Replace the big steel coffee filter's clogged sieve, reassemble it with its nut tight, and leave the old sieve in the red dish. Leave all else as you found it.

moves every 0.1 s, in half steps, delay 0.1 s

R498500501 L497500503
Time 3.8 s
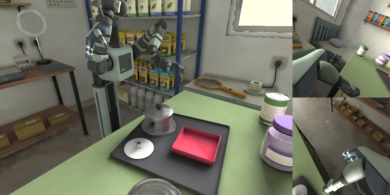C526 R448532426518577438411540523080t513490603i518589604m503590605r489590602e444500515 L543582514511527404401501489081t513510603i518411604m503411605r489410602e527520592

B502496501
B505486505
B511472510
B516459515
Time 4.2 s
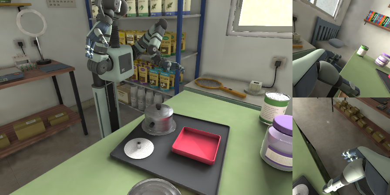C526 R449531423519576438411540522080t513490603i518589604m503590605r489590602e444500512 L544582513511526404401501488081t513510603i518411604m503411605r489410602e526520591

R494506487 B520449518
B522444519
B522444519
B521447519
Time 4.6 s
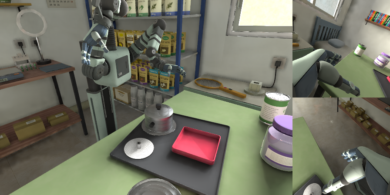C526 R453532399522577440410540518080t513490603i518589604m503590605r489590602e444500491 L543583493516527405401501483081t513510603i518411604m503411605r489410602e522520574

L498496507 B518454517
B514465513
B509478508
hold
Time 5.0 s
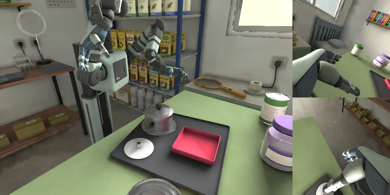C526 R458532381525577441409540514080t513490603i518589604m503590605r489590602e445500472 L543583479521527406402501479081t513510603i518411604m503411605r489410602e518520557

hold
hold
hold
hold
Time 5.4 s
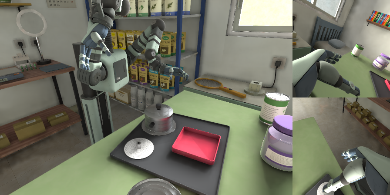C526 R458531383525576440409540513080t513490603i518589604m503590605r489590602e445500470 L544582480521526406402501478081t513510603i518411604m503411605r489410602e518520556

L498502494
hold
hold
hold
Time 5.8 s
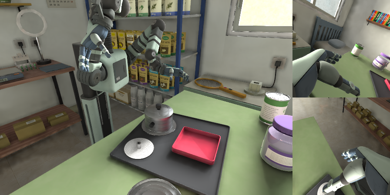C526 R458532381525577441409540514080t513490603i518589604m503590605r489590602e445500469 L544583479521527406402501478081t513510603i518411604m503411605r489410602e518520556

hold
hold
Rm500499500
Ri498500500m500484499r500491501
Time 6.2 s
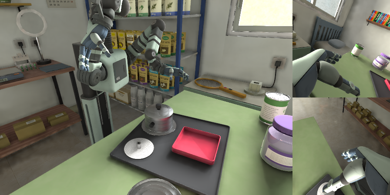C526 R458532381525577441409540514080t513490603i518589604m503590605r489590602e445500469 L544582479521527406402501478081t513510603i518411604m503411605r489410602e518520556

Ri496500500m500463488r500464495
Ri496500500m501452468r502446473
Ri497500500m502463463r502455456
Rm502482471r502478462
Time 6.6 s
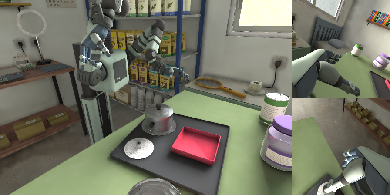C526 R458532381525577441409540514065t513490603i514589604m504546586r490545589e445500469 L544582479521527406402501478081t513510603i518411604m503411605r489410602e518520556

Rm501495487r501495479
Rm500498494
Rm500500496r500500495
R503504503t500503501i500497501
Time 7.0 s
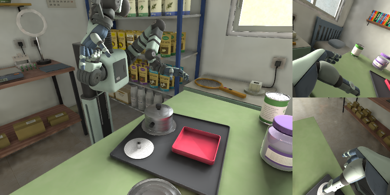C526 R458532381525577441409540514060t513489603i513589604m505536565r492533559e445500469 L544583479521527406402501478081t513510603i518411604m503411605r489410602e518520556

R512510505498498501500t500507501i500493501
R530524508497494503500t500510501i500490501
R550538513497490503500t500511500i500489500
R566552520495486504500t500511500i500490500
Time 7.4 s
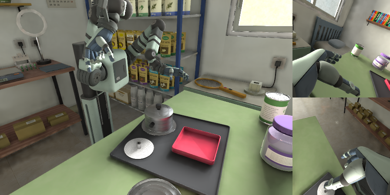C526 R463536382526576441408539510048t513497605i513580605m505537563r491534556e445500470 L544582479521527406402501478081t513510603i518411604m503411605r489410602e518520556

R576560525491482505500t500511500i500490500
R578564531488476507500t500511500
R573566538488470510500t500505500i500494500
R566564541488468510500t500503500i500495500
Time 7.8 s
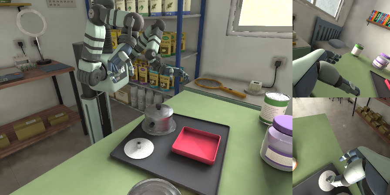C526 R480549387531574440406534494030t513510604i513569605m505537563r491534556e445500470 L544583479521527406402501478081t513510603i518411604m503411605r489410602e518520556

R556558542488466510500t500503500i500495500
R546554542488466510500
R540550542485466510500t499500500i500499500e504502505
R535546541485466510500t500508499i500491499m500500499r500500499e503500495
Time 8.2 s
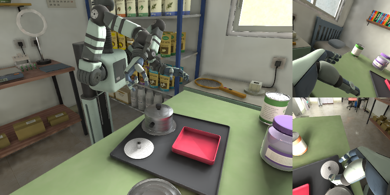C526 R492561396540571442409525468025t513513604i513564605m505537563r491534556e446500472 L544583479521527406402501478081t513510603i518411604m503411605r489410602e518520556

R530542540486466512500t500501500i499500500m500500499r501500500e503500485
R525540539486466512500t501505500i500495500r500500499e506502482
R523540540486466512500t500498500i500504500m500500501r500500501e510504487
R521536540486466512500i500503500m500500501e514504488
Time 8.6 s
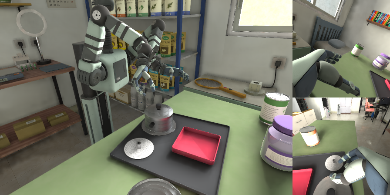C526 R499570405548568445418513444019t513517604i513561605m505537562r492534555e446500470 L544583479521527406402501478081t513510603i518411604m503411605r489410602e518520556

R519534539488468510500e518506487
R516528531489474509500e517506489
R511520522492480506500e515506490
R505510512495488504500e509504492
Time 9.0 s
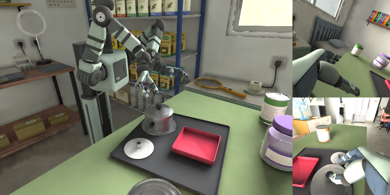C526 R503577412555567450432501427023t513515604i513564605m505537563r492534556e449501468 L544583479521527406402501478081t513510603i518411604m503411605r489410602e518520556

R499504506
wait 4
R497498500
hold
R496498501
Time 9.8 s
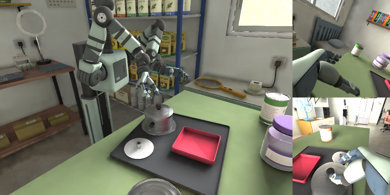C526 R504578413556567452435500424023t513515604i513564605m505537563r492534556e450502468 L544583479521527406402501478081t513510603i518411604m503411605r489410602e518520556

hold
R497498500
hold
R500500500
R505508496500498500500
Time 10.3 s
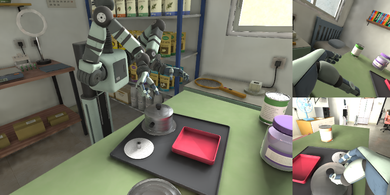C526 R503578413556567452435500424023t513515604i513564605m505537563r492534556e450502467 L544583479521527406402501478081t513510603i518411604m503411605r489410602e518520556

R510518494500496500500
R517530489500496500500
R518536485499496498500
R514532488
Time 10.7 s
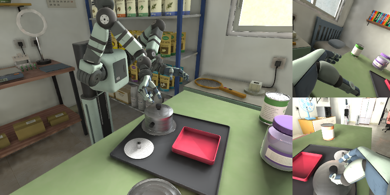C526 R506583411557567453436500423023t513515604i513564605m505537563r492534556e453503466 L544582479521527406402501478081t513510603i518411604m503411605r489410602e518520556

R508524494
hold
R499502498
hold
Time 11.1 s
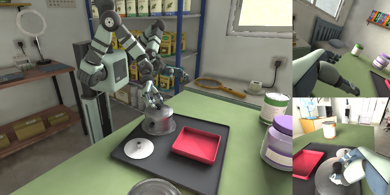C526 R508587410557567453437500422023t513515604i513564605m505537563r492534556e459506464 L544583479521527406402501478081t513510603i518411604m503411605r489410602e518520556

hold
R498500501t500502500i500499500
R498502501t500505500i500496500
R498502501500502500500
Rt500504500i500496500
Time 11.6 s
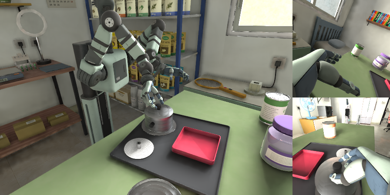C526 R508587410557567453437500422021t513516604i513563605m505537563r492534556e459506464 L544583479521527406402501478081t513510603i518411604m503411605r489410602e518520556

R498498501500504500500t500504500i500496500
Ri500496500
R498498501500502500500t500503500i500496500
R498498501500502500500t500503500i500501500
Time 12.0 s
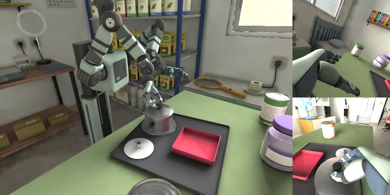C526 R508587410556567452435500424014t513521604i513559605m505537563r492534556e460507464 L544583479521527406402501478081t513510603i518411604m503411605r489410602e518520556

R498492501500500500500t500503500i500501500
R497482503500496500500t500504500
R496470501
R492462496500502500500t500504500
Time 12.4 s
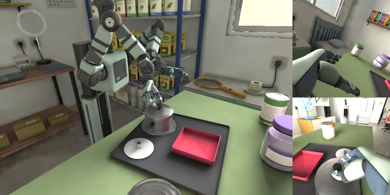C526 R509586410556567452436500424011t513524604i513559605m505537563r492534556e458506465 L544583479521527406402501478081t513510603i518411604m503411605r489410602e518520556

R475464476500508500500t500503500
R454472455499514498500t500503500
R438486435499518498500t500503500
R429494427499520498500t500503500
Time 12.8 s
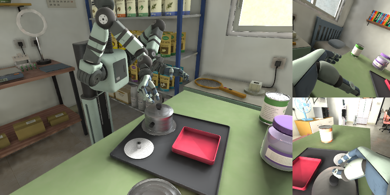C526 R504579405554567449432500427007t513528604i513559605m505537563r492534556e452503463 L544582480521527406402501478081t513510603i518411604m503411605r489410602e518520556

R425498422499520498500t500503500
R424498425500520500500t500503500
R424498425500520500500t499503500
R426498424499518498500t499503500
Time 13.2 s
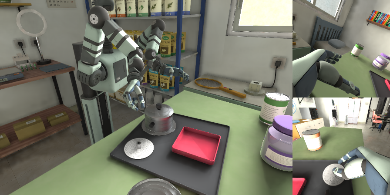C526 R488578389547567442422500437004t513531604i513559605m505537563r492534556e447502454 L544583479521527406402501478081t513510603i518411604m503411605r489410602e518520556

R426498424497518500500t500503500
R427498425497520500500t500504500
R426498427499520498500t500502499i500497499r500500499e476510450
R424500425499520498500t501507497i501490498m500500498r500500498e472512448
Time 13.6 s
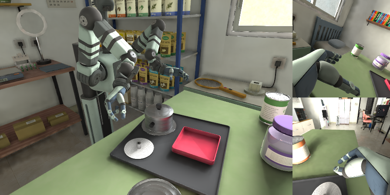C526 R473578372538566435414500449001t513535604i513559605m505537563r492534556e441503445 L544582479521527406402501478081t513510603i518411604m503411605r489410602e518520556

R424502425499520498500t500501500i500497500m500500499r500500499e477516451
R429508427497520500500i500498501e487522453
R436528433497522500500i499499501m500500501r500500501
R445552444497524500500i500497501
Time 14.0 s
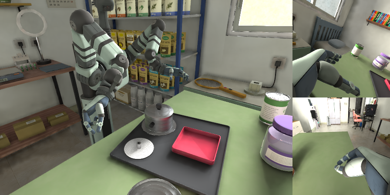C526 R457579355529565430408500462000t513538604i513555605m505537561r492534555e436506434 L543583479521527406402501478081t513510603i518411604m503411605r489410602e518520556

R464574463499524498500i500495500
R482582481499520498500i501494500
R493570495500514500500i501493499
R497552503500510500500i501494500
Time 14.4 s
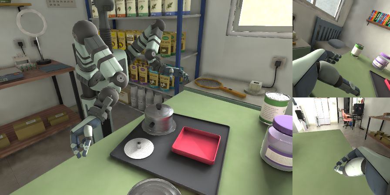C526 R448594346517565426403500477000t513537604i513550606m505537562r492534555e442516423 L544583479521527406402501478081t513510603i518411604m503411605r489410602e518520556

R498532504i500495500
R498520504t500496500i499500500
Rt500492500i499504499
R500502503500498500500t500490500i499509500
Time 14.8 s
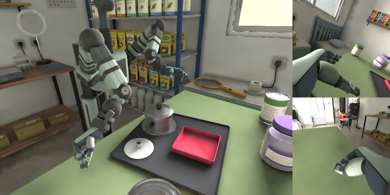C526 R448602346514565425402500482000t513535605i513546606m505537562r492534556e447521419 L544582479521527406402501478081t513510603i518411604m503411605r489410602e518520556

R500496503500496500500t500488500i499511499
R500496503500496500500t500488500i499512500
Rt500488500i500511500
Ri500508500
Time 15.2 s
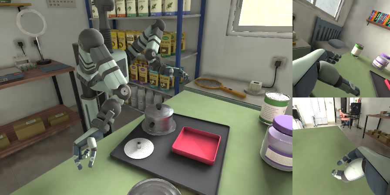C526 R448602346516565425402500480011t513523605i513556606m505537562r492534556e447521419 L544582479521527406402501478081t513510603i518411604m503411605r489410602e518520556

hold
R498496504
hold
hold
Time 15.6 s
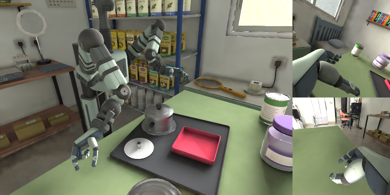C526 R448602346516565425402500479022t512515605i513563606m505537562r492534556e447521419 L544583479521527406402501478081t513510603i518411604m503411605r489410602e518520556

R500490503
R498482504
R497468505
R496460508
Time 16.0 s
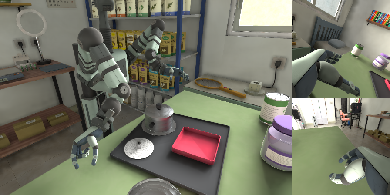C526 R448601346516565425402500479023t512515605i513564606m505537562r492534556e446520420 L544583479521527406402501478081t513510603i518411604m503411605r489410602e518520556

R498464507
R499476506
R500488503
hold
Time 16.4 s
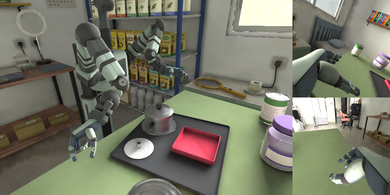C526 R448594347516565425402500479023t512515605i513564606m505537562r492534556e443516423 L544582479521527406402501478081t513510603i518411604m503411605r489410602e518520556

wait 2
R498498504
hold
R502496506498498501500
R509492514498496501500
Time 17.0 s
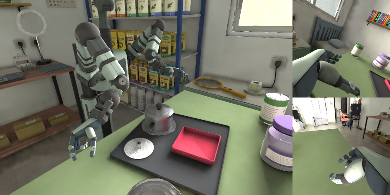C526 R448594347516565425402500479023t512515605i513564606m505537562r492534556e443516423 L544583479521527406402501478081t513510603i518411604m503411605r489410602e518520556

R519484529500492500500
R533474546500488500500
R546466561500484500500
R556462570500480500500
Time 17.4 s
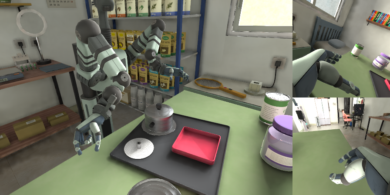C526 R452591352520565426403500474023t512515605i513564606m505537562r492534556e443513427 L544583479521527406402501478081t513510603i518411604m503411605r489410602e518520556

R559460573501478502500
R561460577501478502500
R561460577503478500500e495474554
R563462578503478500500e494476552
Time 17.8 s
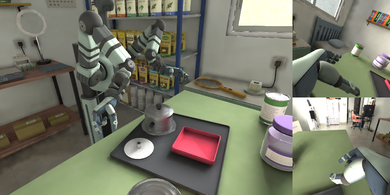C526 R465583367530565430408499460023t512515605i513564606m505537562r492534556e444506439 L544582479521527406402501478081t513510603i518411604m503411605r489410602e518520556

R563466578501478502500e498480554
R563472578500478500500
R564480580500476500500
R565486581501476502500
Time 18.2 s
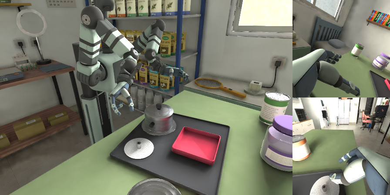C526 R479576384541566437416499445023t512515605i513564606m505537562r492534556e443501451 L544583479521527406402501478081t513510603i518411604m503411605r489410602e518520556

R565494581503478500500
R567502580503478500500
R563506575501478502500
R555508566501480502500
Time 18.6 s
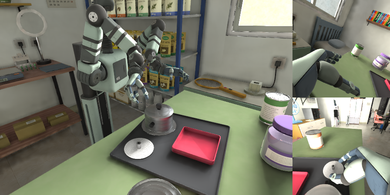C526 R493575401550567445426500432023t512515605i513564606m505537562r492534556e445500461 L544582479521527406402501478081t513510603i518411604m503411605r489410602e518520556

R544506552502486499500
R527504535502490499500
R513502518
R504500507
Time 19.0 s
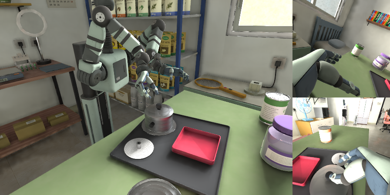C526 R503576412556567451434500425023t512515605i513564606m505537562r492534556e449501467 L544583479521527406402501478081t513510603i518411604m503411605r489410602e518520556

hold
hold
hold
R500504497500498500500
R503512495500496500500
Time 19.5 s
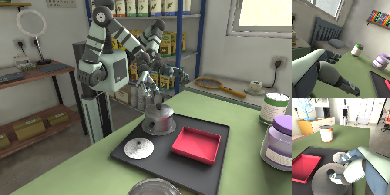C526 R504577413556567452435500424023t512515605i513564606m505537562r492534556e449501467 L544583479521527406402501478081t513510603i518411604m503411605r489410602e518520556

R508526491500496500500
R512536490500496500500
R514536488500496500500
R512530490
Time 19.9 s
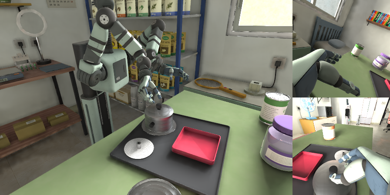C526 R507583411557568454437500422023t512515605i513564606m505537562r492534556e453503465 L544583479521527406402501478081t513510603i518411604m503411605r489410602e518520556

R508522494
R505516496t500503500i500497500
Rt500506500i500494500
R497502500499502498500
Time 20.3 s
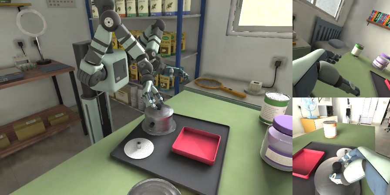C526 R509587410558568454438500422021t513516605i513562606m505537562r492534556e458506464 L544582479521527406402501478081t513510603i518411604m503411605r489410602e518520556

R497498500499504498500t500505500i500494500
R498498501500504500500t500505500i500494500
Rt500504500i500498500
R500500503500502500500t500505500
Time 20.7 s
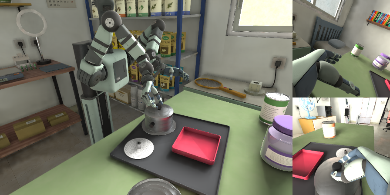C526 R508587410557567453436500423012t513522605i513557606m505537562r492534556e459507464 L544582479521527406402501478081t513510603i518411604m503411605r489410602e518520556

Rt500503499i500493498
R498500501500502500500t501510497i502485496m500500498r500500498
Rt501517494i503477492m500500497
Rt502520493i504477492r500500497
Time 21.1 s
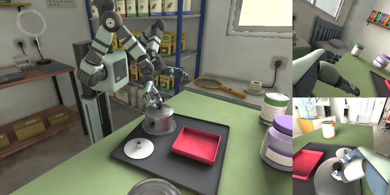C526 R509588410556567452435500424010t513524604i512556606m505537561r492534555e460507464 L544582479521527406402501478081t513510603i518411604m503411605r489410602e518520556

R498498501t502520493m500500497
R498492501m500500497r500500498
R498486501t502520493r500500498
R497482503m500500497r500500498
R496480501
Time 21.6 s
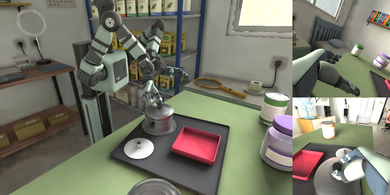C526 R509586410556567452435500424009t513524604i513555606m505537557r492534552e459506464 L544583479521527406402501478081t513510603i518411604m503411605r489410602e518520556

R497478500m500500498r500500498
R497480500m500500498r500500498
R498486501
R498494501
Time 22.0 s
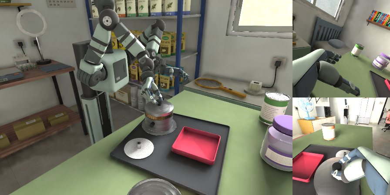C526 R508582410556567452435500424009t513524604i513555606m506537555r492534549e456505465 L544582479521527406402501478081t513510603i518411604m503411605r489410602e518520556

Rm500501498r500501499
hold
R497498500
R496488498500502500500
R491480495500504500500r500501499
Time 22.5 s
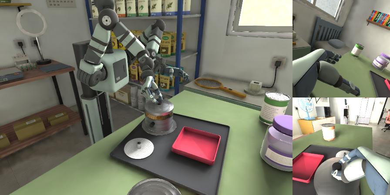C526 R508582410556567452435500424010t513524604i513555606m506538552r492535548e456505465 L544583479521527406402501478081t513510603i518411604m503411605r489410602e518520556

R472478476500510500500
R454482455499514498500
R439490436499516498500
R429496427499518498500
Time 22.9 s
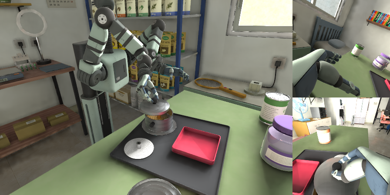C526 R502578403553567447429500429010t513524604i513555606m506538552r492536547e452503463 L544582480521527406402501478081t513510603i518411604m503411605r489410602e518520556

R423498423499520498500e476498447
R424498425499520498500
R424500425500518500500
R424498425498518501500
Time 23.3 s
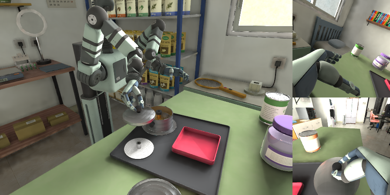C526 R486578386545566440420500440010t513524604i513555606m506538552r492536547e447502453 L544583479521527406402501478081t513510603i518411604m503411605r489410602e518520556

R427498425497518500500
R426498424497520500500
R424498425499520498500
R426498427499518498500
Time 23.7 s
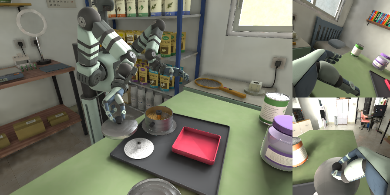C526 R470578370536566434413499451010t513524604i513555606m506538552r492536547e441503443 L544583479521527406402501478081t513510603i518411604m503411605r489410602e518520556

R426500427499518498500
R429508427497520500500
R436530433497524500500
R447554445497524500500
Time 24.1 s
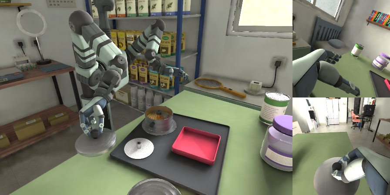C526 R455580353527565429407500464010t513524604i513555606m506538552r492536547e436506434 L543582479521527406402501478081t513510603i518411604m503411605r489410602e518520556

R464574463499522498500
R480582483499520498500
R492572496500516500500
R498554504500510500500
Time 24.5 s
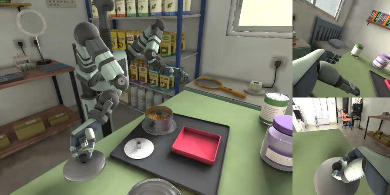C526 R448596346516565425402500479010t513524604i513555606m506538552r492536547e442516423 L544583479521527406402501478081t513510603i518411604m503411605r489410602e518520556

R499532506
R500518503t502516495i503483494
R500508503t501505499i501494499
R500502503500498500500t500499500i500501500
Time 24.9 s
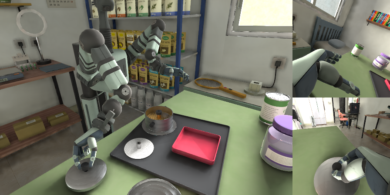C526 R448603346514565425402500482010t513524604i513555606m506538552r492536547e447521419 L544582479521527406402501478081t513510603i518411604m503411605r489410602e518520556

R500496503500496500500
R498494504500496500500t500499500i500501500
hold
Rt500497500i500502500
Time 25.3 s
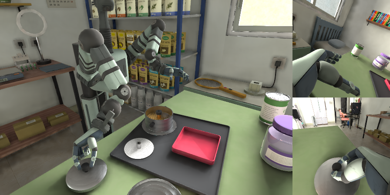C526 R448603346516565425402500480013t512522605i513557606m506538552r492536547e447521419 L544582479521527406402501478081t513510603i518411604m503411605r489410602e518520556

Rt500493499i500506499m500499503r500499502
Rt500492500i500508500m500499506r500499504
Rt500494500i500506500m500499507r500498506
Rm500499506r500499505
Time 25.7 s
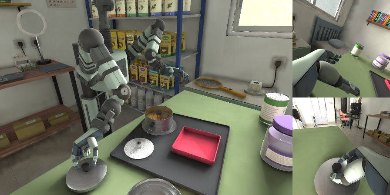C526 R448603346516565425402500480022t512515604i513563606m506537556r492535550e447521419 L544583479521527406402501478081t513510603i518411604m503411605r489410602e518520556

Rm500500504r500499504
R499496506m500500503r500500503
hold
R500498503
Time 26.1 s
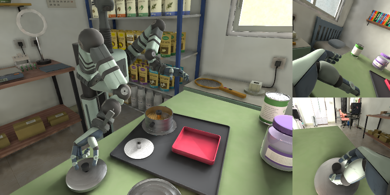C526 R448602346516565425402500480024t512513604i513565606m506536562r492533555e447521419 L544583479521527406402501478081t513510603i518411604m503411605r489410602e518520556

hold
hold
R498490504e493498498
R497480505
R498468507
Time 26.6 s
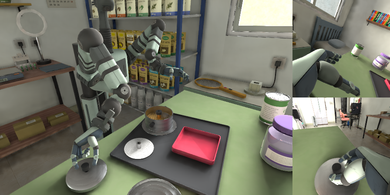C526 R448601346516565425402500480024t512513604i513565606m506536562r492534555e446521419 L544583479521527406402501478081t513510603i518411604m503411605r489410602e518520556

R498460507
R498464507
R498476507
R498488504
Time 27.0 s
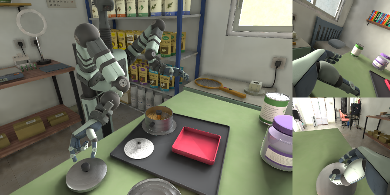C526 R448595347516565425402500480024t512513604i513565606m506536562r492534555e443517422 L544582479521527406402501478081t513510603i518411604m503411605r489410602e518520556

hold
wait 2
Ri500502500m500500501
Rt500495501i501508501m499501510
Rt500486501i504515501m498511528
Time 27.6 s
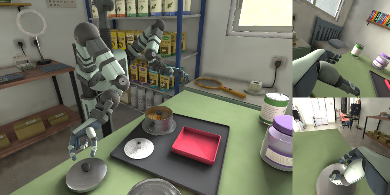C526 R448594347516565425402500480025t512513604i513566606m506536563r492534555e443516422 L544583479521527406402501478081t513510603i518411604m503411605r489410602e518520556

Rt500480500i505521499m499535540
Rt500481498i505516498m500546533
Ri504510497m501543516
Rm502525503
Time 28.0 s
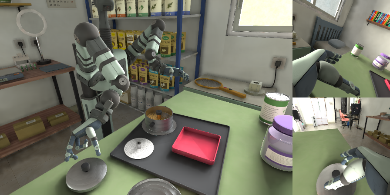C526 R448594347516565425402500480073t512493604i518587605m504572605r492534555e443516422 L544583479521527406402501478081t513510603i518411604m503411605r489410602e518520556

Rm501512499
hold
R502492506500498500500t500503501i501498500m500495500
R507484512503496503500t500506501i500495500m500491500
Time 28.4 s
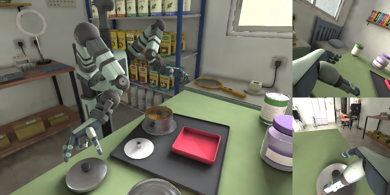C526 R448594347516565425402500480080t512490603i519586605m505589605r492534555e443516422 L544583479521527406402501478081t513510603i518411604m503411605r489410602e518520556

R519472523508494504500t500509501i500492500m500488500
R532458536514492507500t500511501i500494499m500488500
R548450551519488510500t500511500m500488500
R561452564524484514500t500511500i501496499m500488500
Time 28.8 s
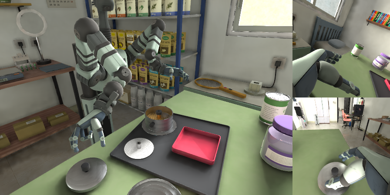C526 R453588353516571431403498475063t512500605i519576606m505575605r492534555e442512427 L544582479521527406402501478081t513510603i518411604m503411605r489410602e518520556

R570464572527482514500t500510500i500493500m500489500
R577478577527482514500t500510500i500490500m500495500
R578490578527484514500t501500500i500493500m500499500
R578496578526484512500t501504499i500499499m500497499r500500499
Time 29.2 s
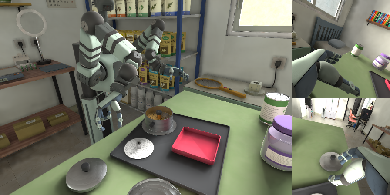C526 R468582368516584448408494462041t512512605i520568606m505564605r492534555e445507438 L544582479521527406402501478081t513510603i518411604m503411605r489410602e518520556

R578498578526482512500t500499500i500499500m500498500r500501500
R575498578526482512500t500504500i500496500r500500501
R577498579527484514500t500504500i500497500m500499500r500500501
R578496578527484514500t501513498i500493499m500494499r500500498
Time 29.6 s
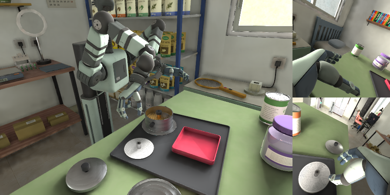C526 R485582385513594467414494450038t513513605i520565606m505563605r492534556e454507447 L544582479521527406402501478081t513510603i518411604m503411605r489410602e518520556

R577498577526484512500t500502500i500499500m500501500r500500499
R577500577526482512500m500502500
R572506570526484512500m500503501r500500501
R560516559523484512500
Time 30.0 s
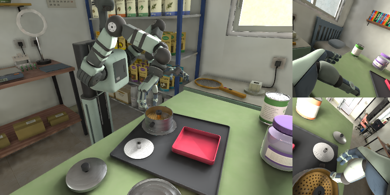C526 R502582402506599487421497439032t513517604i520563605m505562605r492534555e465512457 L544583479521527406402501478081t513510603i518411604m503411605r489410602e518520556

R542524541519488510500
R519524520514492507500
R502518506507496502500
R496508501504498499500
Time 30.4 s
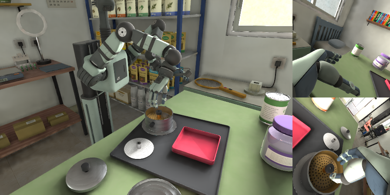C526 R510587410500600499426499433034t513516605i520563606m505563606r492534555e474518462 L544583479521527406402501478081t513510603i518411604m503411605r489410602e518520556

hold
hold
hold
hold
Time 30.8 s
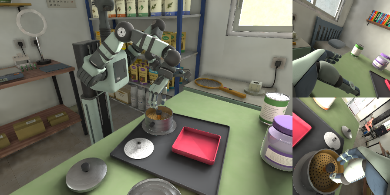C526 R509587410500600500426500432034t513516605i520563606m505563606r492534555e474518461 L544582479521527406402501478081t513510603i518411604m503411605r489410602e518520556

R497500500
R496500498
R496500498
hold
hold
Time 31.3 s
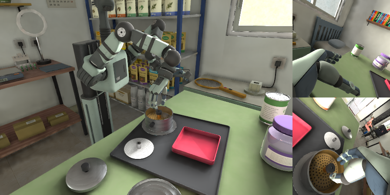C526 R509588409500600500426500433034t513516605i520563606m505563606r492534555e474518461 L544582479521527406402501478081t513510603i518411604m503411605r489410602e518520556

R500504500500498500500
R502510499500496500500
R500520497500494500500
R500526497
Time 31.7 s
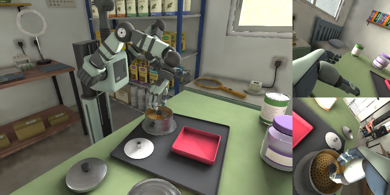C526 R510589409500600500428500431034t513516605i520563606m505563606r492534555e474518460 L544582479521527406402501478081t513510603i518411604m503411605r489410602e518520556

R502522499
R500516500t500503500i500498500m500498500
Rt500506500i500494500m500494500
Rt500506500
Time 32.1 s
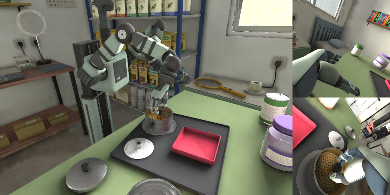C526 R510594408500600500428500430032t513517605i520562606m505562606r492534555e474520458 L544583479521527406402501478081t513510603i518411604m503411605r489410602e518520556

R496498501500502500500t500505500i500494500m500494500
R497500503500504500500t500505500i500494500m500500499
R498500501500504500500t500504500i500494500
R498500501500504500500t500499500i500494500
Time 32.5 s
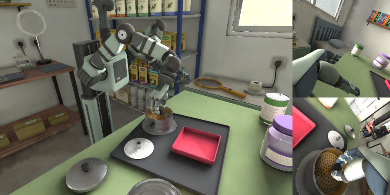C526 R510594409500600500427500432021t513523605i520555606m505558606r492534555e475520457 L544582479521527406402501478081t513510603i518411604m503411605r489410602e518520556

Rt501508497i499495498m500493498r500500499
Rt502517494i498492496m500489497r500500497
Rt501515495i499494497m500491498
Rt501516495i499493498
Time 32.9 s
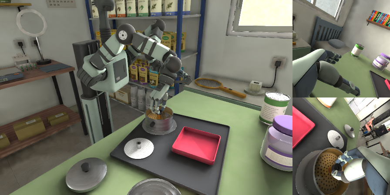C526 R510594408500600500426500432018t513524604i520553605m506557605r492534554e475520458 L544583479521527406402501478081t513510603i518411604m503411605r489410602e518520556

R497498503499496498500t502517495i499492498m499491498r500500498
R497498500499478498500t502518494m499491497r500500498
R497498500500456500500i498491497m499490497r500500498
R497500500500428500500t501519494r500500498
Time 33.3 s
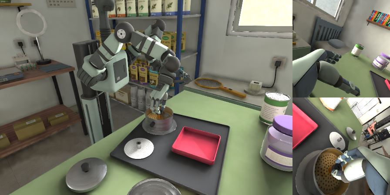C526 R510594408500600500434500425017t514525604i520553605m505556605r492534551e473519457 L544583479521527406402501478081t513510603i518411604m503411605r489410602e518520556

R498500501499406498500r500500498
R497500503499398498500t500521493i499490497r500501498
R497502500500396500500t500522491m500490496r500501498
R497502500500396500500t500524490i499488496m500489495
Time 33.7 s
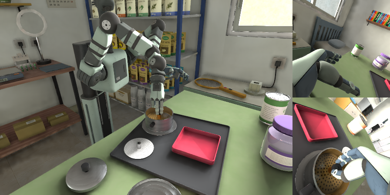C526 R510594409500600500495500400017t514525604i520553605m505556605r492535549e459508454 L544582480521527406402501479081t513510603i518411604m503411605r489410602e518520556

R499500498500396500500r500501499
R497500497500396500500i498489496r500501499
R497500497499396498500t500523491
R497500497499396498500
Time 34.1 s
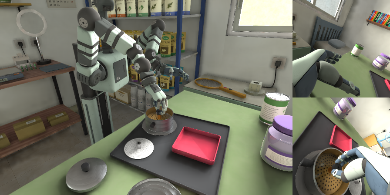C526 R510594409500600500566500425016t514525604i520552605m505556605r492536547e441503443 L544583479521527406402501479081t513510603i518411604m503411605r489410602e518520556

R499498498500396500500e427538410
R499498498500396500500
R499498498499394498500
R499498498497394500500
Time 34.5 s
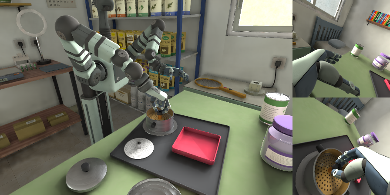C526 R510594409500600501600500491016t514525604i519553605m505556605r492536547e425510425 L543583479521527406402501478081t513510603i518411604m503411605r489410602e518520556

R498498501497396500500
R498498501498396501500
R498498501498396501500
R500498503498394501500
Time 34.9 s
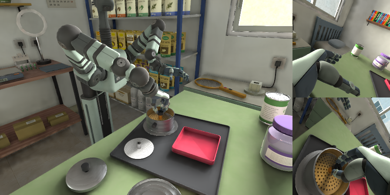C526 R510594408500600500578500562016t514525604i519553605m505556605r492536547e429517417 L544582479521527406402501478081t513510603i518411604m503411605r489410602e518520556

R498498504500394500500
R497498505500396500500
R495500504500396500500
R497500503498396501500t499523491
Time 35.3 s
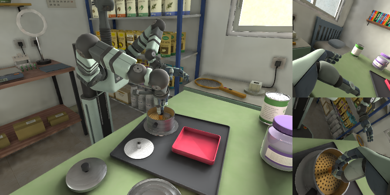C526 R510594408500600500513500599016t513525604i519552605m505556605r492536547e445525414 L544583479521527406402501478081t513510603i518411604m503411605r489410602e518520556

R497500503498398501500
R498500504498416501500
R497500505498440501500t500518494i499492497m500491497
R497498505500468500500t500506498i500497499m500497499
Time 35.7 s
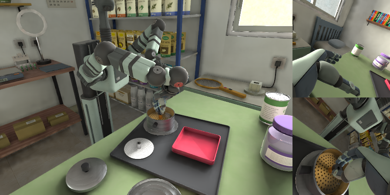C526 R510594408500600500448500585016t513525604i519552605m505556605r492536547e459533417 L544583479521527406402501478081t513510603i518411604m503411605r489410602e518520556

R495498504500492500500t501500500i500501500m500501500
R497498503t501500500
R497498503500508500500t501500500i500501500m500501500
R497498503500528500500t500500499i500501500m500501500
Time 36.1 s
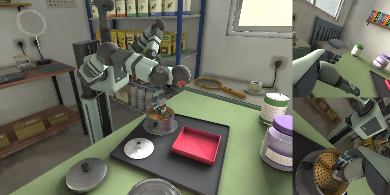C526 R510594408500600500442500581020t513523604i520554605m504557605r492536547e462533418 L544582479521527406402501478081t513510603i518411604m503411605r489410602e518520556

R497498503500554500500t500498500i500503500m500503500
R497498503500580500500t500493500i500509500m500507500r500499502
R498496504500602500500t500491500i500512500m500509500r500498505
R500496503500610500500t500493500i500508500m501506500r500498506
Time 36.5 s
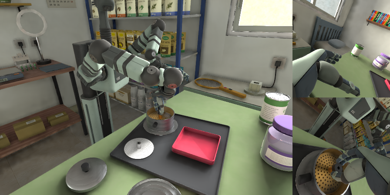C526 R510594408500600500483500599029t513519604i520559605m504562605r492535548e455530415 L544583479521527406402501478081t513510603i518411604m503411605r489410602e518520556

R500496503502612499500t500497500i500503500m501502500r500499505e415458495
R500498503502612499500m501499500r500500504
R498498501500612500500m500498500
R500496503499612498500
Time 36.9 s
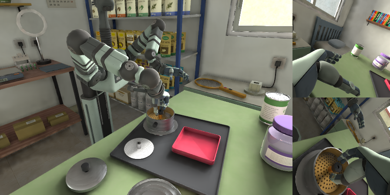C526 R510594409499600500561500580038t513514604i520565605m505566605r492534554e437521415 L544582479521527406402501478081t513510603i518411604m503411605r489410602e518520556

R500496503499612498500
R500498503500610500500
R501498502500610500500
R503498503500612500500e514462554
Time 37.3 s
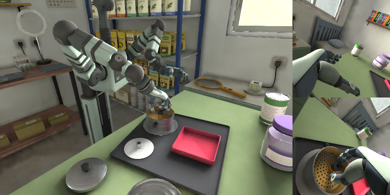C526 R509594408499600500599501510038t513514604i520565605m505564605r492534555e425513420 L543582479521527406402501478081t513510603i518411604m503411605r489410602e518520556

R501498504499612498500
R500498503499612498500
R500498503500612500500
R503498503502614499500
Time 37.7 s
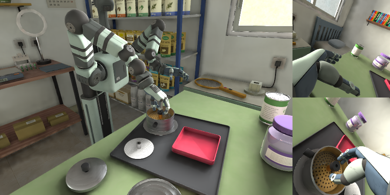C526 R509594408500600500576500435038t513514604i520565605m505564605r492534555e432505434 L544582479521527406402501478081t513510603i518411604m503411605r489410602e518520556

R501500502502614499500
R498500501500612500500
R498500501500612500500t500501500i500498500m500499500
R498498501500612500500t500502500i500499500
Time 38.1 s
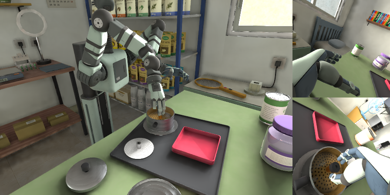C526 R510594408499600500504500400038t513514604i520565605m505564605r492534555e452505451 L544583479521527406402501478081t513510603i518411604m503411605r489410602e518520556

R498500501500608500500t501511498i500495499m500495499r500500499
R498500501500592500500t500502500i500498500m500498500r500500501
R497500503500568500500t500507499i500496499m500496499r500500499
R497498503500538500500t500497501i500501501m500501501r500500501
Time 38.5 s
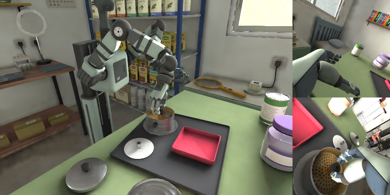C526 R510594409500600500437500423029t513520604i520561605m505561605r492534555e470516457 L544583479521527406402501478081t513510603i518411604m503411605r489410602e518520556

hold
Rt500496501
hold
Rt500502500i500497500m500498500
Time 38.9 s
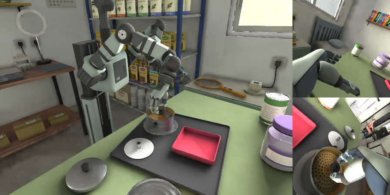C526 R510593409500600500429500430032t513517605i520562606m505562605r492534556e474520458 L544582479521527406402501478081t513510603i518411604m503411605r489410602e518520556

R503500500500502500500t500506500i500494500m500495500
R507500499i500494500m500495500
R506500501500502500500t500505500i500494500m500495500
R500500500500502500500t500505500i500498500
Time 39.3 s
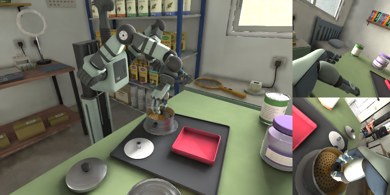C526 R511594409500600500428500431023t513522605i520557606m505558605r492534556e475521458 L544583479521527406402501478081t513510603i518411604m503411605r489410602e518520556

R497500500500504500500t500503499i500497499m500498499
R497500500500500500500t501511497i499493498m500495498r500500498
R497500500500480500500t501519493i499490496m500492496
R496500501500456500500t502521493i499489497m500491497r500500497
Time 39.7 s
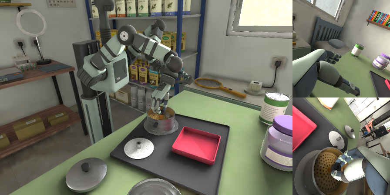C526 R511594408499600500428499431019t513523604i520555605m505556605r492534555e476522458 L544583479521527406402501478081t513510603i518411604m503411605r489410602e518520556

R496498501499428498500i499489497m500490497
R496498501500408497500r500500498
R496500501502398499500m499490496r500500498
R497500500500394500500r500500498
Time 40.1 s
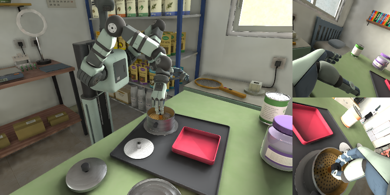C526 R511594408500600500476500403018t513524604i521554605m506555605r492534552e465511455 L544582479521527406402501479081t513510603i518411604m503411605r489410602e518520556

R497500500499396498500
R497498500499396498500r500500498
R497498500500396500500
R499498498500396500500
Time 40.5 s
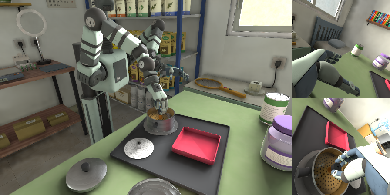C526 R511594409500600500550500414018t513524604i520554605m505555605r492534550e446504447 L544583479521527406402501479081t513510603i518411604m503411605r489410602e518520556

R497498500499396498500t501521493m500491497r500501498e416524409
R497498500499394498500
R497498500497394500500
R499496498497396500500
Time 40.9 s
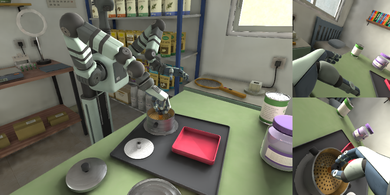C526 R511594409500600501596500472018t513524604i520554605m505555605r492535548e428507429 L543582479521527406402501478081t513510603i518411604m503411605r489410602e518520556

R498498501498394501500r500501499
R498498501498394501500
R498498501499396498500
R497498503499394498500
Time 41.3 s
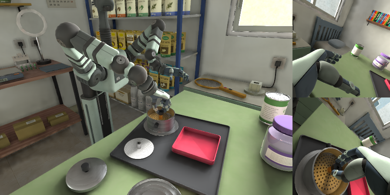C526 R511594408500600500589500547018t513524604i520554605m505555605r492536547e427515419 L544583479521527406402501478081t513510603i518411604m503411605r489410602e518520556

R497498503498394501500
R498498504498396501500
R497498505500396500500
R495498504500396500500
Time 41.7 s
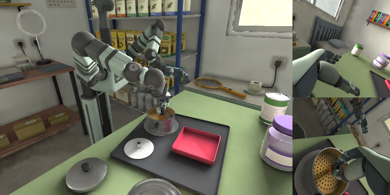C526 R511594408500600500531500595018t513524604i520554605m505556605r492536547e441523415 L544583479521527406402501478081t513510603i518411604m503411605r489410602e518520556

R495498504498396501500
R495498504498398501500
R497498503498416501500
R497498503498440501500t502515495i498492497m500493497
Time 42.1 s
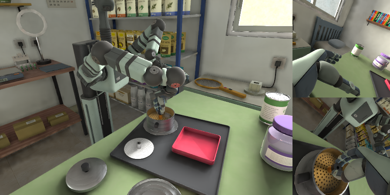C526 R511594408501600500458500591018t513524604i520554605m505556605r492536547e457532416 L544583479521527406402501478081t513510603i518411604m503411605r489410602e518520556

R495498504498468501500t501505499i499497499m500497499
Rt500499500i500501500m500501500
R497498503500502500500
R497498503500510500500i500501500m500501500
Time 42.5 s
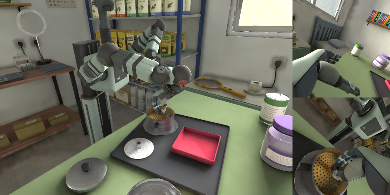C526 R510594408500600500441500581021t513522605i520555605m505556605r492536547e462534418 L544582479521527406402501478081t513510603i518411604m503411605r489410602e518520556

R498498501500528500500t500500499i500501500m500501500
R500498503500552500500t500498500i500503500m500503500
R498496504500580500500t500494500i500508500m500507500r500499502
R497496503500602500500t500492500i500509500m500508500r500498505
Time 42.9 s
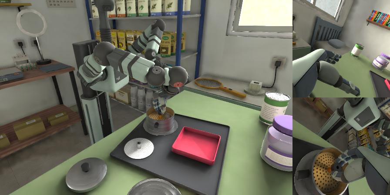C526 R511594408500600500465500594024t513521604i520557606m505559605r492536547e459533416 L544583479521527406402501478081t513510603i518411604m503411605r489410602e518520556

R498496501502610499500t500494500m500505500r500498506
R500498503502612499500i500503500r500499505e415454498
R501498504499612498500r500500504
R500498503499610498500
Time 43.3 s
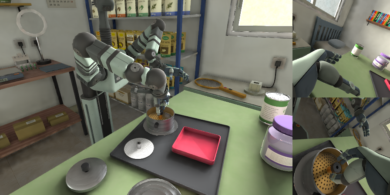C526 R510594408500600500543500590038t512514604i520565606m505565605r492534553e443524414 L544582479521527406402501479081t513510603i518411604m503411605r489410602e518520556

R501496502499610498500r500500502
R501498502502612499500
R503498503500612500500
R503498503500612500500
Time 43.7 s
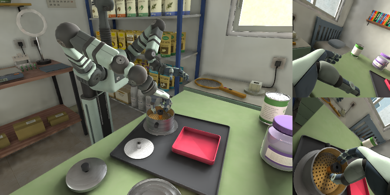C526 R510594408500600501595500530038t512514604i520565606m505565605r492534555e427515418 L544582479521527406402501478081t513510603i518411604m503411605r489410602e518520556

R503496503499612498500e512462555
R501498504499612498500
R500498503500612500500
R501498502500612500500
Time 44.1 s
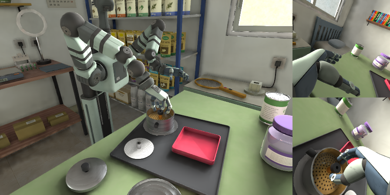C526 R510594408499600500587500451038t512514604i520565606m505565605r492534555e429507430 L544582479521527406402501478081t513510603i518411604m503411605r489410602e518520556

R503500503502612499500
R503500503502614499500
R498500501500614500500
R498498501500614500500t500502500i500498500m500498500
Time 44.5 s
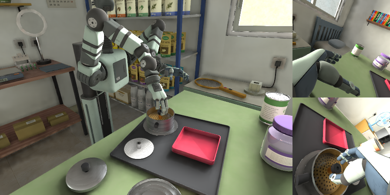C526 R511593408500600500524501403038t513514604i520565606m505565605r492534555e448504448 L544583479521527406402501478081t513510603i518411604m503411605r489410602e518520556

R498500501500612500500t500503500i499498500
R500500500500608500500t501510499i499495499m500495499r500500499
R498500501500590500500t500501500i500499500m500499500r500499500
R498500501500570500500i500499500r500499500
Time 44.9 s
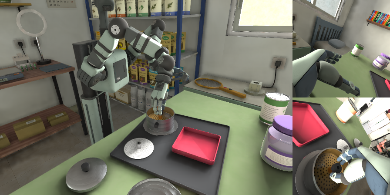C526 R511593408500600500447500415030t513519604i520562605m505562605r492534555e467514456 L544583479521527406402501478081t513510603i518411604m503411605r489410602e518520556

R497498503500538500500m500501500r500500501
R497498503500512500500
hold
hold
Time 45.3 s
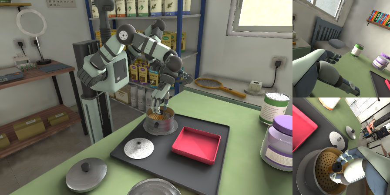C526 R511593409500600500428500430033t513516604i520562605m505562605r492534556e475521458 L544582479521527406402501478081t513510603i518411604m503411605r489410602e518520556

R496500498500500500500t500502500i500498500m500499500
R496500498500502500500t500505500i500495500m500496500
R497500500500504500500i500495500
Rt500505500i500495500m500496500
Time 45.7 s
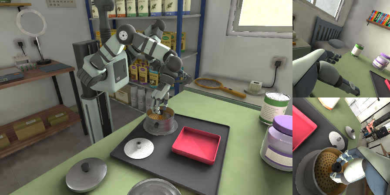C526 R511593408500600500428500431028t513519604i520559605m505560605r492534556e475521458 L544583479521527406402501478081t513510603i518411604m503411605r489410602e518520556

R498498501500504500500t500504500i500495500m500495500
R497498500500500500500t500504500i500499500m500501500
R497500500500480500500t500499500i500499500m501500500
R497500500500454500500t501508498i499496499m500497499r500500499
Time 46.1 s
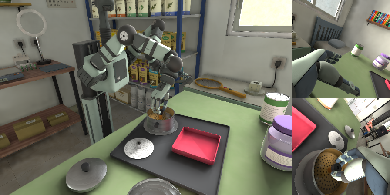C526 R511593408500600500428500431022t513522605i520556606m505558605r492534556e476521458 L544583479521527406402501478081t513510603i518411604m503411605r489410602e518520556

R496500501500428500500t501515495i499491497m500492497r500500497
R496500501499406498500t502521492i499489496m499490496
R497500503500396497500t501520493i499490497
R498498501502396499500m500491497r500500498
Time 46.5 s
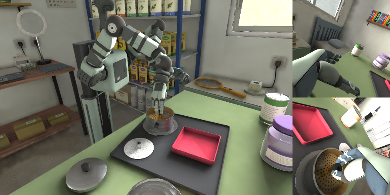C526 R511594408500600500477500403018t513524604i520554605m505557605r492534553e464511455 L544582479521527406402501479081t513510603i518411604m503411605r489410602e518520556

R497498500500396500500i498490497m500490497r500500498
R497498500499398498500r500500498
R497496500499396498500t501517494i499492497m500492497r500500498
R499496498499396498500t501513496i499494498m500494498r500500498e410510414
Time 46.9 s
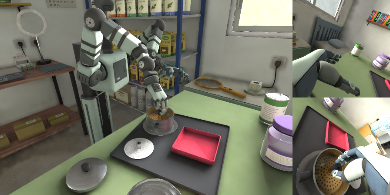C526 R511594409500600500550500414018t513524604i520553605m505556605r492534551e446504446 L544583479521527406402501479081t513510603i518411604m503411605r489410602e518520556

R499496498500396500500t501514496i499493498m500493498r500500498
R497496500498396501500r500500498
R497496500497394500500r500501498
R498496501499394498500t500513496i499494498
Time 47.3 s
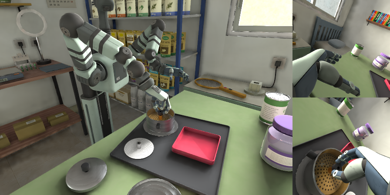C526 R511594408499600500596501472019t513524604i520554605m505556605r492534549e428508429 L544583479521527406402501479081t513510603i518411604m503411605r489410602e518520556

R498496501499394498500
R498496501497396500500t501516495i499493498m500492497r500501499
R498496504497394500500t501518494i498491497m500491496
R498496504500394500500t501519493i498490497m500490496
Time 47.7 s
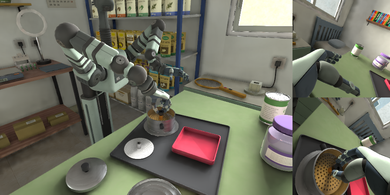C526 R511594408500600500588500547018t513524604i520554605m505557605r492535548e427515418 L544583479521527406402501478081t513510603i518411604m503411605r489410602e518520556

R498496504500396500500r500501499
R495498504498396501500
R497498505498394501500i499491497
R497496505498394501500
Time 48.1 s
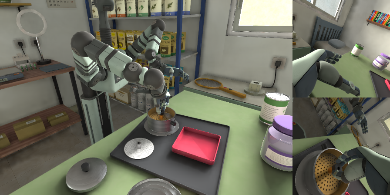C526 R511594408500600500531500595018t512524604i520553605m505556605r492536546e441523415 L544583479521527406402501478081t513510603i518411604m503411605r489410602e518520556

R497498503500396500500
R497498503500400500500t501516495i499493498m500492497
R495498504498418501500t501513496i499494498m501493497
R495498504498440501500t501510498i499496499m500495498e542516519
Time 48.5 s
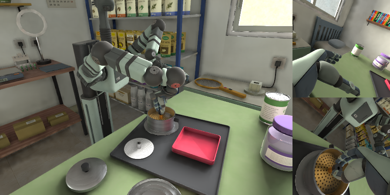C526 R511594408501600500458500591018t512524604i520553605m505556605r492536546e457532416 L544583479521527406402501478081t513510603i518411604m503411605r489410602e518520556

R495496504498468501500t500504499i500498499m500498499
Rt500501500i500501500m499500500
R497496503500502500500t500500499m500501500
R498496501500508500500i500501500m500501500
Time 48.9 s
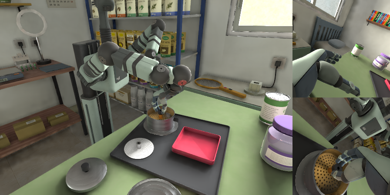C526 R510594408500600500441500581021t512522604i521554605m504557605r492536546e462533418 L544582479521527406402501478081t513510603i518411604m503411605r489410602e518520556

R498498501500528500500t500500499i500501500m500501500
R498498504500554500500t500498500i500503500m500503500
R498496504500582500500t500493501i499508500m500507500r500499503
R497496503500600500500t500492501i499508500r500498505
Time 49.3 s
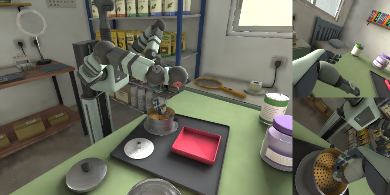C526 R511594408500600500465500594024t512522604i521557605m505560605r492536546e459532417 L544583479521527406402501478081t513510603i518411604m503411605r489410602e518520556

R498498501502610499500m501504500r500498506
R500498503502612499500i500503500m501500500r500498505
R500498503500612500500r500499504
R500496503499610498500r500500503e420462510
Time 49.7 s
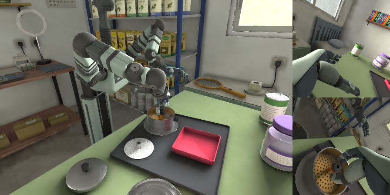C526 R510594408499600500543500590037t512515604i520564605m505565605r492534553e442524414 L544582479521527406402501479081t513510603i518411604m503411605r489410602e518520556

R500496503499610498500
R500498503499612498500
R501498502500612500500
R503498503500612500500
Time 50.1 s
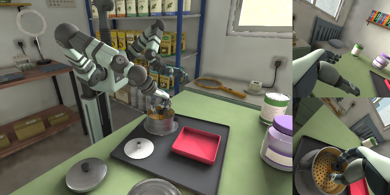C526 R510594408499600500595501530037t512514604i520564605m506564605r492534555e427516418 L543582479521527406402501478081t513510603i518411604m503411605r489410602e518520556

R503498503500612500500
R503498503499610498500
R503498503499610498500
R503498503502612499500
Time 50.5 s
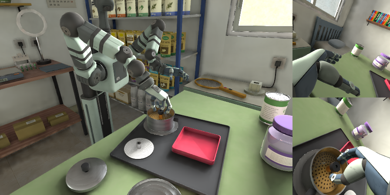C526 R510593408499600500587500451037t512514604i520564605m506564605r492534555e429507430 L544583479521527406402501478081t513510603i518411604m503411605r489410602e518520556

R501498502502612499500
R501500502500614500500
R500500503500614500500
R500500503500614500500t501502500i500499500m500498500
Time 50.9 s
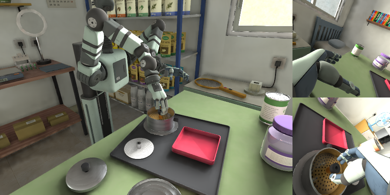C526 R511593408499600500524500403037t512514604i520564605m506564605r492534555e448504447 L544583479521527406402501478081t513510603i518411604m503411605r489410602e518520556

R498500501500612500500t501503500m500499500
R497500500500608500500t501510499i500496500m500496499r500500499
R498500501500592500500t500501500i500498500m500499500r500500501
R498500501500570500500t500506499i500497500m500496499r500500499
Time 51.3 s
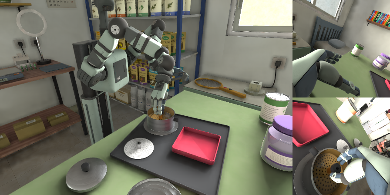C526 R511593408500600500447500415030t513519604i520562605m506562605r492534555e467513456 L544583479521527406402501478081t513510603i518411604m503411605r489410602e518520556

R497498503500538500500t500497500i500501500m500501500r500500501
R496498501t500497500i500501500
Rm500502501
hold
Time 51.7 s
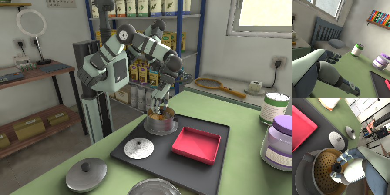C526 R511593408500600500428500430031t513518604i520562605m506562605r492534556e475521458 L544582479521527406402501478081t513510603i518411604m503411605r489410602e518520556

Rt500501500i500499500m500499500
R500500503500500500500t500505500i500496500m500495500
R501500504500502500500
R500500503500504500500i500495500m500495500
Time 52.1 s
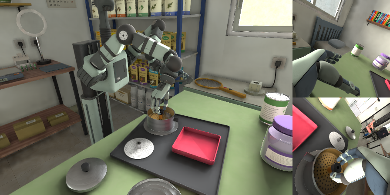C526 R511593409500600500428500430028t513519604i520560605m506560605r492534556e475521458 L544583479521527406402501478081t513510603i518411604m503411605r489410602e518520556

Rt500503500i500496500m499500500
R498498501500504500500t500503500i500496500
R498498501500500500500t500501500i500495500m500501500
R497500500500480500500t500506499i499497499m500495499r500500499
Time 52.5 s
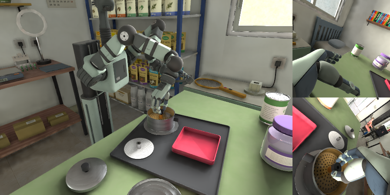C526 R512593409500600500426500432023t513522604i520557605m505559605r492534556e476522459 L544582479521527406402501478081t513510603i518411604m503411605r489410602e518520556

R496500501500456500500t501514496i499493498m500491497r500500497
R496500501499428498500t502521493i498490497m500488496
R496500501500406497500t502518494i499492497m500492497
R496500501502396499500t501515496i499492498m500493498r500500498
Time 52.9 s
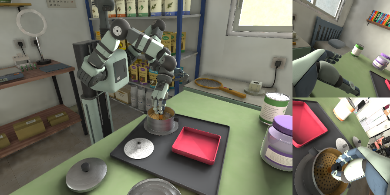C526 R511594409500600500458499409019t513524604i520555605m505556605r492534553e469515456 L544583479521527406402501478081t513510603i518411604m503411605r489410602e518520556

R497500500500396500500r500500498
R498500501499396498500t501518494i499491497m500492497r500500498
R497500500499396498500t501520493i499490497m500491497r500500498
R499500498500396500500t501521492m500490496r500500498e409496422
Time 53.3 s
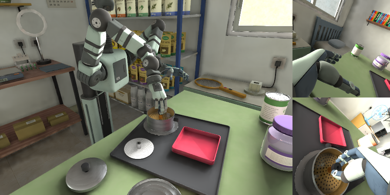C526 R511594409500600500533500406019t513524604i520555605m505556605r492534551e451505450 L544582479521527406402501479081t513510603i518411604m503411605r489410602e518520556

R499498498500396500500t501519494m500491497r500500498
R499498498500394500500t501521493i498490497m500490497r500501498
R496498498497396500500t500518494i498491497m500491497r500501498
R496498498497396500500t501521492i498490497m500490496
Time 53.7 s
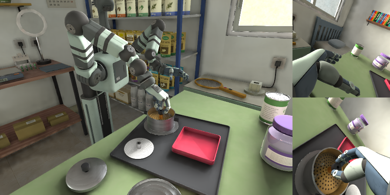C526 R511594409500600501589500454018t514524604i521555605m505556605r492535549e432506433 L544582479521527406402501479081t513510603i518411604m503411605r489410602e518520556

R497498500500394500500r500501499
R497498500500394500500
R498498501497394500500
R498498501497394500500
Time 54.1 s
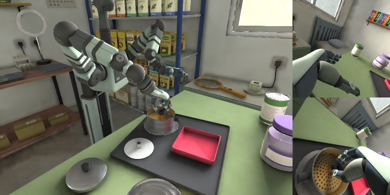C526 R511594408500600500596500529018t514525604i521555605m505556605r492536547e425514420 L544582479521527406402501478081t513510603i518411604m503411605r489410602e518520556

R500498503500394500500
R497498503500396500500
R497498503498396501500
R495498504498396501500
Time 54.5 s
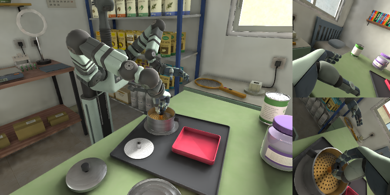C526 R511594408500600500549500587018t514525604i521555605m505556605r492536547e437521415 L544583479521527406402501478081t513510603i518411604m503411605r489410602e518520556

R497500505500396500500
R495500504500396500500
R495500504498400501500
R497500503498416501500e562526521
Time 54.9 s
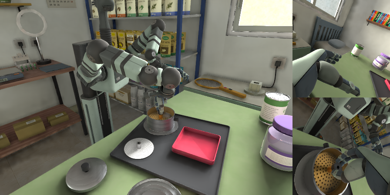C526 R511594408501600500474500597018t513525604i521555605m505556605r492536547e453530415 L544582479521527406402501478081t513510603i518411604m503411605r489410602e518520556

R497500503498438501500t500515495i498492498m500492497
R495498504498470501500t500505498i499497499m500497499
Rt500499500i500501500m500501500
R497498503500502500500
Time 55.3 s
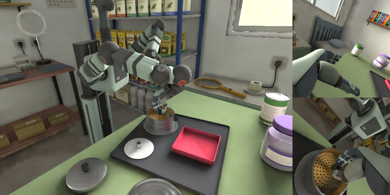C526 R511594408500600500441500581020t513523604i520555605m505556605r492536547e462533418 L544583479521527406402501478081t513510603i518411604m503411605r489410602e518520555

R498498501500508500500i500501500m500501500
R498498501500528500500t500501500i500501500m500501500
R498498504500552500500t500498500i500503500m500503500
R497498503500580500500t500493500i500507500m500507500r500499502
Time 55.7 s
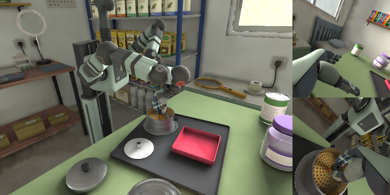C526 R511594408500600500453500588023t513522604i521557605m505558605r492536547e461533418 L544583479521527406402501478081t513510603i518411604m503411605r489410602e518520555

R497496503500602500500t500491500i500508500r500499504
R498496504500610497500t500493500i499505500m500504500r500498505
R500496503500610497500t500497500r500499505
R500496503500612500500r500499504
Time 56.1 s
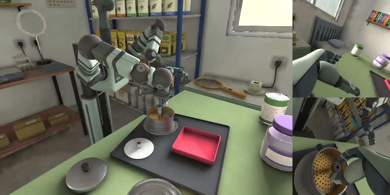C526 R510594408500600500524500597038t513514604i520564605m505565605r492534552e447526414 L544582479521527406402501479081t513510603i518411604m503411605r489410602e518520555

R503496503500612500500r500500503e420466510
R503498503500612500500
R500498503499612498500
R500496503499612498500
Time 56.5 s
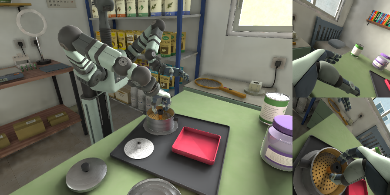C526 R511594409499600500587501549038t513514604i520564605m505565605r492534555e430518416 L544582479521527406402501478081t513510603i518411604m503411605r489410602e518520556

R501498502500612500500
R503498503502610499500
R503498503499612498500
R503498503499612498500
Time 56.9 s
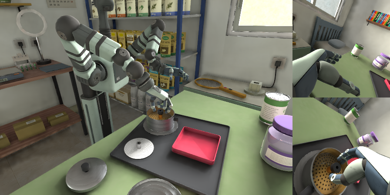C526 R511594408499600501595501470038t513514604i520564605m505565605r492534555e426510425 L544582479521527406402501478081t513510603i518411604m503411605r489410602e518520556

R503498503500612500500
R503500503502612499500
R501500502502614499500
R498500501500614500500
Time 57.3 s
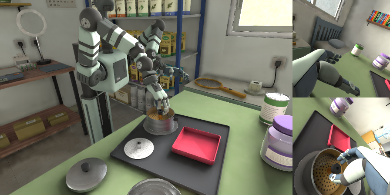C526 R511593409500600500543500410038t513514604i520564605m505565605r492534555e442504444 L544583479521527406402501478081t513510603i518411604m503411605r489410602e518520556

R498498501500612500500t500501500i500499500m500498500
R500498503500612500500t500502500m500499500
R498500501500610500500t500510499i500496500m500495499r500500499
R498500501500592500500t500502500i500498500m500499500r500500501
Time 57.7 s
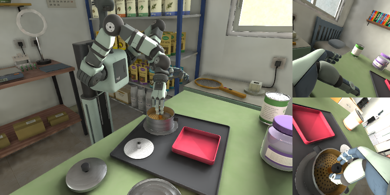C526 R511593409500600500464500407036t513515604i520564605m505563605r492534555e463510455 L544582479521527406402501478081t513510603i518411604m503411605r489410602e518520556

R498500501500568500500t500506499i500496499m500496499r500500499
R497500503500538500500t500497500i500501500m500501500r500500501
Ri500501500
R496498501t500497501
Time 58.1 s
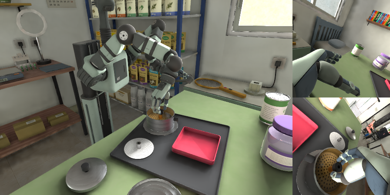C526 R512593409500600500428500430030t513519604i520561605m505562605r492534555e475521458 L544583479521527406402501478081t513510603i518411604m503411605r489410602e518520556

hold
Rt500500501i500499500m500499500
R497500500500502500500t500504500i500496500m500496500
R497498500t500506500
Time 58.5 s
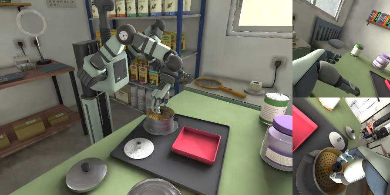C526 R512593409500600500429500430032t513517605i520561605m505562605r492534556e476521458 L544582479521527406402501478081t513510603i518411604m503411605r489410602e518520556

R497498500500502500500i500496501m500496501
R497498500500502500500t500505500i500496500m500501500
R498500501500504500500t500504500i500495500
R498500501502500499500t500504500i500494500
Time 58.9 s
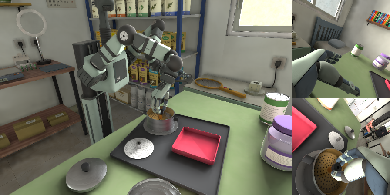C526 R511593408500600500427499432023t513523605i520557606m505560605r492534556e476521458 L544582479521527406402501478081t513510603i518411604m503411605r489410602e518520556

R497500500500480500500t500504500i500499500
R496500501500456500500t500503499i499497499m500498500
R496500501499428498500t501509497i499495498m500495499r500500498
R496500501499406498500t500510497m500495499
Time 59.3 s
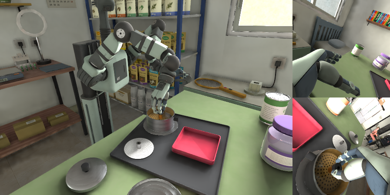C526 R512593408499600500443500418020t513525605i520555606m505560605r492534556e472518457 L544583479521527406402501478081t513510603i518411604m503411605r489410602e518520556

R496500501500396500500t500510497m500496499r500500497
R497500500500396500500t500511496i499494498m500495498
R498500501500398500500t500514496i499493498m500494498r500500498e415468448
R498498501499396498500t501515495i499492498m500493498r500500498
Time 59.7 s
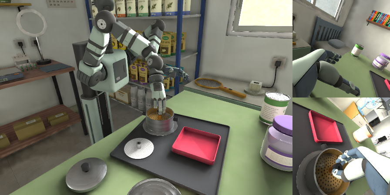C526 R511593409499600500515500401017t513526604i520554605m505559605r492534553e455506452 L544582479521527406402501479081t513510603i518411604m503411605r489410602e518520556

R499498498500396497500t501513496i499493498m500494498r500500498
R497498497500396500500t501514495r500500498
R497498500500396500500r500500498
R497496500499394498500r500500498
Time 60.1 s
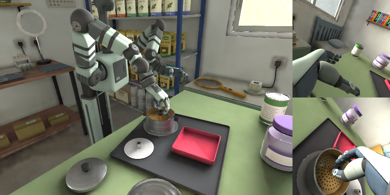C526 R511594409499600500579501438017t513527604i520554605m505558605r492534550e436504437 L544583479521527406402501478081t513510603i518411604m503411605r489410602e518520556

R499496498499394498500r500501498
R500498500497394500500
R498498501497394500500t501516494i499492497m500492497r500501499
R497498503497396500500t501518493i499491497m500491497r500501499
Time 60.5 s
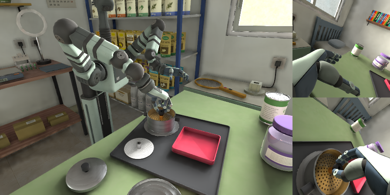C526 R511594408500600500599500510017t513527604i520554605m505559605r492535548e425512422 L543582479521527406402501478081t513510603i518411604m503411605r489410602e518520556

R497498503499396498500t501519493i499490497
R498498504500394500500
R498500504498394501500r500501499
R498500504498396501500
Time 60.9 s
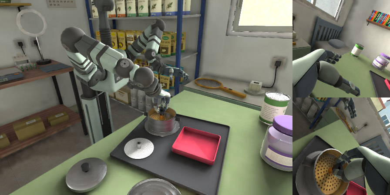C526 R511593408500600500564500577016t513527604i520553605m506558605r492536547e433519415 L544582479521527406402501478081t513510603i518411604m503411605r489410602e518520556

R498498504498396501500
R495498504500394500500
R495500504500396500500
R495500504498400501500
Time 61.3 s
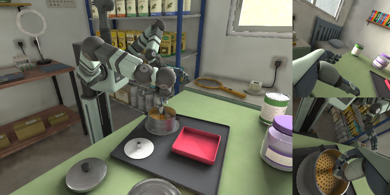C526 R511593408501600500493500600016t512527604i520553605m506559605r492536547e449527414 L544583479521527406402501478081t513510603i518411604m503411605r489410602e518520556

R497498505498418501500t503516494i499494498m499492497
R498496504500440503500t503514495i499495498m499493497
R497494503498466501500t503513496m500494498
R497492503500488500500m500494498
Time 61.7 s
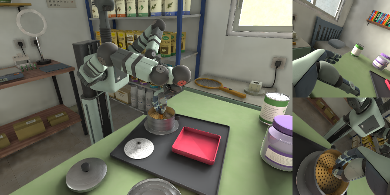C526 R511593408500600500442500582016t513527604i520553605m505559604r492536547e461534417 L544583479521527406402501478081t513510603i518411604m503411605r489410602e518520556

R495490504t501512496
R497490503
R497490503
R497490503
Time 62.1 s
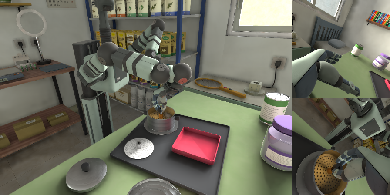C526 R511592408500600500440500580016t513527604i520553604m505559604r492536547e462534418 L544582479521527406402501478081t513510603i518411604m503411605r489410602e518520556

hold
hold
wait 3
R499498506
hold
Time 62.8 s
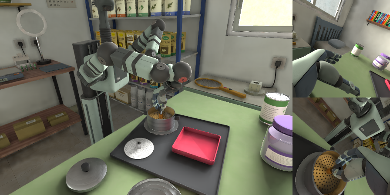C526 R510591408500600500441500580016t513527604i520552604m505559604r492536547e462533418 L544582479521527406402501478081t513510603i518411604m503411605r489410602e518520556

hold
hold
R497490503500502500500
R499482506500504500500
R508478519500514500500
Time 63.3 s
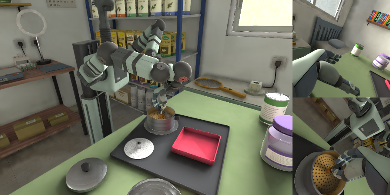C526 R511590409500600500441500581016t513527604i520552604m505559604r492536547e461533418 L544583479521527406402501478081t513510603i518411604m503411605r489410602e518520556

R518480537500524500500
R526486556500532500500
R536494571500538500500
R540498576500540500500
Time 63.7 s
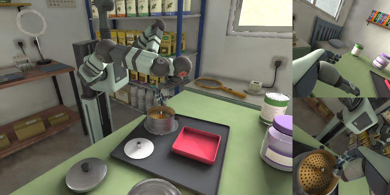C526 R514587415500600500454500589016t513527604i520552604m505559604r492536547e460530419 L544582479521527406402501478081t513510603i518411604m503411605r489410602e518520556

R541500578500540500500
R539500575499538498500t500514495m500492497
R536502571499538498500t500513496i499495499
R534510566502538499500t500515495i499494499m500491497
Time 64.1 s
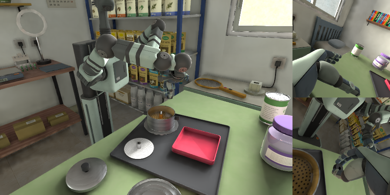C526 R523587431500600500481500598016t513527604i520552604m505559604r492536547e460526423 L544583479521527406402501478081t513510603i518411604m503411605r489410602e518520556

R529522557502538499500t500512496i499496499m500493498
R524534545502538499500t500513496
R518542534500538500500t500515495i499495498m500491497e497502497
R512552527500538500500t500513496m501492497
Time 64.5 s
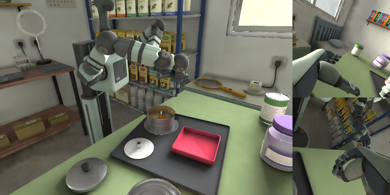C526 R530591443500600500509500600016t513527604i520552605m504559605r492536547e460524425 L544582479521527406402501478081t513510603i518411604m503411605r489410602e518520556

R507560518500536500500t500515495m501491497
R503556510500530497500t500512496i499496499m501492497
R501544504500522497500
R498530501500512500500t501512496
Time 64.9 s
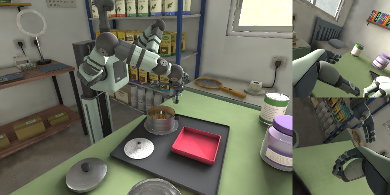C526 R532603447500600500535500594015t512527604i520552604m505559605r492536547e460526423 L544582479521527406402501478081t513510603i518411604m503411605r489410602e518520556

R498520501t501509497i499497499m500494498
R498508501t500503499i500499499m500498499
R498502501499498498500t500499500i501500500m500501500
R497498503500496500500i500501500
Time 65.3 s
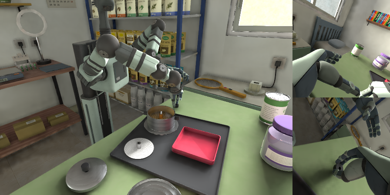C526 R532608447499600500540500592017t512527604i520553605m506559605r492536547e461527422 L544583479521527406402501478081t513510603i518411604m503411605r489410602e518520556

R497496503500496500500m500501500
Rt500499500i499501500m500501500
Rt500497500i500503500m500503500
Rt500491500i500509500m500506500r500499502
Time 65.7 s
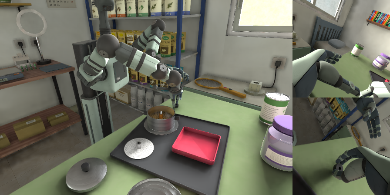C526 R532608447500600500538500593020t512525604i520554605m506561605r492536547e461527423 L544582479521527406402501478081t513510603i518411604m503411605r489410602e518520556

Rr500498505
Rm500503500r500498506
R498496501t501502501i500499501m500498501r500498507
R498490501500504500500t501505501i500496501m500494501
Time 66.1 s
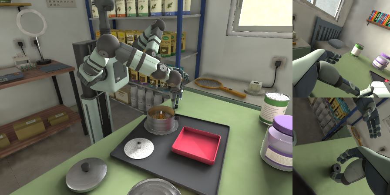C526 R532608447500600500538500593034t512517604i520562605m506567605r492535551e461527423 L544582479521527406402501478081t513510603i518411604m503411605r489410602e518520556

R498478501500508500500m500491500
R498460501500516500500t500503500i500496500m500494500
R497446500500524500500m500499499
R492440494500532500500t500506498i500496499m500498499r500500499
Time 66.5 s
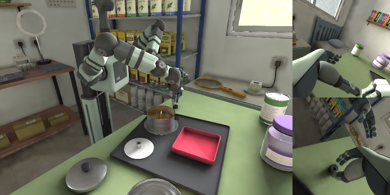C526 R532604447500600500543500590024t513522605i520558606m506559605r492533555e458525423 L544583479521527406402501478081t513510603i518411604m503411605r489410602e518520556

R490438488500534500500t500500499i500499500m500498500r500501500
R485444479500536500500t500499500
R481454471500536500500r500500501
R476466462500536500500m500499500
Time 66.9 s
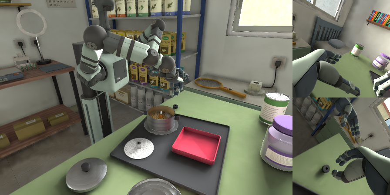C526 R530591444500600500564500577020t513524604i520556605m506557605r492534555e449518423 L544582479521527406402501479081t513510603i518411604m503411605r489410602e518520556

R472474453500536500500
R468484446500536500500
R464490439500536500500
R462496433500536500500
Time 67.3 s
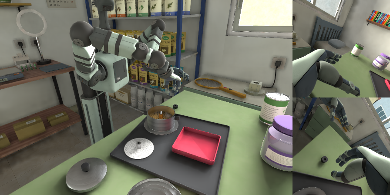C526 R525586434500600500582500557022t512522604i520556606m506556605r492534556e437515421 L544582479521527406402501478081t513510603i518411604m503411605r489410602e518520556

R461498431499536498500
R461498431500536500500e454506486
R462500435498534501500e459508488
R467508444498534501500
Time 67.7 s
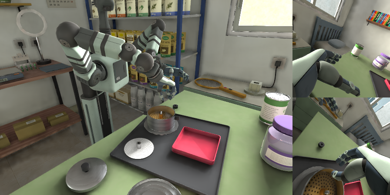C526 R517586419500600500594499534022t512522604i520556606m506556605r492534556e426515419 L544582479521527406402501478081t513510603i518411604m503411605r489410602e518520556

R474516456500532500500
R485518476500524500500
R494516492498514501500
R497510500
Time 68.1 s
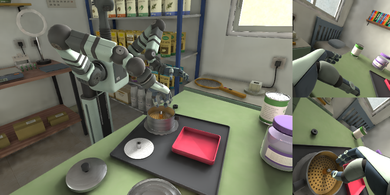C526 R512589409500600501599500512022t512522604i520556606m506556605r492534556e421517417 L543582479521527406402501478081t513510603i518411604m503411605r489410602e518520556

hold
R500498503499500498500
hold
hold
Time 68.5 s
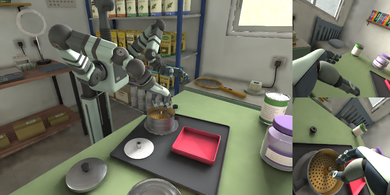C526 R511590409500600500600500509022t512522604i520556606m506556605r492534556e421517417 L544583479521527406402501478081t513510603i518411604m503411605r489410602e518520556

hold
hold
R500498503
hold
R500498503
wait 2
R498508504500498500500
R498518507500496500500
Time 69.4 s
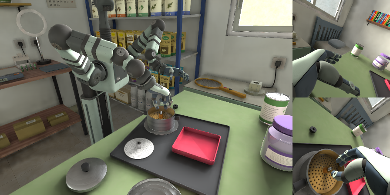C526 R512590409500600500600500510022t512522604i520556606m506556605r492534556e421517417 L544582479521527406402501478081t513510603i518411604m503411605r489410602e518520556

R498528507
R497532505500498500500
R498530504
R498524504t500502500i500497500m500498500
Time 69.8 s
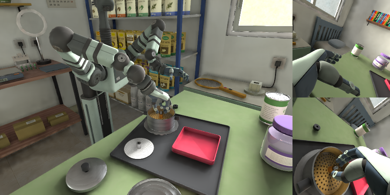C526 R511596410500600500599500512022t512522604i520556606m506556605r492534556e422518415 L544583479521527406402501478081t513510603i518411604m503411605r489410602e518520556

R500512503t500505500i500494500m500495500
R500502503500502500500i500494500
R498498501500504500500t500505500i500494500m500495500
Rt500504500i500494500m500495500
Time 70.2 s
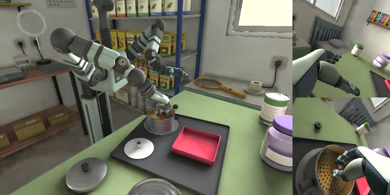C526 R512599410500600500599500511013t513526605i520551606m506552605r492534556e424519414 L544583479521527406402501478081t513510603i518411604m503411605r489410602e518520556

R500498503500502500500t500499500i500493500m500499500
R500498503t500504499i499497499m500498499r500500499
Rt501512496i498496497m499496497r500500498
Rt502518494i498495497m499494497r500500497
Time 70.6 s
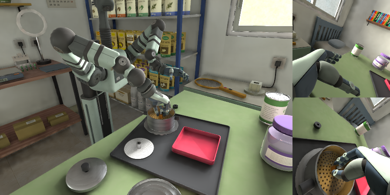C526 R512599410500600500600500510011t512525605i520547606m506551605r492534555e424519414 L544582479521527406402501478081t513510603i518411604m503411605r489410602e518520556

Rt502514496i499496498m499495498
R498492501i499494498r500500498
R500486503r500500498
R498482504i499493497m500494497r500500498
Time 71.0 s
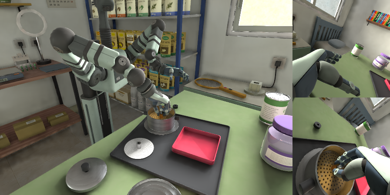C526 R511598410500600500600500510009t513528604i520549606m505550605r492534553e423519414 L544583479521527406402501478081t513510603i518411604m503411605r489410602e518520556

R498480504
R498480501t501512496r500500498
R498480501t501513496i498493498r500500498
R500480503t501515495i498492498m500493498r500500498
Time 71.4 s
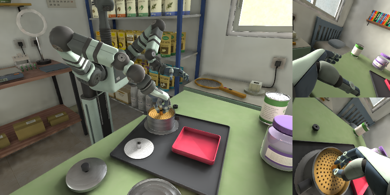C526 R511595410500600500600500509008t512528604i521548605m505550605r492534550e422518416 L544582479521527406402501478081t513510603i518411604m503411605r489410602e518520556

R498480504t502516494i498492497m500493497r500501498
R498480504
R498480504i498491496m500492496
R500480503r500501499
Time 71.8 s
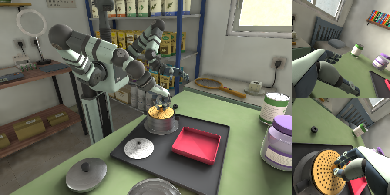C526 R511591410500600500600500510008t512529604i521548605m505550605r492535548e421517417 L544583479521527406402501478081t513510603i518411604m503411605r489410602e518520556

R500480503
R498486501m500492497
hold
hold
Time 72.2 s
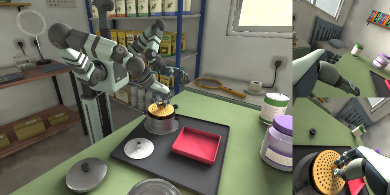C526 R511588410500600500600500510008t512529604i521548605m505550605r492535547e421516418 L544583479521527406402501478081t513510603i518411604m503411605r489410602e518520556

hold
R508498509
R521498516500498500500
R540498526500494500500
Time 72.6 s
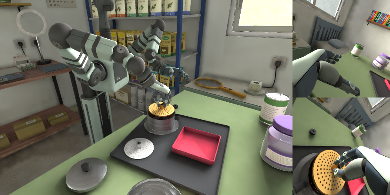C526 R513588410500600500600500510008t512529604i521548605m505550605r492535547e421515418 L543582479521527406402501478081t513510603i518411604m503411605r489410602e518520556

R558500535500492500500
R576498544499490498500
R585498552499488498500
R590498555500488500500
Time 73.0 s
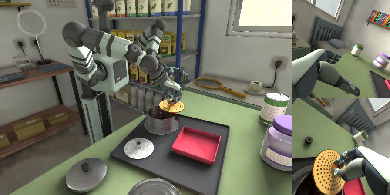C526 R526588418500600500599500516008t512529604i521548605m505550605r492535547e433515420 L544583479521527406402501478081t513510603i518411604m503411605r489410602e518520556

R589498553500488500500
R589498553500488500500
R588502552500488497500
R584518550500486497500
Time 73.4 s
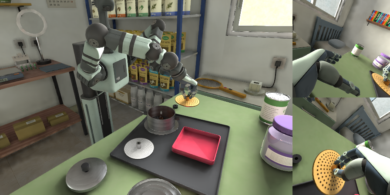C526 R546588429499600500597501525008t512529604i521548605m505550605r492535547e451517426 L544583479521527406402501478081t513510603i518411604m503411605r489410602e518520556

R574536545500486500500
R557558534500486500500
R536570522499486498500
R516564510500490497500
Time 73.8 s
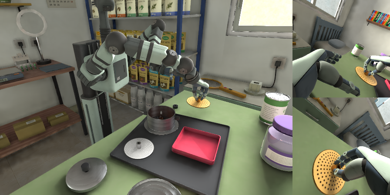C526 R560598437499600500594501535008t512529604i521548605m505550605r492535547e468526431 L544583479521527406402501478081t513510603i518411604m503411605r489410602e518520556

R503548503500494497500
R497530500
R498518501500498500500t502512496i498493498m500494497
R498508501t501504499i499498499m500498499
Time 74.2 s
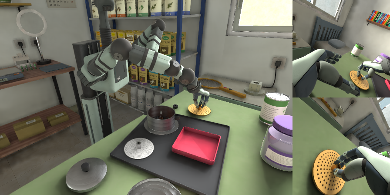C526 R562607438500600500592500539008t512529604i521548605m505550605r492535547e472532430 L544582479521527406402501478081t513510603i518411604m503411605r489410602e518520556

R498502501500498500500t500499500i500501500m500501500
R497496500500496500500
R497494500500496500500i500501500m500501500
Rt500499500m500501500
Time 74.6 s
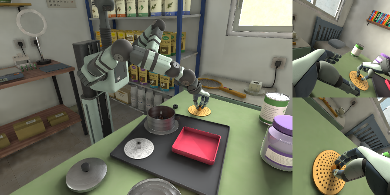C526 R562608438500600500591500541011t512526604i521549605m505552606r492535547e473533430 L544582479521527406402501478081t513510603i518411604m503411605r489410602e518520556

Rt500497500i500503500m500503500
Rt500495500i500507500m500505500r500499502
Ri499506500r500499504
Rt501498500m500502500r500498505
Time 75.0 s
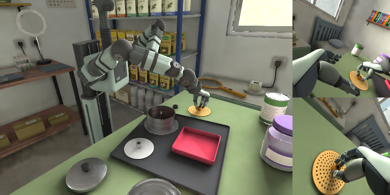C526 R562608438500600500591500541019t512523604i521554605m505555606r492535548e473533430 L544582479521527406402501478081t513510603i518411604m503411605r489410602e518520556

Rr500499505
Rr500500504
R496500501r500500503
hold
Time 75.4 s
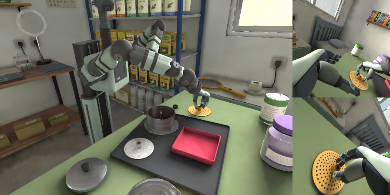C526 R562608438500600500591500541022t513522604i520556605m505557606r492534554e473533430 L544583479521527406402501478081t513510603i518411604m503411605r489410602e518520556

hold
R498498501
hold
R498494501
R498484501
R496464501500504500500
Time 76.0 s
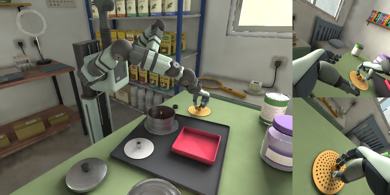C526 R561607437500600500591500541022t513522604i520556605m505557606r492534555e473533430 L544583479521527406402501478081t513510603i518411604m503411605r489410602e518520556

R493442501500508500500
R482426494500510500500
R466420484500512500500e456458495
R444430471500514500500e440456485
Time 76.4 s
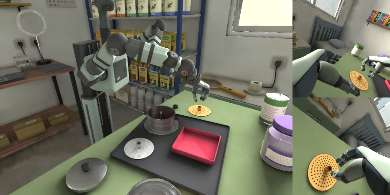C526 R559595436500600500593500536022t513522604i520556605m505557606r492534555e469527431 L544582479521527406402501478081t513510603i518411604m503411605r489410602e518520556

R425452461500516500500e428460476
R413476452498514501500
R411490452500512500500
R411498452500512500500
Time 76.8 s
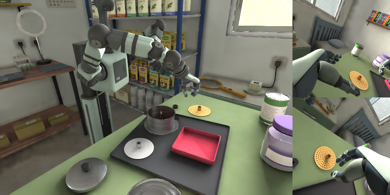C526 R544586428500600500597500526022t513522604i520556605m505557606r492534555e453518426 L544582479521527406402501479081t513510603i518411604m503411605r489410602e518520556

R411500452500512500500
R411498452498512501500
R408498452498512501500
R416502455500510500500
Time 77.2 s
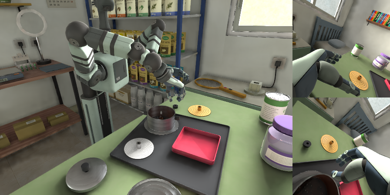C526 R525586417500600500599500517022t513522604i520556605m505557606r492534555e435515421 L544583479521527406402501479081t513510603i518411604m503411605r489410602e518520556

R430510462500510500500
R450518474500508503500
R474520488500506503500
R492516499
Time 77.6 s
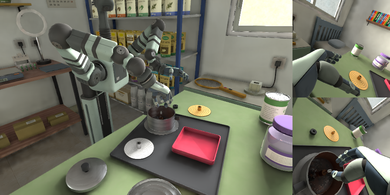C526 R512589410500600500599500510022t513522604i520556605m505556606r492534555e422516418 L543582479521527406402501479081t513510603i518411604m503411605r489410602e518520556

hold
R500500503
hold
hold
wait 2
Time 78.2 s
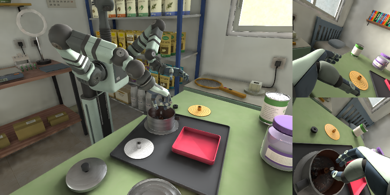C526 R511591409500600500600500510022t513522604i520556605m505557606r492534555e421516417 L544583479521527406402501478081t513510603i518411604m503411605r489410602e518520556

hold
R500498503
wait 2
R500506503
R500518503
R500534503500498500500
R500546503499496498500
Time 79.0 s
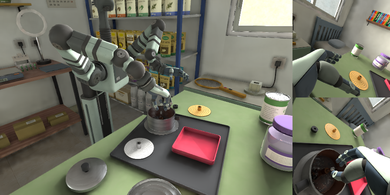C526 R512593410500600500600500510022t513522604i520556605m505557606r492534555e422517417 L544582479521527406402501478081t513510603i518411604m503411605r489410602e518520556

R498546501
R498538501500498500500
R498526501
R498518504t500501500i500498500m500498500
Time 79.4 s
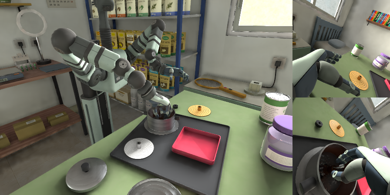C526 R512602409500600500599500512022t513522604i520556605m505557606r492534555e425520414 L544583479521527406402501478081t513510603i518411604m503411605r489410602e518520556

R498510504500502500500t500505500i500495500m500494500
Ri500494500
R500498503500504500500i500494500m500494500
Rt500504500i500494500m500494500
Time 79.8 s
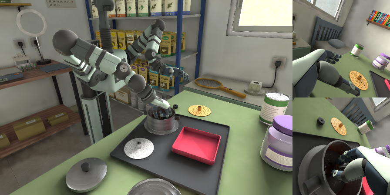C526 R512605410500600500599500511014t513525604i520552606m505552606r492534555e426521413 L544582479521527406402501478081t513510603i518411604m503411605r489410602e518520556

Rt500499500i500494500m500494500
Rt500501499i500498499m500498499
Rt501508498i499497499m500497498r500500499
Rt501515496i499496498m500496497r500500498
Rt501517495i498494498m500494497
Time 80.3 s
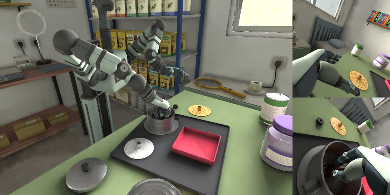C526 R512605410500600500600500510010t513525604i520548606m505548606r492534555e426521413 L544583479521527406402501478081t513510603i518411604m503411605r489410602e518520556

R500494503t501515495r500500497e499506496
R500492503t501513496e497504497
R498488501i499493497r500500498
R497486503m499493497r500500498
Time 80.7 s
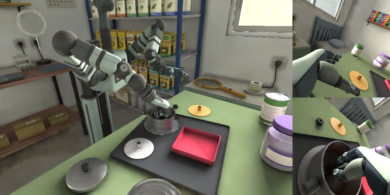C526 R512604410500600500600500510009t513527604i520549606m506549606r492534552e425521413 L544583479521527406402501478081t513510603i518411604m503411605r489410602e518520556

R498486504r500500498
R498488504t501515495i498492497m499492496r500500498
R500490503r500500498
Rr500501498
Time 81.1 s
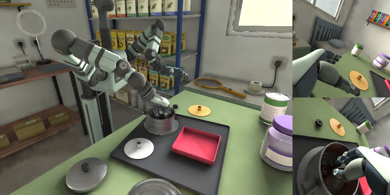C526 R512602410500600500600500510008t513527604i520548605m505548605r492534550e425521413 L544582479521527406402501478081t513510603i518411604m503411605r489410602e518520556

Rm500493497
hold
hold
R500490503r499501499
R500486503
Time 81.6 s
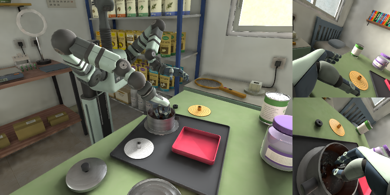C526 R512602410500600500600500510008t513527604i520548605m505548606r492535548e424520413 L544582479521527406402501478081t513510603i518411604m503411605r489410602e518520556

R500480503
R497480503
R497478503
R497478503
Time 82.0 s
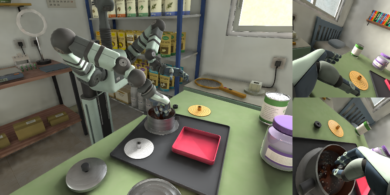C526 R512599410500600500600500510009t513527604i520548605m505548606r491535547e424519414 L544583479521527406402501478081t513510603i518411604m503411605r489410602e518520556

R500480503
R500480503
R500478503
R498478504
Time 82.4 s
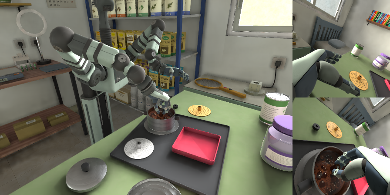C526 R512595409500600500600500510009t513527604i520548605m505548606r491535547e423518415 L544583479521527406402501478081t513510603i518411604m503411605r489410602e518520556

R498480504
R498480504
R500480503
R500478503
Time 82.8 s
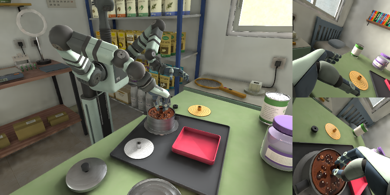C526 R512592410500600500600500510009t513527604i520548605m505548606r491535547e422517417 L544582479521527406402501478081t513510603i518411604m503411605r489410602e518520556

R497478503
R497480503
hold
hold
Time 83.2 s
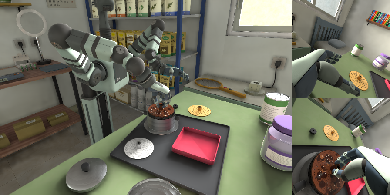C526 R512588410500600500600500510008t512527604i520548605m505548606r491535547e421516418 L544582479521527406402501478081t513510603i518411604m503411605r489410602e518520556

hold
hold
R506498495
R514498486499502498500
R528498468499504498500
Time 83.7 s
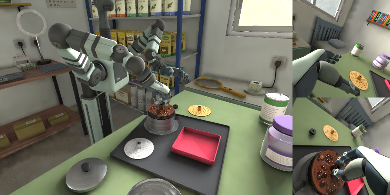C526 R512587409500600500600500510008t512527604i520548605m505548606r491535547e421516418 L544582479521527406402501478081t513510603i518411604m503411605r489410602e518520556

R541498453500506500500
R552498438500506500500
R560498429500506500500
R565498425500506500500
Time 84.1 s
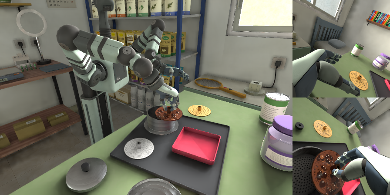C526 R520587399500600500600500506008t512527604i520548605m505548606r491535547e430518417 L544583479521527406402501478081t513510603i518411604m503411605r489410602e518520556

R563500426500506500500
R562512428499508498500
R556528433499510498500
R545550447499508498500
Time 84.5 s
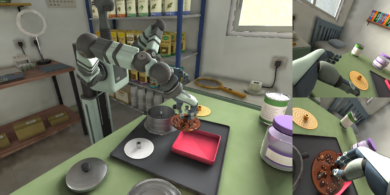C526 R534589383499600500600501501008t512527604i520548605m505548606r491535547e447526414 L544583479521527406402501478081t513510603i518411604m503411605r489410602e518520556

R530562464499508498500
R515556480
R503542495499504498500
R498528501t501512496i499494498m500493497r500501500
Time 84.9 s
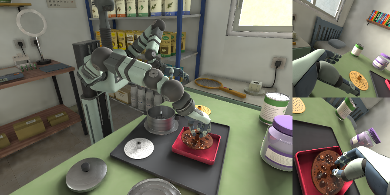C526 R542601374499600500600501496008t512527604i520548605m505548606r491535547e457538412 L544583479521527406402501478081t513510603i518411604m503411605r489410602e518520556

R498516504t501508498i499496499m500496498
R500506503t500503499i500499499m500499499r501500500
R500500503500498500500t500499500i499500500m499500500r500499500
R498496504500496500500i500501500m500501500
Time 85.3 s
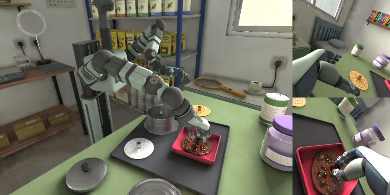C526 R542606374500600500600500495010t513527604i520549606m505549606r491536547e458540411 L544582479521527406402501478081t513510603i518411604m503411605r489410602e518520556

R498496504500496500500
R497496503t500499500i500501500m500501500
Rt500497500i500503500m500503500
Rt500495499i500507499m500507499r500499502
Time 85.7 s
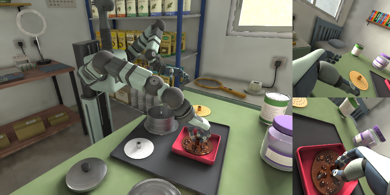C526 R542605374500600500600500497013t512525604i520550606m505550606r491535547e458540411 L544582479521527406402501478081t513510603i518411604m503411605r489410602e518520556

Rt500496500i500506500r500499504
Rt500499500i500504500m500504500r501499506
Ri500501500
R498492504r500500504
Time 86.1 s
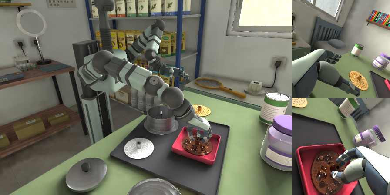C526 R542605374500600500600500497023t512521604i520557605m505557605r491534551e458540411 L544582479521527406402501478081t513510603i518411604m503411605r489410602e518520556

R498482504r500500503
R493466504500504500500
R484450503499508498500
R460448502499512498500
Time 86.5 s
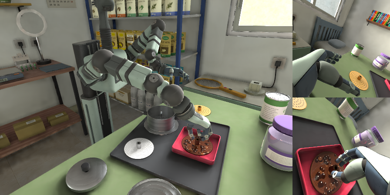C526 R541602374500600500600500496022t512522604i520556605m505557606r492534555e457538412 L544583479521527406402501478081t513510603i518411604m503411605r489410602e518520556

R429462499500514500500
R408478499500516500500e416458490
R399492498500514500500
R399498501500512500500
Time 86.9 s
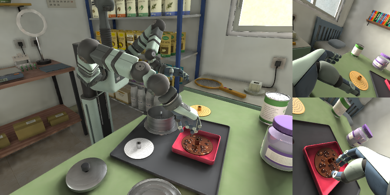C526 R529594373501600500599499486022t512522604i520556605m505557606r492534555e443528411 L544582479521527406402501479081t513510603i518411604m503411605r489410602e518520556

R399500501500514503500
R401498500500514503500
R401500500500514500500
R409506500500512500500e433484517
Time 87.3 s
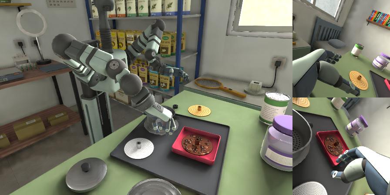C526 R507594373500600500597500476022t512522604i520556605m505557606r492534555e423524410 L544583479521527406402501478081t513510603i518411604m503411605r489410602e518520556

R425512500500510500500e487450547
R444512502500510503500e525440555
R466512503500508503500e524466532
R481514503e513490510
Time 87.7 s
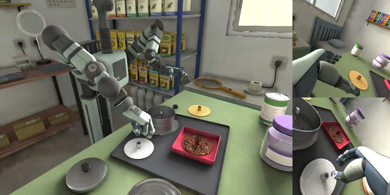C526 R491596372500600500595500469022t512522604i520556605m505557606r492534555e417516418 L543582479521527406402501478081t513510603i518411604m503411605r489410602e518520556

R490508501500502500500
hold
R498498501
hold
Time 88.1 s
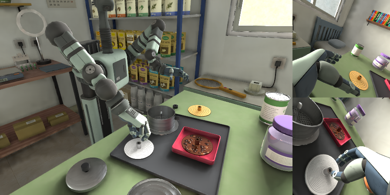C526 R489599372500600500594500466022t512522604i520556605m505557606r492534555e418514420 L544582479521527406402501478081t513510603i518411604m503411605r489410602e518520556

R500500503
R497508505500498500500e506502498
R494518505500496500500e513502497
R494526505e523502496
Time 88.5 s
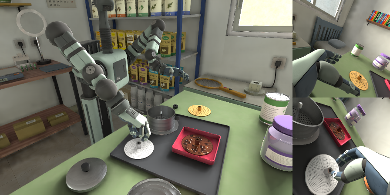C526 R489599372500600500594500467022t512522604i520556605m505557606r492534555e418514419 L544583479521527406402501478081t513510603i518411604m503411605r489410602e518520556

R497530505500498500500e527504495
R498526504e525506495
R498518504t500502500i500498500m500497499e520504496
Rt500505500i500496500m500494499e516500500
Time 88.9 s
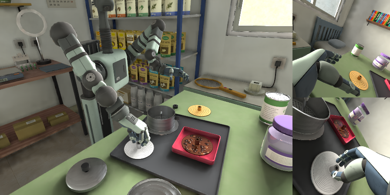C526 R488605373499600500595501468022t512522604i520556605m505557606r492534555e423515419 L544583479521527406402501478081t513510603i518411604m503411605r489410602e518520556

R498500501499502498500i500496500e517498504
R498498501500504500500t500504500i500495500m501495500e517498504
R500498503500504500500t500504500i500495500m501496500e514498504
Rt500499500i500495500m500501500e510498502
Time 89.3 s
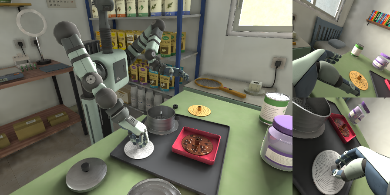C526 R488607373500600500594500467013t512526604i520552605m505551605r492534555e426514420 L544583479521527406402501478081t513510603i518411604m503411605r489410602e518520556

Rt500502500i500499500m500499500
Rt501509498i499497499m499497499r500500499
Rt502514496i499496498m500494498r500500497
R500496503t501509497i499497498m500496498
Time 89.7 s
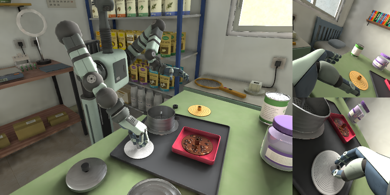C526 R488606373500600500594500466012t512526605i520550606m505551605r492534555e427514420 L544582479521527406402501478081t513510603i518411604m503411605r489410602e518520556

R500484503500498500500t501509497i499496498m500496498e505496506
R498466504500494500500t501510497i499494498m500495498r500500498e508488516
R501442510500488500500r500500498e514478530
R508424519500482500500t501511497r500500498e523472540
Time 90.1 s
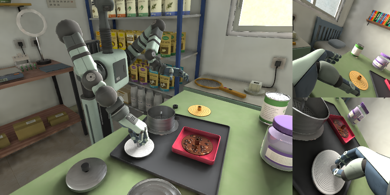C526 R488604373500600500595500468010t513528604i520551605m505550605r492534552e427512422 L544583479521527406402501478081t513510603i518411604m503411605r489410602e518520556

R523420540500476500500t501513496i498493498m499494498r500500498e537472550
R537432563500474500500t501514495m499493497r500500498e542474554
R549458581500474500500t501515494i498492497r500501498e537480550
R556480592500476500500r500501498
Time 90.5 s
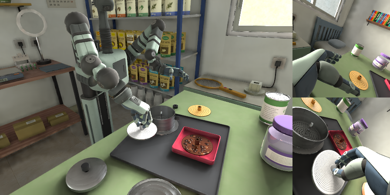C526 R493589380500600500599500483009t513528604i520550605m505550605r492534550e434506433 L544583479521527406402501478081t513510603i518411604m503411605r489410602e518520556

R558494595500478500500t501514495
R556496592500480500500m500493496r500501499
R550500586500482500500
R543502571500484500500
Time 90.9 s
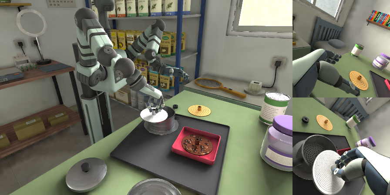C526 R505586399500600500600500500009t513529604i520550605m505550605r492535548e440503442 L544582479521527406402501478081t513510603i518411604m503411605r489410602e518520556

R527508545500488500500
R512510524502492499500
R502506509
hold
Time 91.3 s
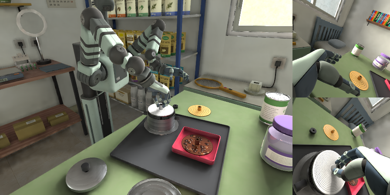C526 R511588410500600500600500509009t513529604i520550605m505550605r492536547e443503445 L544583479521527406402501478081t513510603i518411604m503411605r489410602e518520556

Rt500514495m500493497r500501499
hold
R498500501
R497504500
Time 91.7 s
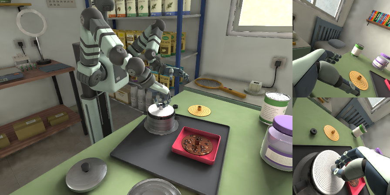C526 R511588410500600500600500509009t513529604i520550605m505550605r492536547e443503445 L544582479521527406402501478081t513510603i518411604m503411605r489410602e518520556

R496506501
R496506501
R497508503
R498508501
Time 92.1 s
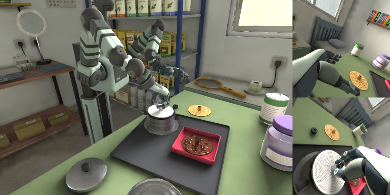C526 R511590410500600500600500509009t513529604i520550605m505550605r492537546e444504444 L544583479521527406402501478081t513510603i518411604m503411605r489410602e518520556

R500508503
hold
Rt499514495
hold
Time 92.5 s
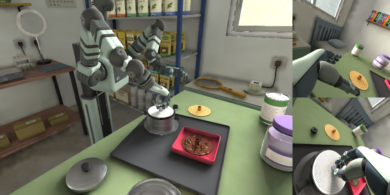C526 R511591410500600500600500509009t513528604i520550605m505550605r492537546e444504444 L543582479521527406402501478081t513510603i518411604m503411605r489410602e518520556

hold
hold
hold
R497498503
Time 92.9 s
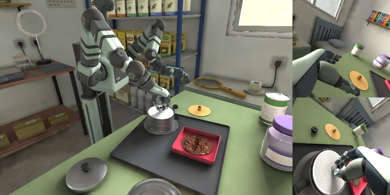C526 R511591410500600500600500509009t512528604i520550605m505550605r492537546e444504444 L544582479521527406402501478081t513510603i518411604m503411605r489410602e518520556

R496498501
hold
R498496501
hold
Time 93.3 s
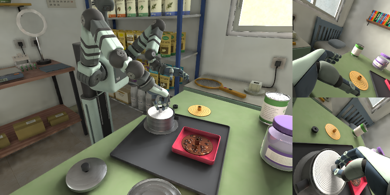C526 R511591410500600500600500509009t512528604i520550605m505550605r492537546e444504444 L544583479521527406402501478081t513510603i518411604m503411605r489410602e518520556

hold
R500504503
R497512503
R497518503
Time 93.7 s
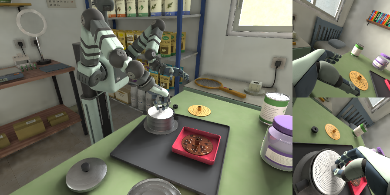C526 R511591410500600500600500509009t512528604i520550605m505550605r492537546e444504444 L544582479521527406402501478081t513510603i518411604m503411605r489410602e518520556

R498520501
R500522503
R500522503
R498520501
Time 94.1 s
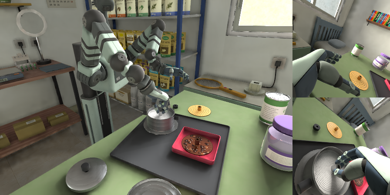C526 R511596410500600500600500509009t512528604i520550605m505550605r492537546e446505442 L544583479521527406402501478081t513510603i518411604m503411605r489410602e518520556

R498520501
R498520501
R498520501
R498520501
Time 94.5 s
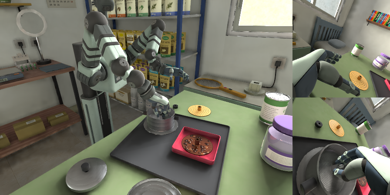C526 R511601410500600500600500509009t512528604i520550605m505550605r492537546e448507440 L544583479521527406402501478081t513510603i518411604m503411605r489410602e518520556

R498518504
R498512504
hold
R498500501
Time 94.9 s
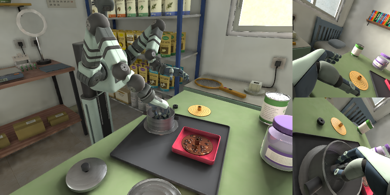C526 R511604410500600500600500509009t512528604i520550605m505550605r492537546e450509439 L544583479521527406402501478081t513510603i518411604m503411605r489410602e518520556

hold
Rt501513496i499493498
Rt500506498i500497499m500497499
R498498501500498500500t500499500i500501500m500501500
hold
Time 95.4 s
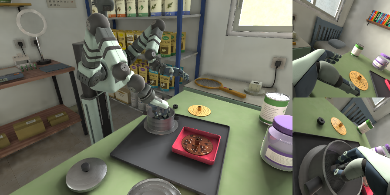C526 R511605410500600500600500509010t512528604i520550605m505550605r492537546e450509439 L544582479521527406402501478081t513510603i518411604m503411605r489410602e518520556

Rm500501500
Rt500499500i500501500m500501500
Rt500498500i500502500m500502500
Rt500497500i500504500m500504500
hold
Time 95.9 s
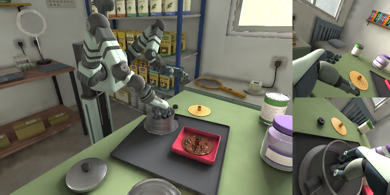C526 R511605410500600500599500510014t512526604i520552605m505552605r492537546e450509438 L544583479521527406402501478081t513510603i518411604m503411605r489410602e518520556

Rm500503500r500499503
Rt501499500r500499504
R498500501r500499504
Rr500499505
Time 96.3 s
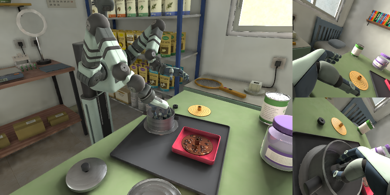C526 R511605409500600500599500510019t512523604i520555605m505556605r492536549e450509438 L544582479521527406402501478081t513510603i518411604m503411605r489410602e518520556

Ri500501500r500499504
R500498503r500499504
R500494503
R498484501500498500500r500499502
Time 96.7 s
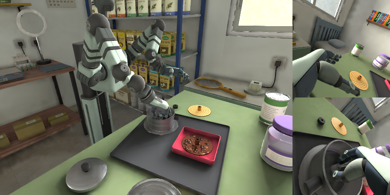C526 R511605409500600500599500510020t512523604i520556605m505556605r492535554e450509438 L544582479521527406402501478081t513510603i518411604m503411605r489410602e518520556

R498468501498496501500
R497442503498494501500
R506424508499492498500
R527424519499490498500
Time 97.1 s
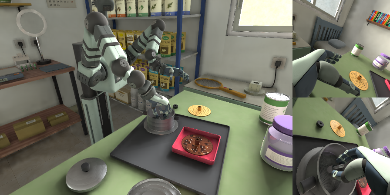C526 R511598409499600500599501513020t512523604i520556605m505556605r492534556e447507440 L544583479521527406402501478081t513510603i518411604m503411605r489410602e518520556

R553440532500490500500
R577470545501490502500
R590492552500490500500
R596500556500490500500
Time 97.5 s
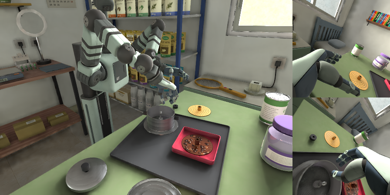C526 R521586415500600500598500520020t512523604i520556605m505556605r492534556e448505444 L543582479521527406402501478081t513510603i518411604m503411605r489410602e518520556

R594498557500490500500
R593498558502490499500
R591502557500488497500
R589514551499488498500
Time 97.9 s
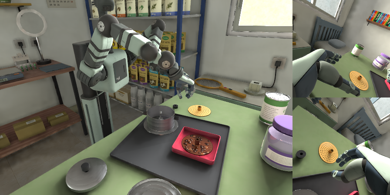C526 R542586427499600500596501527020t512523604i520556605m505556605r492534556e460511446 L544582479521527406402501478081t513510603i518411604m503411605r489410602e518520556

R584530547499488498500
R562548537500490500500
R538558523502490499500
R515548511
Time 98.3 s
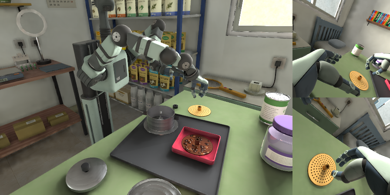C526 R559593436499600500594501535020t512523604i520556605m505556605r492534556e473522446 L544583479521527406402501478081t513510603i518411604m503411605r489410602e518520556

R503530503500496497500
R498512501499498498500
hold
hold
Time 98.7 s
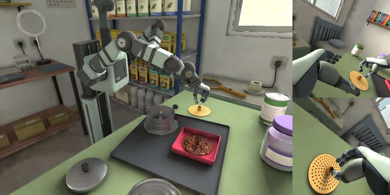C526 R561600438500600500592500539020t512523604i520556605m505556605r492534556e477527445 L544582479521527406402501478081t513510603i518411604m503411605r489410602e518520556

R499506498500498500500
R500516497500496500500
R500526497
R502532499500498500500
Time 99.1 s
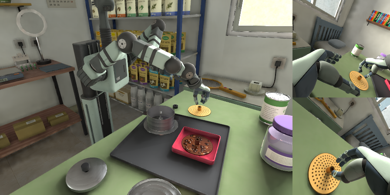C526 R562602437500600500592500540020t512523604i520556605m505556605r492534556e477528445 L544582479521527406402501478081t513510603i518411604m503411605r489410602e518520556

R498530501
R498520501t500501500i500499500m500499500
R498510501t500504500i500496500m500496500
R498502501500502500500
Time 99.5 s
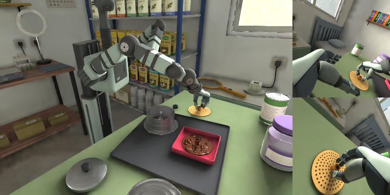C526 R562608437500600500591500541020t512523604i520556605m505556605r492534556e479531444 L544583479521527406402501478081t513510603i518411604m503411605r489410602e518520556

R498498501500504500500t500504500i500496500m500496500
Rt500503500i500496500m500495500
R497498503499502498500t500504500i500495500
Rt500499500i500501500m500495500
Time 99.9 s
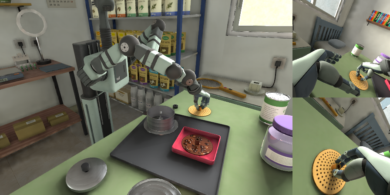C526 R562608437500600500592500539012t513527604i520552605m505551605r492534556e479531444 L544582479521527406402501478081t513510603i518411604m503411605r489410602e518520556

Rt500504499i499499499m500499499
Rt501511497i499496499m500497498r500500498
Rt502516495i499493498m500495497
Rt501512496i499494498m500496498r500500497
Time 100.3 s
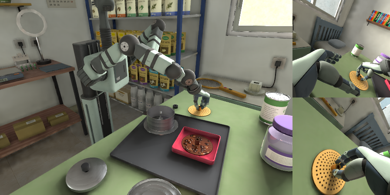C526 R562608437500600500592500539011t513527604i520552605m505549605r492534555e479531445 L544582479521527406402501478081t513510603i518411604m503411605r489410602e518520556

R497492500i499493498m500494498
R497480500500502500500t501511496r500500498
R494456499500506500500t501512496m499494497r500500498
R490432498500508500500i498493498r500500498
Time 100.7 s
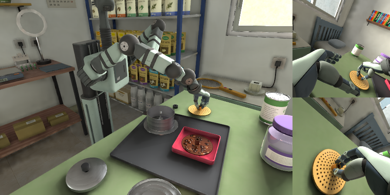C526 R562607437500600500592500538009t513529604i520551605m506549605r492534552e479530445 L544583479521527406402501478081t513510603i518411604m503411605r489410602e518520556

R473418489500510500500m499493497r500500498
R448418475500514500500t501513496r500500498
R427436462500516500500t501515495i499491497r500500498
R411464452500514500500t501516495m500493497r500501498
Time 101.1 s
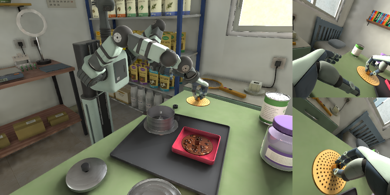C526 R557592434500600500595500531009t513528604i520551606m504549605r492534550e471520447 L544583479521527406402501478081t513510603i518411604m503411605r489410602e518520556

R401486447500514500500
R398496447500512500500r500501499
R400498448500512500500r500501499
R401498447501512502500
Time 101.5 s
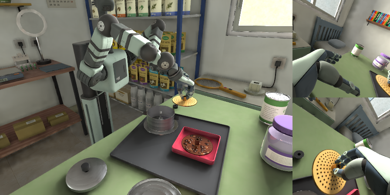C526 R537587423501600500598499521008t513529604i520551606m504549605r492535548e457509446 L544583479521527406402501479081t513510603i518411604m503411605r489410602e518520556

R407498450501512502500
R412498454498510501500
R432502465498508501500
R458510481498506501500
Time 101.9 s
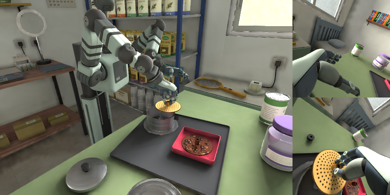C526 R517587412500600500599500512008t513529604i520551606m504549605r492535547e445504445 L544582479521527406402501479081t513510603i518411604m503411605r489410602e518520556

R481512493
hold
R498500501
hold
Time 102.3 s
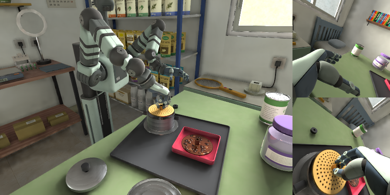C526 R511589409500600500600500510008t513529604i520551606m504549605r492535547e443504444 L544583479521527406402501478081t513510603i518411604m503411605r489410602e518520556

hold
R497502503
R494506502
R496510501
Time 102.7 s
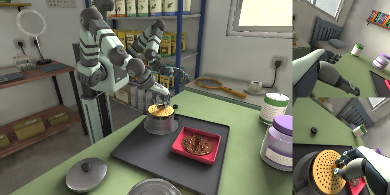C526 R511590410500600500600500510008t513529604i520551606m504549605r492535547e443504444 L544582479521527406402501478081t513510603i518411604m503411605r489410602e518520556

R496510501
R498508501i498490496r500501499
R498506501
hold
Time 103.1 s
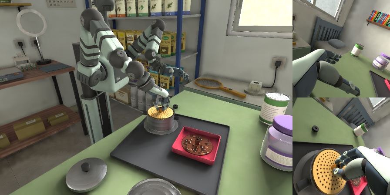C526 R511592409500600500600500510008t512529604i520550605m504549605r492536547e444504443 L544583479521527406402501478081t513510603i518411604m503411605r489410602e518520556

hold
hold
R500504503
R500512503
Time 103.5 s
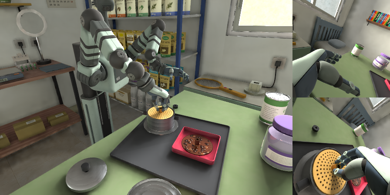C526 R511592409500600500600500510008t512529604i520550605m505549605r492536547e444504443 L544582479521527406402501478081t513510603i518411604m503411605r489410602e518520556

R498516501
R497518503
R497518503
R498518504
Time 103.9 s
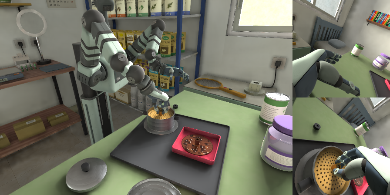C526 R511596409500600500600500510008t512529604i520550605m505549605r492536547e445505442 L544583479521527406402501478081t513510603i518411604m503411605r489410602e518520556

R500516503
R498514501
hold
hold
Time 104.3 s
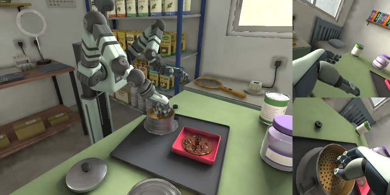C526 R511599409500600499600500510008t512529604i520550605m504549605r492536547e447507440 L544582479521527406402501478081t513510603i518411604m503411605r489410602e518520556

Rt502512496i498494498m500494498
Rt501504499i499498499m500498499
R498500501502498499500t500499500i500501500m500501500
hold
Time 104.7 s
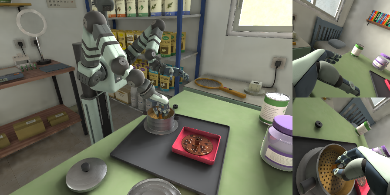C526 R511599409500600499600500510009t512528605i520551605m504549605r492536547e447507440 L544583479521527406402501478081t513510603i518411604m503411605r489410602e518520556

Rm500501500
Rt500499500i500501500m500501500
Rt500497500i500503500m500503500
Rt500495500i500506500m500507500r500499502
Rr500498505
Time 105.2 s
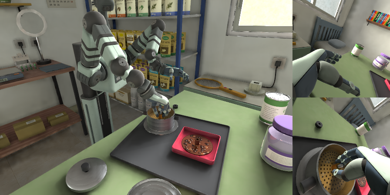C526 R511599409500600500599500511013t512526605i521552605m504551605r492536547e447507439 L544583479521527406402501478081t513510603i518411604m503411605r489410602e518520556

Rt501498500i500502500m501504500r500498506
R500494503t501499500r500498505
R500486503498496501500t501496500i499503500m501503500r500499504
R500472503498488501500t500493500i499506500m500506500r500500503
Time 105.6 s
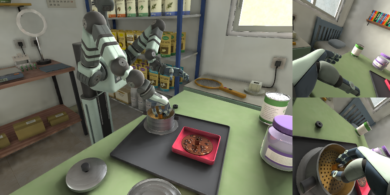C526 R511599409500600500599500511022t512522605i521557605m505557605r492534552e447507440 L544582479521527406402501478081t513510603i518411604m503411605r489410602e518520556

R498450504500478500500t500494500
R502440512500470500500i500504500
R513448531500464500500
R528468555500462500500
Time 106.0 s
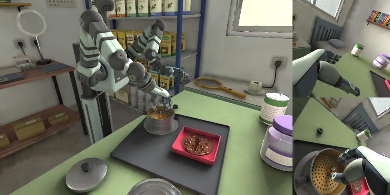C526 R511590410500600500597500525033t513516605i520562605m505562605r492534555e443505440 L544582479521527406402501478081t513510603i518411604m503411605r489410602e518520556

R539486572500460500500
R544496581500460500500
R544498581500462500500
R541500580500462500500
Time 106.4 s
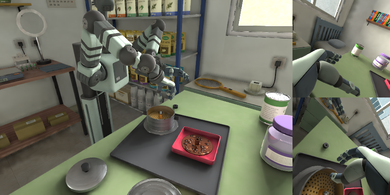C526 R519586424500600500586500552034t513516605i520563605m505563605r492534555e447506441 L544583479521527406402501478081t513510603i518411604m503411605r489410602e518520556

R540506576500460500500
R535516567500460500500
R529528557502462499500
R523538546502462499500
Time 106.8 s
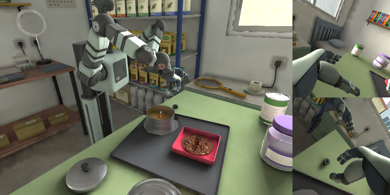C526 R527588439499600499567501574034t513516605i520563605m505563605r492534555e456510442 L544582479521527406402501478081t513510603i518411604m503411605r489410602e518520556

R517548533500462500500
R509552521500468500500
R503542510500478500500
R499526506500486497500
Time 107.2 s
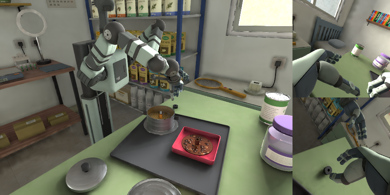C526 R532598446499600500546500589034t513516605i520563605m505563605r492534555e466518441 L544583479521527406402501478081t513510603i518411604m503411605r489410602e518520556

R497510503
R496502501500498500500
hold
hold
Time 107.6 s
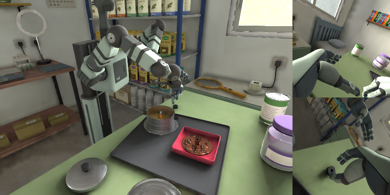C526 R532601447500600500540500592034t513516605i520563605m505563605r492534555e468520440 L544582479521527406402501478081t513510603i518411604m503411605r489410602e518520556

R503506500500498500500
R504516499500496500500
R506526498500496500500
R504532499500496500500
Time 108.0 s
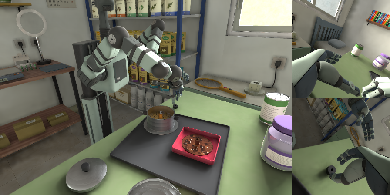C526 R532603447500600500538500592034t513516605i520563605m505563605r492534555e470522439 L544582479521527406402501478081t513510603i518411604m503411605r489410602e518520556

R501530502
R498520501t500503500i500499500m500498500
R498510501500502500500t500506500i500495500m500495500
Rt500506500
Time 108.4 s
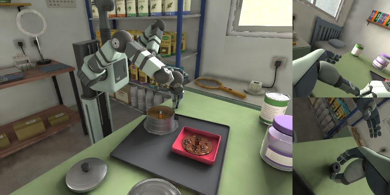C526 R533609446500600500536500593034t513516605i520563605m505563605r492534555e472526439 L544583479521527406402501478081t513510603i518411604m503411605r489410602e518520556

R498500501499504498500t500505500i500495500m500495500
Rt500505500i500495500m500495500
R497498503500504500500t500504500i500495500m500495500
Rt500499500i500497500m500499500
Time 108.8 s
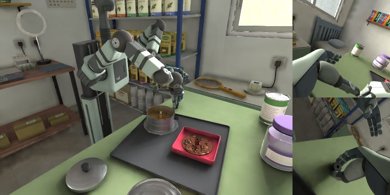C526 R533610446500600500539500592022t513522605i520557605m505557605r492534555e472525439 L544582479521527406402501478081t513510603i518411604m503411605r489410602e518520556

R498498501500502500500t501508498i500497499m500497498
Rt502517495i499494498m500493497r500500498
Rt502523492i499492497m500491496
Ri498491497r500500497
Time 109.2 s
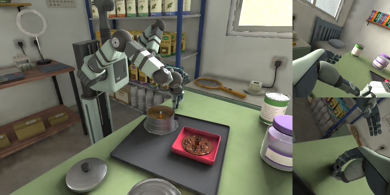C526 R533609446500600500540500592020t513523605i520555605m505556605r492534555e472525439 L544582479521527406402501478081t513510603i518411604m503411605r489410602e518520556

Ri498490497m499489496
Rr500500498e493502485
Rr500500498e482500469
Rr500500498e474502459
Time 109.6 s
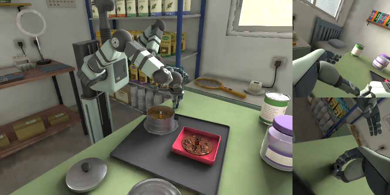C526 R533610447500600500540500592018t513525604i519556605m505556605r492534552e472525438 L544583479521527406402501478081t513510603i518411604m503411605r489410602e518520556

Re475506458
Rr500500498e477510460
Re478512461
R498498501e481516461
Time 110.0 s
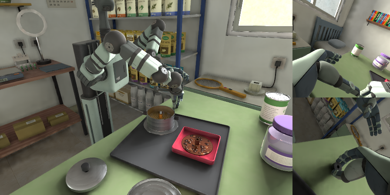C526 R533610446500600500540500592018t513525604i519556605m505556605r492534550e466525430 L544582479521527406402501478081t513510603i518411604m503411605r489410602e518520556

Rt501520493r500501498e485520463
Re486524465
Re489526468
R498494501e492524475
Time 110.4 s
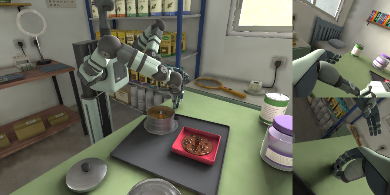C526 R533610447500600500540500592018t513525604i519556605m505556605r492535548e462529422 L544583479521527406402501478081t513510603i518411604m503411605r489410602e518520556

R498486501500496500500r500501500e498512488
R498472501500488500500
R497454500500478500500
R493440495499470498500
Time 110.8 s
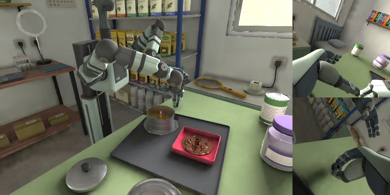C526 R533607446500600500536500593018t513525604i519556605m505556605r492536547e460531419 L544582479521527406402501478081t513510603i518411604m503411605r489410602e518520556

R490436488499464498500
R483442480498462501500
R480452470498462501500
R474462459500462500500
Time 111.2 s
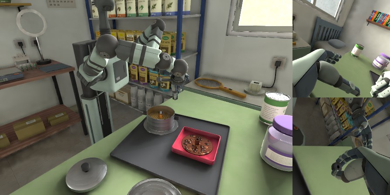C526 R531594444500600500512500599018t513525604i519556605m505556605r492536547e461527422 L544582479521527406402501478081t513510603i518411604m503411605r489410602e518520556

R466474450500462500500
R461484441500462500500
R459492435498460501500
R455496431498460501500
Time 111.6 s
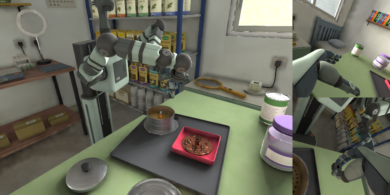C526 R525588433500600500484500599018t513525604i519556605m505556605r492536547e461526423 L544583479521527406402501478081t513510603i518411604m503411605r489410602e518520556

R454498429498462501500
R455500431500462500500t500520493
R459502435500464500500
R465504446498468501500
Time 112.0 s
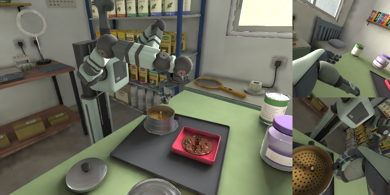C526 R516588418500600500456500590018t513525604i519555605m505556605r492536547e461528422 L544582479521527406402501478081t513510603i518411604m503411605r489410602e518520556

R476508468498476501500
R487510487498486501500
R496506498500494500500
R498502501
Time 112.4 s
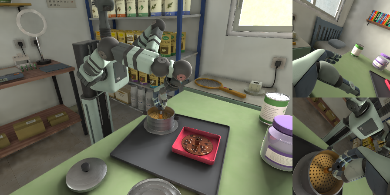C526 R511590410500600500441500581018t512525604i519555605m505556605r492536547e462529421 L544582479521527406402501478081t513510603i518411604m503411605r489410602e518520556

hold
hold
R498502501
R498506501
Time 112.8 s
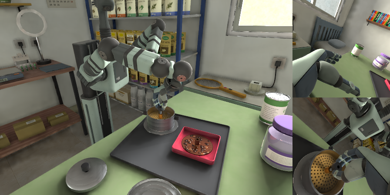C526 R511590409500600500440500580018t512525604i519555605m505556605r492536547e462530421 L544582479521527406402501478081t513510603i518411604m503411605r489410602e518520556

R498508501
R500508503
R500508503
R500508503
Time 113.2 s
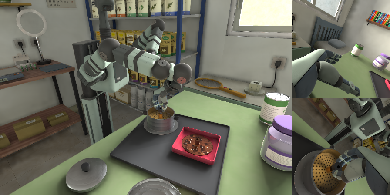C526 R511592409500600500440500580018t512525604i519555605m505556605r492536547e463531421 L544582479521527406402501478081t513510603i518411604m503411605r489410602e518520556

R497508503
R497506503
hold
hold
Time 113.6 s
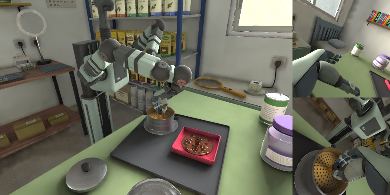C526 R511594409500600500440499580018t512525604i519555605m505556605r492536547e463531421 L544583479521527406402501478081t513510603i518411604m503411605r489410602e518520556

R500500503499522498500
R500500503499548498500
R498500501500574500500
R498500501500592500500
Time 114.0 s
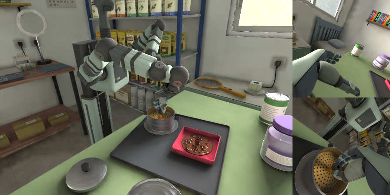C526 R511594409500600500460500592018t511525604i519555605m505556605r492536547e460530419 L544582479521527406402501478081t513510603i518411604m503411605r489410602e518520556

R498500501500602500500
R498500501502604499500
R500500500502606499500t503520493i499490497m500488495e406486474
R501500502500606500500
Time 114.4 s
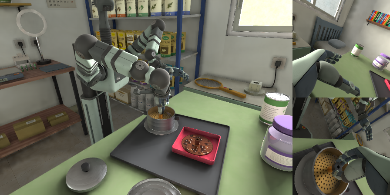C526 R511594409500600501533500594018t511525604i519555605m505556605r492536547e444525413 L544582479521527406402501479081t513510603i518411604m503411605r489410602e518520556

R501500502500604500500
R501500502500604500500
R501500502500604500500e444492502
R501500502500604500500
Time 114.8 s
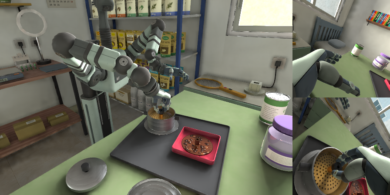C526 R511594409500600501589500545018t512524604i520555605m505555605r492536547e426523411 L543582479521527406402501479081t513510603i518411604m503411605r489410602e518520556

R501500502500604500500
R503500500500604500500
R501502502500606500500
R501502502500606500500
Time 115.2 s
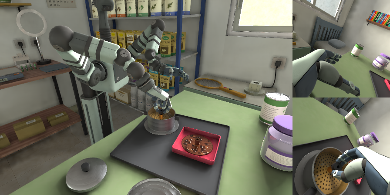C526 R511594409500600501596500471018t512524604i520555605m505555605r492536547e422518416 L543582479521527406402501478081t513510603i518411604m503411605r489410602e518520556

R501502502500604500500
R501502502500604500500
R501504502501606502500e611492574
R501504502501606502500
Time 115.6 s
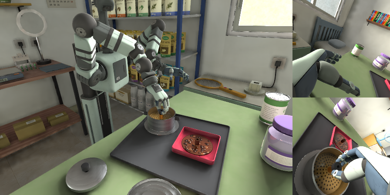C526 R512594409500600500549500413018t512524604i520555605m505555605r492536547e439508431 L544582479521527406402501478081t513510603i518411604m503411605r489410602e518520556

R500504503500606500500
R500504503502606499500
R500506503503606500500e599542569
R500506503503602500500e596550581
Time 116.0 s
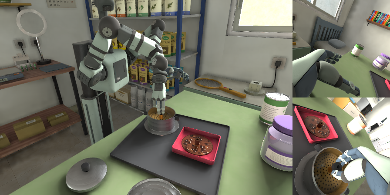C526 R512594409500600499475499403018t512524604i520555605m505555605r492536547e460512444 L544583479521527406402501478081t513510603i518411604m503411605r489410602e518520556

R501504504501584502500
R501506504503562500500t501516495i499493498m500492497e559550539
R500504503503532500500t500505499i500498499m500497499
Rt500499500i500501500m500501500
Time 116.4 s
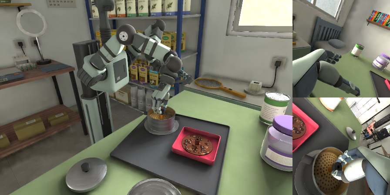C526 R512594409500600499428499431018t512524604i520555605m505555605r492536547e475521457 L544582479521527406402501478081t513510603i518411604m503411605r489410602e518520556

R500504503503498500500
R500504503503492500500t500499500i500501500
R500502503502472499500t500499500m500501500
R500502503502446499500t500497500i500503500m500503500
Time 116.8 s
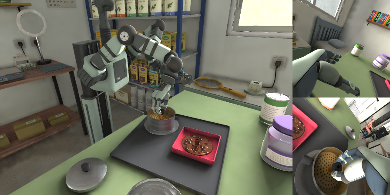C526 R512594409499600499430499429022t512522604i520557605m505557605r492536547e476522458 L544583479521527406402501478081t513510603i518411604m503411605r489410602e518520556

R498498501502420499500t500492500i500507500m500507500r500499502
R498498501500400500500i500509500m500508500r500499504
R498498501500390500500i500506500m500505500r500499504
R497498503500386500500i500502500r500499505
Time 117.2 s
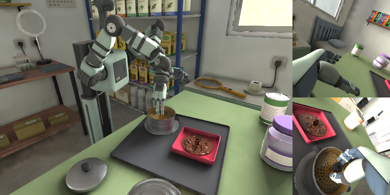C526 R512595409500600499484499401036t512515604i520564605m505564605r492535550e464511455 L544582479521527406402501479081t513510603i518411604m503411605r489410602e518520556

R497498500502388499500r500499504
R497498500502390499500r500499504
R499498498499388498500
R497498500499388498500
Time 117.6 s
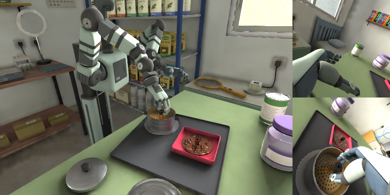C526 R512595409500600501561501421038t512514604i520565605m505565605r492534555e444504444 L544582479521527406402501479081t513510603i518411604m503411605r489410602e518520556

R497498500499388498500
R497496500497386500500m501500500
R498496501497388500500
R498498501498388501500
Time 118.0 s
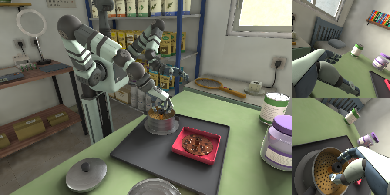C526 R511594409500600500600500490038t512514604i520565605m505565605r492534555e427509426 L543582479521527406402501478081t513510603i518411604m503411605r489410602e518520556

R498500501500386500500
R498498501499388498500
R498498504499388498500
R497498505498388501500
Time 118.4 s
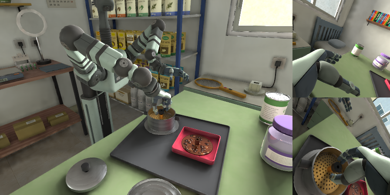C526 R512594409500600500575500566038t512514604i520565605m506565605r492534555e431518417 L544583479521527406402501478081t513510603i518411604m503411605r489410602e518520556

R495500504498388501500
R497500503498388501500t500502500i500499500m500499500
R497500503498388501500
R495498504498392501500t501509499i499496500m499496500r500500499
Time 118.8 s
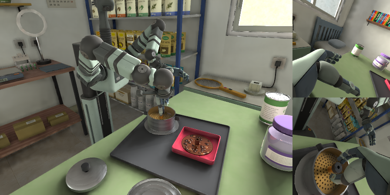C526 R511594409500600500502500600037t512515604i520564605m506564605r492534555e448526415 L544583479521527406402501478081t513510603i518411604m503411605r489410602e518520556

R495498504501410502500t500502500i500498500m500498500r499500500
R495498504501432502500t501506499i500498500m500497500
R497498503498462501500t500497500m500500501
hold
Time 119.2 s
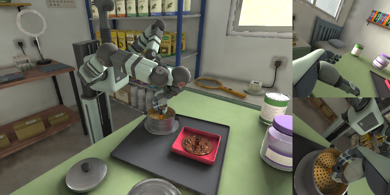C526 R511594409500600500445500583029t513520604i520562605m505561605r491534555e461534417 L544583479521527406402501478081t513510603i518411604m503411605r489410602e518520556

Rm500501500r501500500
hold
R500500503500500500500t500501500i500499500m500497499
Rt500504500i500496500m500495500
R503498503500498500500
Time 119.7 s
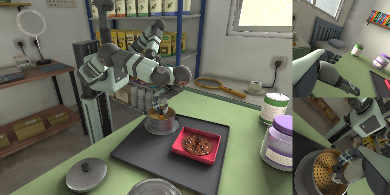C526 R511594409500600500443500582032t513517604i520561605m505562605r492534555e462535418 L544582479521527406402501478081t513510603i518411604m503411605r489410602e518520556

R503496503500496500500t500504500i500496500m500496500
Rt500503500i500496500m500495500
R498498504500498500500t500503500i500496500m500495500
R497500503500500500500t500503500i500496500m500500499
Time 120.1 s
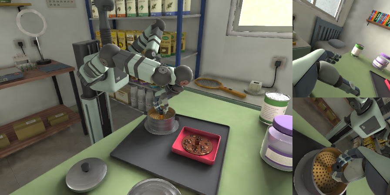C526 R512594409500600500442500581023t513521604i520557605m505557605r492534555e463535418 L544582479521527406402501478081t513510603i518411604m503411605r489410602e518520556

R498500501500520500500i500499500m500498499
R498500501500544500500t501512497i499496499m500495498r500500498
R497500503499572498500t502517495i499493498m499491497
R497502503499594498500t501513496i499494498m499493497r500500497
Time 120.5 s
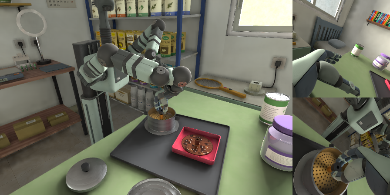C526 R512594409500600500454500589021t513522604i520556605m505556605r492534555e461534417 L544583479521527406402501478081t513510603i518411604m503411605r489410602e518520556

R498500504502604499500t501515496i499492498m500491497
R498500504502604499500t502517495i499492498m500491497r500500498
R500500503500604500500t502519494i498491498m500490497r500500498e422458500
R500500503500604500500t503520493i498491497r500500498
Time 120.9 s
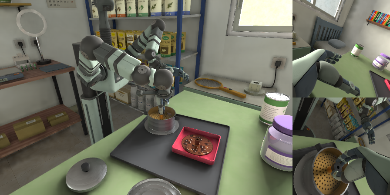C526 R512595409500600500524500597019t512523604i520554605m505555605r492534552e446525415 L544582479521527406402501479081t513510603i518411604m503411605r489410602e518520556

R500500503500604500500r500500498
R500500503500604500500m500490496r500500498
R501500504499604498500
R501500504499604498500
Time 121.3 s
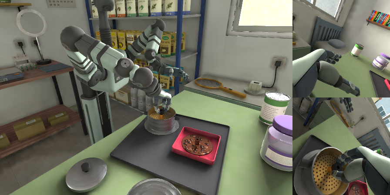C526 R512595409499600500585500553018t513523604i520554605m505554605r492534550e431517417 L543582479521527406402501478081t513510603i518411604m503411605r489410602e518520556

R501500504500604500500r500501498
R501500504500604500500
R501502504500604500500
R501502504500604500500
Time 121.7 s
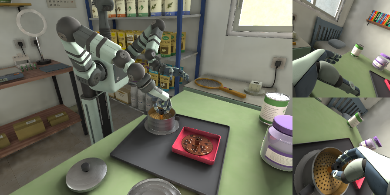C526 R512595409500600500598500480018t513523604i520554605m505554605r492534548e428510426 L543582479521527406402501478081t513510603i518411604m503411605r489410602e518520556

R502502506500604500500r499501500
R502504506500606500500
R502504506501604502500
R502504506501604502500
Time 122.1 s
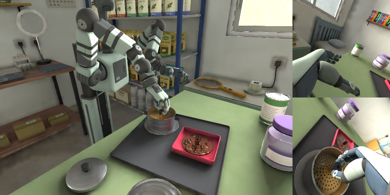C526 R512595409500600500557500418018t513524604i520555605m505554605r491535547e443504443 L544582479521527406402501478081t513510603i518411604m503411605r489410602e518520556

R504504505502604499500
R504504505502606499500
R502506506503606500500
R502506506501602502500
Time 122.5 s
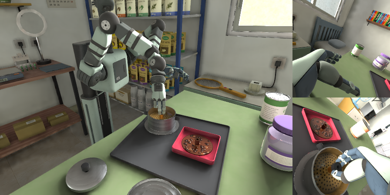C526 R512594409501600499484499401018t513523604i520555605m505554605r491536547e461509454 L544582479521527406402501478081t513510603i518411604m503411605r489410602e518520556

R502506506501584502500
R502506506503562500500t501515496i499493498m500492497
R502504506504532499500t500505499i500497499m500497499
R502504506503508500500t500499500i500501500m500501500
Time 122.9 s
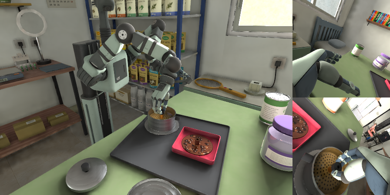C526 R512594409500600499430499429018t513524604i520555605m505554605r491536547e475521458 L544583479521527406402501478081t513510603i518411604m503411605r489410602e518520556

R502504506503496500500
R501504504503492500500t500499500i499501500m500501500
R501504504503472500500t500499500i500501500
R500502503500446500500t500497500i500503500m500503500
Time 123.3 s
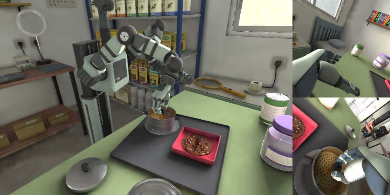C526 R512594409500600499428499431022t513522604i520557605m505556605r491536547e476522458 L544582479521527406402501478081t513510603i518411604m503411605r489410602e518520556

R500500503500418500500t500493500i500507500m500508500r500499502
R497498503500400500500t500493500i500507500m500509500r500499504
R497496503502390499500m500506500r500499505
R498498501502388499500r500499505
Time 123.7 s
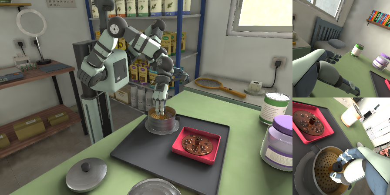C526 R512595409499600500474499403033t513517604i520562605m505563605r491535549e464511455 L544582479521527406402501478081t513510603i518411604m503411605r489410602e518520556

R500498500499388498500r501499504
R500498500499390498500
R499498498500388500500r500500502e404502410
R497498500500388500500
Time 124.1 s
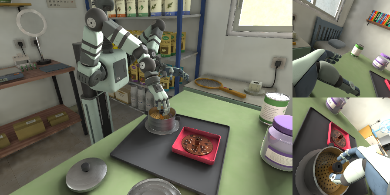C526 R512595410500600500553500415038t513514604i520564605m505565605r492533554e444504444 L544582479521527406402501479081t513510603i518411604m503411605r489410602e518520556

R497498500499388498500
R497496500499386498500
R497496500497386500500
R500498500497386500500
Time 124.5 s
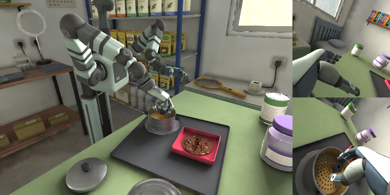C526 R512595410500600501598500480038t513514604i520564605m505565605r491534555e428509426 L543582479521527406402501479081t513510603i518411604m503411605r489410602e518520556

R500498503499388498500
R498498501500388500500
R497498503498388501500
R497500503498388501500
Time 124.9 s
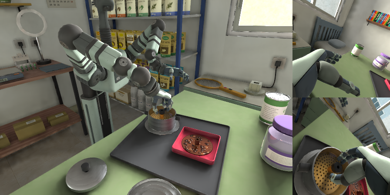C526 R512595409500600500581500558038t513514604i520564605m505565605r491534555e432518417 L544583479521527406402501478081t513510603i518411604m503411605r489410602e518520556

R498498504500388500500
R498498504500388500500t500501500i500499500m501498500
R495500504498388501500m501499500
R495500504498392501500t500508500i499496500m500496499r500500499
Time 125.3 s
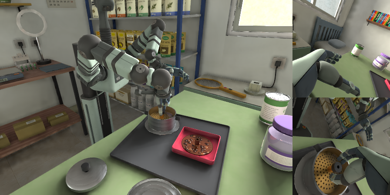C526 R512594409500600500512500599038t513514604i520564605m505565605r491534555e449527414 L544583479521527406402501478081t513510603i518411604m503411605r489410602e518520556

R497498503498408501500t500502500i500498500m500498500r501500500
R497498503500432500500t500505500i500497500m500497500
R495498504500464500500t500498500i500500501m500500501
R497498503500488500500i500501500
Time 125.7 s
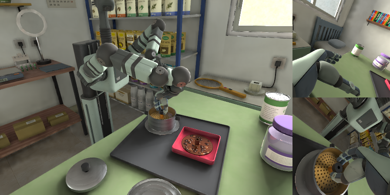C526 R512595409500600500448500585031t513518604i520562605m505562605r492534555e462535417 L544583479521527406402501478081t513510603i518411604m503411605r489410602e518520556

Ri500501500m500501500r499500500
hold
Rt500501501i500498500m500497500
R501498504498500501500t500504501i500495500m500495500
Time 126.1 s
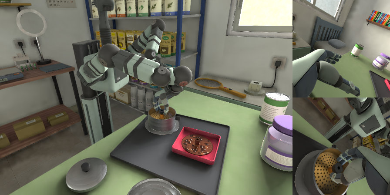C526 R512595409500600500443500582033t513516604i520562605m505562605r491534555e463535418 L544582479521527406402501478081t513510603i518411604m503411605r489410602e518520556

R502498506498498501500i500495500m500495500
R502498506500496500500t500506500i500495500m500494500
Rt500506500i500495500m500494500
R497498503500496500500t500506500i500495500m500494500
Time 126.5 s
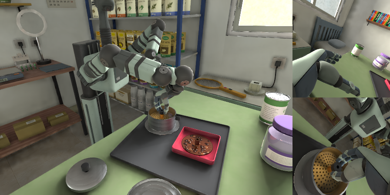C526 R513594410500600500442500581023t513521605i520557605m505556606r491534555e464536418 L544582479521527406402501478081t513510603i518411604m503411605r489410602e518520556

R497500503500500500500t500503499i500498499m500498499
R498500501500520500500t501511496i499495498m500495497r500500499
R498500501500546500500t501519493i499492497m500492496r500500497
R498500501500572500500t502522492i498490497m499491496
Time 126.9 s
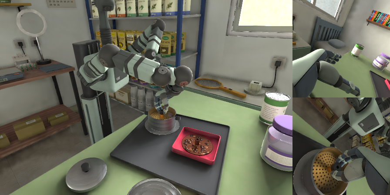C526 R513595410500600500449500586019t513523604i520555605m505554605r491534555e463535418 L544583479521527406402501478081t513510603i518411604m503411605r489410602e518520556

R497500503500592500500m499490496
R498500504500604500500i498489497r500500498
R498500504500606500500t503521493r500500498
R498500504499604498500m500490496r500500498e419456500
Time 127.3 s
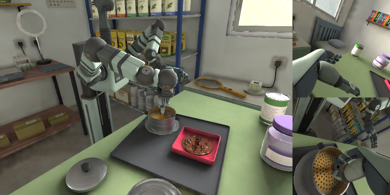C526 R513595409499600500515500599018t512524604i520555605m505554605r491534552e451529414 L544582479521527406402501479081t513510603i518411604m503411605r489410602e518520556

R498500504499604498500t503522492r500500498
R500500503499604498500r500501498
R500500503502604499500t504522492r500501498
R500500503502604499500
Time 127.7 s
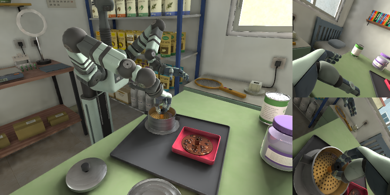C526 R512595410500600500579500561018t512524604i520555605m505554605r491534549e434519416 L543582479521527406402501479081t513510603i518411604m503411605r489410602e518520556

R500500503500604500500
R501500504500604500500r500501498
R501500504500604500500
R501502504500604500500
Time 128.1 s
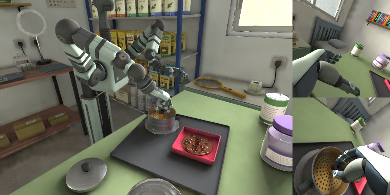C526 R512595410500600500599500489018t512524604i520555605m505554605r491535548e426512422 L543582479521527406402501478081t513510603i518411604m503411605r489410602e518520556

R503502503500604500500
R503502503501604502500
R503504503501606502500
R503504503500606500500
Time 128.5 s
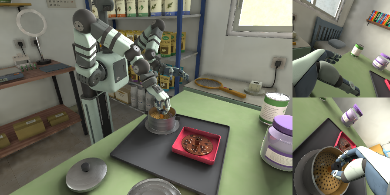C526 R512595409500600500565500424018t513524604i520555605m505554605r491536547e438505437 L544582479521527406402501478081t513510603i518411604m503411605r489410602e518520556

R503504503500604500500
R501504504501604502500
R501504504503606500500
R501506504503606500500
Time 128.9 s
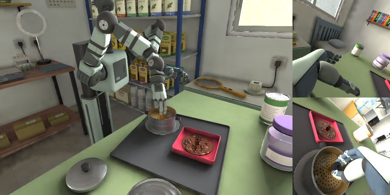C526 R512595409500600499494499400018t513524604i520555605m505554605r491536547e457507452 L544583479521527406402501478081t513510603i518411604m503411605r489410602e518520556

R501506504503602500500
R501506504503584500500
R501506504503562500500t502517495i499491497m500493497
R501504504503532500500t501506499i500497499m500497499
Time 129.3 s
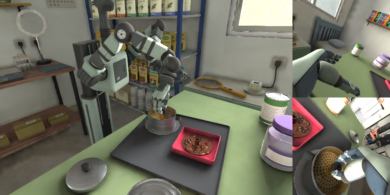C526 R512595409500600499433499426018t513524604i520555605m505554605r491536547e473519457 L544583480521527406402501478081t513510603i518411604m503411605r489410602e518520556

Rt500499500i500501500m500501500
R501504504503498500500
R501504504503490500500i500501500m500501500
R501504504503470500500t500499500i500501500m500501500
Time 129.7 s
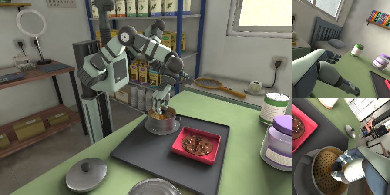C526 R512595409500600499427499432021t512522604i520557605m505555605r491536547e477522458 L544582479521527406402501478081t513510603i518411604m503411605r489410602e518520556

R500502503500448500500t500497500i500503500m500503500
R498498501500420500500t500493500i499507500m500508500r500499502
R498498501500400500500t500493500i499509500m500510500r500499504
R498498504502390499500i500505500m500507500r500499504
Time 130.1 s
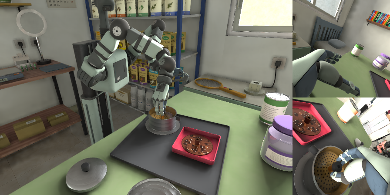C526 R513595409499600500465500406030t512518604i520561605m505560605r491535548e469515456 L544583479521527406402501478081t513510603i518411604m503411605r489410602e518520556

R500498503500388497500m500503500r500499505
R500496500499388498500i500499500r500500505
R499498498499388498500r500500504
R497498500500390500500e404502410
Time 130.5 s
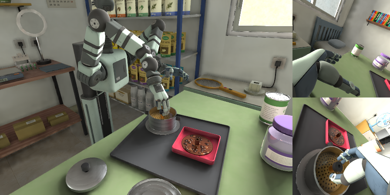C526 R513595410500600500544500410038t512514604i520565605m505565605r491534554e450505448 L544582479521527406402501479081t513510603i518411604m503411605r489410602e518520556

R497498500500390500500
R499496498499388498500
R499496498499386498500
R498498501497388500500
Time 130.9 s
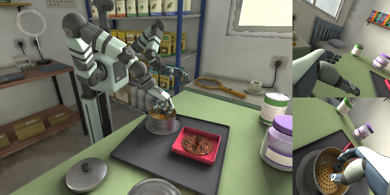C526 R513595410500600501596500471038t512514604i520564605m505565605r491534555e431508429 L543582479521527406402501478081t513510603i518411604m503411605r489410602e518520556

R498498501497388500500
R498498501497386500500
R498498501499386498500
R500498503500388500500
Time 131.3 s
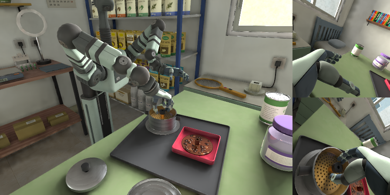C526 R513595409500600500587500550038t512514604i520564605m505565605r491534555e429516418 L544583479521527406402501478081t513510603i518411604m503411605r489410602e518520556

R498498504498388501500
R497500505498388501500
R495500504498386501500t500502500i500498500m500498500
R497498503498388501500i500499500m500499500
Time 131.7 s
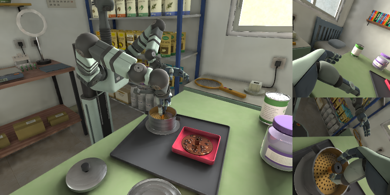C526 R513595410500600500522500598038t512514604i520564605m505565605r491534555e445524415 L544583479521527406402501478081t513510603i518411604m503411605r489410602e518520556

R497498503500394500500t501510499i500495499m500496499r500500499
R497498503501410502500t500502500i500499500m500498500r500500501
R497498503500432503500t500507499i500496499m500496499r501500500
R498498504498462501500t500497501i500501501m500500501r500500501
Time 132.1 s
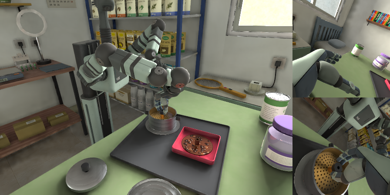C526 R513595409500600500452500588029t513520604i520561605m505562605r491534555e460534416 L544583479521527406402501478081t513510603i518411604m503411605r489410602e518520556

Ri500501500
Rt500496501
Rt500498500
R497498503500500500500t500503500i500498500m500498500
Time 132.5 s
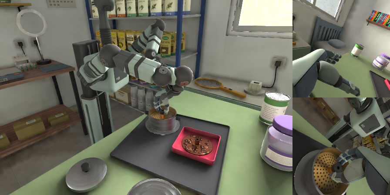C526 R513595410500600500443500582032t513517605i520562605m505562606r491534555e463536418 L544582479521527406402501479081t513510603i518411604m503411605r489410602e518520556

R500498503t500507500i500496501m500494500
R500498503500498500500t500506500
R500498503500496500500t500506500i500495500m500494500
Rt500500499i500493499m500494499
R498498504500498500500i500493499m500499499
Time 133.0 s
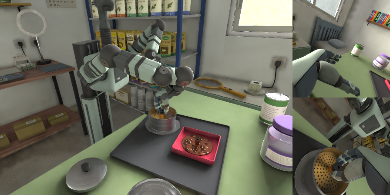C526 R513595409500600500442500581023t513522605i520558606m505557606r491534556e464536418 L544583479521527406402501478081t513510603i518411604m503411605r489410602e518520556

R498500504500500500500t500503499i500499500m500498499
R500500503500520500500t501515497i499497499m500495498r500500499
R498500501500544500500t502525492i499492497m500490496r500500497
R497500503499572498500t502523493
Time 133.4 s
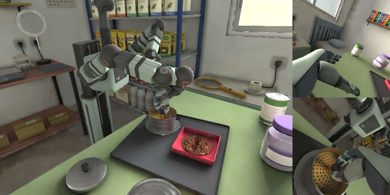C526 R513595410500600500446500584021t513521605i520555606m505555605r491534555e463536418 L544583479521527406402501478081t513510603i518411604m503411605r489410602e518520556

R497500503500592500500i499491497m499489496
R497500503500604500500r500500498
R497500503500606500500r500500498
R500500503500604500500r500500498e421458498
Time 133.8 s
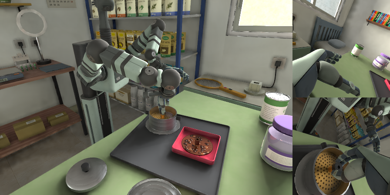C526 R513595410500600500505500600018t513524604i520554605m505555605r491534552e451529414 L544582479521527406402501479081t513510603i518411604m503411605r489410602e518520556

R500500503502604499500t502522492i498490497m500488495r500500498
R498500501499604498500t502521493i498491498r500501498
R500500500499604498500t502522492i498490497r500501498
R501500502500604500500t503525490i498489496m500486494r500501498
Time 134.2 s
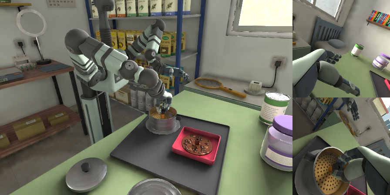C526 R513595410500600500573500568018t513524604i520554605m505555605r491534550e434520415 L543582479521527406402501478081t513510603i518411604m503411605r489410602e518520556

R501502502500604500500t503528489i498487496m500485494r500501498
R500502503500604500500
R498502501500604500500t503527489
R498502501500604500500m499485493
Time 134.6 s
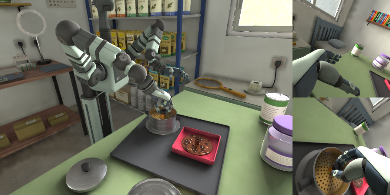C526 R513595410500600500600500499018t513524604i520554605m506555605r491536548e427512422 L543582479521527406402501478081t513510603i518411604m503411605r489410602e518520556

R500504503500604500500
R500504503500606500500
R500504503501606502500
R501506504501604502500
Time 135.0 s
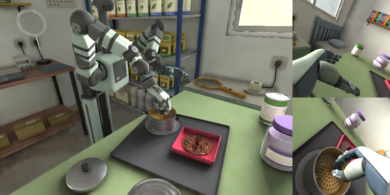C526 R512595409500600500571500430017t513525604i520554605m505555605r491536547e438505437 L544583479521527406402501478081t513510603i518411604m503411605r489410602e518520556

R501506504501604502500
R501506504503604500500
R499506506503606500500
R499506506503606500500
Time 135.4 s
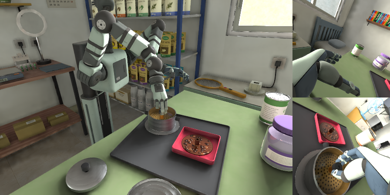C526 R513595409500600499504499400017t513524604i520554605m505555605r491536547e457507451 L544582479521527406402501478081t513510603i518411604m503411605r489410602e518520556

R499508506501602502500
R499508506503584500500
R501508507503562500500t502521493i499491497m499488496
R501506507503532500500t501507498i500497499m500496499
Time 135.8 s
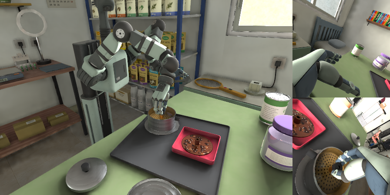C526 R512595409500600498437499422017t513524604i520554605m505555605r491536547e473519457 L544583479521527406402501478081t513510603i518411604m503411605r489410602e518520556

Rt500499500i500501500m501500500
Rm501500500
R502506506503492500500t500499500i499500500m500501500
R502506506503472500500i499501500
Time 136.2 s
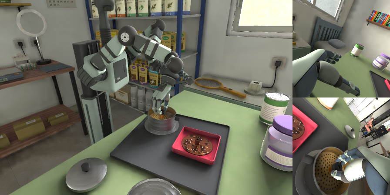C526 R512595409500600498427499432021t513522605i520556606m506557605r491536547e477522458 L544582479521527406402501478081t513510603i518411604m503411605r489410602e518520556

R502504506503448500500t500498500i500503500m499503500
R501502504503422500500t500493500i500507500m500507500r500499502
R500500503503402500500t499490499i500510499m500510499r500498505
R500498503502394499500t499493500i500507500m500507500r500498506
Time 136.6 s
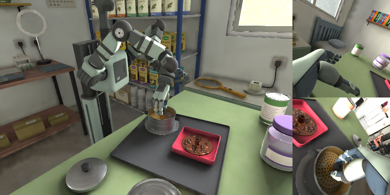C526 R513595409500600499454499411026t513520605i520559606m505560606r491536548e469515456 L544583479521527406402501478081t513510603i518411604m503411605r489410602e518520556

R500498503500390500500t500497500i500503500m500502500r500499505
R498498501499390498500i500499500m500499500r500500504
R500498500499392498500m500498500
R500496500500392500500
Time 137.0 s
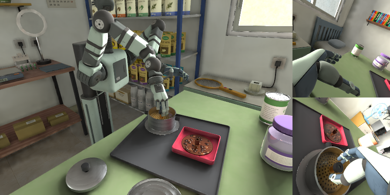C526 R513595410500600500531500405039t513514604i520565605m505566605r491534554e451505448 L544582479521527406402501479081t513510603i518411604m503411605r489410602e518520556

R499496498500392500500
R497496500499392498500
R497498500499390498500
R498496501497390500500
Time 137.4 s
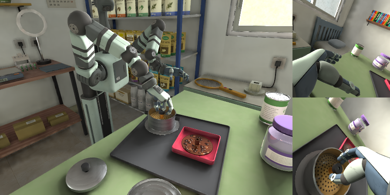C526 R513595410500600500589500455038t513514605i520564605m505564605r491534555e432507431 L544582479521527406402501478081t513510603i518411604m503411605r489410602e518520556

R500496500497390500500t500502500i500499500m500498500
R501498502498390501500t500503500
R500498503500394500500t500512498i500494499m500494498r500500499
R498498501500412500500t500502500i500498500m500499500r501500500
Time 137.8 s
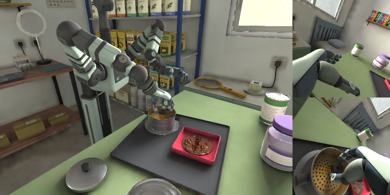C526 R513595410500600500595500532036t513515605i520564605m505563605r491534555e429515419 L543582479521527406402501478081t513510603i518411604m503411605r489410602e518520556

R497498503500436500500t500508499i500496500m500496499r500500499
R497498505500464500500t499496501i500501501m500502501r500500501
R497498505500486500500
hold
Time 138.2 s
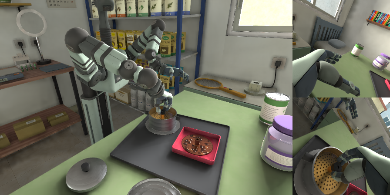C526 R513595409500600500568500573026t513521604i520560605m505560604r491534555e436520416 L544583479521527406402501478081t513510603i518411604m503411605r489410602e518520556

hold
R500498500t500503500i500497500m500498500
R502498499500498500500t500506500i500494500m500495500
Rt500506500i500494500
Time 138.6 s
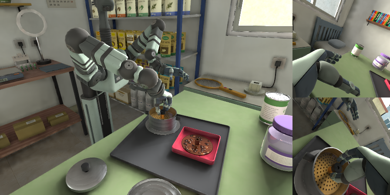C526 R513595409500600500567500574031t512517605i520561606m505562605r491534556e436520416 L544582479521527406402501478081t513510603i518411604m503411605r489410602e518520556

R500500503500496500500t500506500i500494500m500495500
Rt500501500i500498500m500495500
R500498503497500500500m500495500
R500500503498518501500i500499499m500495500
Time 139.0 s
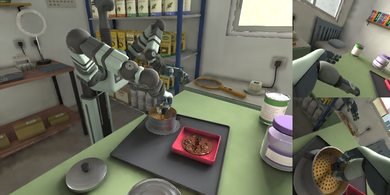C526 R513595409500600501565500576022t512522605i520556606m505556605r491534556e437521415 L544582479521527406402501478081t513510603i518411604m503411605r489410602e518520556

R498500501500540500500t501514496i499492498m500496498r500500499
R498500501502566499500t503526491i499487496m500492496r500500497
R497502503500586500500t503527490i498487496m500491495
R498502504500596500500t503524492i498488496
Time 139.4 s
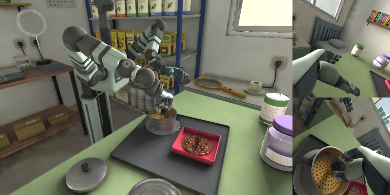C526 R513595409500600500583500555019t512523604i520554605m505554605r491534555e432518417 L544583479521527406402501478081t513510603i518411604m503411605r489410602e518520556

R498502504500598500500t505524492i498487496r500500498e486470533
R500504503500598500500t506527490i498485495m499489495r500500498
R500504503500598500500t508529487i497484494m499487494r500500498
R500506503501598502500t509531486r500500498
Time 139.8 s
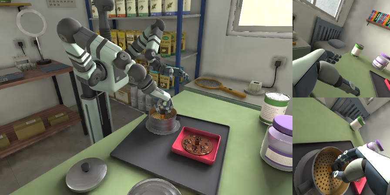C526 R513595409500600500599500488017t509524604i521553605m506554605r491534552e428511424 L543582479521527406402501478081t513510603i518411604m503411605r489410602e518520556

R500508503501596502500r500500498
R501508504500580500500t510530487m499486494r500501498
R498508504498556501500
R497508503501530502500t512530487r500501498
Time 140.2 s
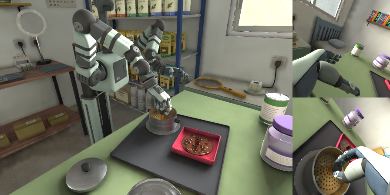C526 R513595409501600500571499430017t507524604i520553605m506554605r491534550e439505438 L544583479521527406402501478081t513510603i518411604m503411605r489410602e518520556

R497508503501512502500
hold
Rt513531486i498484494r500501499
R498508501503504503500
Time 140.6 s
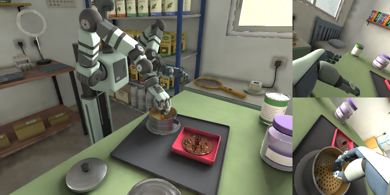C526 R513595409501600499561498421017t508524604i520554605m506554605r491535548e443504442 L544582479521527406402501478081t513510603i518411604m503411605r489410602e518520556

R498508501503522503500
R498508501503544503500
R498508504503572503500t513531486i496484494
R499508506501592502500
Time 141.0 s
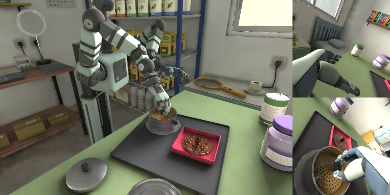C526 R513595409501600500547499412017t509524604i522553605m506554605r491536547e447505445 L543582479521527406402501478081t513510603i518411604m503411605r489410602e518520556

R499508506501602502500
R498508504501602502500
R499508506503586500500
R499508506503564500500
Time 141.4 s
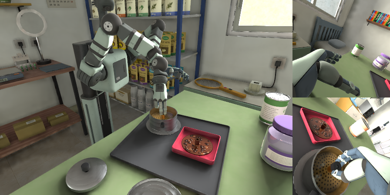C526 R513595409500600499480499402017t513524604i521554605m506553604r491536547e463511454 L544583480521527406402501478081t513510603i518411604m503411605r489410602e518520556

R498508504503536500500
hold
hold
hold
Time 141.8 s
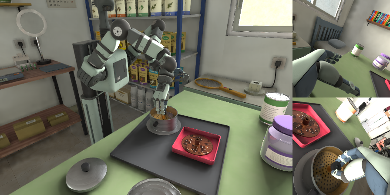C526 R513595409501600498452499412017t514524604i521554606m506553604r491536547e470515456 L544582480521527406402501478081t513510603i518411604m503411605r489410602e518520556

R498504504503498503500t507524491i497486496m499490496
R498500504t502509498i499495499m499497499
R498500504504496502500t499500500i500500499m500501500
R500500503503496500500t498499500i500500499
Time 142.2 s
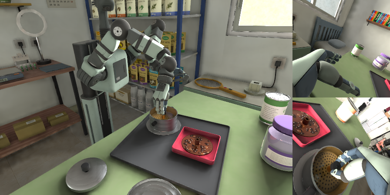C526 R513595409500600499453499412018t515523605i520555606m506553605r491536547e470515457 L544583479521527406402501478081t513510603i518411604m503411605r489410602e518520556

R498500504502496499500i500500499m501501500
R498498504500496500500t499499500i500501500m500501500
R498492501t500497499i500502500m500503499
R498484501t499494499i500506500m500508500r500499502
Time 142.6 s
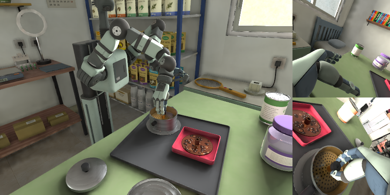C526 R513595409500600500455500410022t514522605i521557605m506555605r491536547e469515456 L544582479521527406402501478081t513510603i518411604m503411605r489410602e518520556

R498470501t499492500i499508500m500510501r500499504
R498462501t499490500i499510500m500512501r500499504
R497466503r500499505
R496476501m499504500r500499504
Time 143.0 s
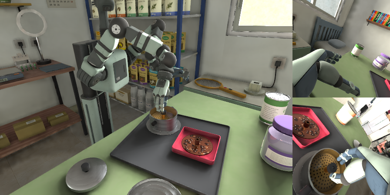C526 R513589409500600500456500410038t513514604i520565605m506565605r491535550e468513458 L544582479521527406402501478081t513510603i518411604m503411605r489410602e518520556

R497488500r500499504
hold
hold
hold
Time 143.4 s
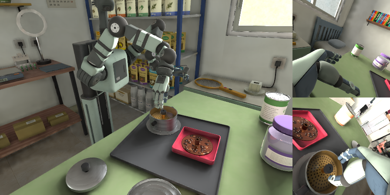C526 R513586409500600500456500410046t513510604i520569605m505569605r491534555e467512459 L544582479521527406402501478081t513510603i518411604m503411605r489410602e518520556

R498498501
hold
Ri500501500
Rt500495501i499506501m500490496
Rt500488501i496513501m499475483
Rt500483500i495517499m500470467
Rt500484498i494514497m501478465
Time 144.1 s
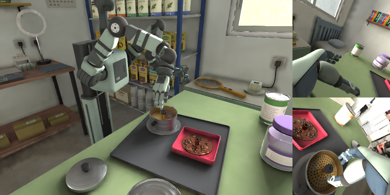C526 R513586409500600500456500410049t512505605i519575606m505558601r491534555e467512459 L544582479521527406402501478081t513510603i518411604m503411605r489410602e518520556

hold
hold
Rm500499495
Rm500500496
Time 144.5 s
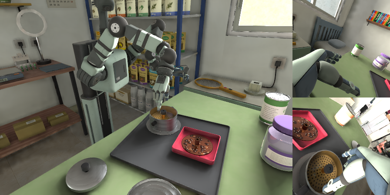C526 R513586409500600500456500410060t512490603i513589604m505536566r491534555e467512459 L544582479521527406402501478081t513510603i518411604m503411605r489410602e518520556

hold
hold
hold
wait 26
R491498495499502498500t500501500i500496501
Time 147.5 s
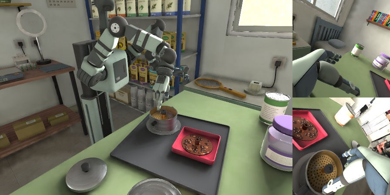C526 R513586409500600500456500410061t512489603i513589604m505536562r491534555e467512459 L544582479521527406402501478081t513510603i518411604m503411605r489410602e518520556

R480496488496506495500t500504501i500490502
R463492474491512492500t500507501i500487501
R448488460487516490500t500510501i500487501
R434486449481522487500t500511501i500488500
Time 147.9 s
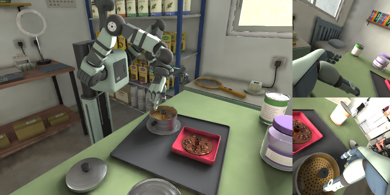C526 R508585405504600495451498413050t513494604i513578605m505536562r491534555e464511457 L544583479521527406402501478081t513510603i518411604m503411605r489410602e518520556

R426488442479526484500t500511500i500489500
R420492439479526484500t500511500i500495500
R420498439479526484500t500511500i500495500
R419500440479526484500t500502500i500497500
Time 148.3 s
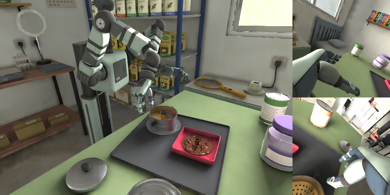C526 R493583392513597479435492424032t513507605i513567605m505536562r491534555e455506451 L544582479521527406402501479081t513510603i518411604m503411605r489410602e518520556

R420500442477526485500t501510499i501486498m500500498r500500499
R422500440477528485500t500499500i500498500m499500500r500500501
R422500440479528484500t500503500m500500501
R422500440477526482500t499501500m500500501r500500501e468504459
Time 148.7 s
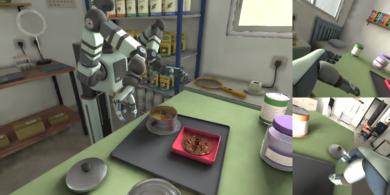C526 R477583379518590461421490440022t513513604i513560605m505536562r491534555e447505444 L544582479521527406402501478081t513510603i518411604m503411605r489410602e518520556

R422500440477526482500t500502500e470508460
R422500440479526484500e475510464
R423502442477526485500i500501500e478512464
R428508445477526485500
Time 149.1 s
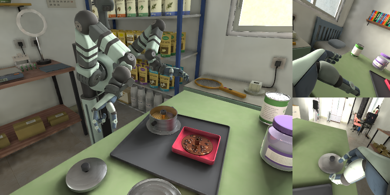C526 R460584365519581444410492458023t513514604i513563605m505536562r491534556e440506436 L544582479521527406402501478081t513510603i518411604m503411605r489410602e518520556

R438518450479526484500
R453530459480526485500
R469540469481524487500
R485536482487516490500
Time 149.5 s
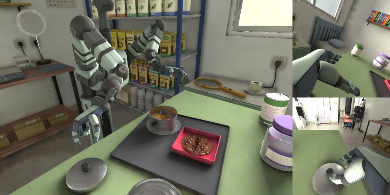C526 R449588354516569429403497476023t513514604i513564605m505536562r491534556e438510428 L543582479521527406402501478081t513510603i518411604m503411605r489410602e518520556

R495526494492510494500
R498512501
hold
hold
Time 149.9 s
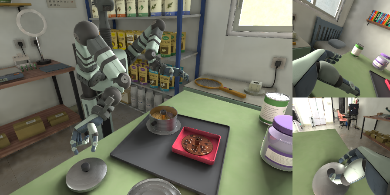C526 R448593352514565425402500482023t513514604i513564605m505536562r491534556e442515423 L544583479521527406402501478081t513510603i518411604m503411605r489410602e518520556

hold
R499504498
R499512493498498501500
R498524486498494501500
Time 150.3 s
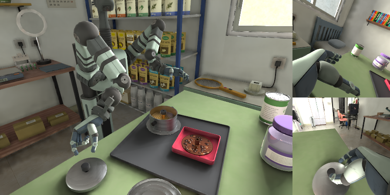C526 R447594351514565425402500482023t513514604i513564605m505536562r491534556e442515423 L544582479521527406402501478081t513510603i518411604m503411605r489410602e518520556

R500534482499494498500
R500534482
R500528484500498500500
R501520492
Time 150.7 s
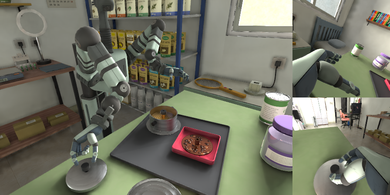C526 R448601347516564425402500479023t513514604i513564605m505536562r491534556e444519419 L544583479521527406402501478081t513510603i518411604m503411605r489410602e518520556

R501514494t500502500i500499500
Rt500505500i500495500
R498502501500502500500
R500498503500504500500t500505500i500495500
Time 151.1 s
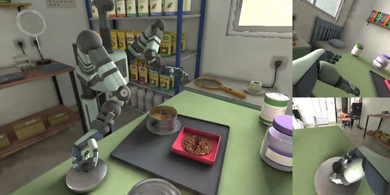C526 R448604346516565425402500479019t513517604i513562605m505536562r491534556e445522417 L544583479521527406402501478081t513510603i518411604m503411605r489410602e518520556

R500498503500504500500t500504500i500495500
R500498503500504500500t500504500i500495500
R500498503t500504500i500495500
R500496503499502498500t500504500i500497500
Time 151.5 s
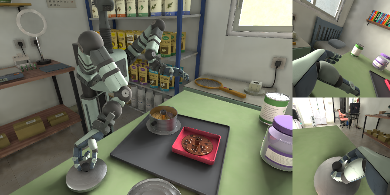C526 R448604346514565425402500482013t513521605i513557606m505536562r491534556e446523417 L544582479521527406402501478081t513510603i518411604m503411605r489410602e518520556

Rt500507498i500493498m500500499r500500499
Rt501514496i502485495m500500497r500500497
Rt502521493i503479492
Rm500500497
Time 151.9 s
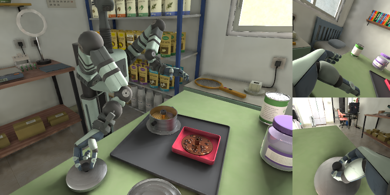C526 R448604346514564425402500482010t513523604i513555605m505537561r491534554e447523417 L544583479521527406402501478081t513510603i518411604m503411605r489410602e518520556

R500488503500498500500t502521493i503480493m500500497r500500498
R497474503500494500500r500500498
R497448503500490500500m500500497r500500498
R498426504500486500500
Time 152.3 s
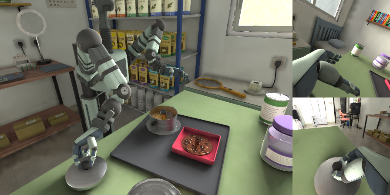C526 R448601346516565425402500479010t512523604i512554605m505537557r491534552e445521418 L544583479521527406402501478081t513510603i518411604m503411605r489410602e518520556

R506410513498480501500i504480492m500500497r500500498
R518408524498474501500
R539430543501474502500
R560460562501474502500m500501498r500501498
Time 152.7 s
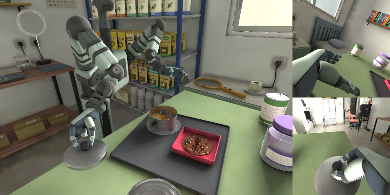C526 R451583349527564428407500464010t512523604i515554605m505537554r491534550e435510427 L543582479521527406402501478081t513510603i518411604m503411605r489410602e518520556

R571484573501476502500e511482535
R573494575500478500500
R573498575500478500500
R571500576500478500500t504521493r500501499
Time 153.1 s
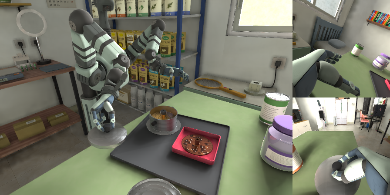C526 R467580364538565435414499449010t511523604i515554605m505538553r491535548e435505436 L544583479521527406402501478081t513510603i518411604m503411605r489410602e518520556

R573500578501478502500
R574498576501478502500
R573498575502478499500
R571498573502476499500t505521492
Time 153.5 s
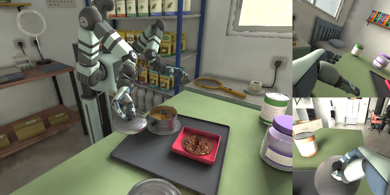C526 R483580380548566442423499436010t512523604i515554605m505538553r491536547e442503444 L544583479521527406402501478081t513510603i518411604m503411605r489410602e518520556

R573498575500476500500
R573498575500478500500
R573500575501478502500
R573498572501478502500
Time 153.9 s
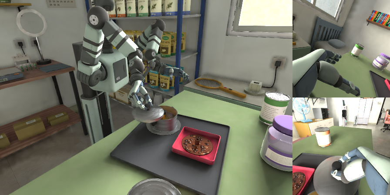C526 R499580396557566451435499424010t514523604i515554605m505538553r491536547e448502453 L544582479521527406402501478081t513510603i518411604m503411605r489410602e518520556

R564502564500480500500
R552506553502482499500
R531512534502486499500
R514516517500490500500
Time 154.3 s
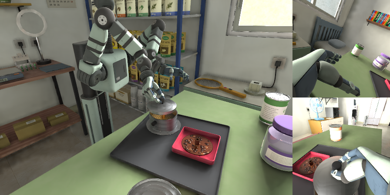C526 R512581408563567460446500416010t514523604i515554605m505538553r491536547e453503460 L544583479521527406402501478081t513510603i518411604m503411605r489410602e518520556

hold
R498504501
hold
hold
hold
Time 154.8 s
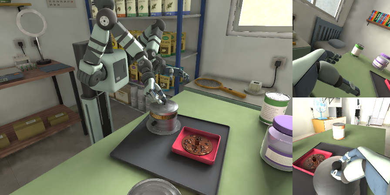C526 R513583410564567462449500414010t514523604i515554605m505538553r491536547e455504461 L544582479521527406402501478081t513510603i518411604m503411605r489410602e518520556

hold
R497498500
R496498498
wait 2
R498498501
hold
R498502501
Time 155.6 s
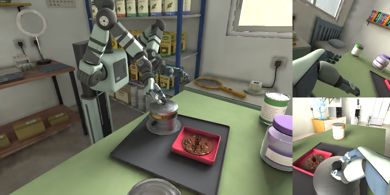C526 R513583409564567462449500414010t514523604i515554605m505538553r491536547e454504461 L544583479521527406402501478081t513510603i518411604m503411605r489410602e518520556

R500508503
R500512503
R501514504t504521493
R500514503e514508491
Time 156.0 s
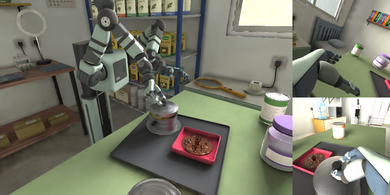C526 R513585409564567462449500414010t514523604i515554605m505538553r491536547e456505461 L544583479521527406402501478081t513510603i518411604m503411605r489410602e518520556

R497512503
R496510501
R498510501
R498508501
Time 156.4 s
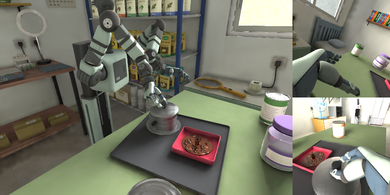C526 R513588410564567462449500414010t517523604i515554605m505538553r491536547e458506460 L544583479521527406402501478081t513510603i518411604m503411605r489410602e518520556

Rt499520493
hold
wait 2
R500496500
R500490500
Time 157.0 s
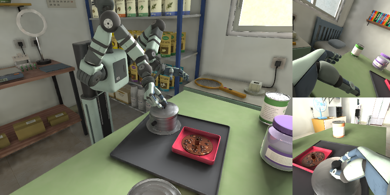C526 R513588410564566461449499414010t518524604i515554605m505538553r491536547e459507460 L544582479521527406402501478081t513510603i518411604m503411605r489410602e518520556

R499484498
R497482500
R496486501
hold
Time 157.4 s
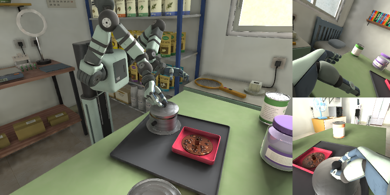C526 R513586409564567462449500414010t516524604i515555605m505538553r491536547e457506460 L544583479521527406402501478081t513510603i518411604m503411605r489410602e518520556

hold
Rt499520494i501479492
hold
R494504499
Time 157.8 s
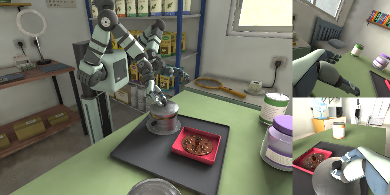C526 R513585410564567462449500414010t516523604i514554605m505538553r491536547e456505460 L544582479521527406402501478081t513510603i518411604m503411605r489410602e518520556

R493508498
R496512498
R497512500
R498512501
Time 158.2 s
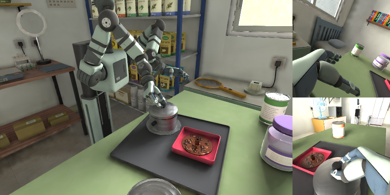C526 R513587409564567462449500414010t515523605i513554605m506538553r491536547e457506459 L544582479521527406402501478081t513510603i518411604m503411605r489410602e518520556

R496510501
R497510500t500522492
hold
Rt498521493
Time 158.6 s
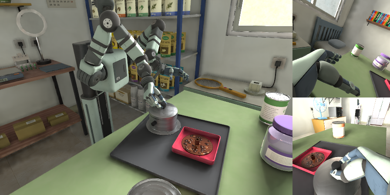C526 R513588409564566461449499414010t516523605i513554605m506538553r491536547e458507459 L544582480521527406402501478081t513510603i518411604m503411605r489410602e518520556

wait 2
R498502501
R498494501
R499488498
R497484500
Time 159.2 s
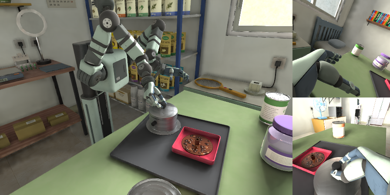C526 R513588409564567462449499414010t514523605i513554605m506538553r491536547e458506459 L544583479521527406402501478081t513510603i518411604m503411605r489410602e518520556

R497486500
hold
R498498501
hold
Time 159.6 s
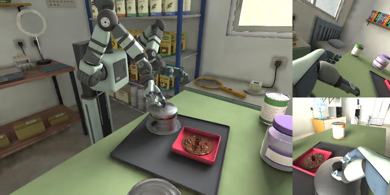C526 R513586409564567462449500414010t512523604i513554605m506538553r491536547e456505459 L544582479521527406402501478081t513510603i518411604m503411605r489410602e518520556

hold
hold
R503500500
R504504499
R504508499
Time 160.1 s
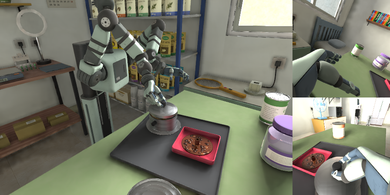C526 R513586409564567462449500414010t512523604i513554605m506538553r491536547e456505459 L544582479521527406402501478081t513510603i518411604m503411605r489410602e518520556

R501510502
R498510501
R498510501
hold
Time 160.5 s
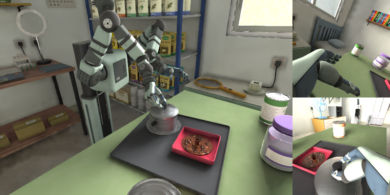C526 R514588409564567462449500414010t512523604i513554605m506538553r491536547e458507459 L544583479521527406402501478081t513510603i518411604m503411605r489410602e518520556

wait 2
Rt501511497i502489497
R498502501500498500500t499500500i500499500
R500500500500496500500t500499500i500501500
hold
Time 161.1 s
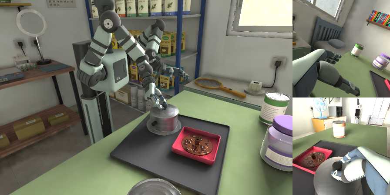C526 R514589409564566462449500414011t513522605i513555605m506538553r491536547e459507459 L544582479521527406402501478081t513510603i518411604m503411605r489410602e518520556

R497498500500496500500t500499500i500501500
R497496500
R494488502t500495500i500504500
R491478505t500492500i500508500m500499504r500499504
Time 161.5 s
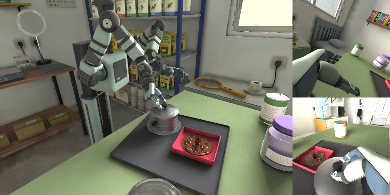C526 R514588409565567464452500412014t512521605i512557605m506538553r491536547e458506458 L544583479521527406402501478081t513510603i518411604m503411605r489410602e518520556

R485460510t500490500i500511500m500500505r500498505
R477442514t500490500i500512500m500501506r500498506
R469428518t500489500i500511500m500500505r500499504
R463422521t500489500i500511500m500500504r500500503e421472498
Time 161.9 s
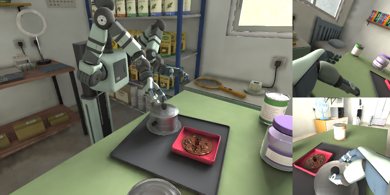C526 R511581410565566463451500413028t512511605i512567606m506537557r491534552e450502460 L544583479521527406402501478081t513510603i518411604m503411605r489410602e518520556

R464426522t500488500i500511500m500499503r500500502e428484461
R469438518t500488499i500511499e445498434
R478458511t500489498i500511498m500500501e468504443
R487474506500500500500t501492498m500500501e485504466
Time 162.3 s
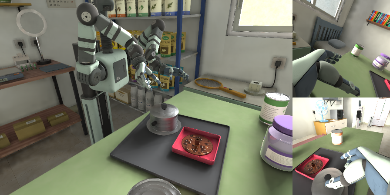C526 R504566415565566464452500412049t512498605i512581606m506537561r491534555e435499454 L543582480521527406402501479081t513510603i518411604m503411605r489410602e518520556

R494486505
hold
Rt500499500
hold
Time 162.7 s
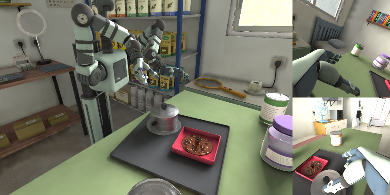C526 R503562415565567464452500412060t513490603i512588604m506537562r491534555e433499450 L544583479521527406402501478081t513510603i518411604m503411605r489410602e518520556

hold
hold
hold
hold
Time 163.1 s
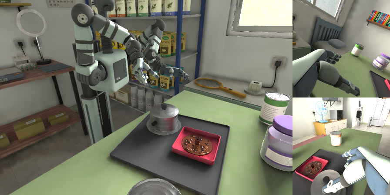C526 R503562415565567464452500412060t513489603i512588604m506537562r491534555e433499450 L544583479521527406402501478081t513510603i518411604m503411605r489410602e518520556

hold
hold
hold
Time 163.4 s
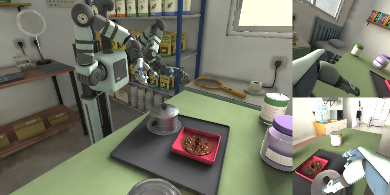C526 R503562415565567464452500412060t513489603i512588604m506537562r491534555e433499450 L544583479521527406402501478081t513510603i518411604m503411605r489410602e518520556

hold
hold
hold
hold
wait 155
done
